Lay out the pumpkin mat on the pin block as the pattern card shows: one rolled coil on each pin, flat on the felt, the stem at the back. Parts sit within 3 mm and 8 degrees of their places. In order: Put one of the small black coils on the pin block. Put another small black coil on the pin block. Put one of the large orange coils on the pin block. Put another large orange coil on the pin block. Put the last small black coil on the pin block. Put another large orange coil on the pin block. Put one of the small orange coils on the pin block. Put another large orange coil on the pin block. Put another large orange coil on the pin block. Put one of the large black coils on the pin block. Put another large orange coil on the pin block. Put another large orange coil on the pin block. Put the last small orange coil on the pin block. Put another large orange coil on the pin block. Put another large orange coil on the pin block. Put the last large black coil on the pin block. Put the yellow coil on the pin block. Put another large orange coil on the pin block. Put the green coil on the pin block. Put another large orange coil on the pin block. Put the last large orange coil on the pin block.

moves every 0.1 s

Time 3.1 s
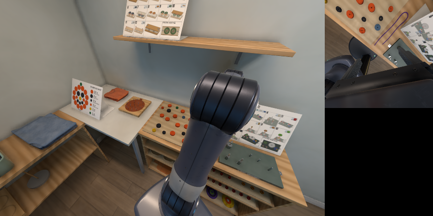C541 R572609359500600500584500554110e526531291

hold
B502502497
B508508490
B517517480
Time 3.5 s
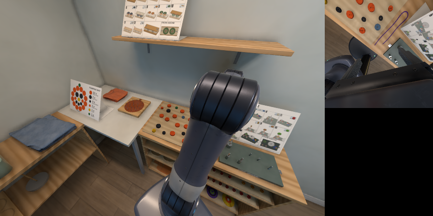C541 R572609359500600501584500554110e527531291

B526525470
B533531461
B539537453
B542540450
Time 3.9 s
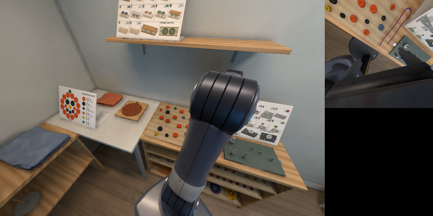C541 R572609359500600501584500554110e529531290

B546543445
B547543445
B547543445
B545541447
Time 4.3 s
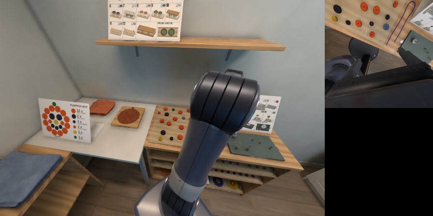C541 R572609359500600501584500554110e526531291

B540538452
B535534457
B528527466
B521520474
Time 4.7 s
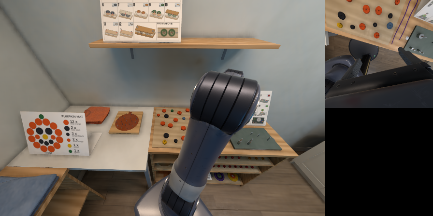C541 R573609359500600501584499554110e528531290

B512512485
hold
R502500499
hold
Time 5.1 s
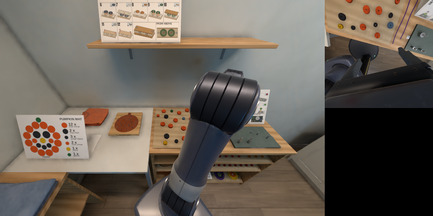C541 R572609359500600501584500554110e526531291

hold
R501506507500501500460
R503514514500503500460
R504527517500505500460
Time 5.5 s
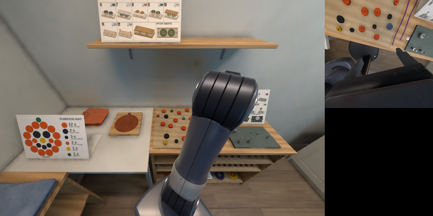C541 R573614363500600500586500551094e528532294

R504539518500505500460
R503546517500505500460
R503547515500506500461
R503547514500506500500
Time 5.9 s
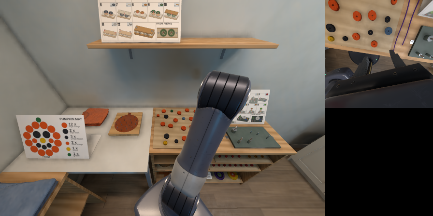C541 R575631369500600500589500545062e535536305

R503548515501506500500
R503549516501507499500
R503546516500507499500
R504538518500508500500
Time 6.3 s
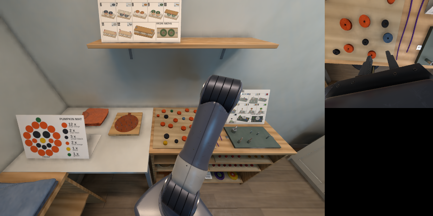C541 R576655377500600499594500534041e542544318

R505530521501509500500
R506519527501511500500
R507510532500512500500
R507514533500511500500
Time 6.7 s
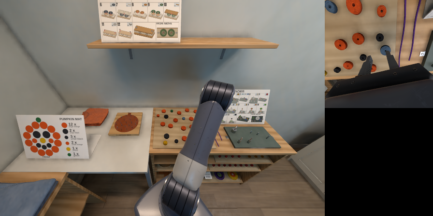C541 R579663390500600500598500518041e546554329

R506522528500508500500
R504523518500505500500
R502519508
R500510501501500499500
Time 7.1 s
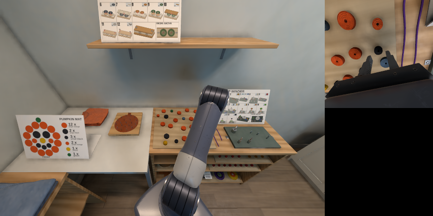C541 R581672397500600499599501512041e549563337

hold
hold
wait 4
R500498499
hold
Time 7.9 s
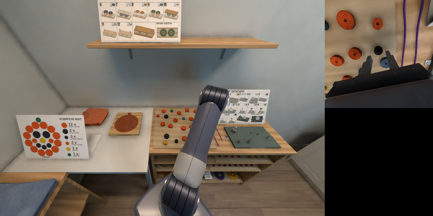C541 R581672397500600500599500512041e549563337

hold
hold
R499505502
R499511505
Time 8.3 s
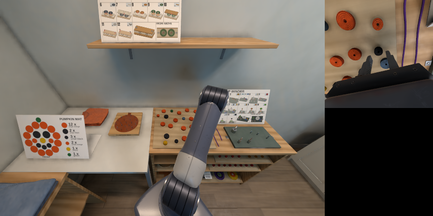C541 R581673397500600500599500512041e549564337

R499514504
R499515501
R500510499
R500505499
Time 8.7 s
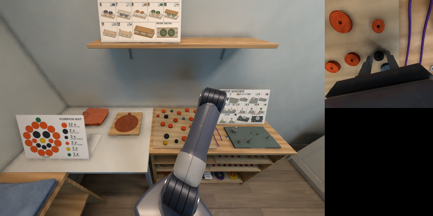C541 R581679398500600500599500512041e550567340

R500501499
hold
hold
R499499500500500500460
hold
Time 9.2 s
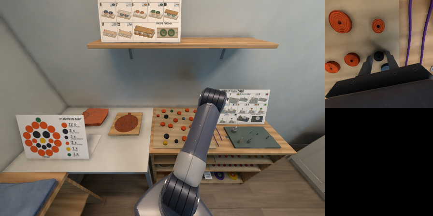C541 R581679398500600500599500512036e550568340

hold
R500500499
hold
hold
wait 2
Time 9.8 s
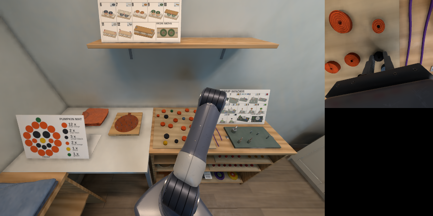C541 R581679398500600500599500512027e550568340

R500489499
R498477499
R489466500500501500500
R477463500
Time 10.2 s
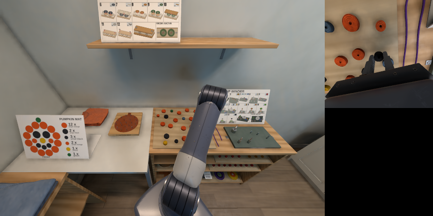C541 R577668398500600500599500511027e548563337

R462469500500502500500
R452480500500503500500
R448489500500504500500
R446495500500504501500
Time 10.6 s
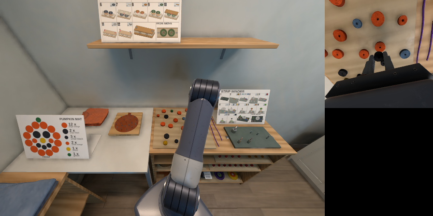C541 R557661398501600500600499506027e537554333

R445498499500504501500
R445499499500505500500
R446499500500505500500
R446500500500505501500
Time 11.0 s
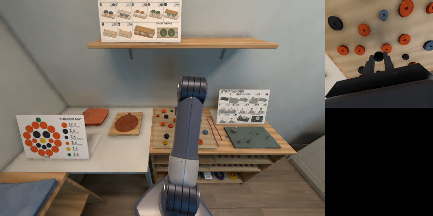C541 R533661398501600500600499499027e525550333

R446499500500506501500
R444499500500506500500
R445500500500506500500
R446500500500506501500
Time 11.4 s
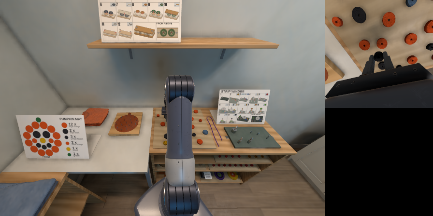C541 R508661398501600500599499489027e514550332

R446499500500506501500
R446499499500506500500
R446500500500505500500
R445500500501505501500
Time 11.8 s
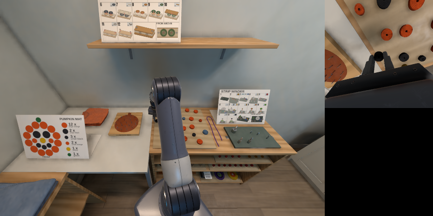C541 R484661398501600500598499481027e503551333

R446499500501506501500
R446499500500506500500
R446500500500505500500
R446500500500504501500
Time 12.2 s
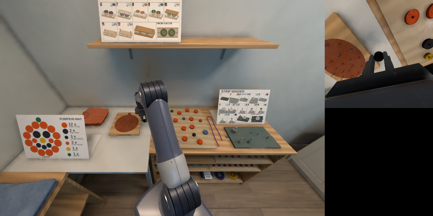C541 R460661398501600500596499473027e491556334

R447499500500504501500
R447500500500504500500
R448502500500504500500
R453505500500503501500
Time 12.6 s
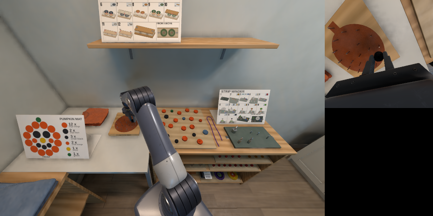C541 R437661399501600499594499467027e479563336

R467508500
R481509499501501501500
R492506499
hold
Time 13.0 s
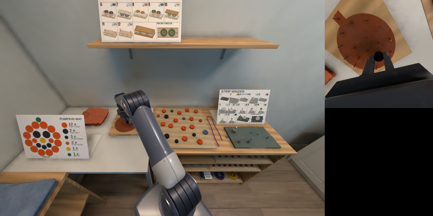C541 R429664398500600500594500466027e473569337

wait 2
R501499500
R501500500
R502504498
R502509497
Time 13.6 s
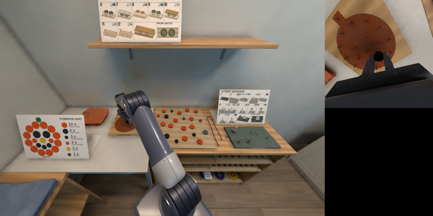C541 R429665398500600500594500466027e473569337

R502510497
R501508499
R501508500
R501510499
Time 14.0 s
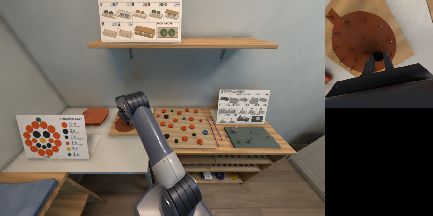C541 R429670398500600500594500466027e472571338

R501511499
R501509499
R501505500
R501502500
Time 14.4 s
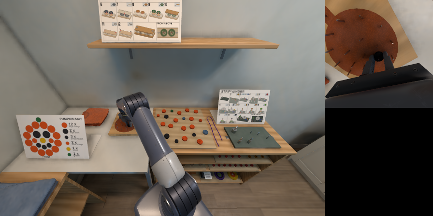C541 R429674398500600500594500466027e472572339

hold
hold
R501500499500500500510
R501500499500500500505
hold
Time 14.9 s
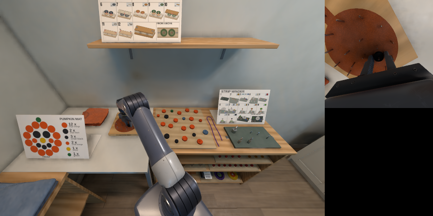C541 R429674398500600500594500466032e472573339

hold
R500493500
R500483500
R503475499
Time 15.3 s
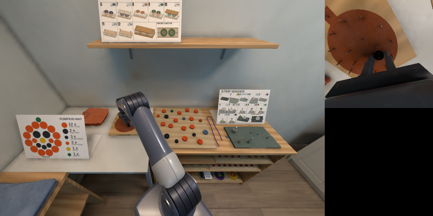C541 R429672398500600500594500466032e472571338

R507472499
R519476497500501500500
R535483494500503500500
R547491492500504500509
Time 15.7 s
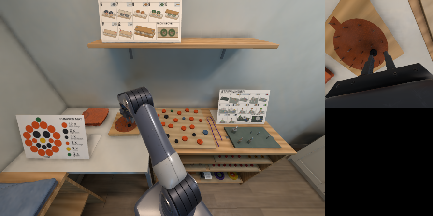C541 R437661397500600500593500464032e478562334

R553496492500505500500
R555499492500506500500
R555501491500507500500
R554502491499508499500
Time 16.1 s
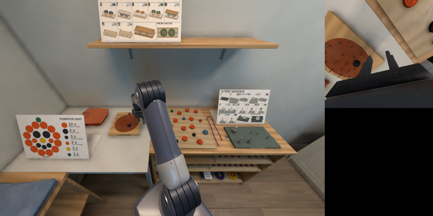C541 R458661394499600500590501457041e490553331

R554502491499508499500
R554502491500508500500
R554503491500508500500
R554503492500508499500
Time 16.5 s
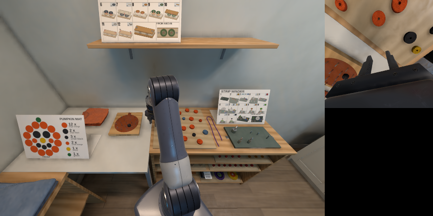C541 R484662390499600500584500445041e501548329

R554503492500509499500
R553504491500508500500
R553503491500508500500
R553502491500508499500
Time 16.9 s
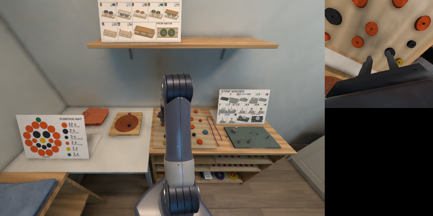C541 R508664387499600500576501435041e512546327

R553502491500508499500
R553502492500508500500
R554501492500508500500
R553501491500507499500
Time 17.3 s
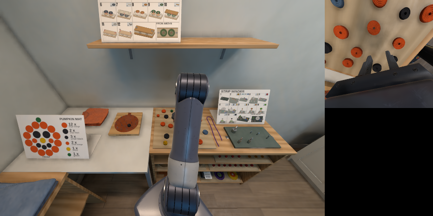C541 R531665383499600500567501426041e524545326

R552501491500506499500
R552504492500505499500
R550508493500505499500
R540511494500504500500
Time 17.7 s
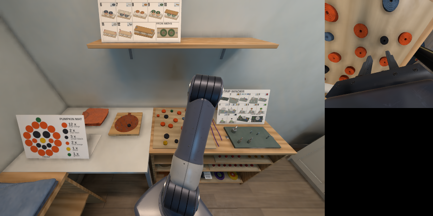C541 R554667380500600500561500420041e535547326

R524513496
R511511497
R503505499500500499500
hold
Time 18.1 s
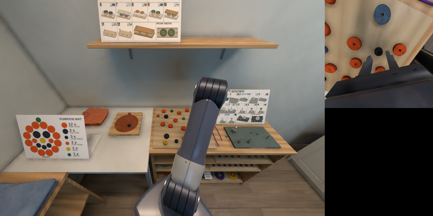C541 R561672379499600500559500420041e539550327

R500499500
R500499500
R500502500
R500508500
R500513501
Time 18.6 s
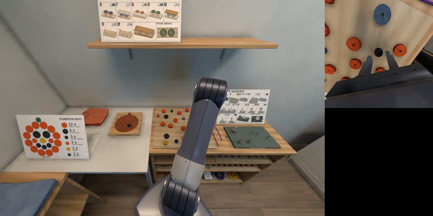C541 R561673379500600500559500420041e540551329

R500516501
R499514500
R499508499
R500503499
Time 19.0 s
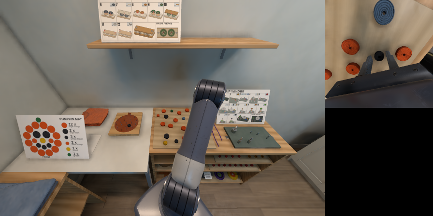C541 R561679379500600500559500420041e541554332

hold
hold
R500500500500500500460
hold
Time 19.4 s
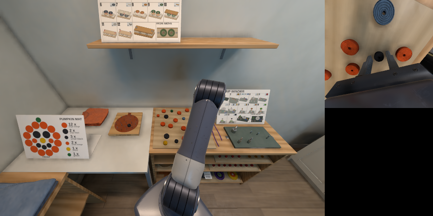C541 R561679379500600500559500420038e541554332

hold
R499499499
hold
hold
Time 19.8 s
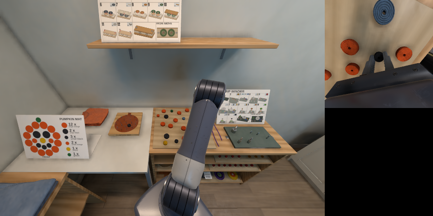C541 R561679379500600500559500420026e541554332

hold
hold
R500489500
R498477500
R488468501
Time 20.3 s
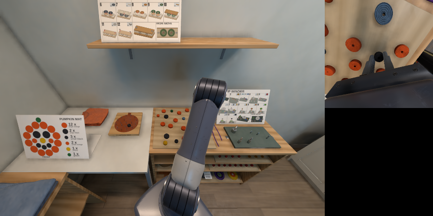C541 R560673379500600500559500419026e539551329

R476466502500501500500
R463471504
R453481505500501500500
R447491506
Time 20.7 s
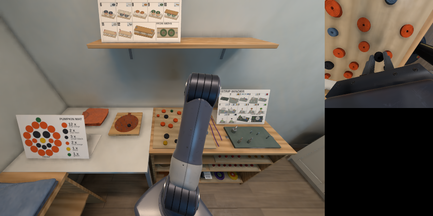C541 R543662381501600500558500419026e530544323

R445496506500501500500
R445499506500502501500
R446499506500502501500
R446499506500502501500
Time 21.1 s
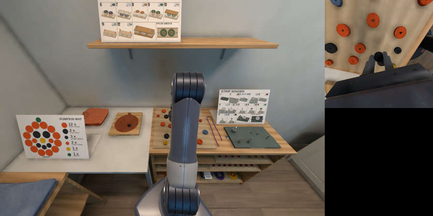C541 R522662384500600500556500417026e519544324

R446500506500502500500
R447500506500502500500
R447500506500502501500
R447500506
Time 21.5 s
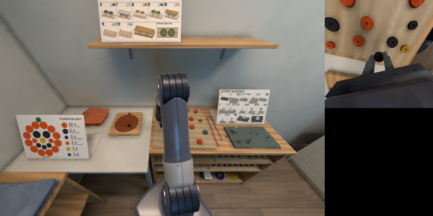C541 R498662386501600500554499416026e508545326

R446500506500502501500
R447500506
R446500506500502500500
R447499506501502500500
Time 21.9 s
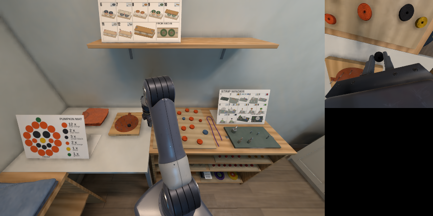C541 R474662389501600499551499414026e496549329

R446499506501502501500
R446500506500502501500
R446500506
R447500506500501500500
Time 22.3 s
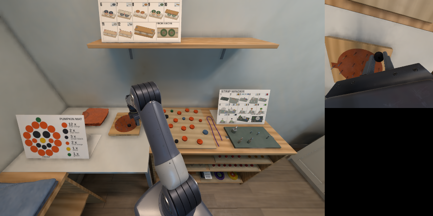C541 R447662392501600500549499413026e484556331

R448500506
R448502506500501501500
R453505505500502501500
R467508503
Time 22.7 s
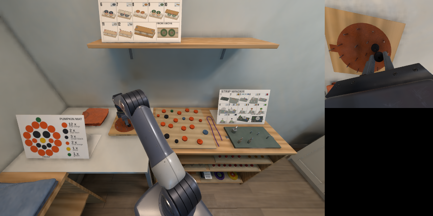C541 R425663394500600499547499412026e473566334

R481509502
R493506501
hold
hold
hold
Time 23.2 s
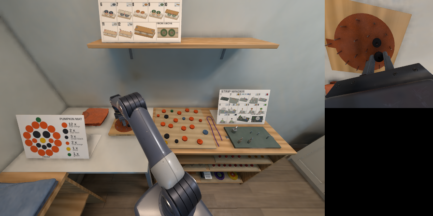C541 R422666395500600499547500412026e469571335

hold
hold
hold
R502499500
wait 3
R500502499
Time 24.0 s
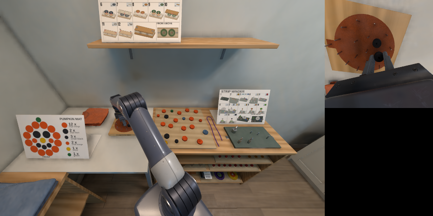C541 R422666395500600499547500412026e469570335

R500505499
R501507499
R501507500
R501509500
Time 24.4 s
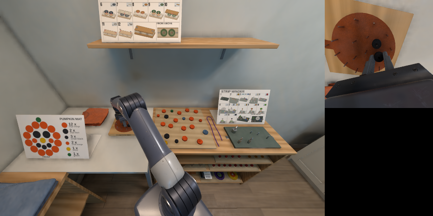C541 R422668395500600499547500412026e469572336

R501511499
R501510499
R501508500
R501505500
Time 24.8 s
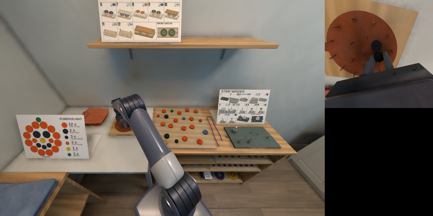C541 R422673395500600499547500412026e468574337

R501503499
hold
hold
R501500500500500500510
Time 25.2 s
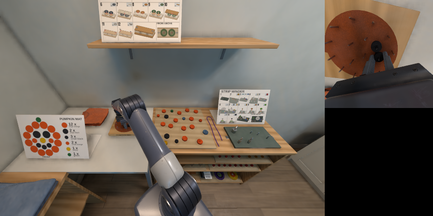C541 R422674395500600500547500412026e468574337

R501500500500500500505
hold
hold
R500497499
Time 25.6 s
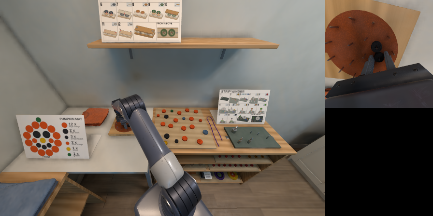C541 R422674395500600499547499412031e468574337

R500488499
R501479500
R505473500
R511473500500499500500
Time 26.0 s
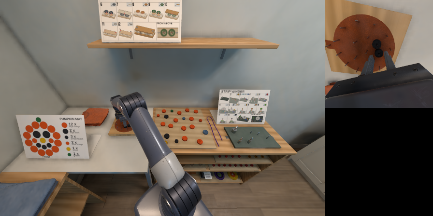C541 R423667395500600500547500412031e470571336

R525478500500498500500
R539487501500497500524
R549493501500496500500
R552498500500496500500
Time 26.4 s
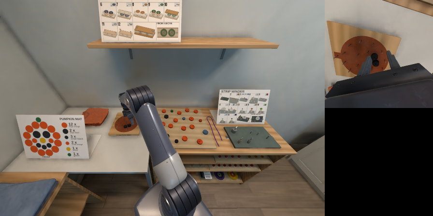C541 R441661395500600500551500414050e478561334

R553500501500495500500
R553501501500494500500
R553501500500494500500
R553502500500494500500
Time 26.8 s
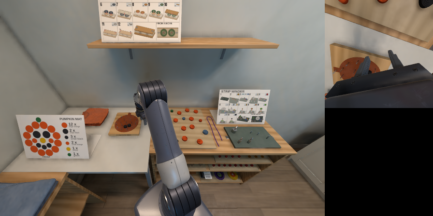C541 R464661396499600500559500419055e490555333

R552502501500493499500
R552502501500493499500
R552503500500493500500
R552503500500493500500
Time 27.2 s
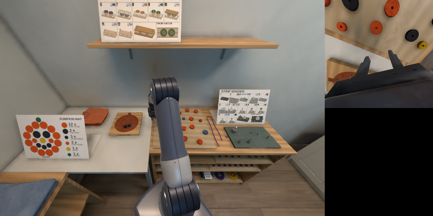C541 R487663397499600500567500426055e501552333

R552503501500493500500
R552503501500493499500
R552503500500493499500
R552502501500492500500
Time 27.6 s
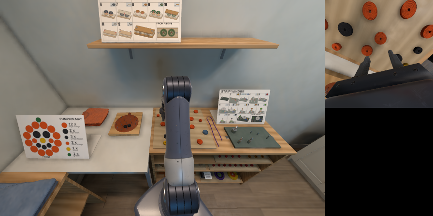C541 R510665397500600500575500434055e512551334

R552502501500493500500
R552501501500494500500
R552501501500494499500
R551501501500494499500
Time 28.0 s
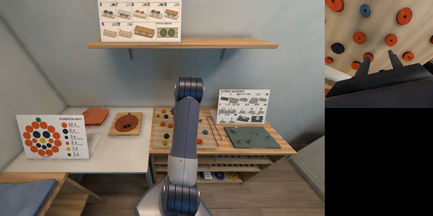C541 R530665398500600500581500441055e523552335

R552501500500494500500
R551502501500495500500
R550506500500496499500
R543510501500497499500
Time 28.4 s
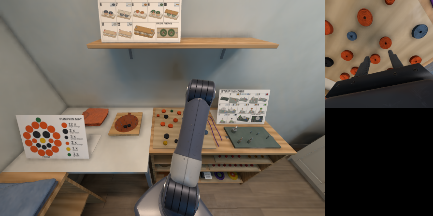C541 R555667399500600500586500448055e534556336

R530512501500498500500
R517513500
R506508499
R501502499501500499500
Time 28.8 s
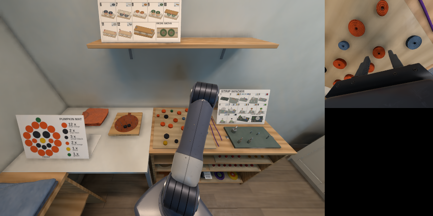C541 R561672399500600499586500449055e540560338

hold
hold
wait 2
R499499499
R498499499
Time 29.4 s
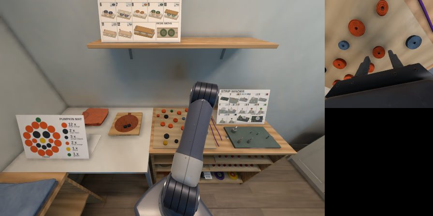C541 R561672399500600500586500449055e539559338

hold
hold
hold
R500505499
R500511499
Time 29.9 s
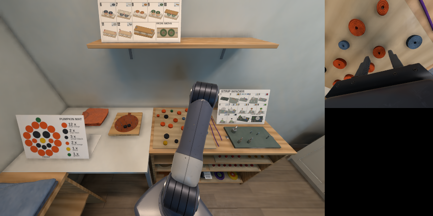C541 R561672399500600500586500449055e539560338

R500515499
R500515499
R500511499
R500505499
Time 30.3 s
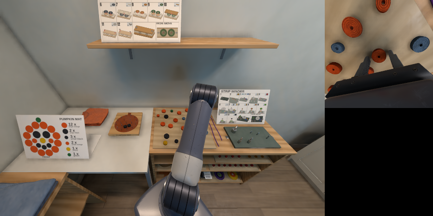C541 R561679399500600500586500449055e540563341

hold
hold
R500499500500500500460
R500500500500500500460
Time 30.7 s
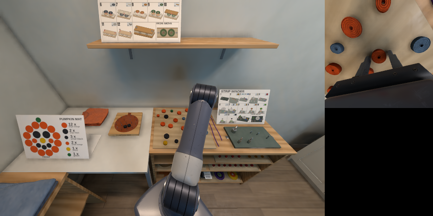C541 R561679399500600500586500449052e540563341

R500500499500500500460
R500499499500500500460
R500499499500500500490
R500499500500500500490
R499499499500500500490
R499500499
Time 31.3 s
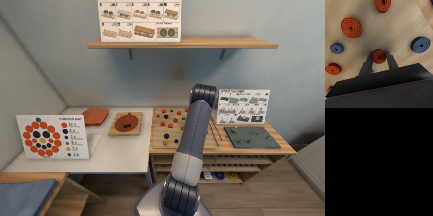C541 R561679399500600500586500449040e540563341

hold
hold
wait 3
R500489500
R498478499
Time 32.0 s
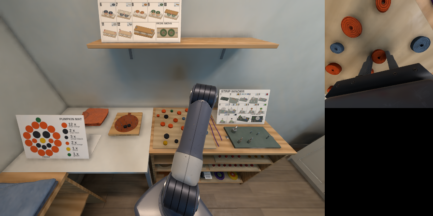C541 R561678399500600500586500449040e540562340

R490469499500499500500
R478467497500498500500
R464472496500497500500
R454480495500496500500
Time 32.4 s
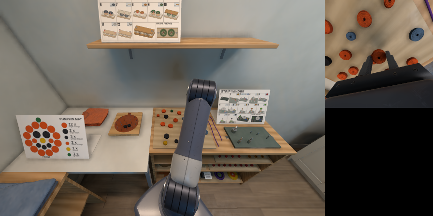C541 R552665398500600500588500452040e533554335

R450490496500495500500
R447495495500494500500
R448498495500493501500
R448499495500493501500
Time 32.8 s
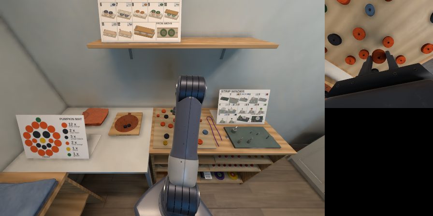C541 R532662396501600500591499458040e522549332

R448500495500493501500
R448500495500493500500
R448499495500492500500
R448499494500492501500
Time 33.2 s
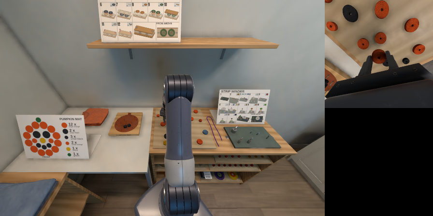C541 R506662394501600500596499470040e511548331

R449499495500492501500
R448500495500492500500
R448500495500492500500
R448499495500492501500
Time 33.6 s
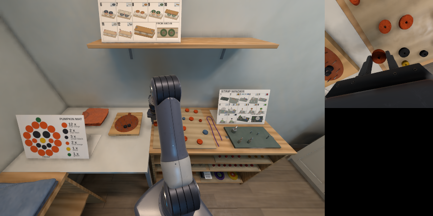C541 R483662392501600500598499482040e501549330

R448499495500492501500
R448500495500492501500
R447500495500492500500
R449500495500493500500
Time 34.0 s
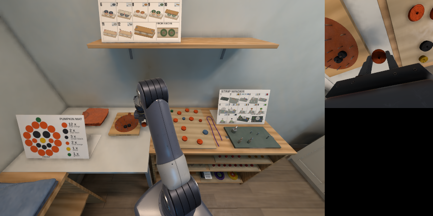C541 R460662390501600500600499494040e489552330

R449500495500494501500
R450500495500494501500
R450502495500495501500
R456504496500496500500
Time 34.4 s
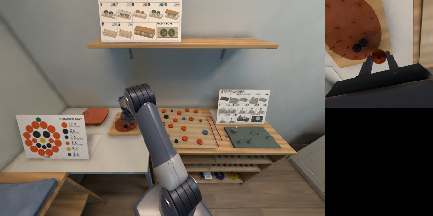C541 R437663387500600500600500503040e478558330

R468508497
R482510498500499501500
R493506499
hold
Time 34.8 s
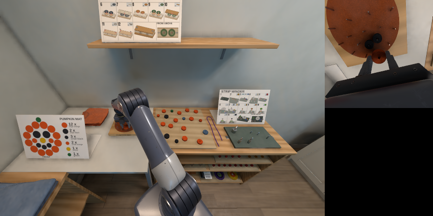C541 R428666387500600500600500506040e472563331

hold
hold
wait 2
R502499500
hold
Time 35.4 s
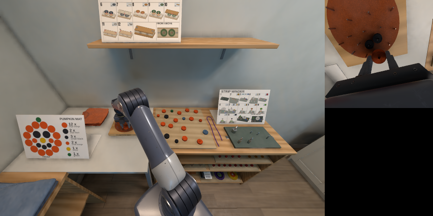C541 R428666387500600500600500505040e472563331

hold
hold
R501502499
R501505499
R500506499
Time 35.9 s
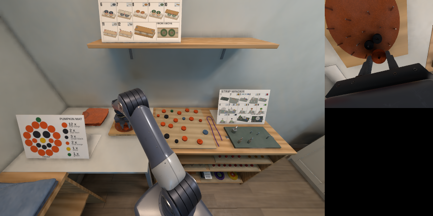C541 R428668387500600500600500505040e472563331

R500507499
R501509499
R501511499
R501510499
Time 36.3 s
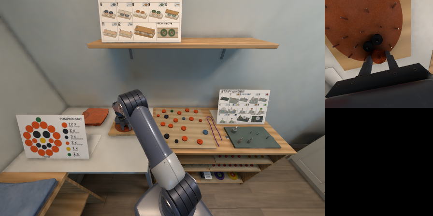C541 R428672387500600500600500506040e471565332

R501508499
R501505500
R501502500
hold
hold
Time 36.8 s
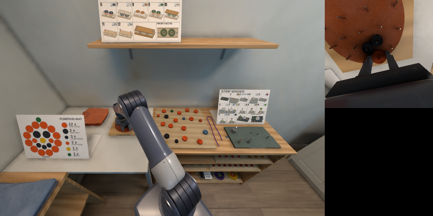C541 R428674387500600500600500506040e471567333

R501500499500500500510
R501500499500500500505
hold
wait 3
R501494500
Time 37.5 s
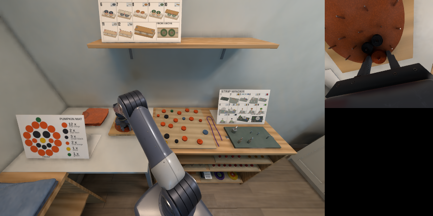C541 R428675386500600500600500506045e471567333

R501483500
R503474500
R506471499
R517476497500502500500
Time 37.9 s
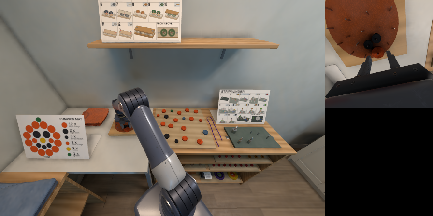C541 R429665386500600500600500506045e473562330

R533483494500504500500
R546491492500507500510
R551496491500508500500
R554499490500509500500
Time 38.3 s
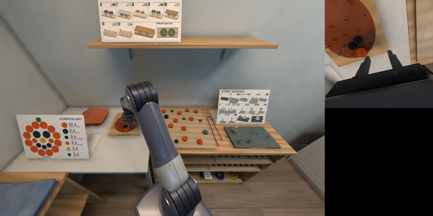C541 R446661384500600500600500496055e483552326

R554500490500511500500
R553501490500512499500
R553502490500512499500
R553502490500512500500
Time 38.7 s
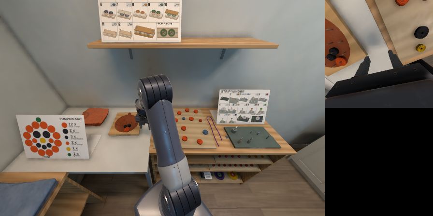C541 R467661380500600500598500481055e495546323

R553502490500513500500
R552503491499513499500
R552503491500513499500
R553503491500514499500
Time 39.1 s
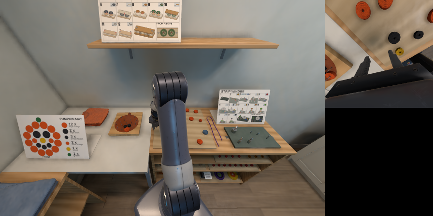C541 R493663376500600500592500460055e506542321

R553503491500514500500
R552503490500514500500
R552502490500513499500
R553502491500513499500
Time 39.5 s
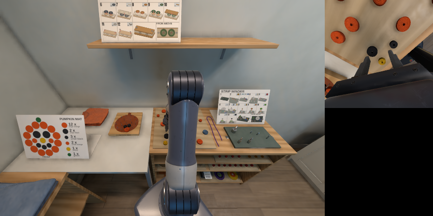C541 R516664372499600500581501442055e516540319

R553502491500513499500
R553501491500512499500
R553501491500511500500
R552501491500511500500
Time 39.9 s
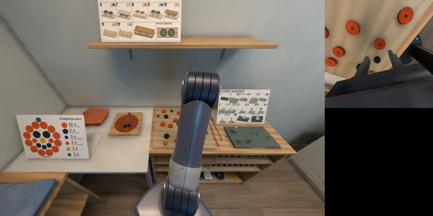C541 R539665368499600500569501427055e527540317

R553502491500510499500
R552504491500509499500
R549508492499507499500
R538511494499505499500
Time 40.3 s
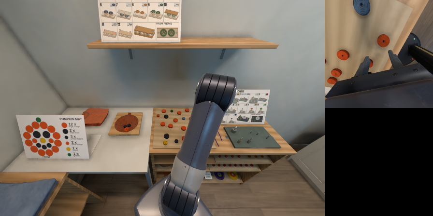C541 R562667364499600500558500419055e538543318

R524513496500503499500
R511511498
hold
hold
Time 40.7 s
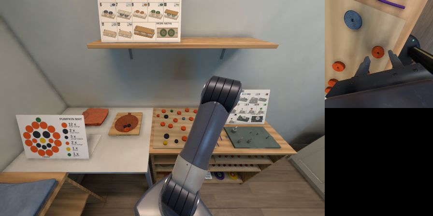C541 R569672363500600500556500417055e543546320

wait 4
R499500500
hold
R499500500
hold
hold
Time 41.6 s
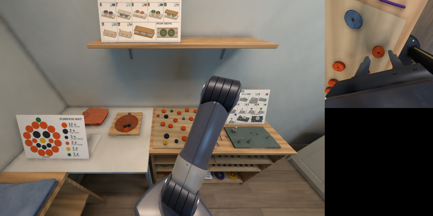C541 R568672363500600500556500417055e543546320

R499505500
R499511501
R500516501
R500516500
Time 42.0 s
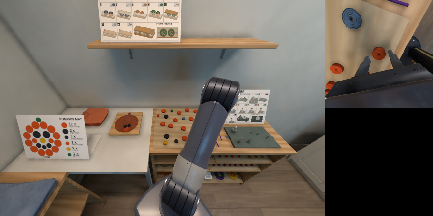C541 R568676364500600500556500417055e544548322

R500512499
R500505500
hold
hold
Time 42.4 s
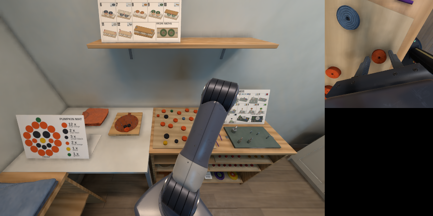C541 R568679364500600500556500417055e545550324

R499500499500500500460
R499500499500500500460
R500499500500500500460
R500499500500500500460
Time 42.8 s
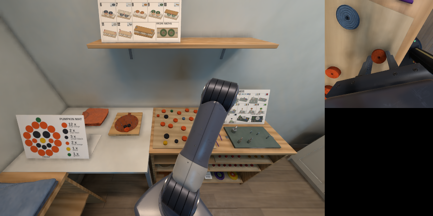C541 R568679364500600500556500417040e545550324

R500500499500500500490
R499500499500500500490
R500499500500500500490
R500499500
hold
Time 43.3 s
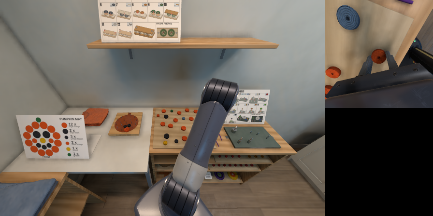C541 R568679364500600500556500417040e545550324

hold
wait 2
R499489500
R497477500
R488468501
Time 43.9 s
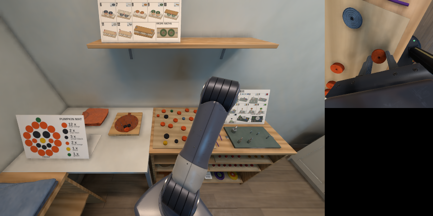C541 R568675364500600500556500417040e543547322

R476465503500501500500
R462472506
R451482507
R446491508500501500500
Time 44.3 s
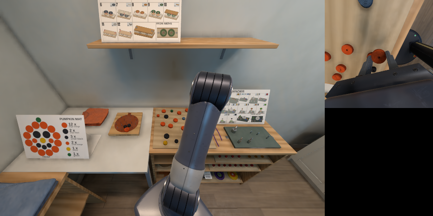C541 R550662366501600500555499416040e532540315

R445496508
R446499508500501501500
R446500508500501501500
R445500508500502501500
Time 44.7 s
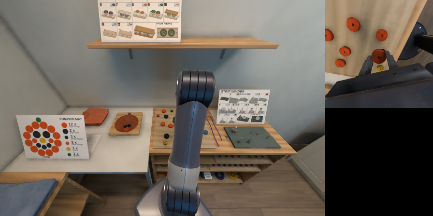C541 R526662370501600500553499415040e521539316

R446500508
R446501508500501501500
R446501508500502501500
R445500509
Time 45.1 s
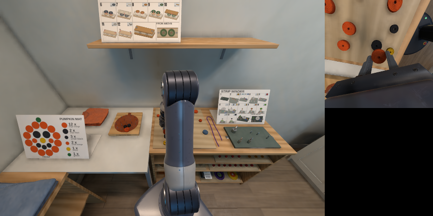C541 R502662373500600499551499414040e511540318

R445500509500502500500
R445500509
R445500508501501501500
R445500508501502501500
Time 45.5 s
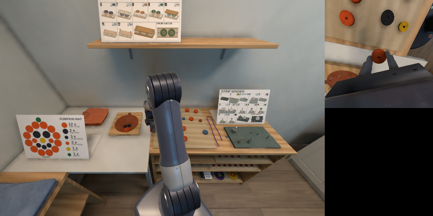C541 R477662377500600500549500413040e500543321

R445500509
R447500509500501501500
R446500508500501501500
R447500508500502500500
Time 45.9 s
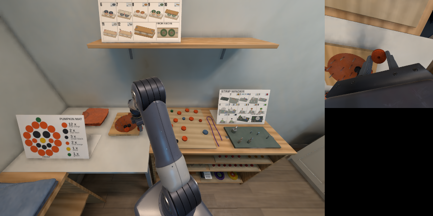C541 R454662380500600500547500412040e488549324

R446500508
R445500508500501501500
R447500508
R449502508501501501500
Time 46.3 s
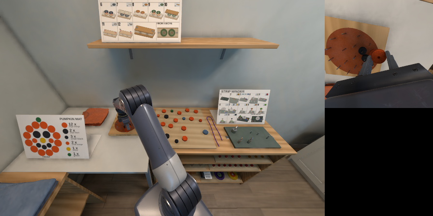C541 R430662384500600500546499411040e476558328

R453505507
R466508505
R480510503
R493506501
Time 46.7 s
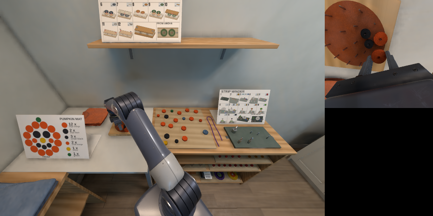C541 R416666386500600500545500411040e467567330

hold
R501499500
R501499500
hold
R502502500
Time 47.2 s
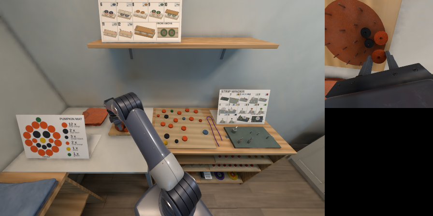C541 R416666386500600500545500411040e466568331

R502505501
R502506501
R502507500
R501509499
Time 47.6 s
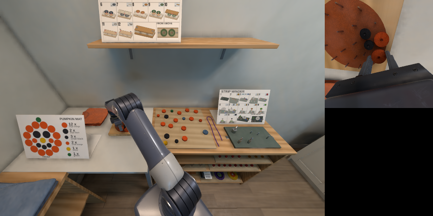C541 R417669386500600500545500411040e466569332

R501511499
R501510499
R501508499
R501505500
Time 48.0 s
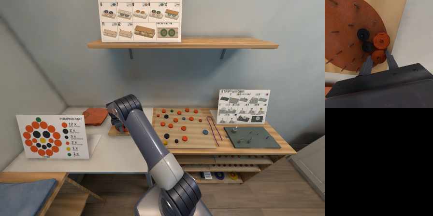C541 R416674386500600500545500411040e465571332

R501503500
hold
hold
R501500499500501500510
R501500499500501500506
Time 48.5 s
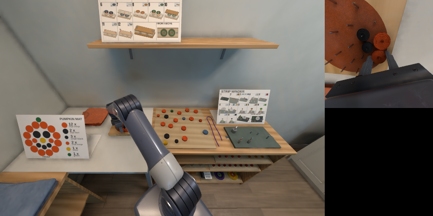C541 R416674386500600500545500411040e465572333

R501500500500500500500
hold
R501493499
R501482499
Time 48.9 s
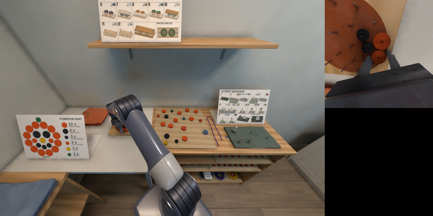C541 R417674386500600500545500411046e465571333

R503475499
R507471499500499500500
R519475496500498500500
R536483493500496500500
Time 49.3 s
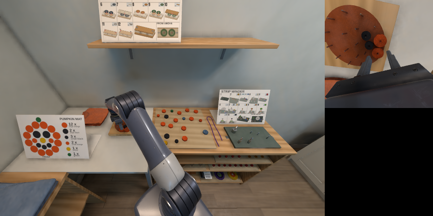C541 R420663385500600500546500411046e469564329

R548491491500494500495
R553497489500493500500
R554501489499492500500
R554502489499490500500
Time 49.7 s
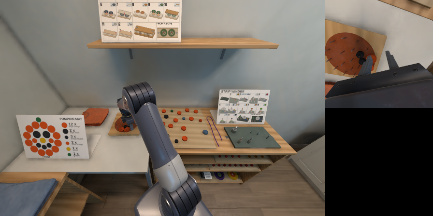C541 R439661382500600500554500416041e481553326

R555503488500489499500
R554504488500489499500
R553504489500489500500
R553504489500489500500
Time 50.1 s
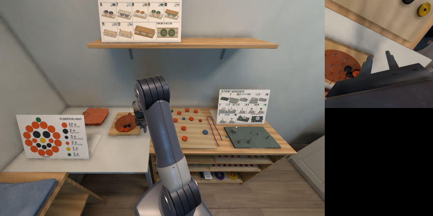C541 R466663377499600500569500427041e493546322

R553504489500489500500
R553504489500489500500
R555503489500489499500
R554502489500490499500
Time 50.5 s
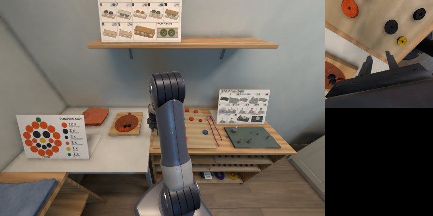C541 R486665373499600500579501438041e504542320

R554501489500490499500
R554501489500491500500
R552504489500492500500
R550508490500493499500
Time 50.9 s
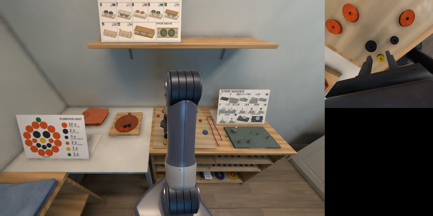C541 R512666368499600500587501451041e515540318

R540511492500495499500
R524513495
R511511498499499499500
R504505499
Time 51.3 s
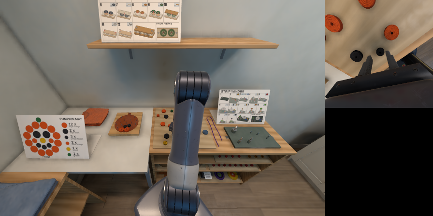C541 R525671365500600500590500456041e520542321

hold
hold
R500500500
R500503499
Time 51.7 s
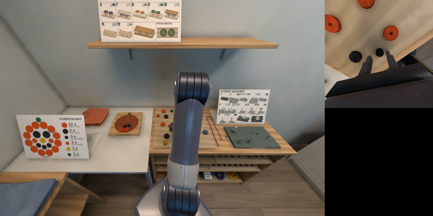C541 R525672365500600499590500456041e521542321

R500508498
R500513497
R500516498
R500514499
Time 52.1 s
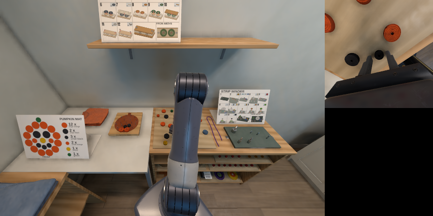C541 R525678365500600499590500456041e521544325

R500508499
hold
hold
R500500500501500500460
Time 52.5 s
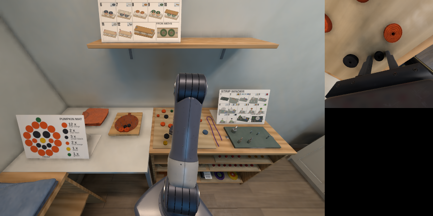C541 R525679364500600500590500456040e521546327

hold
hold
hold
hold
hold
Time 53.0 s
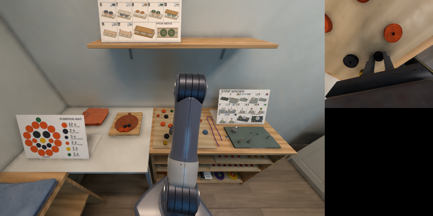C541 R525679364500600500590500456026e521546327

R500489500
R499478500
R491470502500498500500
R480467506499496500500
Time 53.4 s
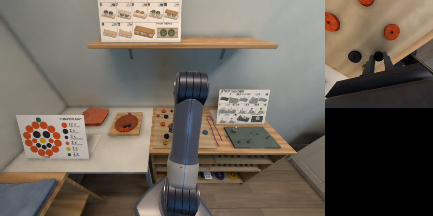C541 R523671365500600500590500457026e520541320

R466472510499492500500
R456481513500489500500
R451490515500486501500
R451496515500485501500
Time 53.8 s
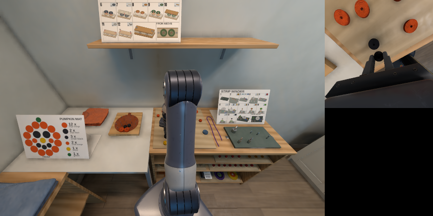C541 R506662370501600500596499472026e511539317

R451500515500484501500
R452500515500482501500
R455500514500482501500
R455500513500482500500
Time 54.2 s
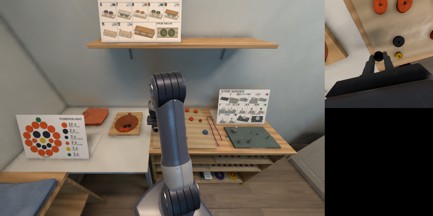C541 R485662377500600500600500497026e502543321

R456500513500482500500
R457500513500482501500
R459500513500483501500
R457500513500483501500
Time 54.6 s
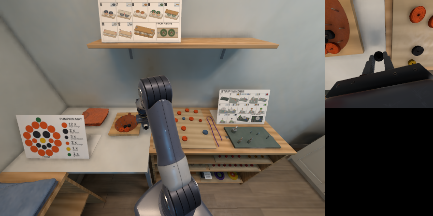C541 R468662382500600499598500521026e492548325

R457500513500483501500
R456500514501482501500
R455500514501482500500
R453500514500483500500
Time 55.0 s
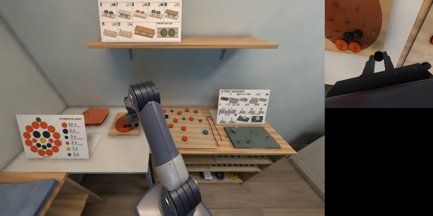C541 R445662388501600500587500549026e482556330

R451500514500484501500
R451500515500484501500
R454502514500487500500
R458505513501490501500
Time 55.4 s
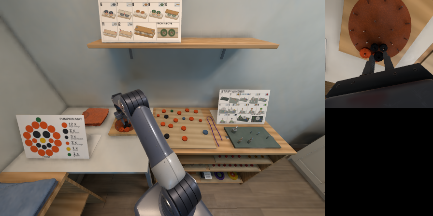C541 R424663395501600499573500568026e471568335

R469508509501493501500
R482509505500496501500
R494506502
hold
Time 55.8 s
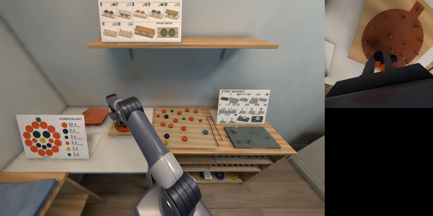C541 R415666397500600500568500573026e465577337

hold
R501499500
hold
hold
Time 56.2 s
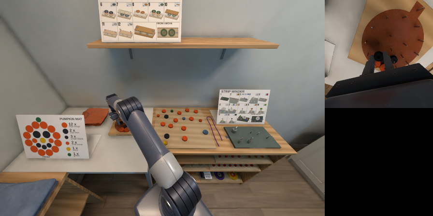C541 R414666397500600500568500573026e465577337

R501501499
R502504498
R502506498
R501507499
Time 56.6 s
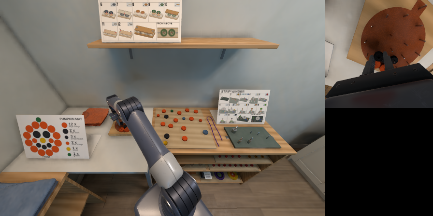C541 R415668397500600500568500573026e465578337

R501509500
R501511500
R501510500
R501508500
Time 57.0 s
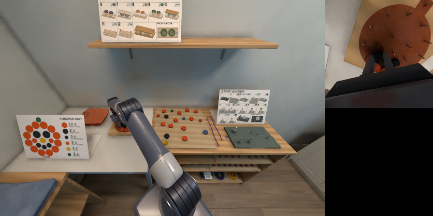C541 R415673397500600500568500573026e464580338

R501505500
R501503499
hold
hold
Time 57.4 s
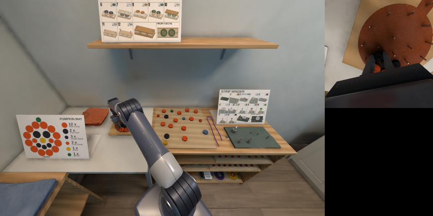C541 R415674397500600500568500573026e464580338

R501502499500500500510
R501502499500500500505
hold
hold
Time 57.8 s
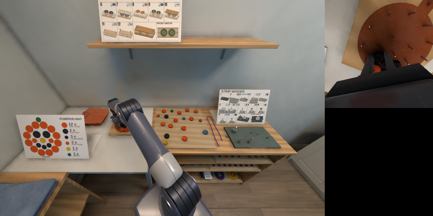C541 R415675397500600500568500573031e464581338

R501492499
R501483500
R503475501
R506471502
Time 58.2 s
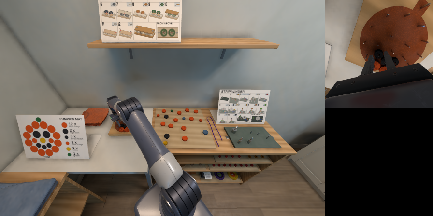C541 R415669397500600500568500573031e465578337

R517474505
R533482511
R545491515500501500524
R550496517
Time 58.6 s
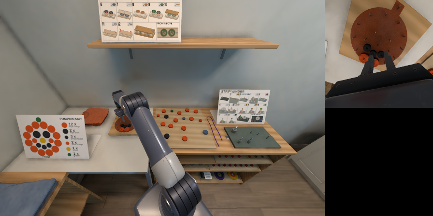C541 R427661402500600500569500573033e473570338

R552499517
R551501517500501500500
R552502517
R552502517500501500500
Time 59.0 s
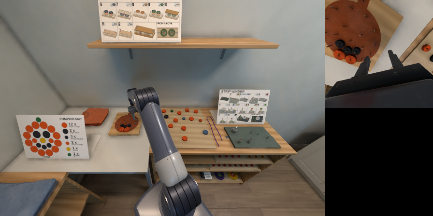C541 R450661410500600500570500572055e484567341

R551503517500501499500
R551504517500502499500
R550504517
R550503517500501500500
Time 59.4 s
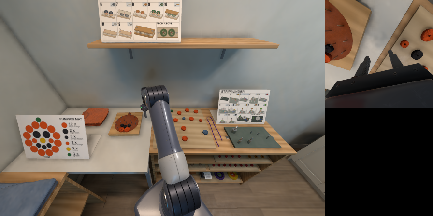C541 R472663418500600500571500570055e495567346

R552503518500501500500
R552503517500502500500
R551503516
R550502517
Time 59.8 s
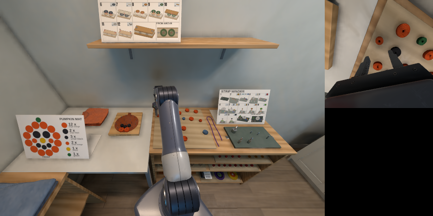C541 R494665426500600499572501569055e506571350

R551501518501501500500
R551501517501502500500
R551500516
R551501517500501499500
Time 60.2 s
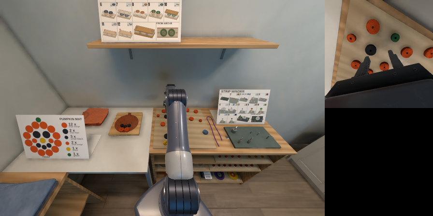C541 R517665434499600500574500568055e517577355

R549504517
R546508516
R538511512
R523513507501501500500
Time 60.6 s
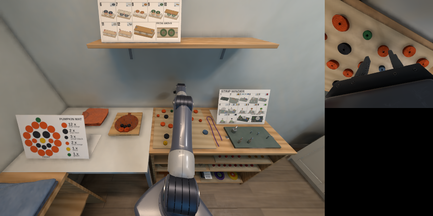C541 R535668440500600500574500567055e527590360

R510510503
R503504501
R501500499
R500499499
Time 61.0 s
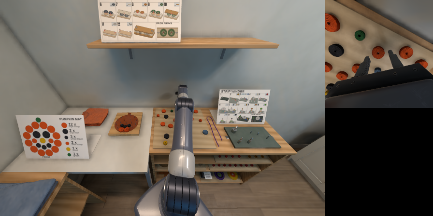C541 R539672442500600500575500567055e528593360

hold
R499502498
R499507498
R499511498
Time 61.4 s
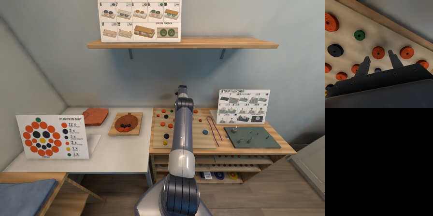C541 R539673442500600500575500567055e528594361

R499514498
R500513498
R500508499
R500503499500500500500
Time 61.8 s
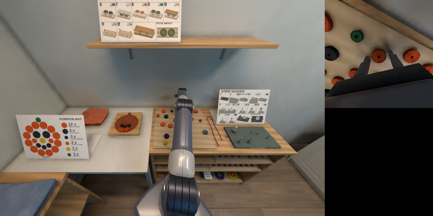C541 R539679441500600500575500567055e528596361

hold
hold
R500498499500500500460
R500498499500500500460
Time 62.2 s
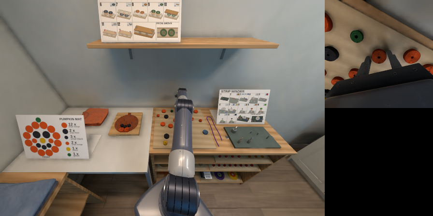C541 R539679441500600500575500567045e528596361

R500499499500500500460
R500499499500500500460
hold
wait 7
R500488498
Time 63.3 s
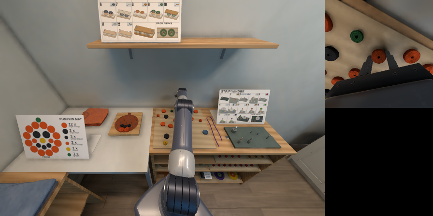C541 R539679441500600500575500567040e528596361

R498476498
R489466495500499500500
R477465490500497500500
R464471485500495500500
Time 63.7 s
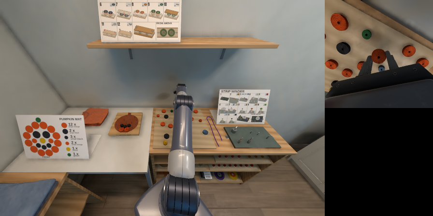C541 R534667439500600500573500568040e525586358

R455482482500493500500
R449490480500492500500
R449495480500492500500
R449498479500490500500
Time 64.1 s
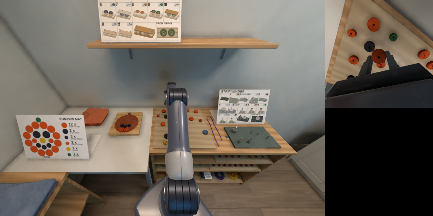C541 R513662431501600500565499576040e515573352

R449499479499489501500
R448498480500489501500
R449499480500489500500
R449499479500488500500
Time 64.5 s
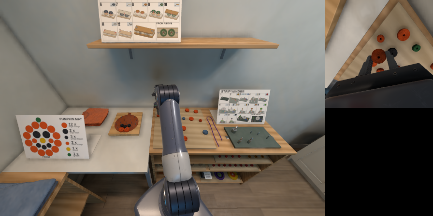C541 R490662423500600500551500586040e504567348

R450499480500488500500
R449499480500488501500
R449499480500487501500
R449499480500487500500
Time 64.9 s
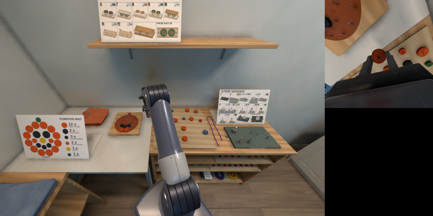C541 R468662414500600500534500594039e493564343

R450499480500488500500
R449499480499488501500
R449499480499489501500
R450499480500490500500
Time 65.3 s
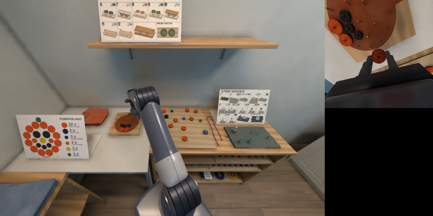C541 R448661407500600500518500598039e482566339

R449499480501489500500
R449500480500490500500
R450500481500491501500
R452502482500493501500
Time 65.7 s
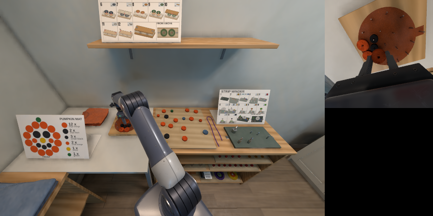C541 R423662397501600500502500600039e470570335

R455504482500494501500
R467508487500496500500
R482509493500498500500
R493506497
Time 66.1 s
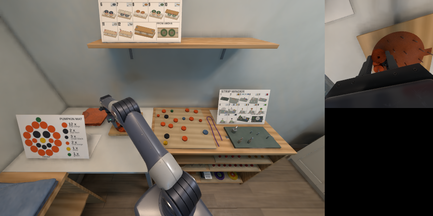C541 R409664391501600500495500600039e462576334

R499502499
hold
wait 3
R502499500
hold
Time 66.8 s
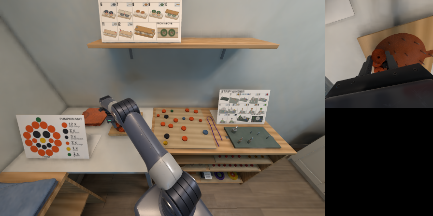C541 R407666391500600500495500600039e462577334

R502499500
hold
hold
R501502500
R501506500
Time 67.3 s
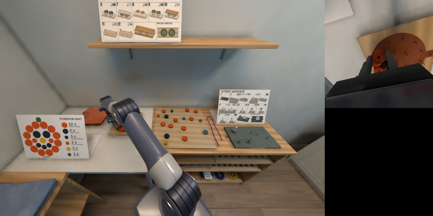C541 R408666391500600500495500600039e462577334

R501507500
R501507500
R502509499
R502511499
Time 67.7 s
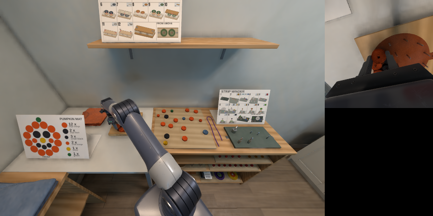C541 R408671391500600500495500600039e461579335

R501510500
R501508500
R501505500
R501503499
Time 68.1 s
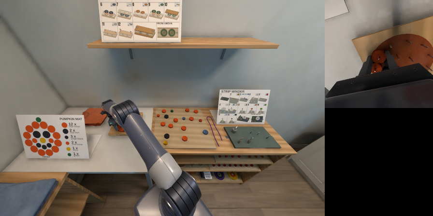C541 R408674391500600500495500600039e460581335

hold
hold
R501500499500500500510
R501500499500500500506
hold
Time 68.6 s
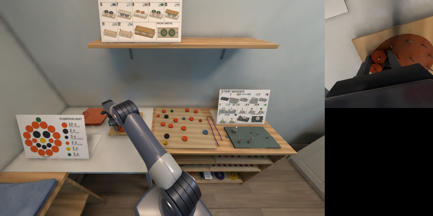C541 R408674391500600500495500600048e460581335

hold
R501493500
R501483500
R503475501
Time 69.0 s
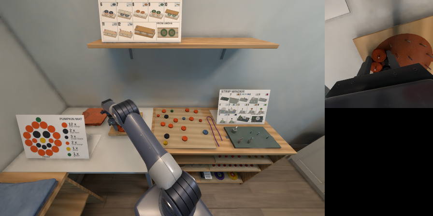C541 R408671391500600500495500600045e461579335

R506471503
R517475508500504500500
R532483515500508500500
R542492520500512500495
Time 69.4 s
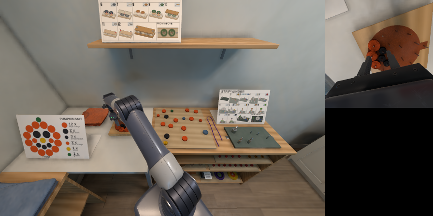C541 R415661395500600500501500600045e466573335

R547498522500515500500
R548501523500517500500
R545504522500517500500
R544505521500518500500
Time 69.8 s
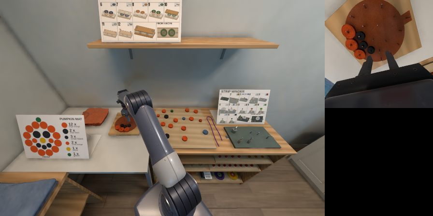C541 R433661404500600500522500598040e476570340

R543506520500518500500
R541505520500518500500
R541505520500518500500
R542504520500518500500
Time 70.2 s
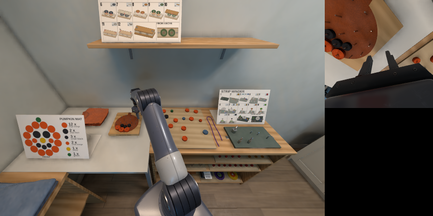C541 R453664415500600500551501586040e485571345

R543502520500518499500
R545501521501518499500
R547502523501517500500
R547504523500516500500
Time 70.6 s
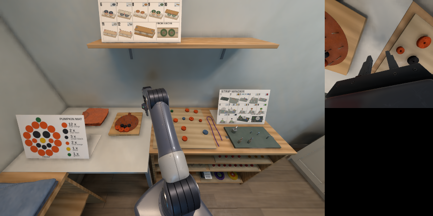C541 R473665425500600500572500569040e495574350

R545508521500513500500
R536510517500509500500
R523513511500506500500
R510511504
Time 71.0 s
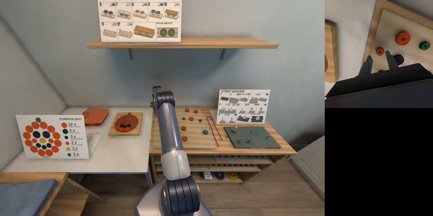C541 R488670432499600499582501557040e502580355

hold
R501500499
hold
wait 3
R499499498
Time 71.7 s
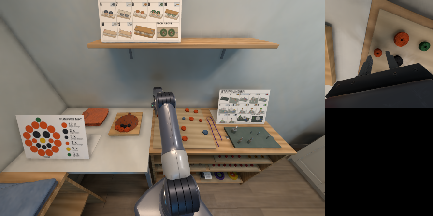C541 R489672433500600500582500557040e503581356

hold
R499499499
hold
hold
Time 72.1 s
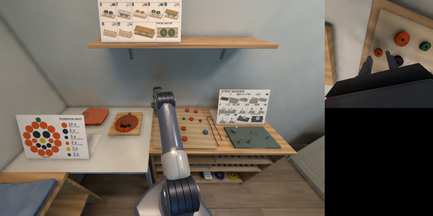C541 R489672432500600500582500557040e503581356

R500505498
R500510497
R500514498
R500515499
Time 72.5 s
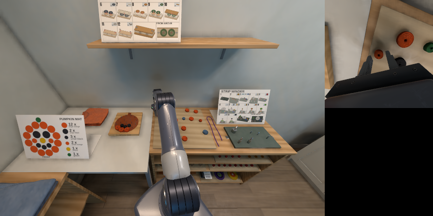C541 R489676432500600499582500557040e502583356

R500511499
R500505499
hold
hold
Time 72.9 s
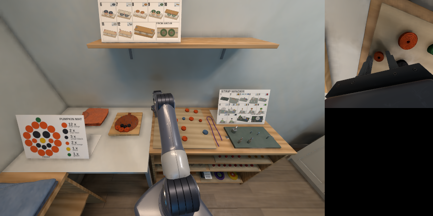C541 R488679432500600500582500557040e502584357

R500499499500500500460
hold
hold
hold
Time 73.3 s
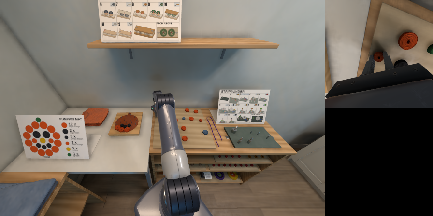C541 R488679432500600499582500557026e502584357

hold
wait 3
R501489499
R499479499
R492470496
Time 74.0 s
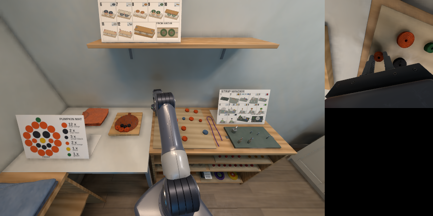C541 R488675432500600500582500557026e502582356

R482467493500501500500
R470471489
R460480485500502500500
R455488483
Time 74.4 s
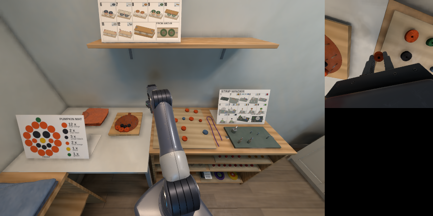C541 R476663427500600500583500555026e496575351

R454494483500502500500
R453497482500503500500
R453499482500503500500
R453499483500503500500
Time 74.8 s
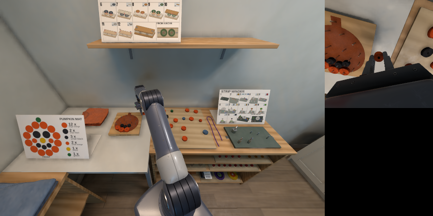C541 R455662420500600500585500552026e486574347

R453500483500503500500
R453499482500503500500
R453499482500503501500
R454500483500502501500
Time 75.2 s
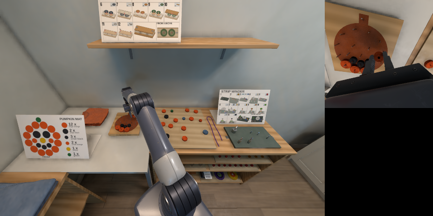C541 R437662413501600500588499548026e476577344

R454501483500502500500
R456502484500502500500
R460505485500502501500
R472508489
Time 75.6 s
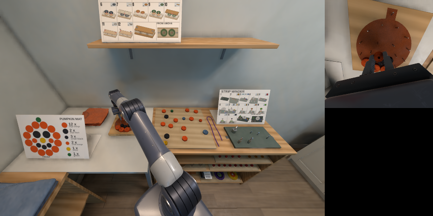C541 R415663405500600500589500545026e465584341

R484509493
R494505498
hold
hold
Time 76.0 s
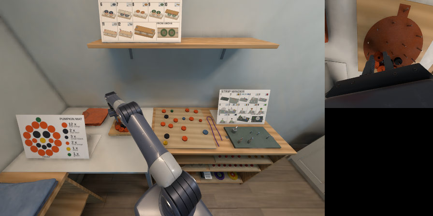C541 R410666404500600500589500545026e463587341

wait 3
R502499500
R503499500
hold
hold
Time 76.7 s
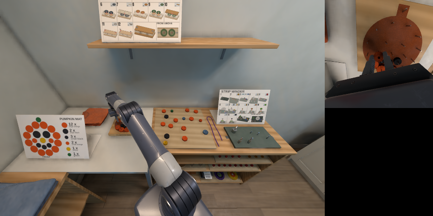C541 R411666404500600500589500545026e463586341

hold
R500502499
R499505499
R500507499
R501507499
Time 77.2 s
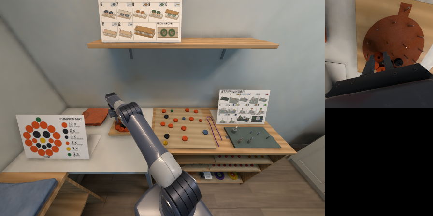C541 R411668404500600499589500545026e463588341

R501508500
R501510500
R501510499
R501509499
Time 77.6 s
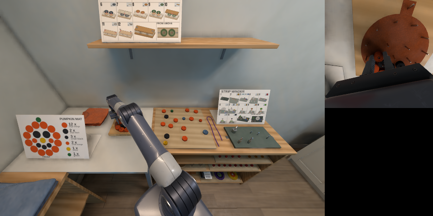C541 R411672404500600500589500545026e462589342

R501506499
R501502500
R501500500
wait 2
R501500500500500500510
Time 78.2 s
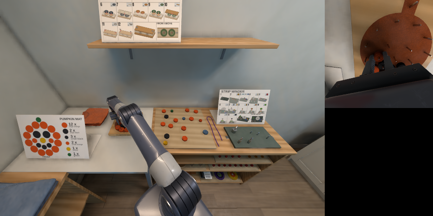C541 R411674404500600500589500545026e462590342

R501500500500500500506
hold
hold
R501493499
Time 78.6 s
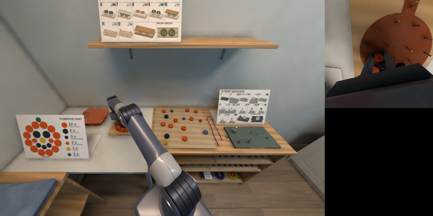C541 R411674404500600499589500545032e462591342

R500483499
R502475500
R506472500
R518474502
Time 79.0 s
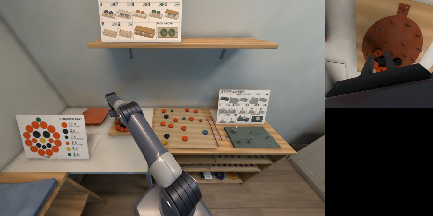C541 R411665404500600500589500545032e464586341

R534483503
R546490504500500500523
R551496505500499500500
R553499505
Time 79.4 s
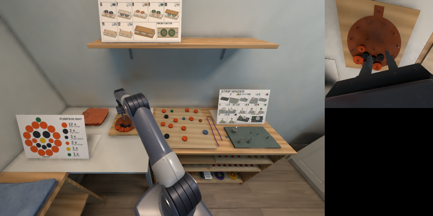C541 R429661406500600500589500546043e473573340

R555501505
R555502505
R554503506500499500500
R553504505
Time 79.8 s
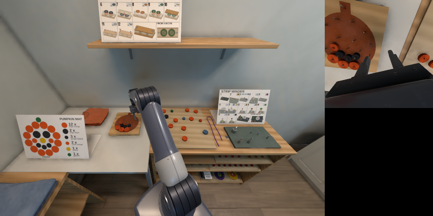C541 R452662409499600500589501546055e485565341

R553504505500499499500
R552503505
R553504505500499500500
R554503505
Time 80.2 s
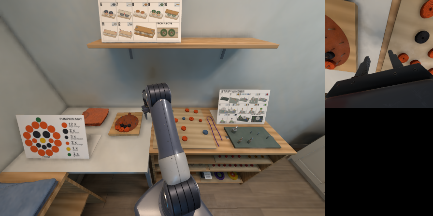C541 R475664412500600500588500548055e496562342

R554503505500499500500
R553502505
R553501505
R553500505500499499500
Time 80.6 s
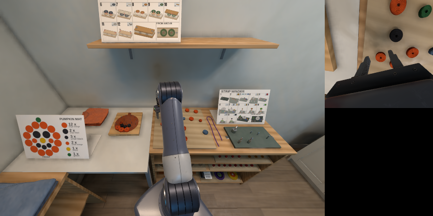C541 R499665414499600500587501549055e508561344

R553501505
R552504505
R549508505
R540511504
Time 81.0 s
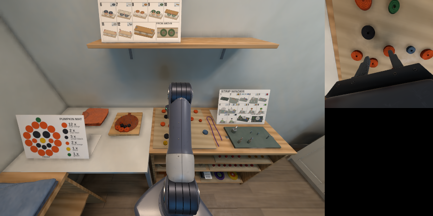C541 R519667417500600500587500549055e519564346

R524513502
R511511501501499500500
hold
R501500499500500500500
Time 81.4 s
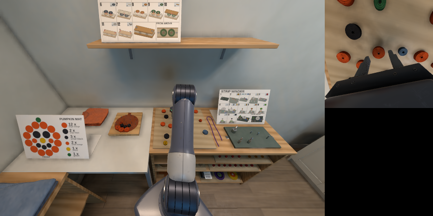C541 R528672418500600500587500550055e523566348

hold
hold
R499505498
R499511497
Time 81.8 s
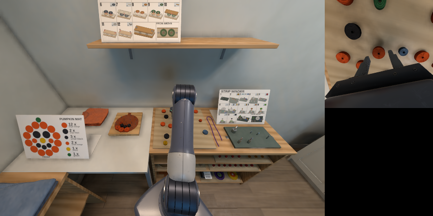C541 R528673417500600500587500550055e523567348

R499515498
R500514499
R500510499
R500505499
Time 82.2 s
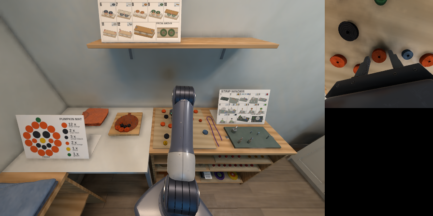C541 R528679417500600500587500550055e523570350

R500501499
hold
hold
R500499500500500500460
R500499500500500500460
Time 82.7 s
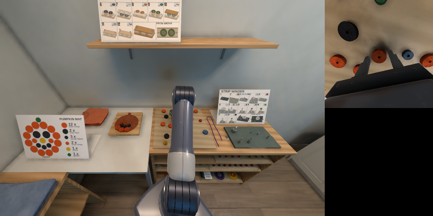C541 R528679417500600500587500550053e523570350

R500499499500500500460
R500499499500500500460
R500500499500500500490
R500500499500500500490
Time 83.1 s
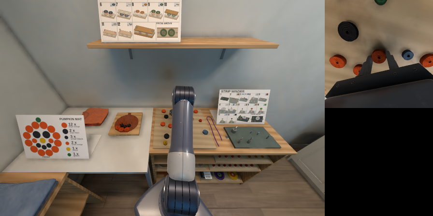C541 R528679417500600499587500550040e523570350

R500499499500500500490
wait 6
R499500499
hold
hold
hold
R500489499
R498477498
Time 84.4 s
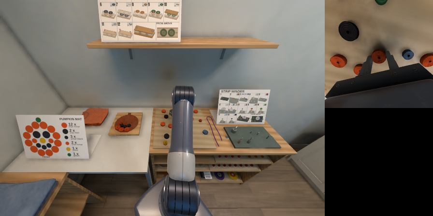C541 R528678417500600499587500550040e522569349

R488467497501499500500
R476466496500498500500
R463471495500496500500
R452481494500494500500
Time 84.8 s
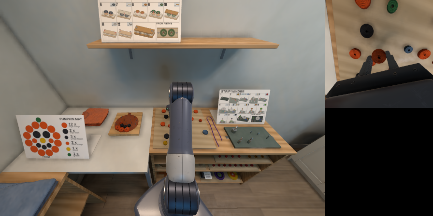C541 R518664416500600500585500553040e517561344

R447490492500493500500
R447496492500492500500
R447499492500492500500
R446499493500491501500
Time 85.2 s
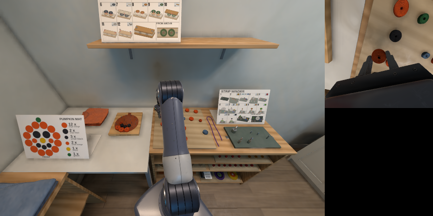C541 R497662413501600500579499561040e505559342

R447499493500490501500
R446500492500490500500
R446500492500490500500
R446499493500489501500
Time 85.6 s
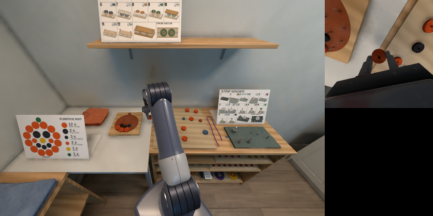C541 R470662409501600500568499573040e494561340

R447499493500489501500
R448500492500490500500
R446499492500490500500
R446499493500490501500
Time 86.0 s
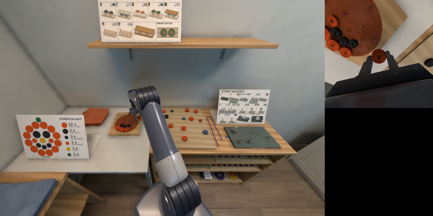C541 R447662406501600500555500583040e482566340

R446499493500490501500
R447500492500491500500
R448500492500492500500
R448500493500492501500
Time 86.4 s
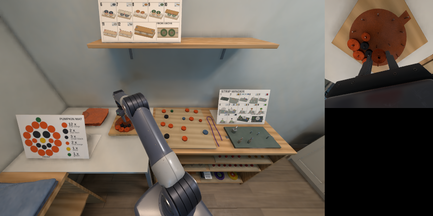C541 R423662403501600500543500590040e470575339

R449502493500493501500
R454505494500495501500
R466508495500496501500
R480509497
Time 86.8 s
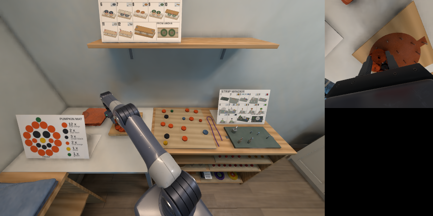C541 R405663401500600500536500593040e459590339

R492506499
hold
hold
hold
hold
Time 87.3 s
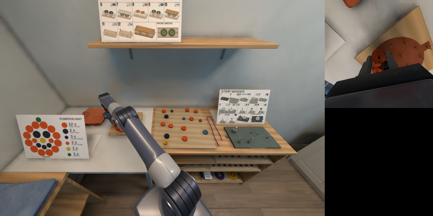C541 R401666400500600500535500594040e458593339

hold
R502499500
hold
R502499500
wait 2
R502502499
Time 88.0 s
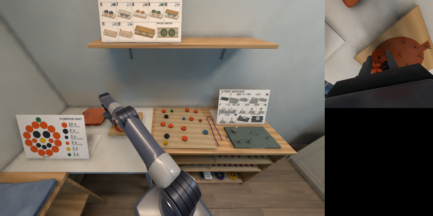C541 R401666400500600500535500594040e458592339

R503505499
R503506500
R502507500
R501509499
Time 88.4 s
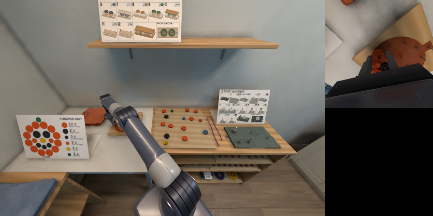C541 R402669400500600500535500594040e458593340

R501510499
R501510499
R501508500
R501505500
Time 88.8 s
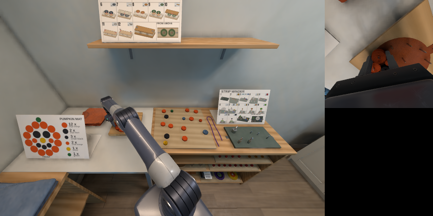C541 R402673400500600500535500594040e458595340

R501503500
hold
hold
R501501499500500500510
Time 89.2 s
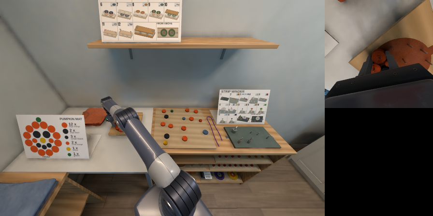C541 R402674400500600500535500594040e458595340

R501501499500500500505
hold
hold
R501492500
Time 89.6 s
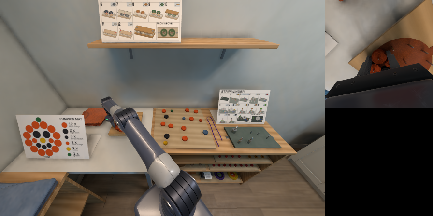C541 R402674400500600500535500594045e458595340

R501483500
R503475500
R506471500
R517474502500501500500
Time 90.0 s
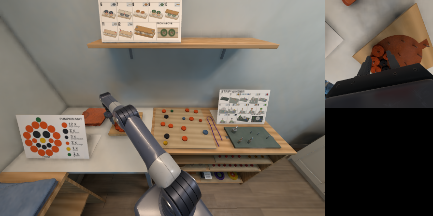C541 R404664401500600500535500594045e459590339

R533483504500503500500
R545491505500505500510
R552495506500506500500
R553498506500507500500
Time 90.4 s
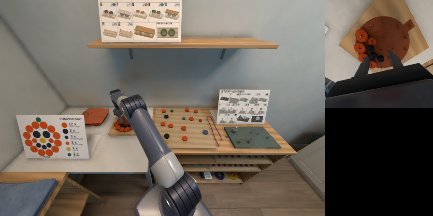C541 R424660403500600500542500591055e469576339

R554500506500508500500
R552501506500508500500
R553501506500509499500
R553501506500509499500
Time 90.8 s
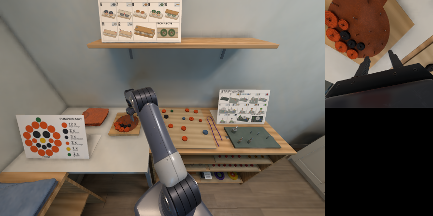C541 R446661406500600500554500584055e481566339

R553501506500509500500
R554501506500510500500
R553502506500510500500
R552502506500510500500
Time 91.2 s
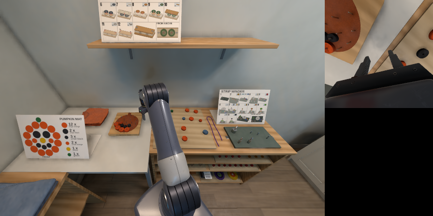C541 R469662410499600500566501575055e492562341

R552502506500511499500
R553502506500511499500
R552502506500510500500
R553502506500511500500
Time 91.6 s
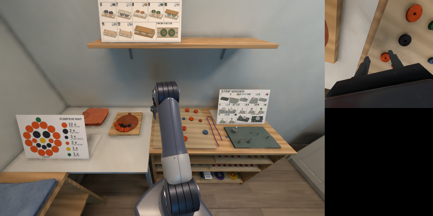C541 R492664413500600500577501564055e503560342

R553502506500511500500
R553502506500510499500
R553501506500510499500
R553501506500510500500
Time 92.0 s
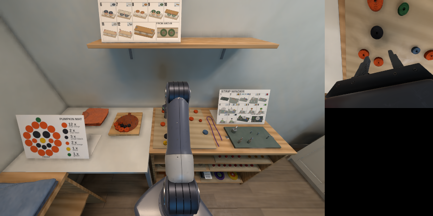C541 R515665416500600499586500551055e515561344

R552501506501509500500
R553501507501509499500
R552500506500509499500
R552500506500508500500
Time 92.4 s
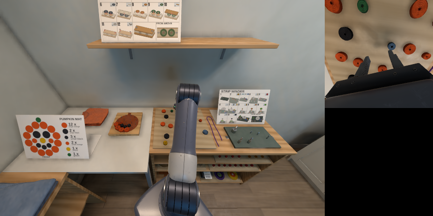C541 R536665419500600500592500540055e526565346

R551502506500507500500
R551504506500506500500
R547508506500505499500
R538511504500504499500
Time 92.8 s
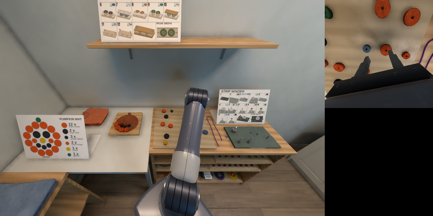C541 R560668422500600499595500530055e537572349

R523513502
R510510500501501500500
R503505499
hold
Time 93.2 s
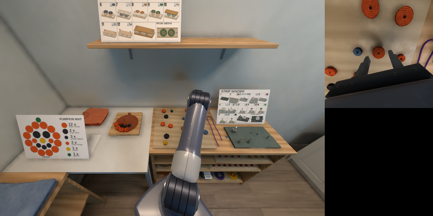C541 R564672422500600500596500529055e541576350

hold
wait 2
R499499499
R498499499
hold
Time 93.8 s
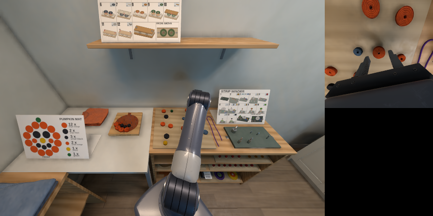C541 R564672422500600500596500529055e541576350

R499499499
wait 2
R500504499
R500510498
R500515498
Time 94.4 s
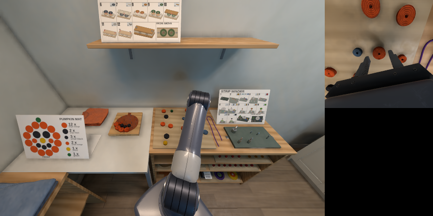C541 R564674422500600500596500529055e541577350

R500515499
R500510499
R500505499
hold
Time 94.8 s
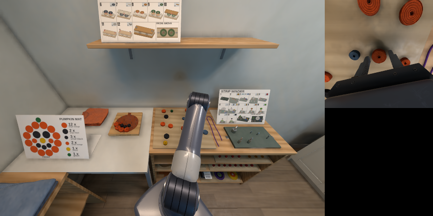C541 R564679422500600500596500529055e542580352

hold
R500499499500500500460
R500499499500500500460
R500499499500500500460
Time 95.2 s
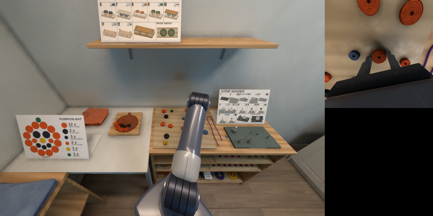C541 R564679422500600500596500529046e542580352

R500499499500500500460
R499499499500500500490
R499499499500500500490
R500499499500500500490
hold
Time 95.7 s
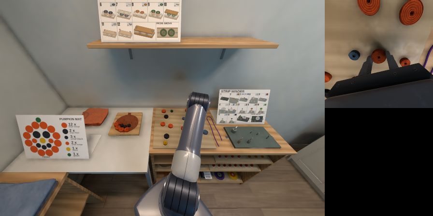C541 R564679422500600500596500529040e542580352

hold
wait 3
R499488500
R498476500
R490464500
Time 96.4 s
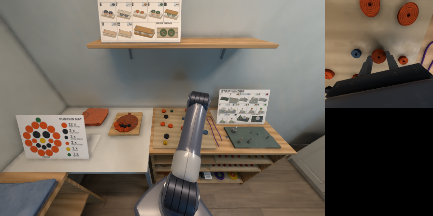C541 R564674422500600500596500529040e541577351

R480459500
R466464501500501500500
R454474502
R447486503500501500500
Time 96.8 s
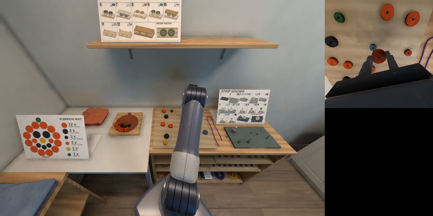C541 R553661423500600500596500528040e533568347

R446494503500501500500
R445498503500501500500
R445499503500501500500
R445499502500502500500
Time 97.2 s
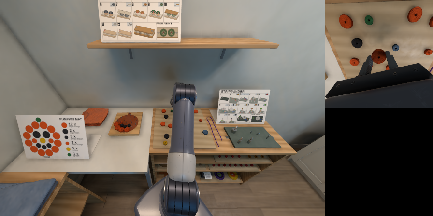C541 R529658424500600500596500526040e521566347

R445499502
R446499503500501501500
R445500503500501501500
R445500503500501500500
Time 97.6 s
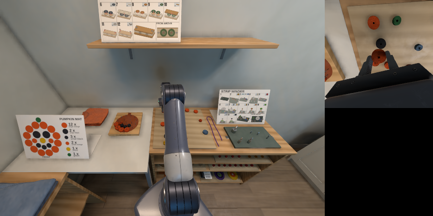C541 R502658426500600500597500524040e509567348

R447499503500501500500
R448501502
R452505502501501501500
R465508501
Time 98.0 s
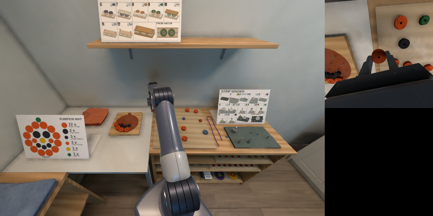C541 R479659427500600500597500523040e498572350

R480509501
R492506500
R497502499500500500500
hold
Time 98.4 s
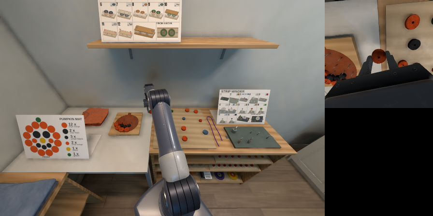C541 R473662427500600500597500522040e495575351

hold
R501499500
hold
B500504500
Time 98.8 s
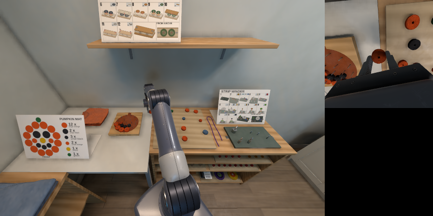C541 R473662427500600500597500522040e495575351

R501499499 B501515500
B503530499
B504543499
B504552500
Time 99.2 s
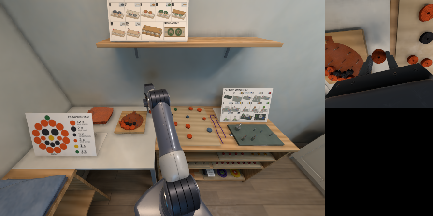C541 R473662427500600500597500522040e497575352

B504554500
B504551500
B503543500
B502530500
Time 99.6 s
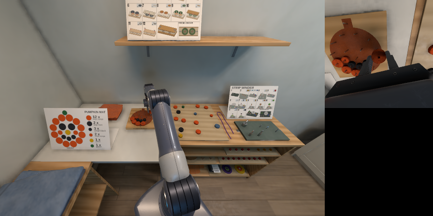C541 R474662428500600500597500522040e496575351

B501515500
B504509500
B510515500
B519527500
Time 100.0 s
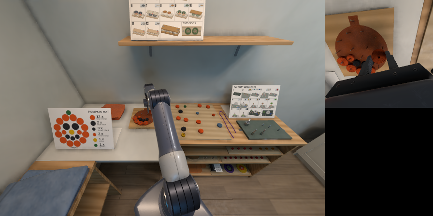C541 R473662427500600500597500522040e496575351

B526538500
B529544500
B530546500
B529543500
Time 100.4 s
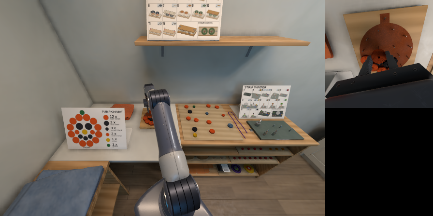C541 R473662428500600500597500522040e495575351

B524535500
B517525500
B507511500
hold
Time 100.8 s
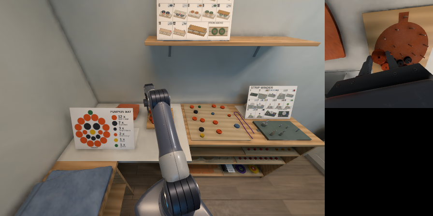C541 R474662427500600500597500522040e496575351

hold
hold
hold
hold
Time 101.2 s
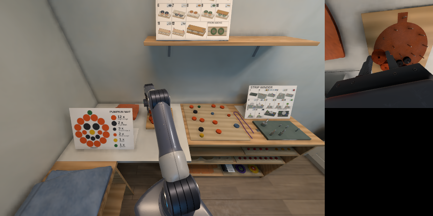C541 R473662427500600500597500522040e495575351

hold
R500504500
R499509501
R499510501
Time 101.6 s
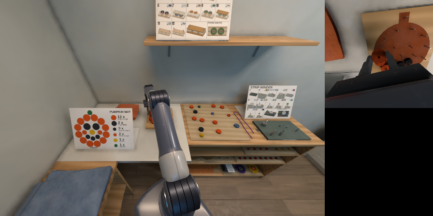C541 R473664428500600500597500522040e495576352

R500508500
R500504500
hold
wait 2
R500500499
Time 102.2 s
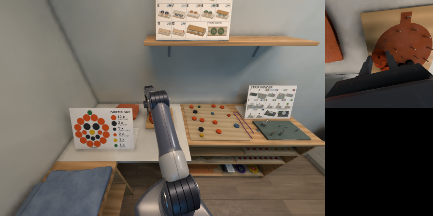C541 R473667428500600500597500522040e495578352

R500502499
R500505499
R501507499
R501509499
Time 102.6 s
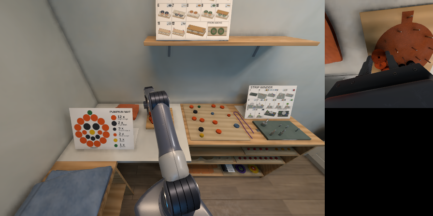C541 R473668428500600500597500522040e494579353

R501510499
R500510499
R500508499
R500505499
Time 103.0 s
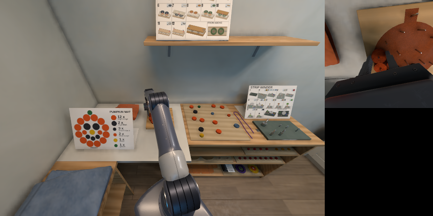C541 R473673428500600500597500522040e494581354

R501503499
hold
hold
R500500500500500500510
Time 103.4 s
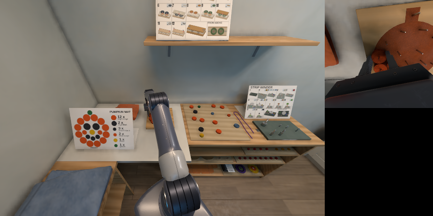C541 R473674428500600500597500522040e494581354

R500500500500500500506
hold
R501499499
R501497499
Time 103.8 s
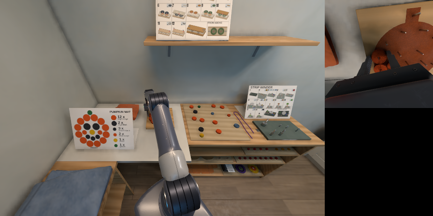C541 R473674428500600500597500522046e494581354

R501488499
R501478499
R505472498
R511472496500502500500
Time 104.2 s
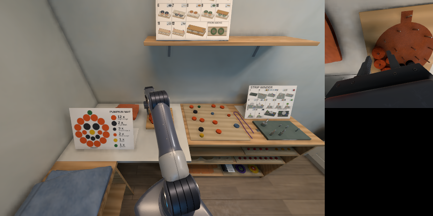C541 R474666428500600500597500522046e495577352

R526480490500505500500
R541488485500507500509
R550494482500509500500
R551498482500511500500
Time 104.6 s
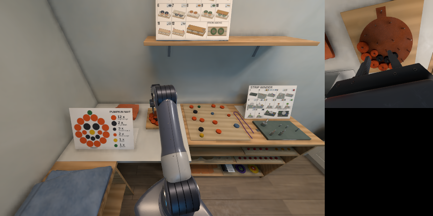C541 R489661423500600500599500512055e503566347

R552501482500513500500
R552503481500514500500
R553504481500514499500
R553504481499515499500
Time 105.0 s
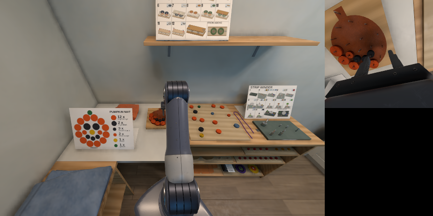C541 R512662415500600501600500492055e515560343

R551504482499515500500
R551505482500515500500
R552504481500516500500
R551503481500515499500
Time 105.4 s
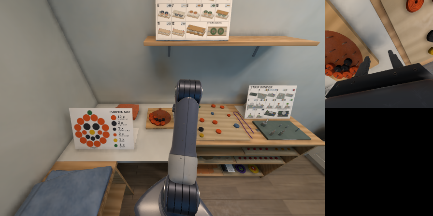C541 R535664407499600500595501469055e526557339

R552502482500514499500
R552501482500514500500
R551501482500513500500
R552502481500512499500
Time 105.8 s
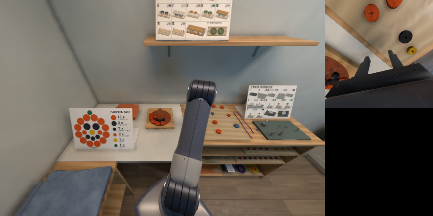C541 R558665400499600500586501449055e537556336

R549506483500510499500
R545510484500508500500
R531513488500505500500
R517513494500503499500
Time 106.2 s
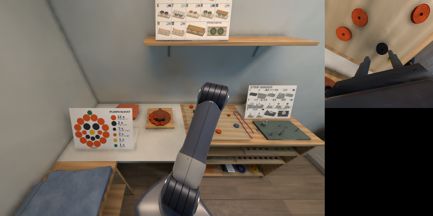C541 R576670393499600500579501439055e547559334

R507508498
hold
R499499499
hold
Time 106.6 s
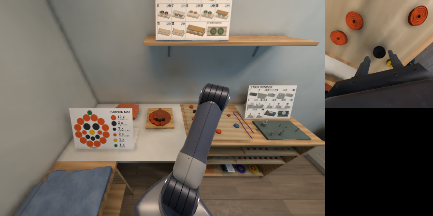C541 R578672393500600500579500438055e548560335

hold
hold
R500505499
R500511498
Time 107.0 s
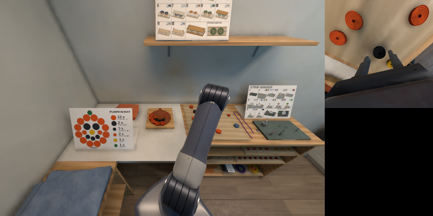C541 R578673393500600500579500438055e548560335

R500515498
R500515499
R500511499
R500505500
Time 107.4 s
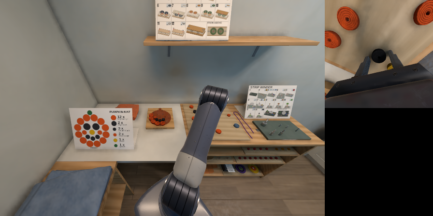C541 R579679392500600500579500438055e549563337

hold
hold
R499499499500500500460
R499499499500500500460
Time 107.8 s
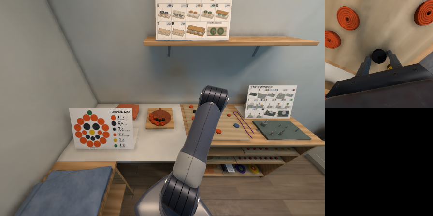C541 R578679393500600500579500438047e549564337

R499499499500500500460
R500499499500500500460
R500500500500500500490
R500500500500500500490
R499500500500500500490
hold
R500500499
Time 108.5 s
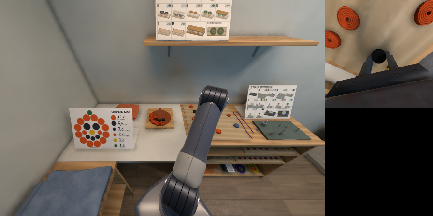C541 R578679393500600500579500438040e549564337

hold
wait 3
R499489499
R498478500
R490469504
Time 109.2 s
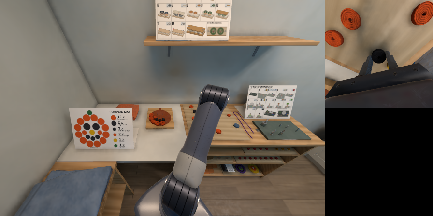C541 R578674393500600500579500438040e548561336

R480466508
R467471513
R458481517
R452490520
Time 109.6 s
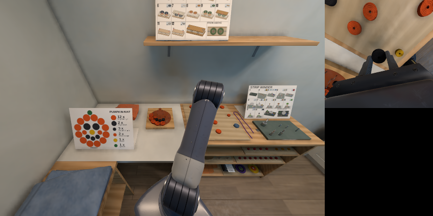C541 R565663398500600500579500438040e540556334

R451495520
R452498519
R451499519500501500500
R451500519
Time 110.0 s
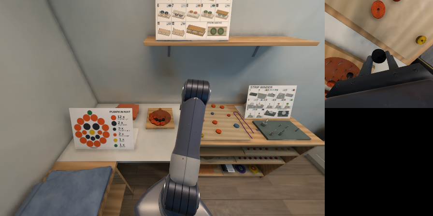C541 R544662407501600500578499438040e529556338

R450500520
R452500520
R451500520
R451499520501501501500
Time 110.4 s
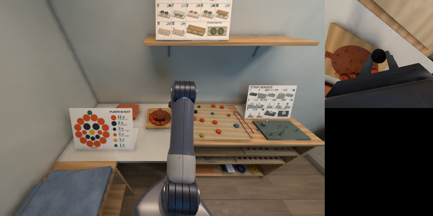C541 R522662416501600499578499438040e519560343

R451499519
R452500519
R452500519
R454502518
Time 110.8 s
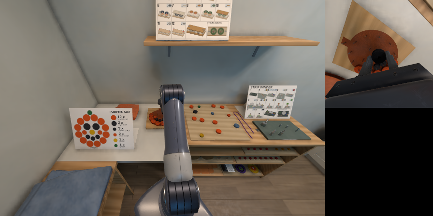C541 R503662423500600500578500437040e509567348

R458505517
R470508512
R483509506
R494506502
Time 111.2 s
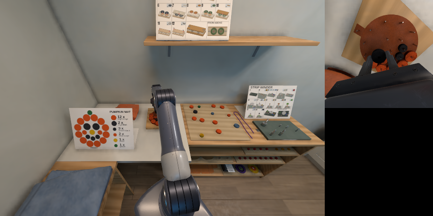C541 R487665430500600500578500437040e502576353

hold
hold
R500499499
hold
R500502499
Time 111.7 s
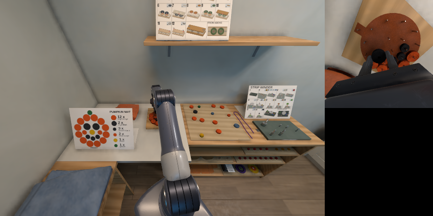C541 R486666430500600500578500437040e501576353

R501505499
R501507499
R501507500
R500509499
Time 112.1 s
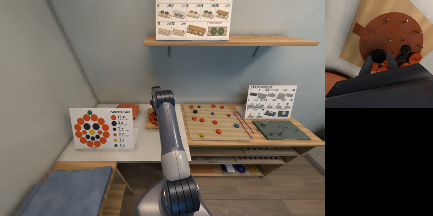C541 R486669430500600500578500437040e501577354

R500510499
R500510499
R501509499
R501506499
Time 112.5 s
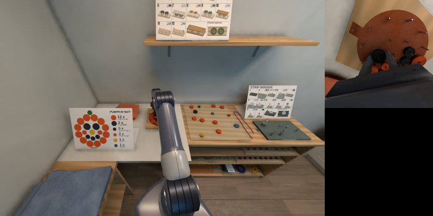C541 R486674430500600500578500437040e501580355

hold
R500501499
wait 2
R500501499500500500510
R500501499500500500506
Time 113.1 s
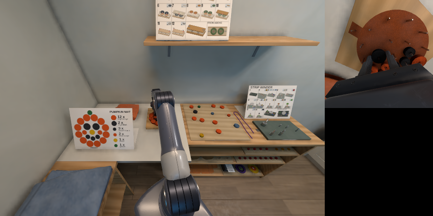C541 R486674430500600500578500437045e501580355

hold
hold
R501493499
R501483500
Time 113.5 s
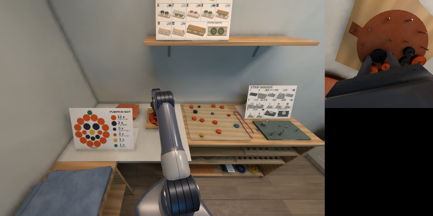C541 R486673430500600500578500437046e501580355

R502474499
R506471497
R518474493500499500500
R533484488500498500500
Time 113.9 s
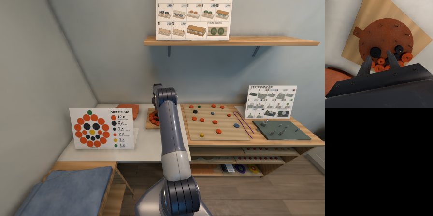C541 R490663429500600500578500438046e504573351

R545491484500497500509
R549496483500495500500
R551500482500494500500
R551501482500495500500
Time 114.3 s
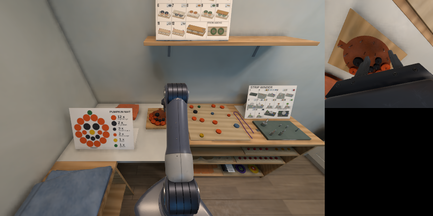C541 R513661421500600500583501444055e514564346

R551501481500494500500
R551502481500493499500
R551503482500493499500
R550503482499494500500
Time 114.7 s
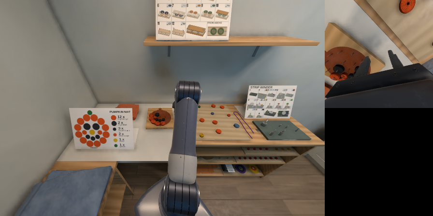C541 R536662413500600500588500452055e525560342

R552503482499493500500
R550504482500493500500
R551503481500493500500
R551503481500493500500
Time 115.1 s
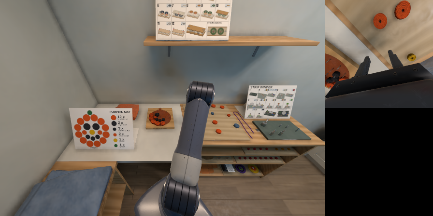C541 R558664406499600500593501462055e536559339

R550503483500493499500
R551503482500493499500
R551501482500494500500
R550500482500494500500
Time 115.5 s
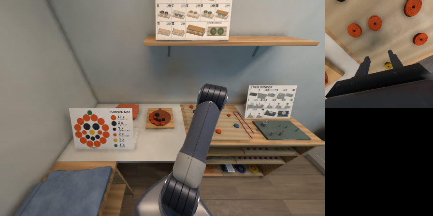C541 R581665398499600500596501472055e547561336

R551500482500494499500
R551502481500495499500
R549504482500495500500
R546507484500496500500
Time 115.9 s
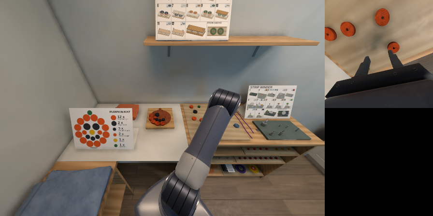C541 R600666392500600500598500479055e558565333

R538511486500497499500
R523514492
R510511496
R503505498500500500500
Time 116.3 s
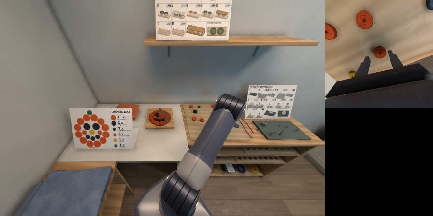C541 R612672388500600500598500482055e565570332

hold
hold
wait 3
R498499500
hold
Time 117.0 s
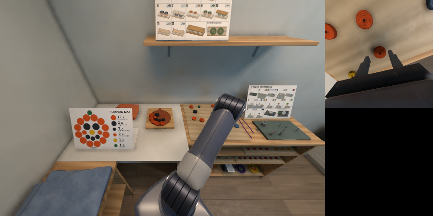C541 R612672388500600500598500482055e565570332

hold
hold
R501505498
R502511497
R501515497
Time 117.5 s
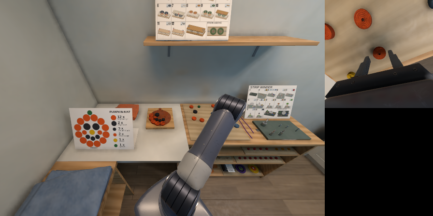C541 R612673388500600500598500482055e566572332

R500515499
R499511499
R499505499
hold
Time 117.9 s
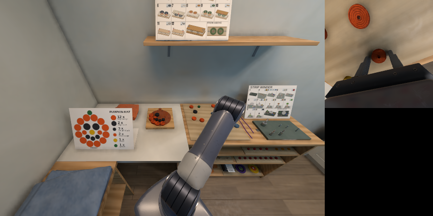C541 R613679387500600500598500482055e567574333

hold
R500499500500500500460
R500499500500500500460
R499500500500500500460
R499499499500500500460
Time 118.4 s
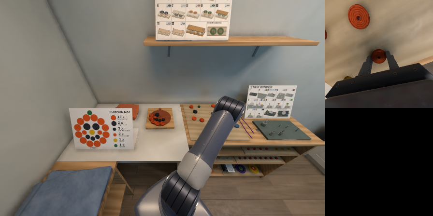C541 R613679387500600500598500482041e567574334

R499499499500500500490
R499499500500500500490
R499499500500500500490
hold
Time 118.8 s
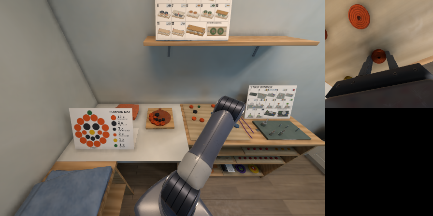C541 R613679387500600500598500482040e567574334

hold
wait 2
R500490499
R498479500
R490469503
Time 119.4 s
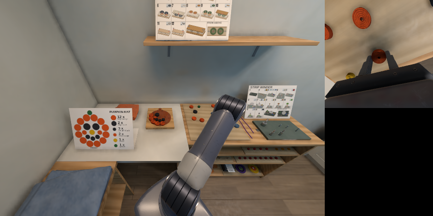C541 R612675387500600500598500482040e566572333

R480466507500499500500
R467472512500498500500
R457481516500498500500
R452489517500498500500
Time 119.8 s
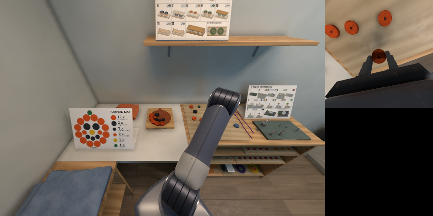C541 R597663393500600500599500484040e557563332

R451495518500497500500
R451498518500497500500
R452499518500497500500
R452499518500496500500
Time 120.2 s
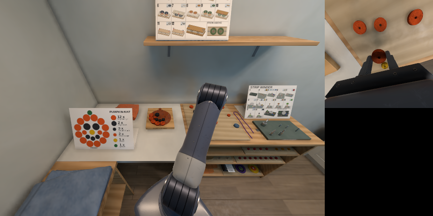C541 R578662400501600500599499488040e546560335

R450499518500496501500
R451499517501496501500
R451500518501496500500
R451500518500496500500
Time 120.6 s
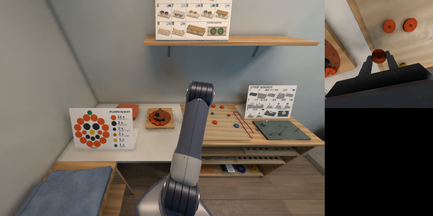C541 R556662408500600500600500494040e536559339

R451499518500496500500
R451499518500495501500
R451499518500495501500
R451500518500496500500
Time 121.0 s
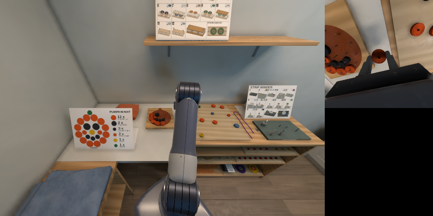C541 R532662417500600500600500502040e525562344

R452500518501496500500
R451499518501496500500
R452499518500496500500
R452500518500496501500
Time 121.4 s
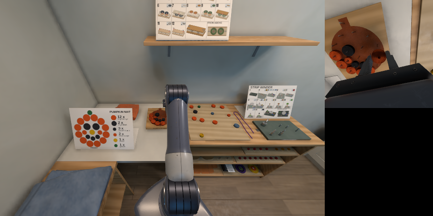C541 R511662426501600500600499508040e515567349

R452500518500497501500
R451499518501497500500
R452500518501497500500
R454502517
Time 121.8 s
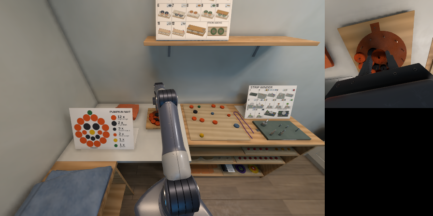C541 R489662434500600500599500512040e504576354

R458505515500498501500
R471508511
R483509506
R493506502
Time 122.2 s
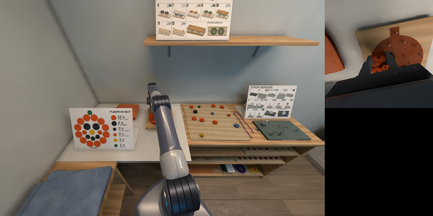C541 R478666438500600500599500514040e497588358

hold
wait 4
R501499499
R502499499
hold
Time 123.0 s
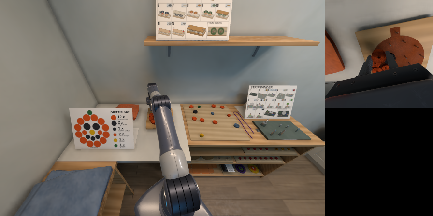C541 R478666438500600500599500514040e497588358

hold
hold
R499502499
R499504499
R499506499
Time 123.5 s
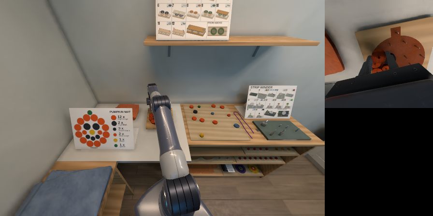C541 R478667438500600500599500514040e497588358

R500507499
R500510499
R501511499
R501510499
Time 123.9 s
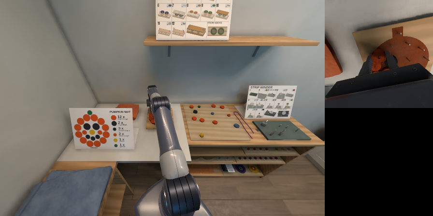C541 R478672438500600500599500514040e497590359

R501508499
R500505499
R500503499
hold
hold
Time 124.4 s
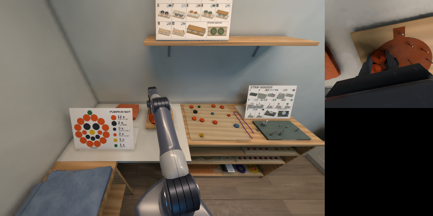C541 R478674438500600500599500514040e497591359

R500500499500500500510
R500500499500500500506
hold
hold
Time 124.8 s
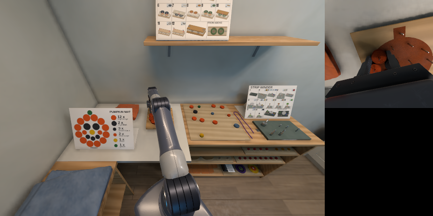C541 R478674438500600500599500514046e497592359

R501494499
R501484499
R503475499
R506470498
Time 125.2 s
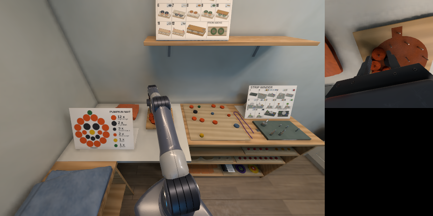C541 R478670438500600500599500514046e497588358

R517474496500503500500
R533482493500507500500
R547491491500510500509
R552496489500512500500
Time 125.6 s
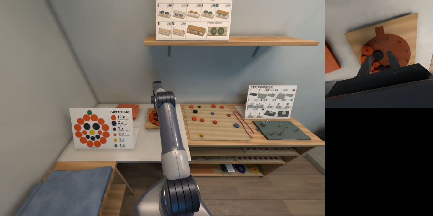C541 R491661435500600500600500505048e504579355

R553499489500514499500
R552501489500515499500
R552502489500516500500
R551501489500517500500
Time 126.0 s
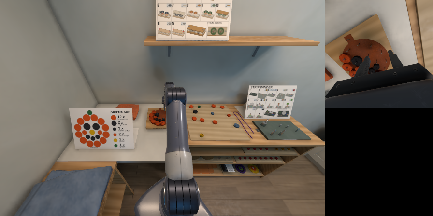C541 R512661431500600500599500485055e516572352

R551502489500518500500
R549502489500518500500
R548503489500518500500
R548502490500518499500
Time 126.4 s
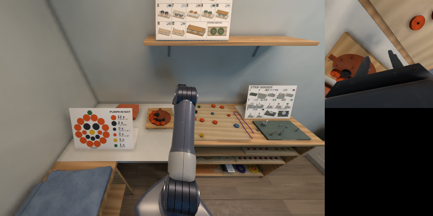C541 R536663427499600500590501455055e527570350

R547502490500518499500
R546502490500518500500
R546503490500518500500
R548503490500518500500
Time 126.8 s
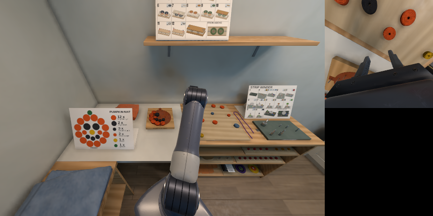C541 R557664423500600500574500432055e537571348

R548502490500517499500
R550501490500518499500
R550501489500517500500
R553501489500517500500
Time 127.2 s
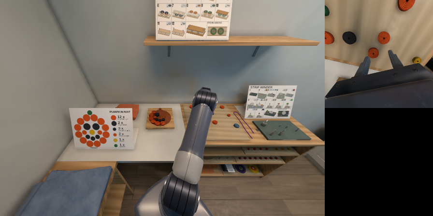C541 R576665419500600500556500417055e548575347

R553500489500516500500
R552501489500515499500
R551504489500513499500
R549508490500511500500
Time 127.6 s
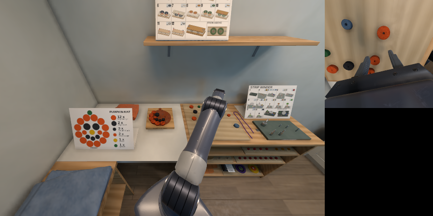C541 R599666415500600500535500406055e560584345

R539511492500508500500
R523513494500505499500
R510510497
R503504499
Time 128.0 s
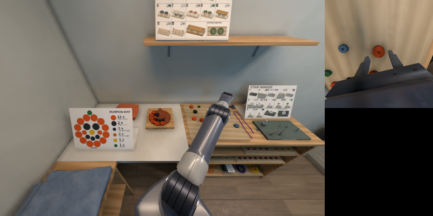C541 R614671412500600500524500403055e567594345

hold
hold
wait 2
R498500500
hold
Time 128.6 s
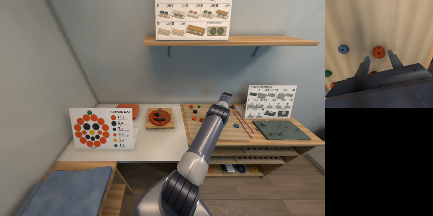C541 R614672412500600500525500403055e567594345

hold
hold
R499504499
R499509499
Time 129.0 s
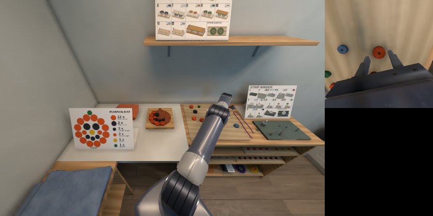C541 R614673412500600500525500403055e567594345

R499514499
R499514499
R500510499
R500504499
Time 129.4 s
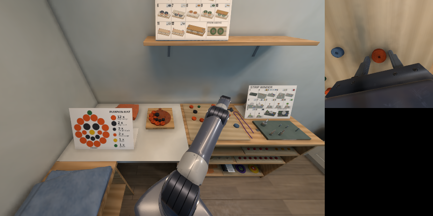C541 R614678412500600500525500403055e567597346

hold
hold
R499499499500500500460
R499500499500500500460
R499500500500500500460
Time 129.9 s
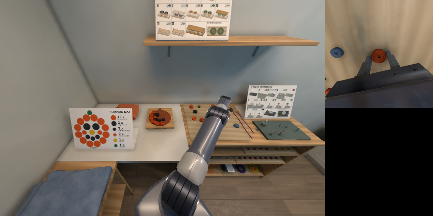C541 R614679412500600500525500403041e567597346

R500499500500500500460
R500499499500500500490
R499499499500500500490
R499499499501500500490
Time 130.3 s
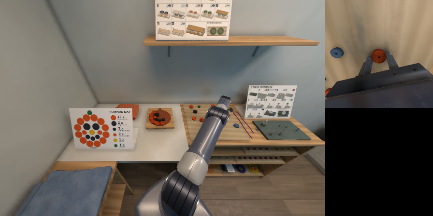C541 R614679412500600500525500403040e567597346

hold
R500499499500500500500
hold
hold
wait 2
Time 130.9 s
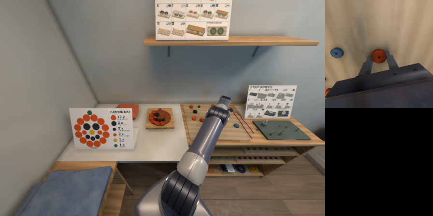C541 R614679412500600500525500403040e567597346

R499488500
R497476499
R486467499
R474465499500501500500
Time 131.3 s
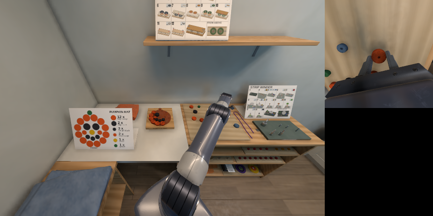C541 R612670412500600500525500403040e565590344

R461472498500502500500
R450481498500503500500
R445490498499503500500
R445496498499503500500
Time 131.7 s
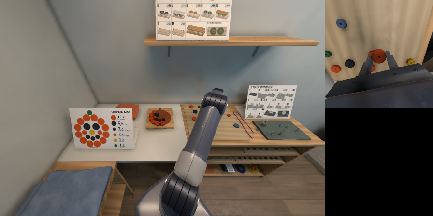C541 R592662411501600500521500402040e554573342

R444498497500504501500
R444498497500504501500
R444499498500504500500
R444499498500504500500
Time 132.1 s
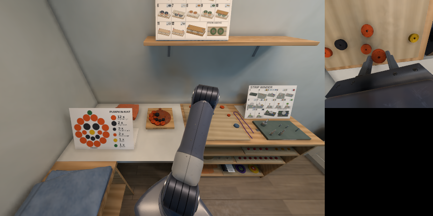C541 R567662411500600500515500401040e541563341

R445499498500504500500
R444499498500505500500
R445499497500505501500
R444499497500504501500
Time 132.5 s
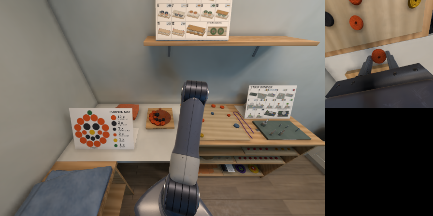C541 R543662410500600500508500400040e529558340

R445499498500503500500
R444500498500503500500
R446502498500503500500
R451504498500503501500
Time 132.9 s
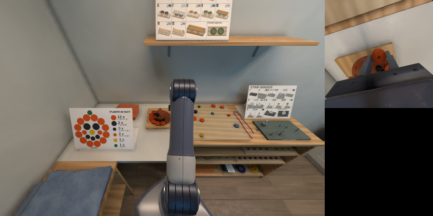C541 R522662409501600500503500400040e517556339

R465508498
R479510499
R491506499
hold
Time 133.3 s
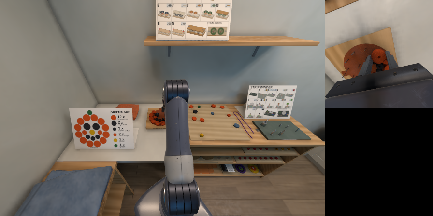C541 R508666409500600500501500400040e512558341

R500499499
hold
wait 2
R501500499
R502500499
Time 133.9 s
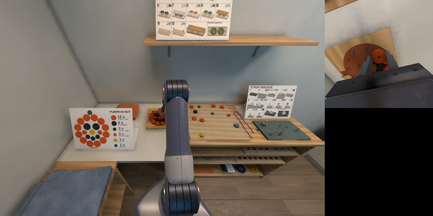C541 R508666409500600500502500400040e512558341

hold
hold
hold
R500503500
R500506501
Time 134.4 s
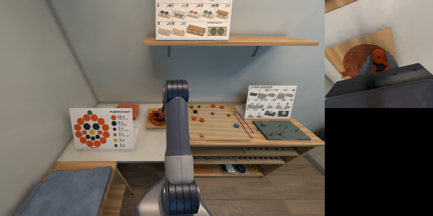C541 R508666409500600500502500400040e512558341

R500507501
R500507500
R500509500
R501511499
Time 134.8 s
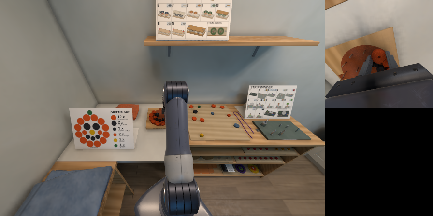C541 R508670409500600500502500400040e512560343

R501511499
R500508499
R500505500
R500503499
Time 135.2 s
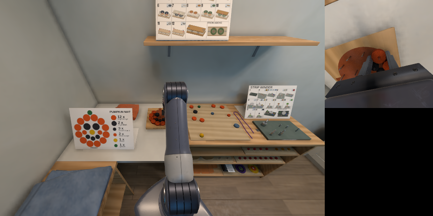C541 R508674409500600500502500400040e512562345

hold
hold
R500501499500500500510
R500501499500500500505
hold
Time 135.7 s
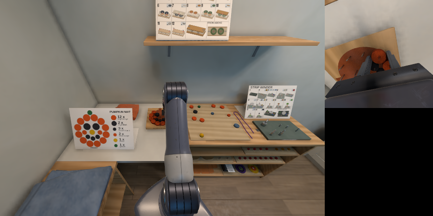C541 R508674409500600500502500400050e512562345

hold
hold
hold
hold
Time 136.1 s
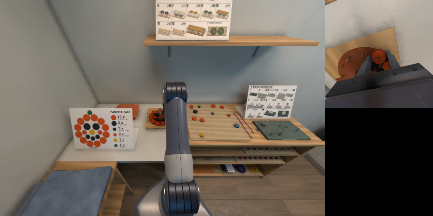C541 R508675409500600500502500400045e512562345

hold
R501493499
R501483499
R503475499
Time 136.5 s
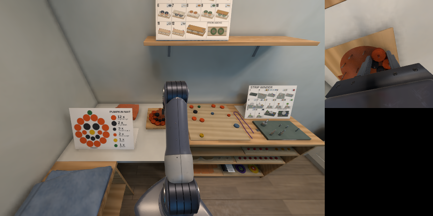C541 R508670409500600500502500400045e512560343

R506471500500499500500
R518475501500496500500
R534483501500491500500
R543495501500487500496
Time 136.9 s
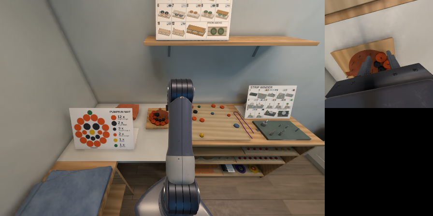C541 R519661410500600500511500401045e517556340

R546504501500485500500
R543508501500484500500
R543506502500484500500
R545505502500484500500
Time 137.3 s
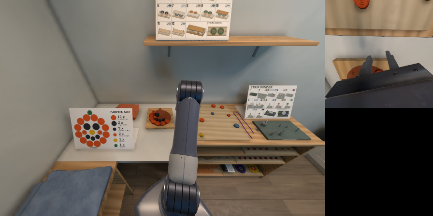C541 R536664411500600500532500405041e526559341

R548505501500484499500
R540507500500488499500
R527509500501493500500
R513508500
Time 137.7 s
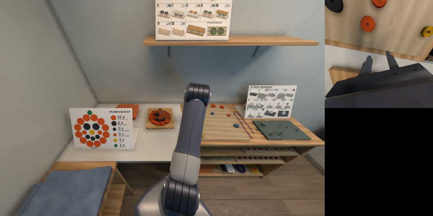C541 R552667411500600500548500412041e534563343

R505503500
R501500500500500499500
hold
hold
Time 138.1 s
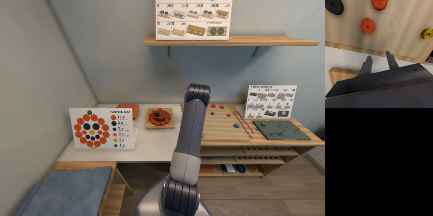C541 R554668412500600500549500413041e535564343

hold
B500499500
B496493500
B489481500
B481468500
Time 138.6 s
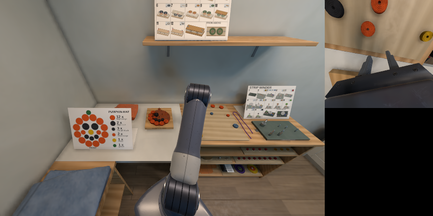C541 R554668412501600500549500413041e538564343

R503500499 B476458500
B473454501
B473454501
B475458500
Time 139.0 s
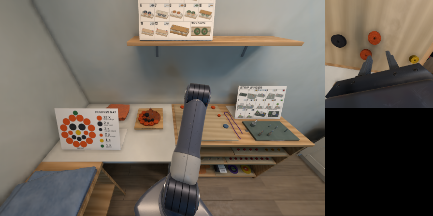C541 R554668412500600500549500413041e535564343

B481467500
B488478500
B495490500
B497492500
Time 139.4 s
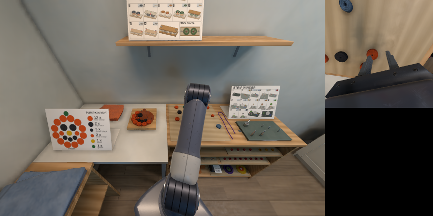C541 R553668411500600500549500413041e534564343

B496483500
B493470500
B490459500
B487450500
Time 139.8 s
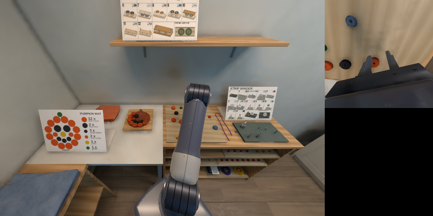C541 R554668412501600500549500413041e536564343

B486443500
B485440500
B485438500
B485440499
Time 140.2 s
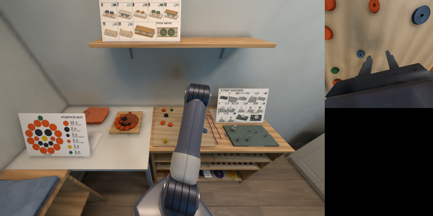C541 R554668412500600500549500413041e535564343

B486444499
B487449500
B490458500
B492467500
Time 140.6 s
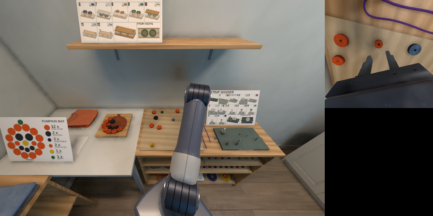C541 R554668411500600500549500413041e534564343

B495478500
B498491500
hold
hold
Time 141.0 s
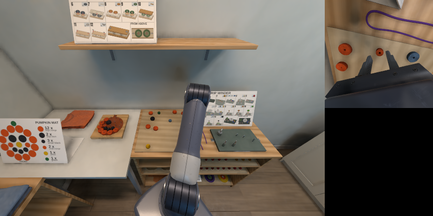C541 R554668411500600500549500413041e535563343

hold
hold
hold
hold
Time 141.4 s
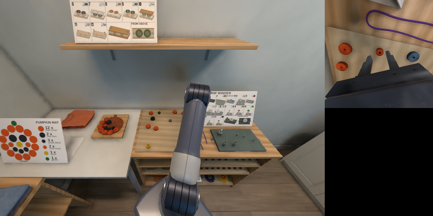C541 R554668412500600500549500413041e535564343

R498505497
R496511496
R497515497
R498516498
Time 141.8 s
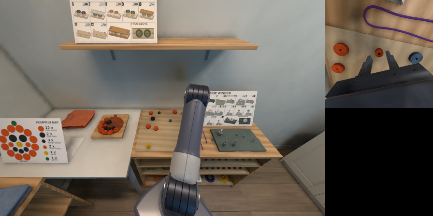C541 R553673411500600500549500413041e535565344

R499516498
R500514499
R500509499
R500504499
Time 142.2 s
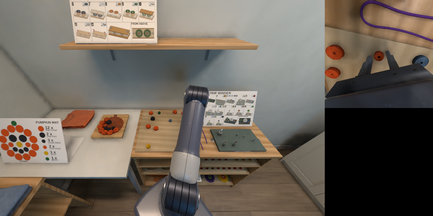C541 R553679410500600500549500413041e536568346

hold
hold
R500499500500500500460
hold
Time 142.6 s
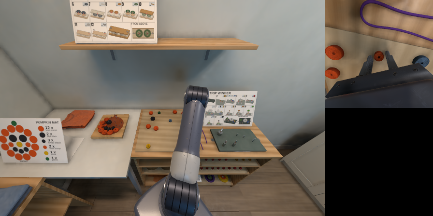C541 R553679410500600500549500413038e536568347

hold
hold
hold
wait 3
R500489499
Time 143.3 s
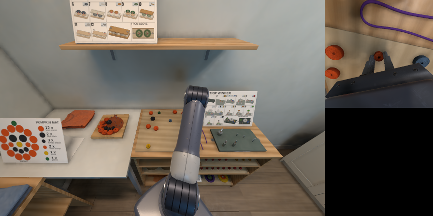C541 R553679411500600500549500413026e536568347

R498477499
R489469498500499500500
R477467498500498500500
R463472497500497500500
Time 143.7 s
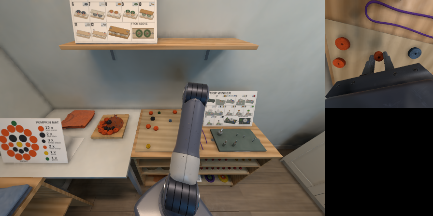C541 R549669410500600500549500413026e532561342

R453481496500496500500
R449490496500495500500
R448496496500494500500
R447499495500493501500
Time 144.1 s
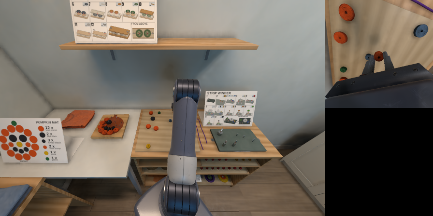C541 R526662409501600500556500417026e521556339

R447499496500492501500
R446499496500492500500
R448499496500492500500
R448499495500492501500
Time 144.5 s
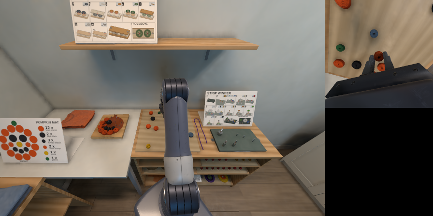C541 R502662407501600500566500425026e509555338

R448500496500492501500
R448500496500491500500
R447500496500491500500
R447499496500491501500
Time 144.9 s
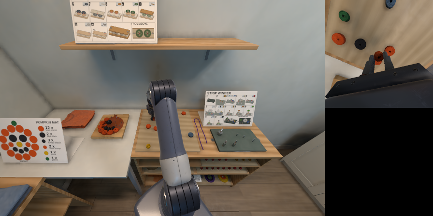C541 R479662405501600500575499434026e498557338

R448499495500491501500
R448499496500491500500
R448499496500491500500
R447500496500492501500
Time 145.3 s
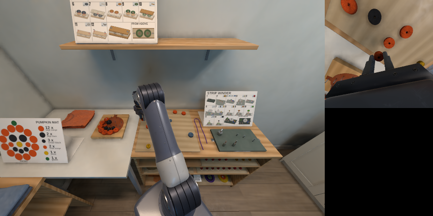C541 R455662403501600500584499445026e487561337

R448500496500492501500
R449500496500493500500
R448499496500493501500
R447499496500493501500
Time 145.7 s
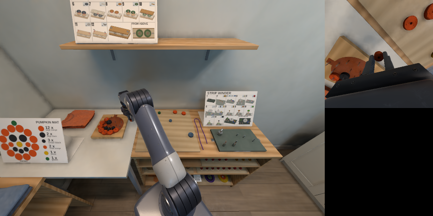C541 R435662402501600500589499454026e475569338

R447500495501494501500
R450503496501495500500
R455505497500495500500
R467508497
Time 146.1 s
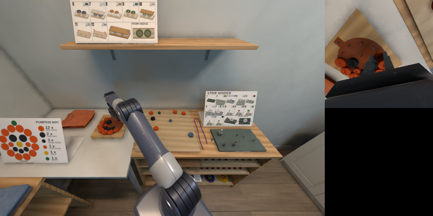C541 R412663400501600500593499462026e463582338

R482509498500499501500
R493506499
hold
hold
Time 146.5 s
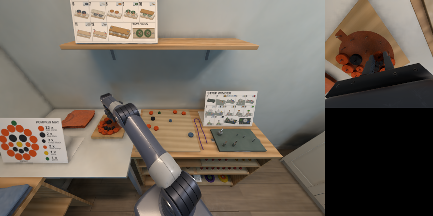C541 R405666399500600500593500464026e460587338

hold
R501499500
R500499499
R496500496
R492501493
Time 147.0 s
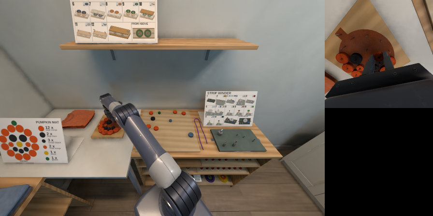C541 R404666399500600500593500464026e459587338

R494501495
R499499498
hold
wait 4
R502499500
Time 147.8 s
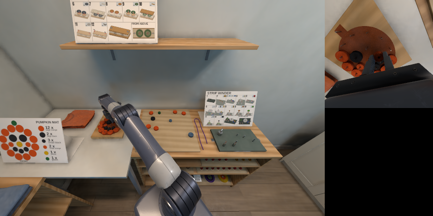C541 R402666398500600500593500464026e458588338

hold
hold
hold
R501501499
R501503499
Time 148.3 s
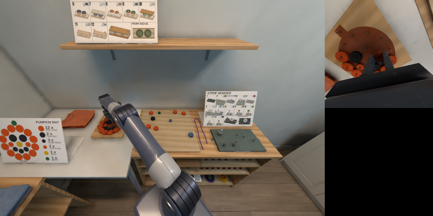C541 R403667398500600500593500464026e459588338

R501505499
R501507500
R501509500
R501511500
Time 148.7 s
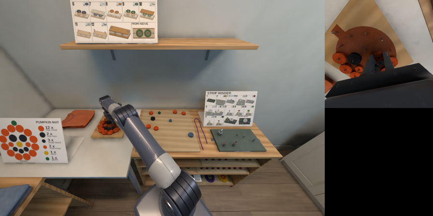C541 R402670398500600500593500464026e458589338

R501511499
R501508499
R501505499
R501502500
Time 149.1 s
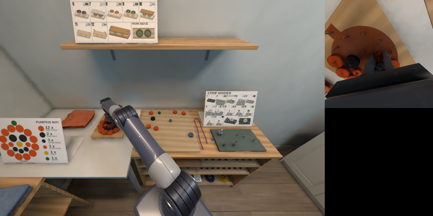C541 R402674397500600500593500464026e458591338

hold
hold
R501501500500500500510
R501501500500500500505
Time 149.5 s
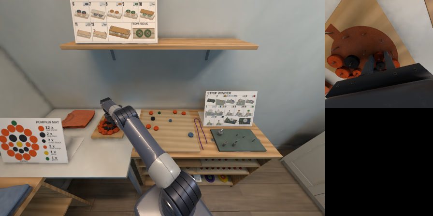C541 R402674398501600500593499464035e458591339

hold
hold
R501493499
R501483500
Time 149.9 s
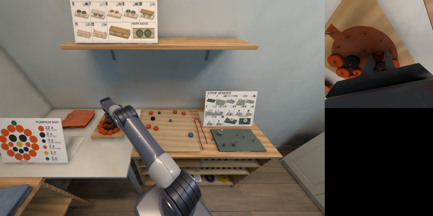C541 R403673397501600500593499464031e458591338

R503474501
R507471502
R519475506500499500500
R534483512500498500500
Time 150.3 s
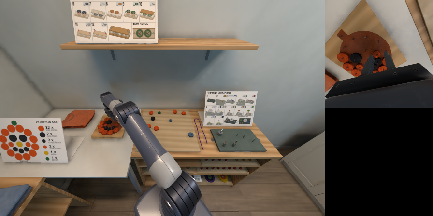C541 R406663399501600500593500464031e461584338

R546491516500498500523
R551496518500497500500
R552499518500497500500
R552501518500497500500
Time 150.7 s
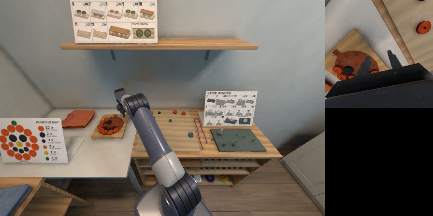C541 R430661408500600500595500469054e472575341

R553502518500497500500
R552502518500496500500
R551503518500496500500
R551503519500496500500
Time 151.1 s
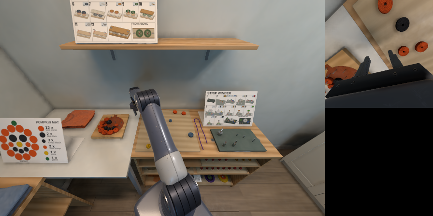C541 R449662415500600500596500474054e483572345

R551503519500496500500
R551503518500496500500
R551503517500496500500
R551503518501496499500
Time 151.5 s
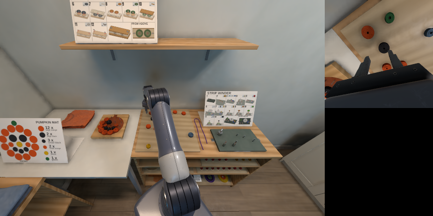C541 R472664424499600500598500480054e494572349

R551503518501496499500
R552502518500496500500
R552502518500496500500
R551501519500496500500
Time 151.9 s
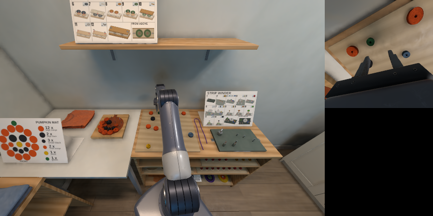C541 R497665433500600500599500487054e505576354

R550501518500497500500
R551501518500497500500
R551503518
R547507517501498499500
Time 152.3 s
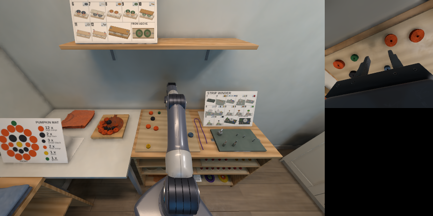C541 R519667442500600500600500491054e517586359

R538511513501498499500
R524513508
R511510504
R504504501
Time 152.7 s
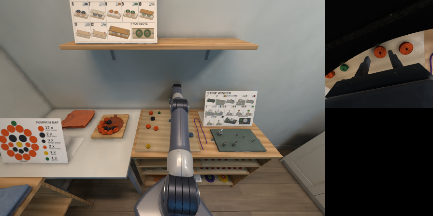C541 R528672445500600500600500492054e522596362

hold
hold
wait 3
R499499498
hold
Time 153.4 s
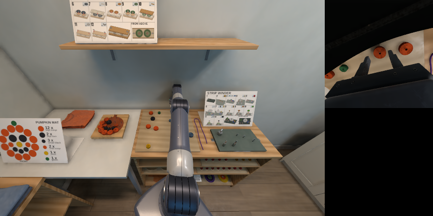C541 R528672445500600500600500492054e522596362

R499498499
hold
hold
R502505498
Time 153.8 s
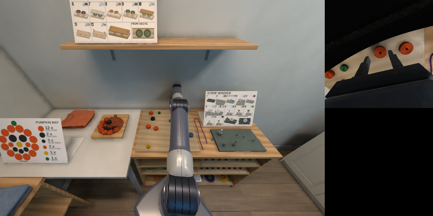C541 R528671445500600500600500492054e522596362

R503511498
R503514498
R502514498
R501511498
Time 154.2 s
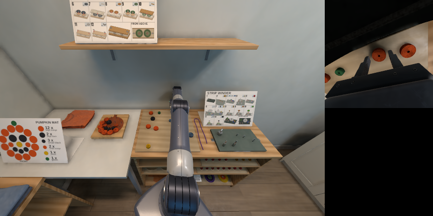C541 R529677445500600500600500492054e523598362

R500505499
hold
hold
R500499499500500500460
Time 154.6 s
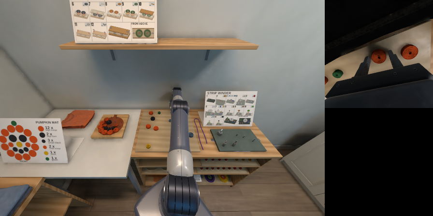C541 R529679445500600500600500492054e523599363

R500499499500500500460
R500499499500500500460
R500499499500500500460
R500499499500500500490
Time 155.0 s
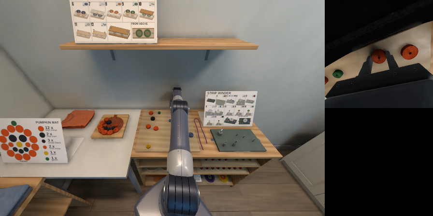C541 R529679445500600500600500492040e523599363

R500499499500500500490
R500499498500500500490
hold
R500499499
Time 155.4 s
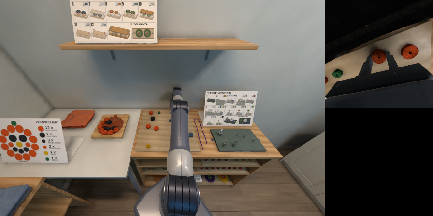C541 R529679444500600500600500492040e523599363

hold
hold
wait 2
R500488499
R498477498
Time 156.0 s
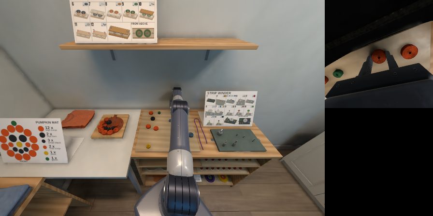C541 R529677445500600500600500492040e523599362

R489468494500501500500
R478466489500503500500
R465471484500506500500
R455482481500509500500
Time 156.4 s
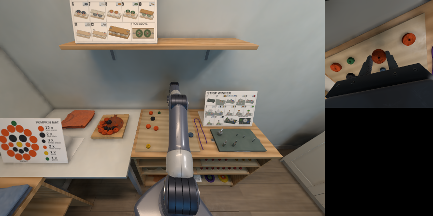C541 R520664441500600500599500487040e518585359

R450490478500511500500
R450495477500512500500
R450498478500514501500
R450499478500515501500
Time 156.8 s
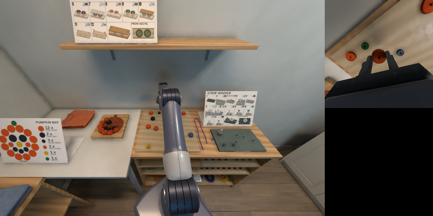C541 R498662431500600500595500469040e507574353

R451499478500515500500
R450499478500515500500
R450499478500516500500
R451499478500516500500
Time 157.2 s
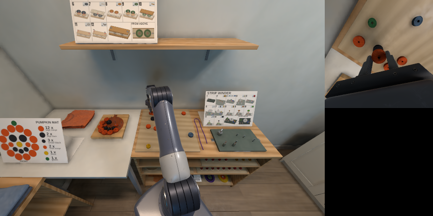C541 R475662422501600500585500447040e496569347

R451498479500516500500
R450499478500517501500
R451499478500516501500
R451499478500515500500
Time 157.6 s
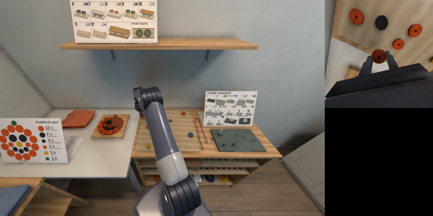C541 R453662412500600500569500428040e485568343

R451499478500515500500
R450500478500515500500
R450499478500513500500
R452500479500511501500
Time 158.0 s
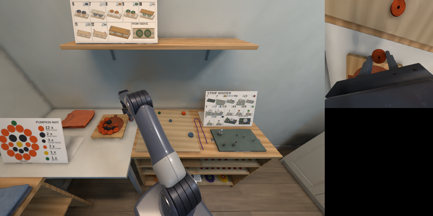C541 R434662404501600500554499416040e474570339

R453502480500510501500
R457505482500509500500
R469507486500506500500
R483509491
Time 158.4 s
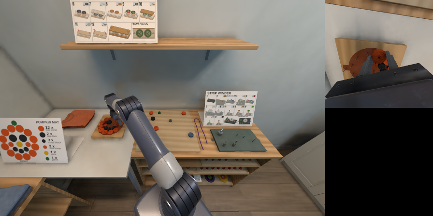C541 R413664395501600500541499409040e465576336

R493506496500501501500
hold
R501499500
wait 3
R502499500
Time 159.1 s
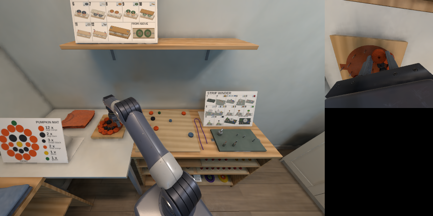C541 R411666394501600500540500408040e463577336

hold
R502499500
hold
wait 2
R501502500
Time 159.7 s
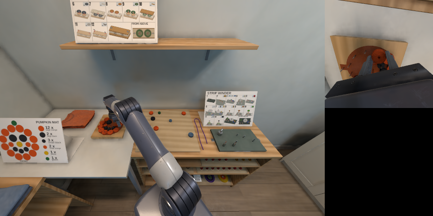C541 R412666394501600500540500408040e464577336

R500505501
R500507500
R501507499
R501509499
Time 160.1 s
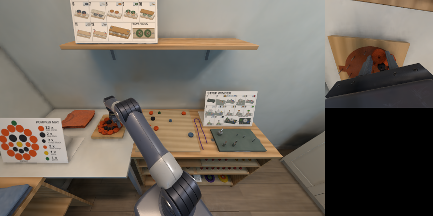C541 R411669395501600500540500408040e463578336

R501511500
R501510500
R501508500
R501505499
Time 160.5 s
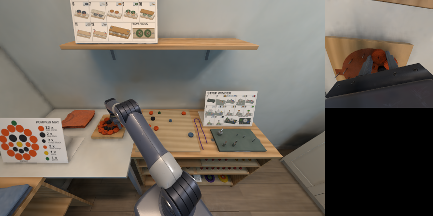C541 R411674395501600500540499408040e462581337

R501503499
hold
hold
R501502499500500500510
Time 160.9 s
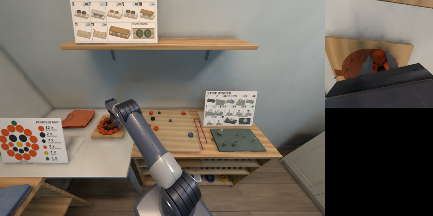C541 R411674395500600500540500408040e462581337

R501502499500500500506
R501500500
hold
R501493500
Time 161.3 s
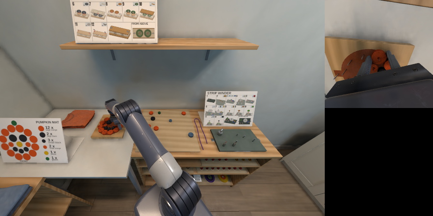C541 R411675395500600500540500408046e462581337

R501483500
R503474500
R507470501500499500500
R517474505500498500500
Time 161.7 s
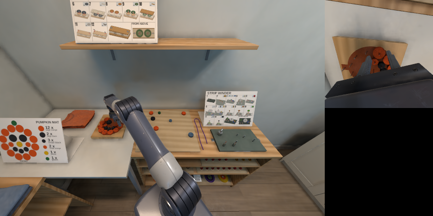C541 R413664395500600500541500409046e464576336

R533483510500496500500
R545491514500493500509
R551496516500491500500
R551499516500491500500
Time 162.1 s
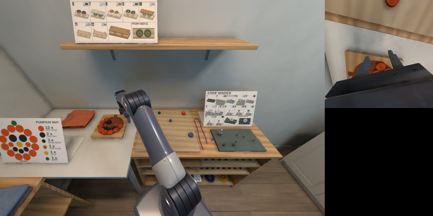C541 R433660402500600500550500414055e474569337

R553501516500490500500
R553502516500488500500
R553502516500488500500
R552502516500488500500
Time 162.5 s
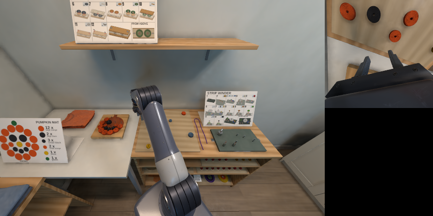C541 R453662408500600500563500422055e485565340

R551502516500487499500
R551502516500487499500
R551503516500486500500
R552503516500486500500
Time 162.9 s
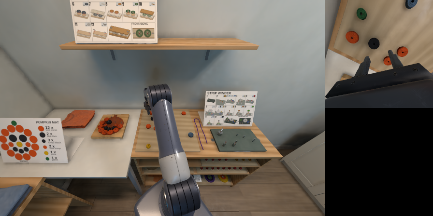C541 R478663417500600500579500439055e496565344

R552503516500486500500
R552502516501486500500
R552502516501487500500
R552502516500487500500
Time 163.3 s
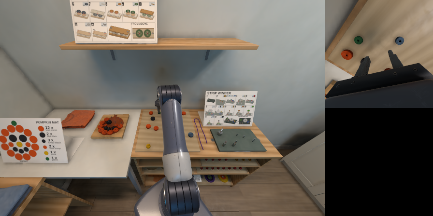C541 R500665424500600500590500456055e507568348

R552502516500487500500
R552502516500487499500
R551500516500488499500
R552500516500489500500
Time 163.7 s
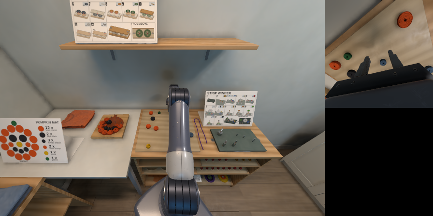C541 R523665432500600500597500474055e519574353

R551501515501490500500
R550504515501491500500
R547507515500493500500
R539511512500495500500
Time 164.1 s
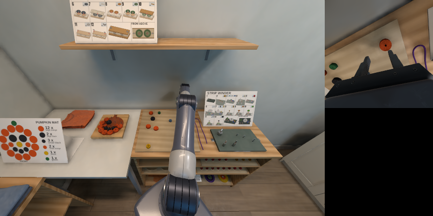C541 R544668439500600500599500486055e530586358

R524513507500497499500
R512510503
R504505500
R501500499501500500500
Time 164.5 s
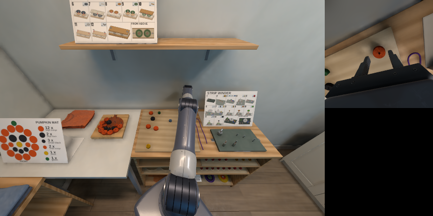C541 R549672440500600500599500488055e533593360

hold
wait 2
R499499499
R498499498
hold
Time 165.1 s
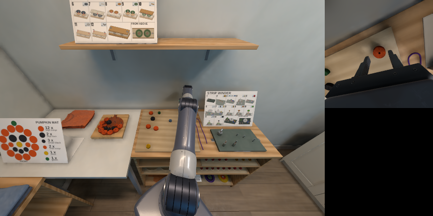C541 R549672440500600500599500488055e533593359

R499498499
hold
hold
R501505499
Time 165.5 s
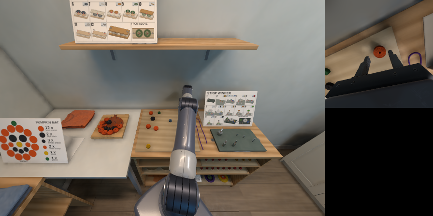C541 R548671440500600500599500488055e533592359

R502511499
R502515499
R501514499
R500510499
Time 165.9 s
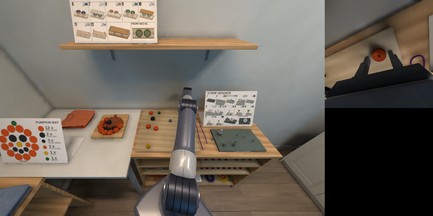C541 R549677440500600500599500488055e534596360

R500505499
R500501499
hold
hold
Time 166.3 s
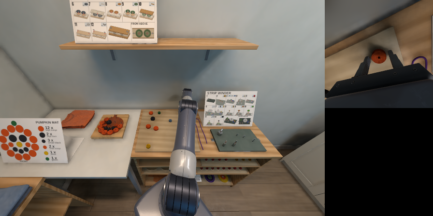C541 R549679440500600500599500488055e534596360

R500499499500500500460
R500499499500500500460
R500499499500500500460
R500499499500500500460
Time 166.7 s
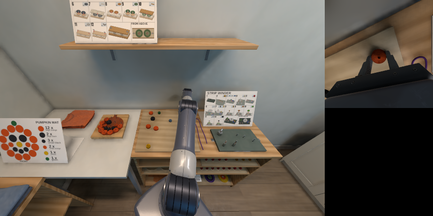C541 R549679440500600500599500488041e534596360

R500499499500500500490
R500499499500500500490
R500499499500500500490
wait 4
R499488499
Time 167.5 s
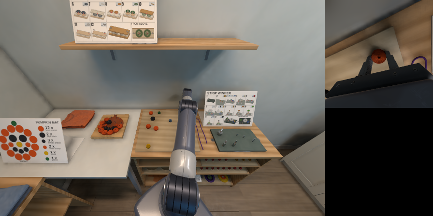C541 R549679440500600500599500488040e534597360

R497476498
R487466496
R475466493
R461471490
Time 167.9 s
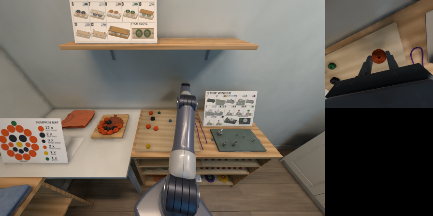C541 R541665438500600500599500488040e530587358

R453483487
R447491486
R446496486
R446498486
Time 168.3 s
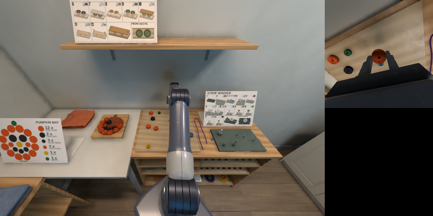C541 R521662433500600500599500488040e519575354

R447498486
R446499486
R446499485
R446499485
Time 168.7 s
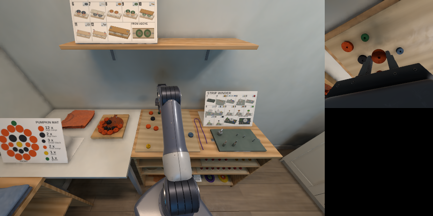C541 R495662427500600500599500488040e507570350

R446499486
R446499486
R447499486
R446499486
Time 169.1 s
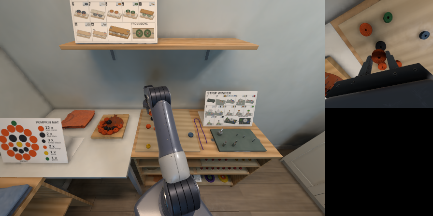C541 R471662421500600500599500488040e496569347

R447499486
R448499486
R446499486
R447500486
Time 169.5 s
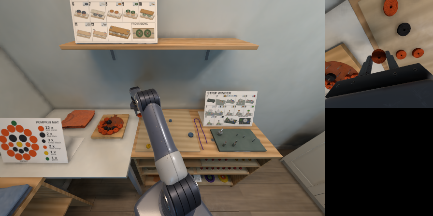C541 R447662415500600500599500488040e484571345

R448500487
R447499487
R448500487
R449502487501499500500
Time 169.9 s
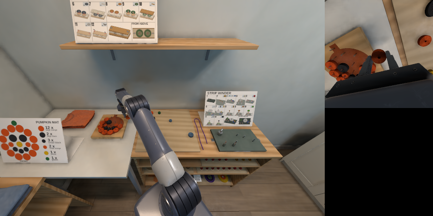C541 R427662410500600500599500488040e472578343

R453504487
R467508491
R481510495
R492506498
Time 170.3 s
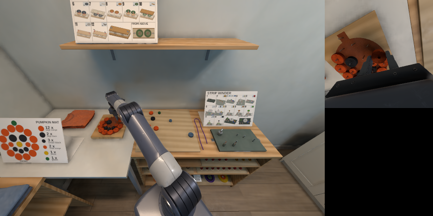C541 R411666406501600501599500489040e463587341

hold
hold
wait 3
R502499500
hold
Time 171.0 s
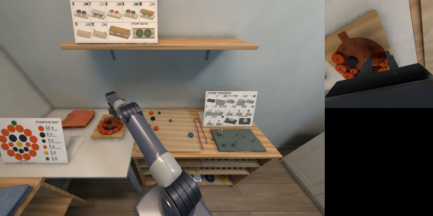C541 R411666405500600501599500489040e463588341

R502499500
hold
hold
R501502499
R501505498
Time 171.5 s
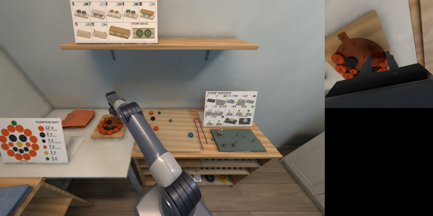C541 R411666406500600501599500489040e463588342

R501507498
R501507499
R501509500
R502511500
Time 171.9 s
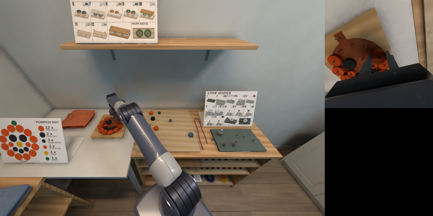C541 R411670405500600501599500489040e463589342

R502510499
R501508499
R500505500
R500503500
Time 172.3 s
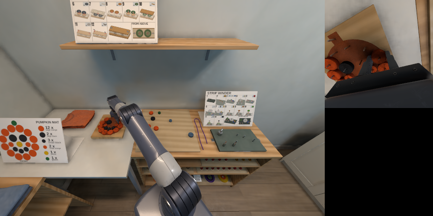C541 R411674405500600501599500489040e462591342

hold
hold
R501501499500500500510
R501501499500500500505
hold
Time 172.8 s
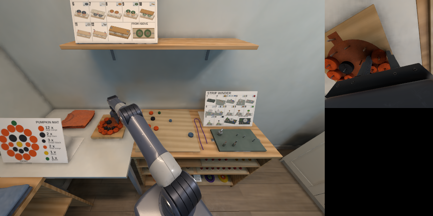C541 R411674405500600500599500489045e462591342

hold
R501493500
R501484500
R502476500
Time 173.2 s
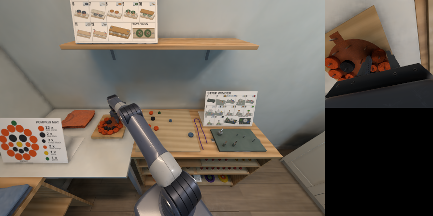C541 R411673405500600500599500489045e463590342

R505471501
R515474503500499500500
R530481507500497500500
R542491509500495500510
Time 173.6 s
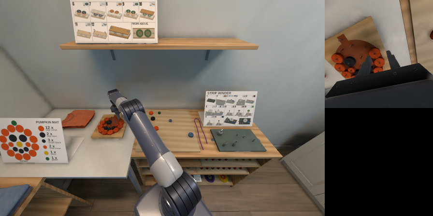C541 R416662407500600501600500491045e467582341

R548498511500493500500
R550504511499491500500
R550509512499491500500
R549509511500491500500
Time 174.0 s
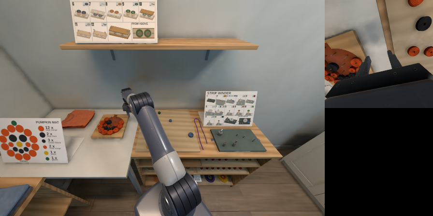C541 R439663412500600500600500504055e478575344

R550506512501490500500
R550504512500490500500
R549503511500491500500
R548504511500493500500
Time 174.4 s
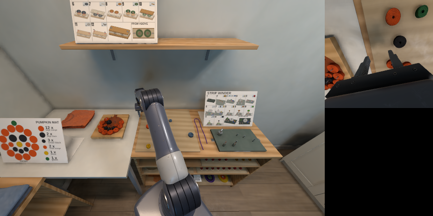C541 R460666418499600500598500518055e489571347

R546507510500494500500
R537511508500495499500
R522512505
R510510502
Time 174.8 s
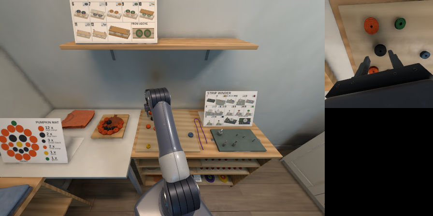C541 R476670422500600500597500525055e496573350

hold
hold
hold
hold
hold
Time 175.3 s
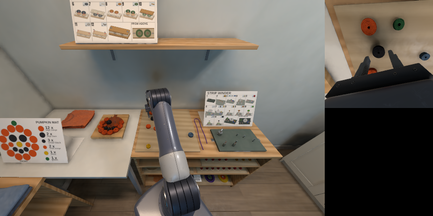C541 R477671422500600500597500525055e496573350

R499500499
hold
hold
hold
R501504499
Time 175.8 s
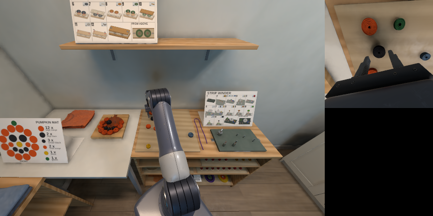C541 R476672422500600500597500525055e496573350

R502510499
R502514499
R501515499
R500510499
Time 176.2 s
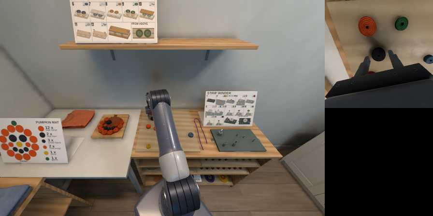C541 R477677422500600500597500525055e496576352

R500505499
hold
hold
R500499500500500501460
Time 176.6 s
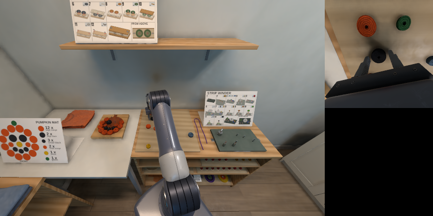C541 R477679422500600500597500525055e496577352

R501499500500500501460
R501499499500500500460
R500499499500500500460
R500499499500500500490
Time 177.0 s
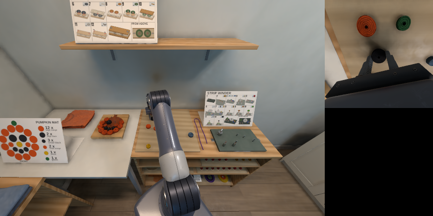C541 R477679422500600500597500525040e496577352

R500499499501500500490
R500499499501500500490
hold
hold
hold
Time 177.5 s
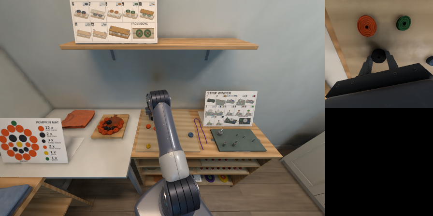C541 R476679422500600501597500525040e496576352

hold
R501490500
R500478499
R494466498500498500500
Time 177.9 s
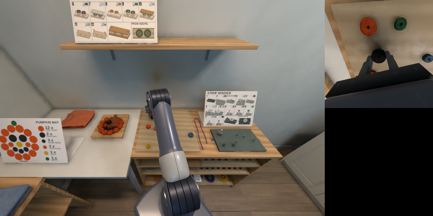C541 R476673422500600501597500525040e496574351

R485461496499496500500
R472465493500493500500
R462474490500490500500
R457483488500486500500
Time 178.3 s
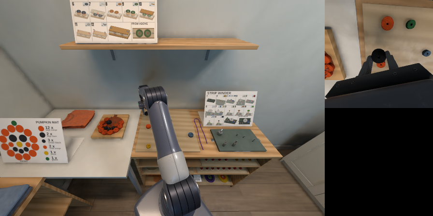C541 R465660419500600501594500535040e491569346

R456491488500484500500
R457496488500483500500
R457498488500483500500
R456499488500483501500
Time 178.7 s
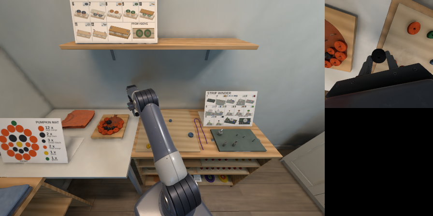C541 R443658413500600501580499560040e482570343

R455500487500483501500
R456503487500485500500
R459505489500488500500
R471508492500492500500
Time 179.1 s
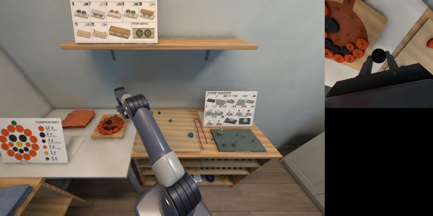C541 R425660408500600500566500576040e472577342

R484509496
R493506498500499501500
hold
hold
hold
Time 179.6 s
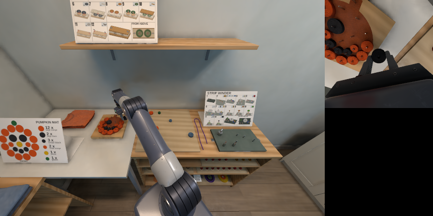C541 R422662408500600500564500577040e469580342

hold
hold
R502499500
hold
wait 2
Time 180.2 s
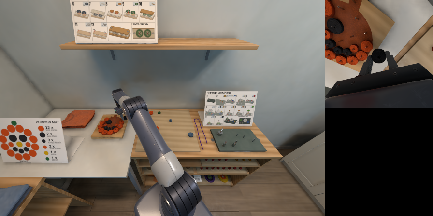C541 R422662408500600500564500577040e469580342

B502504500
B508515500
B516528500
B521538501
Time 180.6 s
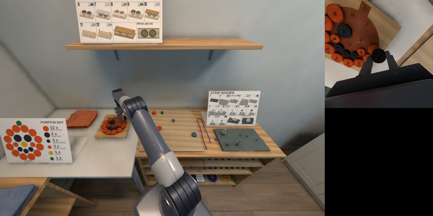C541 R421662408499600500564500577040e468580342

B522540501
B519534500
B512521500
hold
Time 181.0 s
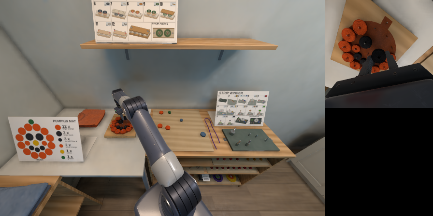C541 R423662408500600500564500577040e471579342

hold
hold
hold
hold
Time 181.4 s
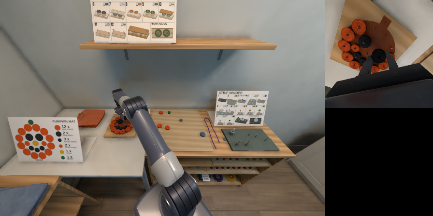C541 R422662408500600500564500577040e469580342

hold
hold
R500504500
R500508500
R500509499
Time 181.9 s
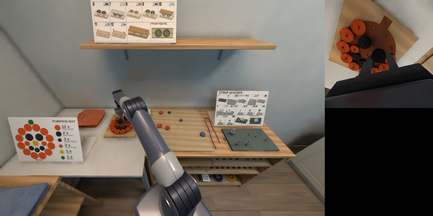C541 R422664408500600500564500577040e469581342

R500507499
R500504499
R501501500
hold
hold
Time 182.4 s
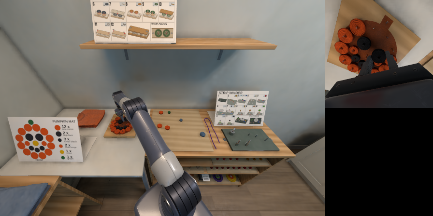C541 R421666408500600500564500577040e469582342

R501501499
R501503499
R501505500
R501507500
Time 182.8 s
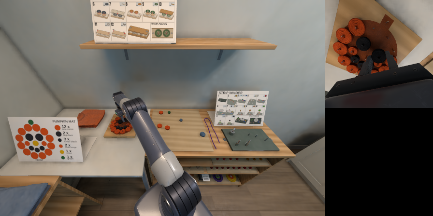C541 R421668408500600500564500577040e468582343

R501509500
R501510499
R501510499
R501509499
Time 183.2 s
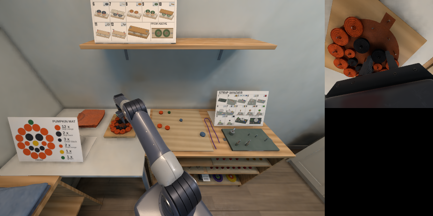C541 R422673408500600500564500577040e468584343

R501506499
R501502499
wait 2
R501500500500500500510
R501500500500500500506
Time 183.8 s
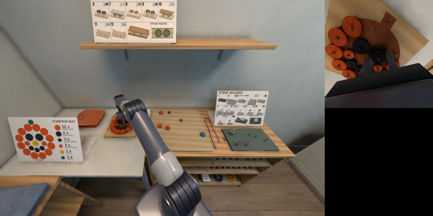C541 R422674408500600500564500577043e468585344

hold
hold
R501494499
R501484499
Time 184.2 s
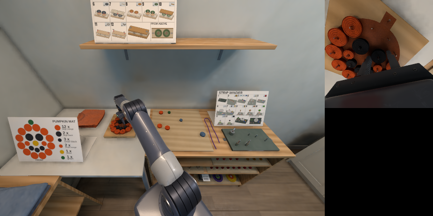C541 R422674408500600500564500577046e468585344

R502476498
R504473497500501500500
R514475491500503500500
R527483482500505500500
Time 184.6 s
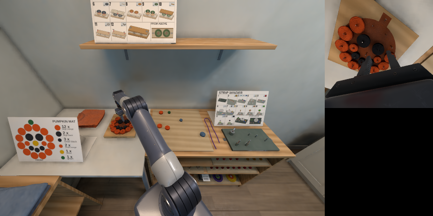C541 R424663406500600501566500575046e471577341

R537490474500508500500
R541496470500511500500
R542500469500513500500
R543503469500515500500
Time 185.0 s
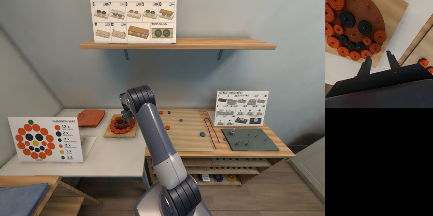C541 R441661394499600501577500564046e480559333

R544505469499515500500
R544506469499516499500
R543505470500516499500
R543505469500516500500
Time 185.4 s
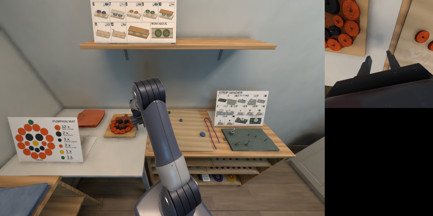C541 R460664381500600501590500544046e490549325

R543504469500516500500
R543502469499516500500
R543501469499515500500
R542501470500514499500
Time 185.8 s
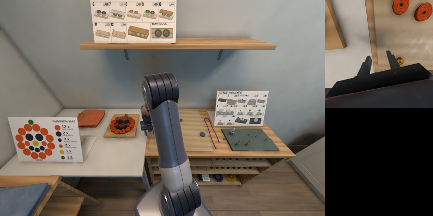C541 R478665368499600501598501521046e499542318

R541504470500512499500
R539507472500510500500
R531510478500507500500
R518512487
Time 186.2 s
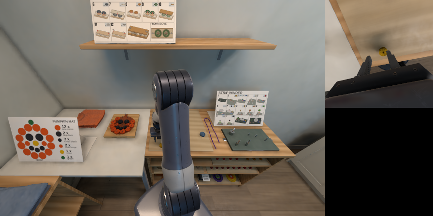C541 R495669357499600501600501506046e506538314

R509511493499501499500
hold
hold
hold
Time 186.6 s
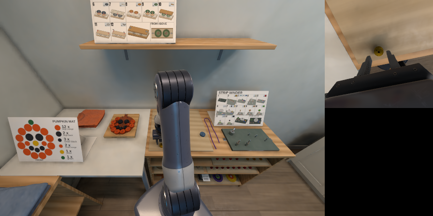C541 R497671355500600500600500505046e506539315

hold
hold
R500501500
hold
R500500500
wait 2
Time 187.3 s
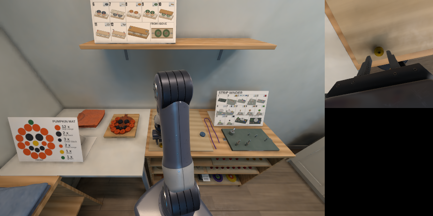C541 R497672355500600500600500505046e506539316

R500505500
R501511500
R501515500
R501515500
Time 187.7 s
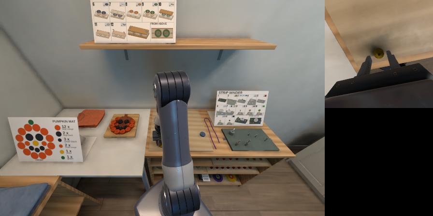C541 R497675355500600500600500505046e505541320

R500510500
R500505500
hold
hold
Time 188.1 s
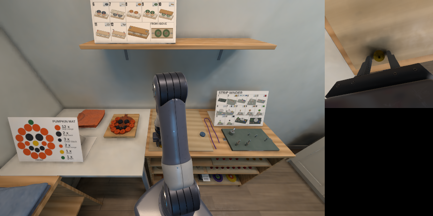C541 R497679355500600500600500505046e505543323

R501500499501500500460
R501500499501500500460
R500499500500500500460
R500499500500500500466
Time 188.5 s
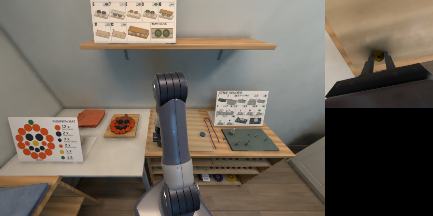C541 R497679355500600501600500505031e505543322

hold
hold
R500500500
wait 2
R500489500
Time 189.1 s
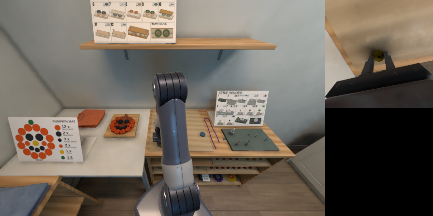C541 R497679355500600501600500505030e505543322

R499477501
R490468506
R479466512
R467473518499501500500
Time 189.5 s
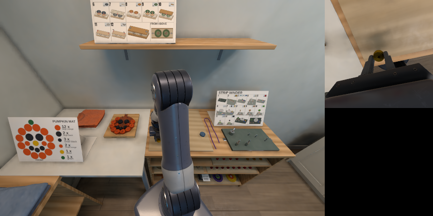C541 R492667358500600501600500505030e505538313

R457483523
R453492525
R451497527
R452500527
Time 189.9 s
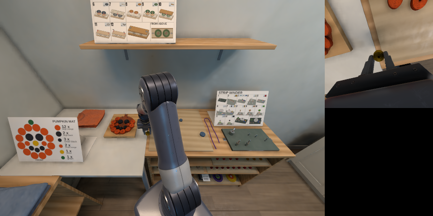C541 R470662370501600500600499504030e496542317

R452500526
R451500526501501501500
R452500526
R453500526
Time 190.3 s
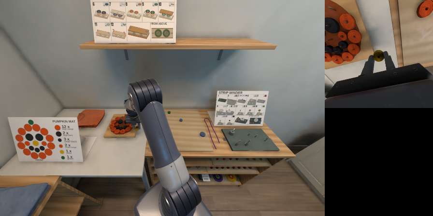C541 R451662380500600501600500503030e485550324

R452500526
R452500526500501500500
R452500527
R454502526
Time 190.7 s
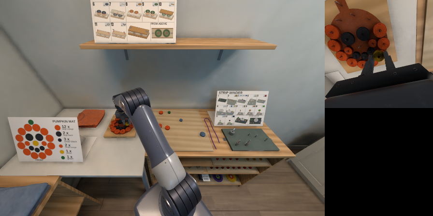C541 R429662392501600500600499502030e474563332

R458505523
R471508516
R483509510
R493506505
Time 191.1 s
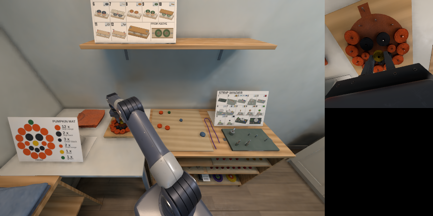C541 R415665399501600500600499502030e466578338

hold
hold
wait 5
R501498499
hold
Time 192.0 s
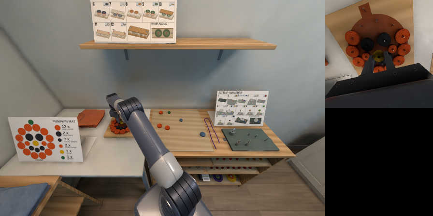C541 R415666399500600500600500502030e465578338

hold
hold
R501503500
R501506500
R501508499
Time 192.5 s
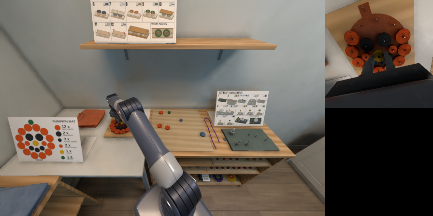C541 R415667399501600500600499502030e465579338

R501507499
R501509499
R501510500
R501510500
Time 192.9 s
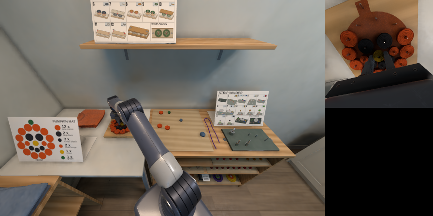C541 R415671399501600500600499502030e464581339

R501509500
R501506499
R501502499
hold
hold
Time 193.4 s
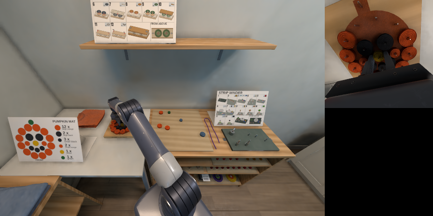C541 R415674400500600501600500502030e464582339

R501502499500500500510
R501502499500500500505
hold
R501499500
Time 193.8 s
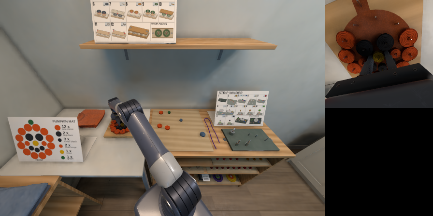C541 R415675399500600500600500502035e464582339

R501493500
R501484500
R502476500
R505472502
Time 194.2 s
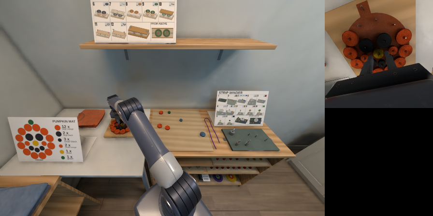C541 R415667399500600501600500502035e465579338

R514474507
R528483514500501500500
R539490519500501500520
R544497522500501500500
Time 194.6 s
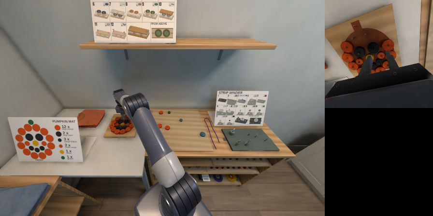C541 R426661405500600501600500501040e471574340

R546500523500501500500
R545503523500501500500
R546505523500502500500
R546507523
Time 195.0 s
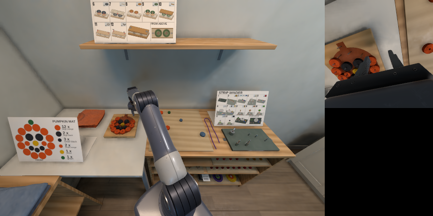C541 R445662416500600501600500499055e481574345

R546507523500501500500
R546506524500502500500
R546504524
R546502523500501500500
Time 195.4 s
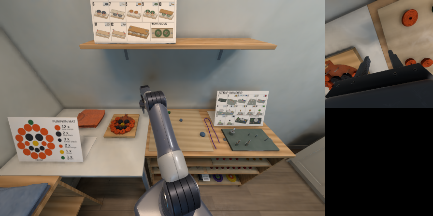C541 R468665428500600500600500497055e491578351

R545501523501502500500
R545502523
R544504523500501499500
R543508521
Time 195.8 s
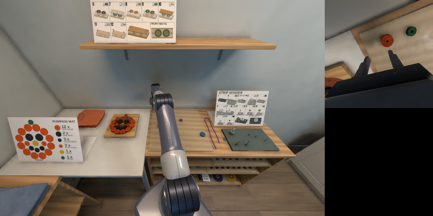C541 R487667438500600500600500495055e501585357

R532511516
R520512510501501500500
R510510505
R503504501
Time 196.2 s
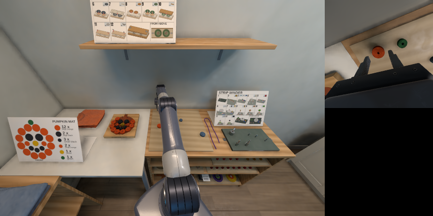C541 R495672442500600501600500494055e506592361

hold
hold
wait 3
R499499499
hold
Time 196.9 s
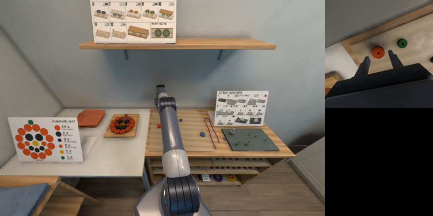C541 R495672442500600501600500494055e506593361

hold
hold
R500504499
R499510499
R499514499
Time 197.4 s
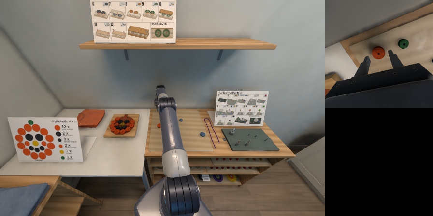C541 R495673442500600501600500494055e505594361

R500514499
R500510499
R500505499
hold
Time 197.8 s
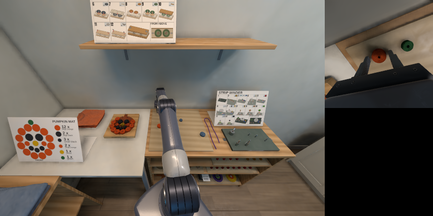C541 R494678442500600501600500494055e505596362

hold
hold
R501499499500500500460
R501499499500500500460
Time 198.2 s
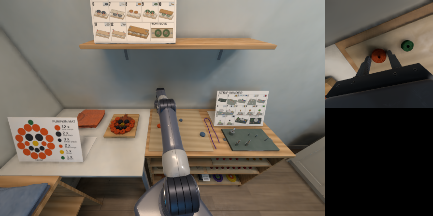C541 R495679442500600501600500494045e505596362

R500499499500500500460
R500499499500500500460
hold
hold
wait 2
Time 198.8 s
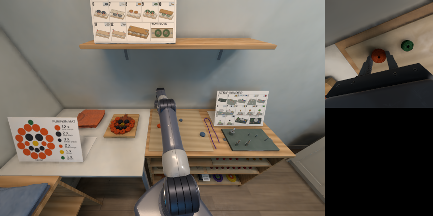C541 R495679442500600500600500494040e505596362

R500490500
R499480499
R492470496
R483467492
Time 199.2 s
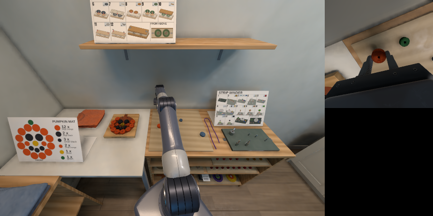C541 R493671442500600501600500494040e505592360

R471471488
R462480483
R456488481500501500500
R455494481
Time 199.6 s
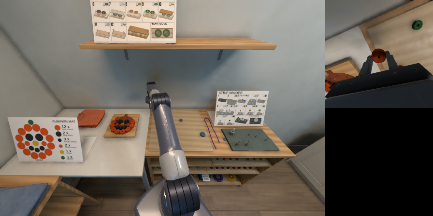C541 R475662434501600501600499493040e497583355

R454498481500501500500
R453498481500502501500
R454499480
R455499481500501500500
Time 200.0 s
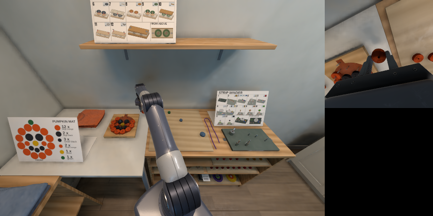C541 R457662427500600501600500491040e487580351

R454499481500501500500
R455500481
R458502482500501500500
R461505483
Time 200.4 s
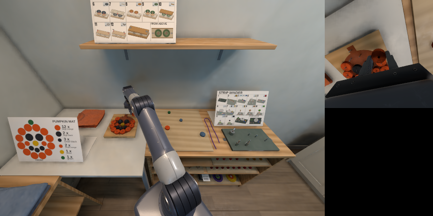C541 R435662418501600501599499490040e477582347

R473508488
R484509494500500501500
R494506497
hold
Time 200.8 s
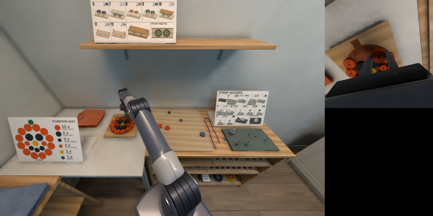C541 R429666416500600500599500489040e472585346

hold
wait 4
R502500500
hold
hold
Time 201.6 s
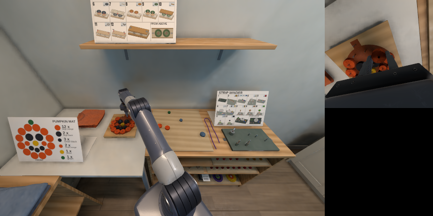C541 R429666416500600501599500490040e472585346

hold
R500502499
R500505499
R501506499
R501507500
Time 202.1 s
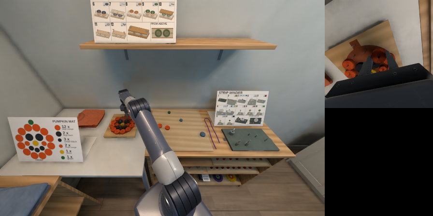C541 R429668416500600500599500490040e472586347

R501509500
R501511499
R501510499
R501508499
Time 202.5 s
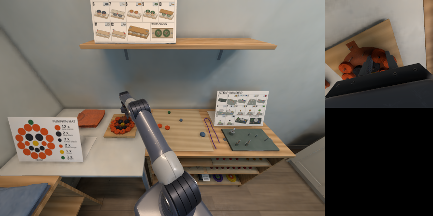C541 R429672416500600500599500489040e472588347

R500505500
R500503500
hold
hold
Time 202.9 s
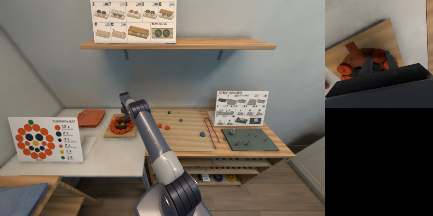C541 R429674416500600501599500490040e471589348

R501501499500500500510
R501501499500500500506
hold
hold
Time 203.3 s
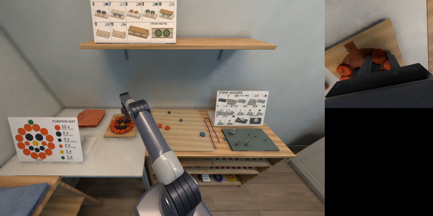C541 R429674416500600500599500490046e472589348

R501493500
R501484500
R502476500
R505472500
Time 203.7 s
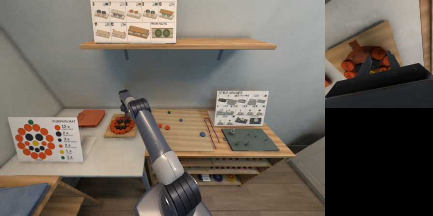C541 R430667416500600501599500490046e472586347

R514475504
R529483508
R541490512500500500495
R547496514
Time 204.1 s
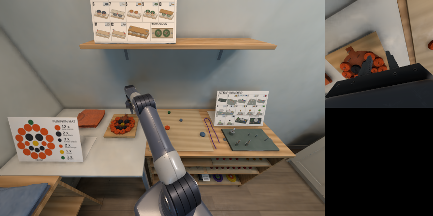C541 R443661420500600501599500489041e479580347

R549500514
R549503514
R549505514
R548506514500499500500
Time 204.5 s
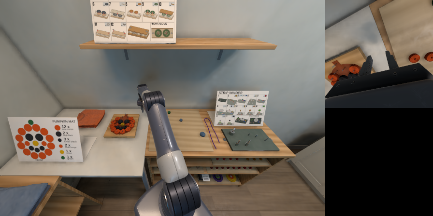C541 R462662426500600501599500489041e489577350

R548506514
R549506514
R548504514
R549502514
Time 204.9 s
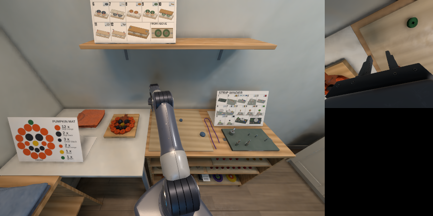C541 R483665433500600501600500490041e500579354

R549502514
R549502515500499500500
R546504514
R545507513
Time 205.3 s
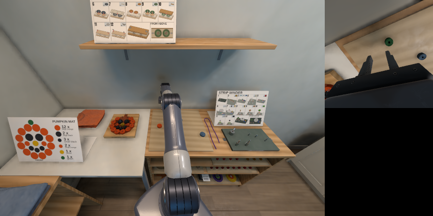C541 R506667440500600500600500491041e510585358

R535511509
R522513505
R510510502
hold
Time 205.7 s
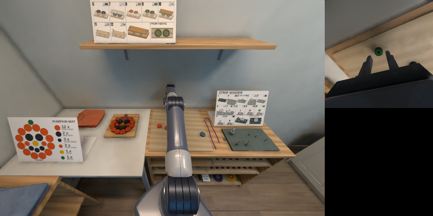C541 R514671443500600500600500491041e516591361

hold
R500499499
hold
R500502499
R499507500
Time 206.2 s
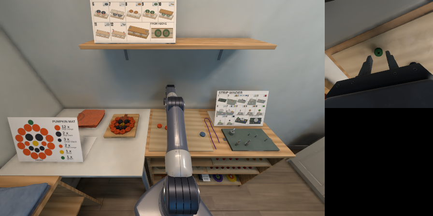C541 R515672443500600500600500491041e516592361

R499512500
R500515500
R500513500
R500508499
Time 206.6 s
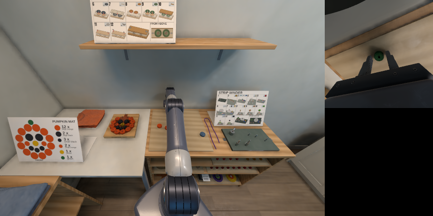C541 R514679443500600500600500491041e516596362

R500502499
hold
hold
R500499499500500500460
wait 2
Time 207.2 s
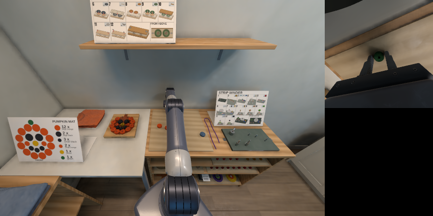C541 R514679443500600500600500491031e516596362

hold
hold
hold
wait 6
R499490499
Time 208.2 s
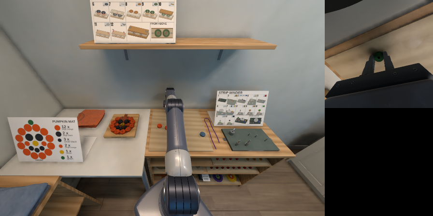C541 R514679443500600500600500491027e516596362

R500481498
R501471498
R504466497
R508470495
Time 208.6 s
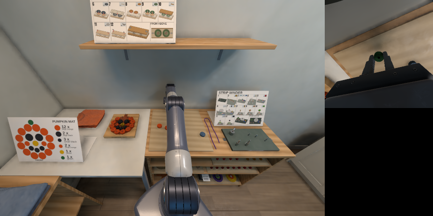C541 R515668443500600500600500491027e516590360

R513479493
R515489492
R514496493
R508499495
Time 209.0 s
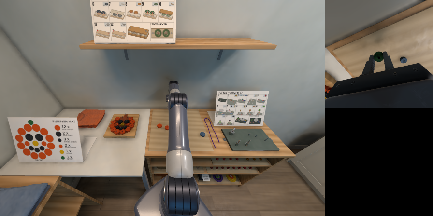C541 R521662440500600500600500491027e519584358

hold
hold
hold
B500504500
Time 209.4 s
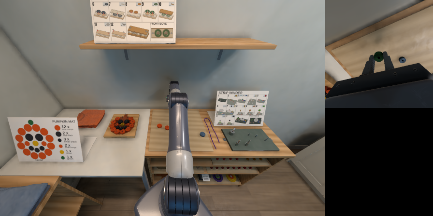C541 R521662440500600500600500491027e519583358

B500516500
B500531500
B499544500
B499551500
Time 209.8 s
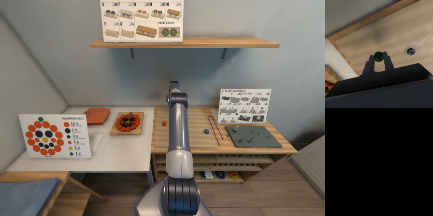C541 R521662440500600500600500491027e521583359

B499550500
B499542500
B500530500
B500514500
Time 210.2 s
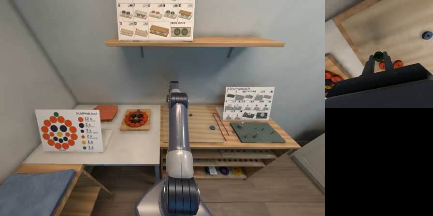C541 R522662440500600500600500491027e520583358

B502509500
B507516500
B512531500
B516543501
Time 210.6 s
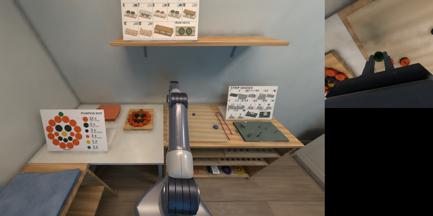C541 R521663440500600500600500491027e518583357

B519551501
R500499499 B521555500
B521554500
B520551500
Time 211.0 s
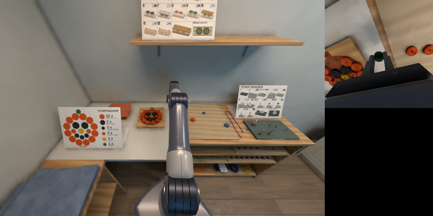C541 R521662440500600500600500491027e522583358

B517544500
B513535500
B508523500
B504510500
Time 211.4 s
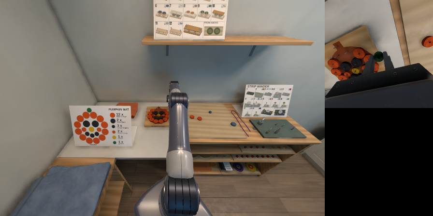C541 R522662440500600500600500491027e520583358

B508506500
B519511500
B532520500
B541526500
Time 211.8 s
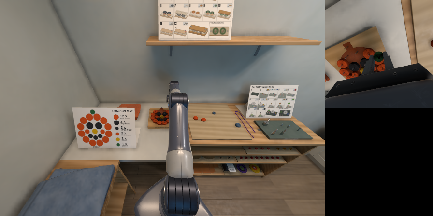C541 R521662440500600500600500491027e518583358

B546528500
B545528500
B540524500
B530519499
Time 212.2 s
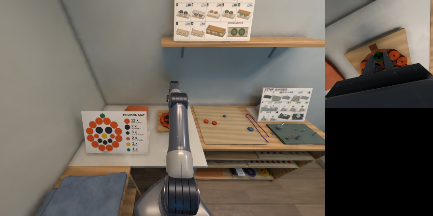C541 R521662440500600500600500491027e520583358

B518511500
hold
hold
hold
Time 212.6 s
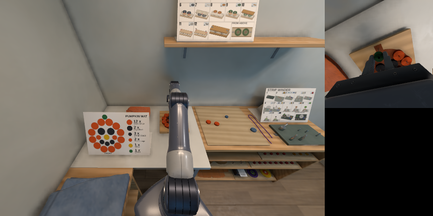C541 R521662440500600500600500491027e519583358

hold
hold
hold
hold
R501503500
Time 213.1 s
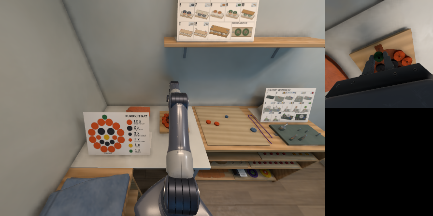C541 R521663440500600500600500491027e519583358

R501508501
R502509501
R501507501
R501504500
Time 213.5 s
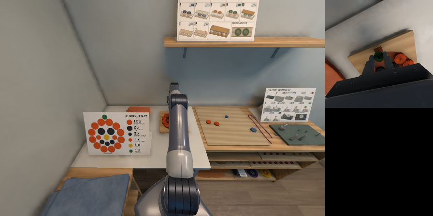C541 R522666441500600500600500491027e519586359

hold
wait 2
R500500499
R500502499
R500505499
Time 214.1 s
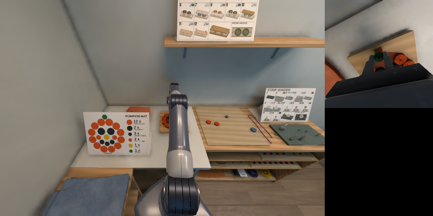C541 R522667441500600500600500491027e519587359

R500506499
R500509499
R500510499
R500510499
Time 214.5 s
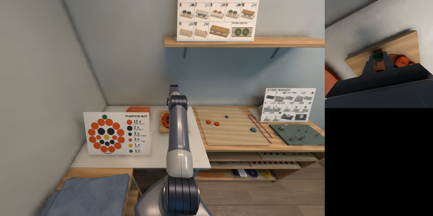C541 R522671441500600500600500491027e519588360

R500508499
R500505499
R500502499
hold
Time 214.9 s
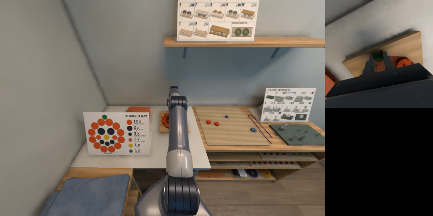C541 R522674441500600500600500491027e519590360

hold
R500500499500500500510
R500500499500500500505
hold
hold
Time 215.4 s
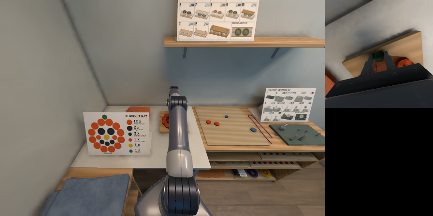C541 R522674441500600500600500491032e519590360

R500492499
R500482499
R503474498
R507471497
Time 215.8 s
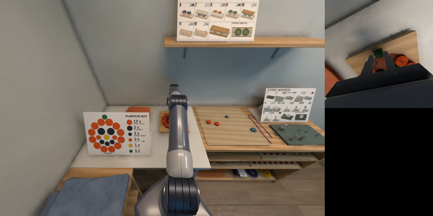C541 R522668441500600500600500491032e520587359

R519474492500502500500
R535483487500505500500
R546492482500506500523
R551498481500508500500
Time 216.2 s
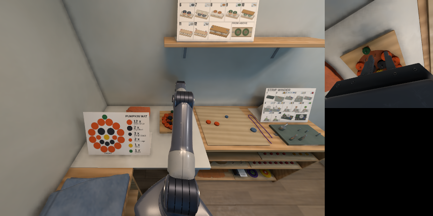C541 R535661436500600500599500486032e526579355

R553501480500509500500
R552503480500510500500
R551504480500510500500
R551506481500511500500
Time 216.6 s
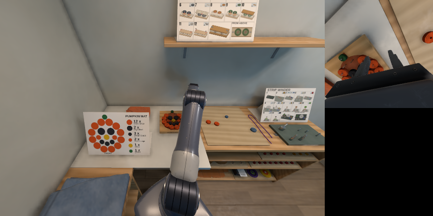C541 R556662429500600500596500473055e538576351

R551506481500511500500
R551505481500511499500
R552504480500511499500
R553502480500511500500
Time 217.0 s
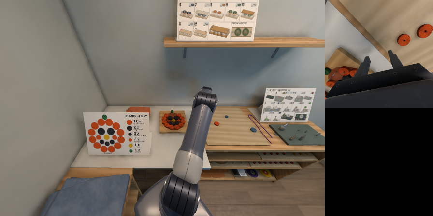C541 R581665420500600500589500455055e549577347

R552501481500510500500
R551501481500509499500
R549504482500508499500
R548507482500507500500
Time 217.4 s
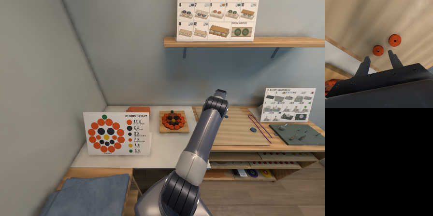C541 R601665413500600500583500444055e561582344

R540511485500505500500
R524513490
R510511495500501499500
hold
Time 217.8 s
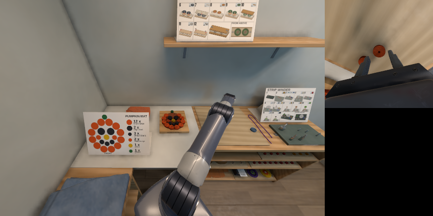C541 R616671407500600500579500439055e568589342

R500500500
hold
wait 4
R499499500
hold
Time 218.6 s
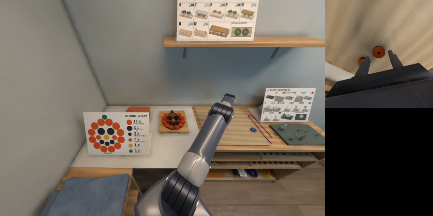C541 R616671408500600500579500439055e568590342

hold
R499499499
R499500499
R499505499
R499510499
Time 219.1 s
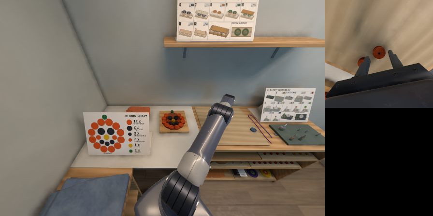C541 R616673408500600500579500439055e568590343

R500514499
R500515499
R500511499
R499505499
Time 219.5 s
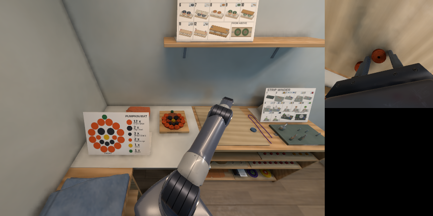C541 R616679408500600500579500439055e568593343

hold
hold
hold
R500500499500500500460
R500500499500500500460
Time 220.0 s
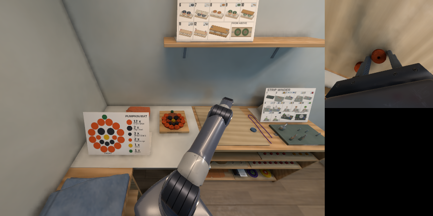C541 R616679408500600500579500439051e568593343

R499499499500500500460
R499499500500500500460
R499499500500500500490
R499499499500500500490
R499499499500500500490
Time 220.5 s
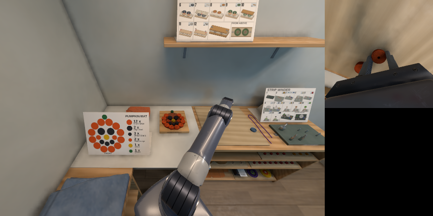C541 R616679408500600500579500439040e568594343

hold
hold
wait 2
R499488499
R498476500
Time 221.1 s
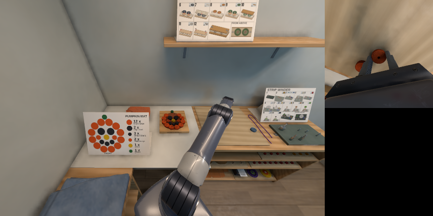C541 R616678407500600500579500439040e568593343

R488467503
R476466505
R463471509
R454482511
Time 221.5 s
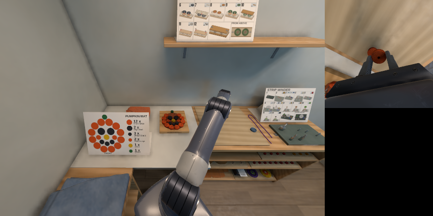C541 R604663411500600500579500439040e562581343

R449491512
R446495513
R447498513
R446499512
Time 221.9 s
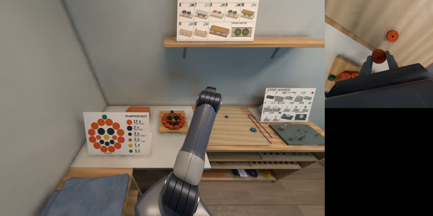C541 R584662416500600500579500439040e550573345

R448499512
R447499513
R447499513
R447499513
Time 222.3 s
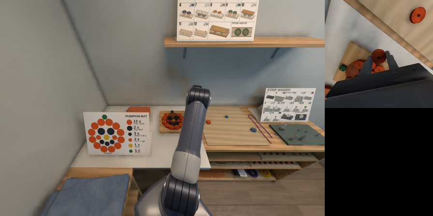C541 R558662422500600500579500439040e538570347

R447499513
R448500512500501500500
R447500512
R448500512
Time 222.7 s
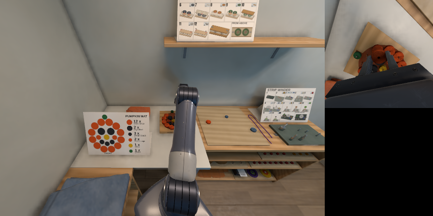C541 R535662428501600500579499438040e527571350

R450501512
R454504511
R467507508
R481510504
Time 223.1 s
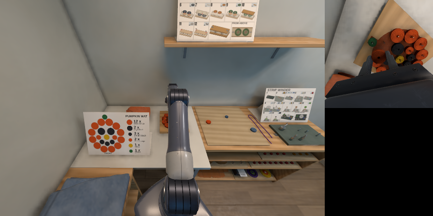C541 R517665432501600499579499438040e517575354

R492506501
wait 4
R501499499
hold
hold
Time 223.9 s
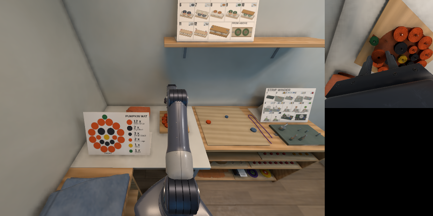C541 R516666433500600500579500438040e516576354

hold
R501503499
R501506500
R500507500
R500506499
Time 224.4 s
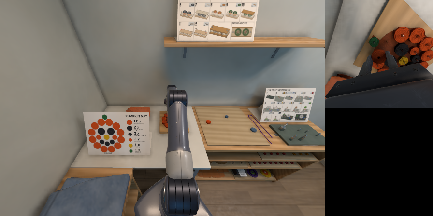C541 R516668433500600500579500438040e517578355

R500509499
R500511499
R500511499
R500508499
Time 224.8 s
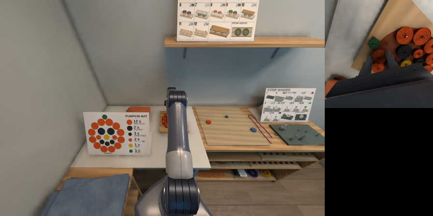C541 R516673433500600500579500438040e517580356

R500504499
R500502499
hold
hold
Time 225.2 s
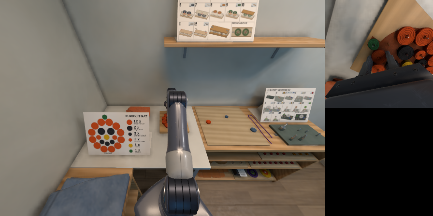C541 R516674433500600500579500438040e517580356

R501500499500500500510
R501500499500500500506
hold
R500499499
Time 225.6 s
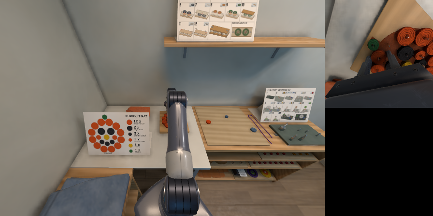C541 R517674433500600500579500438046e517580356

R500493499
R500483499
R502474499
R507471498501499500500
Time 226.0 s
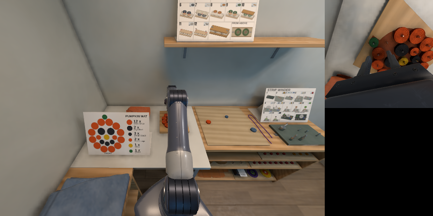C541 R517667433500600500579500438046e517577355

R519476494500497500500
R534483490500493500500
R546492488500490500509
R552498487500487500500
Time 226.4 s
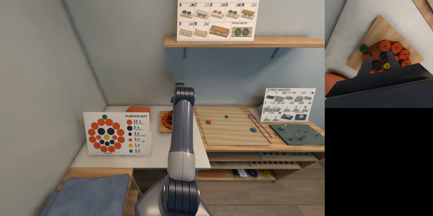C541 R530661430500600500584500446046e523572351

R552503486500485500500
R552505486500484500500
R553507486500483500500
R552507486500482500500
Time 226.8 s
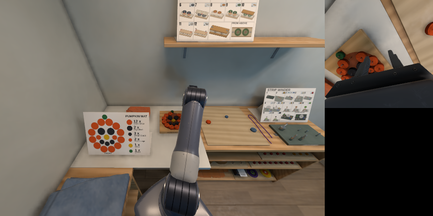C541 R553663424500600500595500468055e535571349

R552506486500482500500
R553504486500482500500
R552502487500483499500
R552502486500485499500
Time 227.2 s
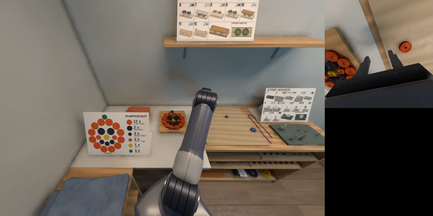C541 R577665419500600500600500495055e547574347

R550504487500486500500
R550507487500488500500
R540511489500492500500
R525513493500495499500
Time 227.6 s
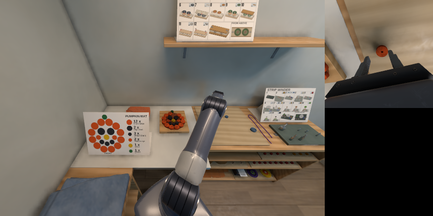C541 R599670413499600500599501513055e558581345

R510510497
R503504499
hold
R499499499
hold
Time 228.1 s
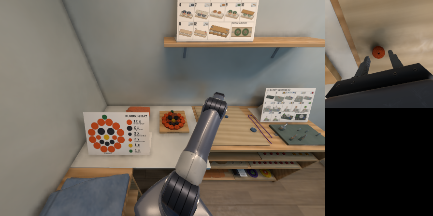C541 R600672413500600500599500514055e559584345

R499502499
R499507498
R499512498
R499514499
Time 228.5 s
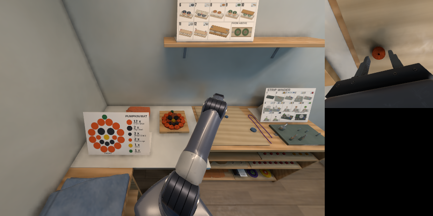C541 R600674413500600500599500514055e560585346

R499513499
R499507499
R499503499
hold
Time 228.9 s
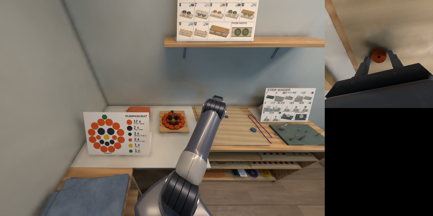C541 R600679413500600500599500514055e560586346

R499499499500500500460
R500498499500500500460
R500499499501500500460
R500500499501500500460
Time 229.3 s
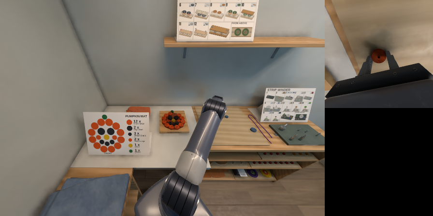C541 R600679412500600500599500514041e560586346

R499500499500500500490
R499500499500500500490
R499500499500500500490
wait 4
R499489500
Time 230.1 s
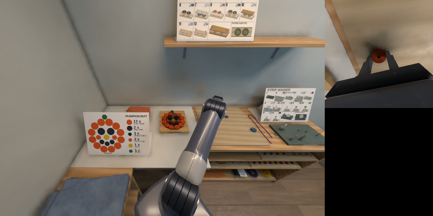C541 R600679412500600500599500514040e560586346

R497477500
R489467503500498500500
R477464506500495500500
R463471510500491500500
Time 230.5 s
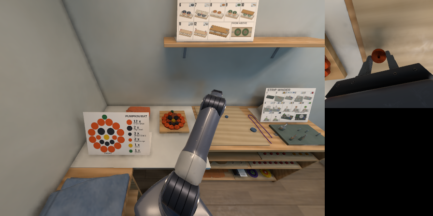C541 R593665415500600501598500519040e556579345

R453480513500487500500
R450490514500484500500
R449495514500482500500
R452498513500482501500
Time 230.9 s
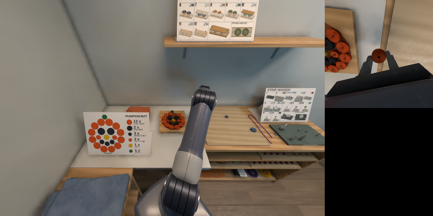C541 R571661421500600500590499543040e545573346

R454499513500482501500
R454499512500481500500
R454499512500481500500
R452499513500482501500
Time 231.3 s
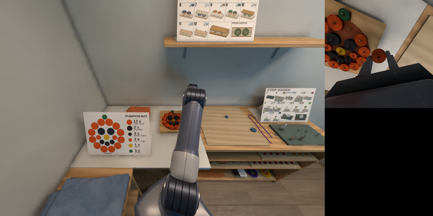C541 R554661426500600500577500564040e535572349

R450500514500483501500
R450502514500484500500
R454504513501487500500
R467508509501492500500
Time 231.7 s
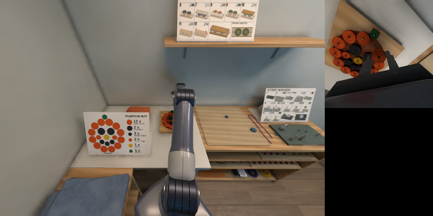C541 R531663432500600500559500581040e525575353

R480509505500496500500
R491507501
hold
R500498499501500501500
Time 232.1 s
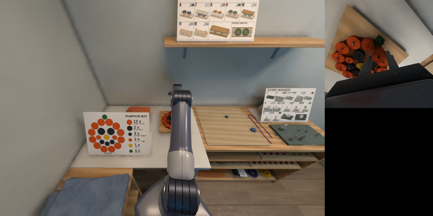C541 R527666433500600500557500582040e522577355

R501498499
R501499499
R501500499
R501502499
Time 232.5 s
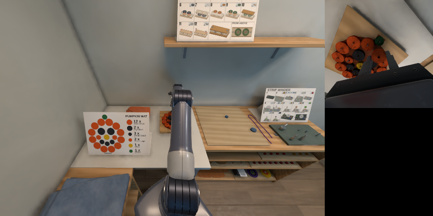C541 R527666433499600500557500582040e522577354

R502505499
R502507499
R501508499
R500509498
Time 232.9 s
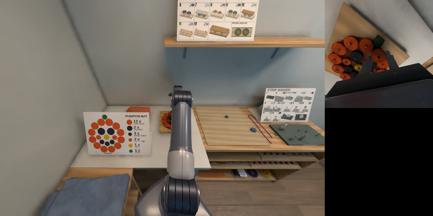C541 R528669433499600500557500582040e523578355

R500511498
R500510499
R500508499
R500505499
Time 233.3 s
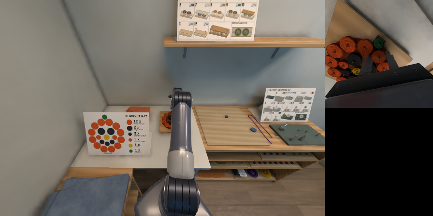C541 R528674433499600500557500582040e523580356

R500503499
hold
hold
R500501500500500500510
R500501500500500500505
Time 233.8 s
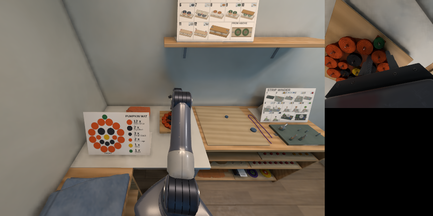C541 R528674433500600500557500582045e523581356

R500500499
hold
R500493499
R500484499
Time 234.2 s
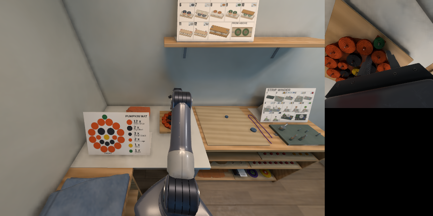C541 R528673433500600500557500582045e523581356

R500470499
R501458498
R504452493
R507452486
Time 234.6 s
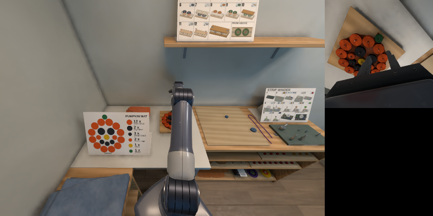C541 R528657432500600500557500582045e523572352

R512459477500500500524
R516472468
R519481463
R520483462
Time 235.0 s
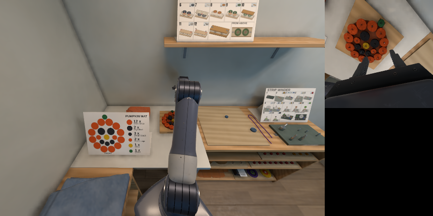C541 R535644420500600501557500582068e525558340

R521486461
R521492460
R521499459
R521503459
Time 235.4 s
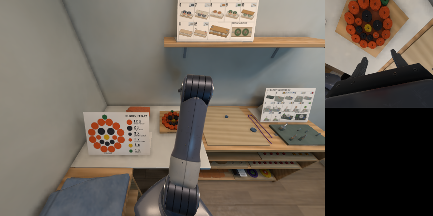C541 R544640403500600501557500582069e528547327

R518506465
R512508477
R507508488
R502504495
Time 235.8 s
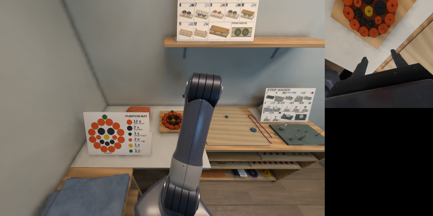C541 R550644392500600501557500582069e530543322

hold
hold
hold
hold
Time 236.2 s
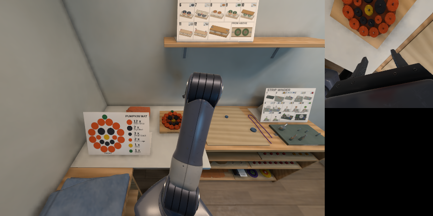C541 R550644392500600500557500582069e530543321

hold
R500500500
hold
hold
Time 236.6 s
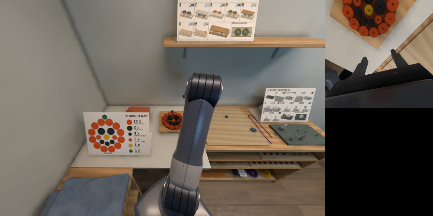C541 R550644392500600500557500582069e530543322

hold
hold
hold
hold
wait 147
done
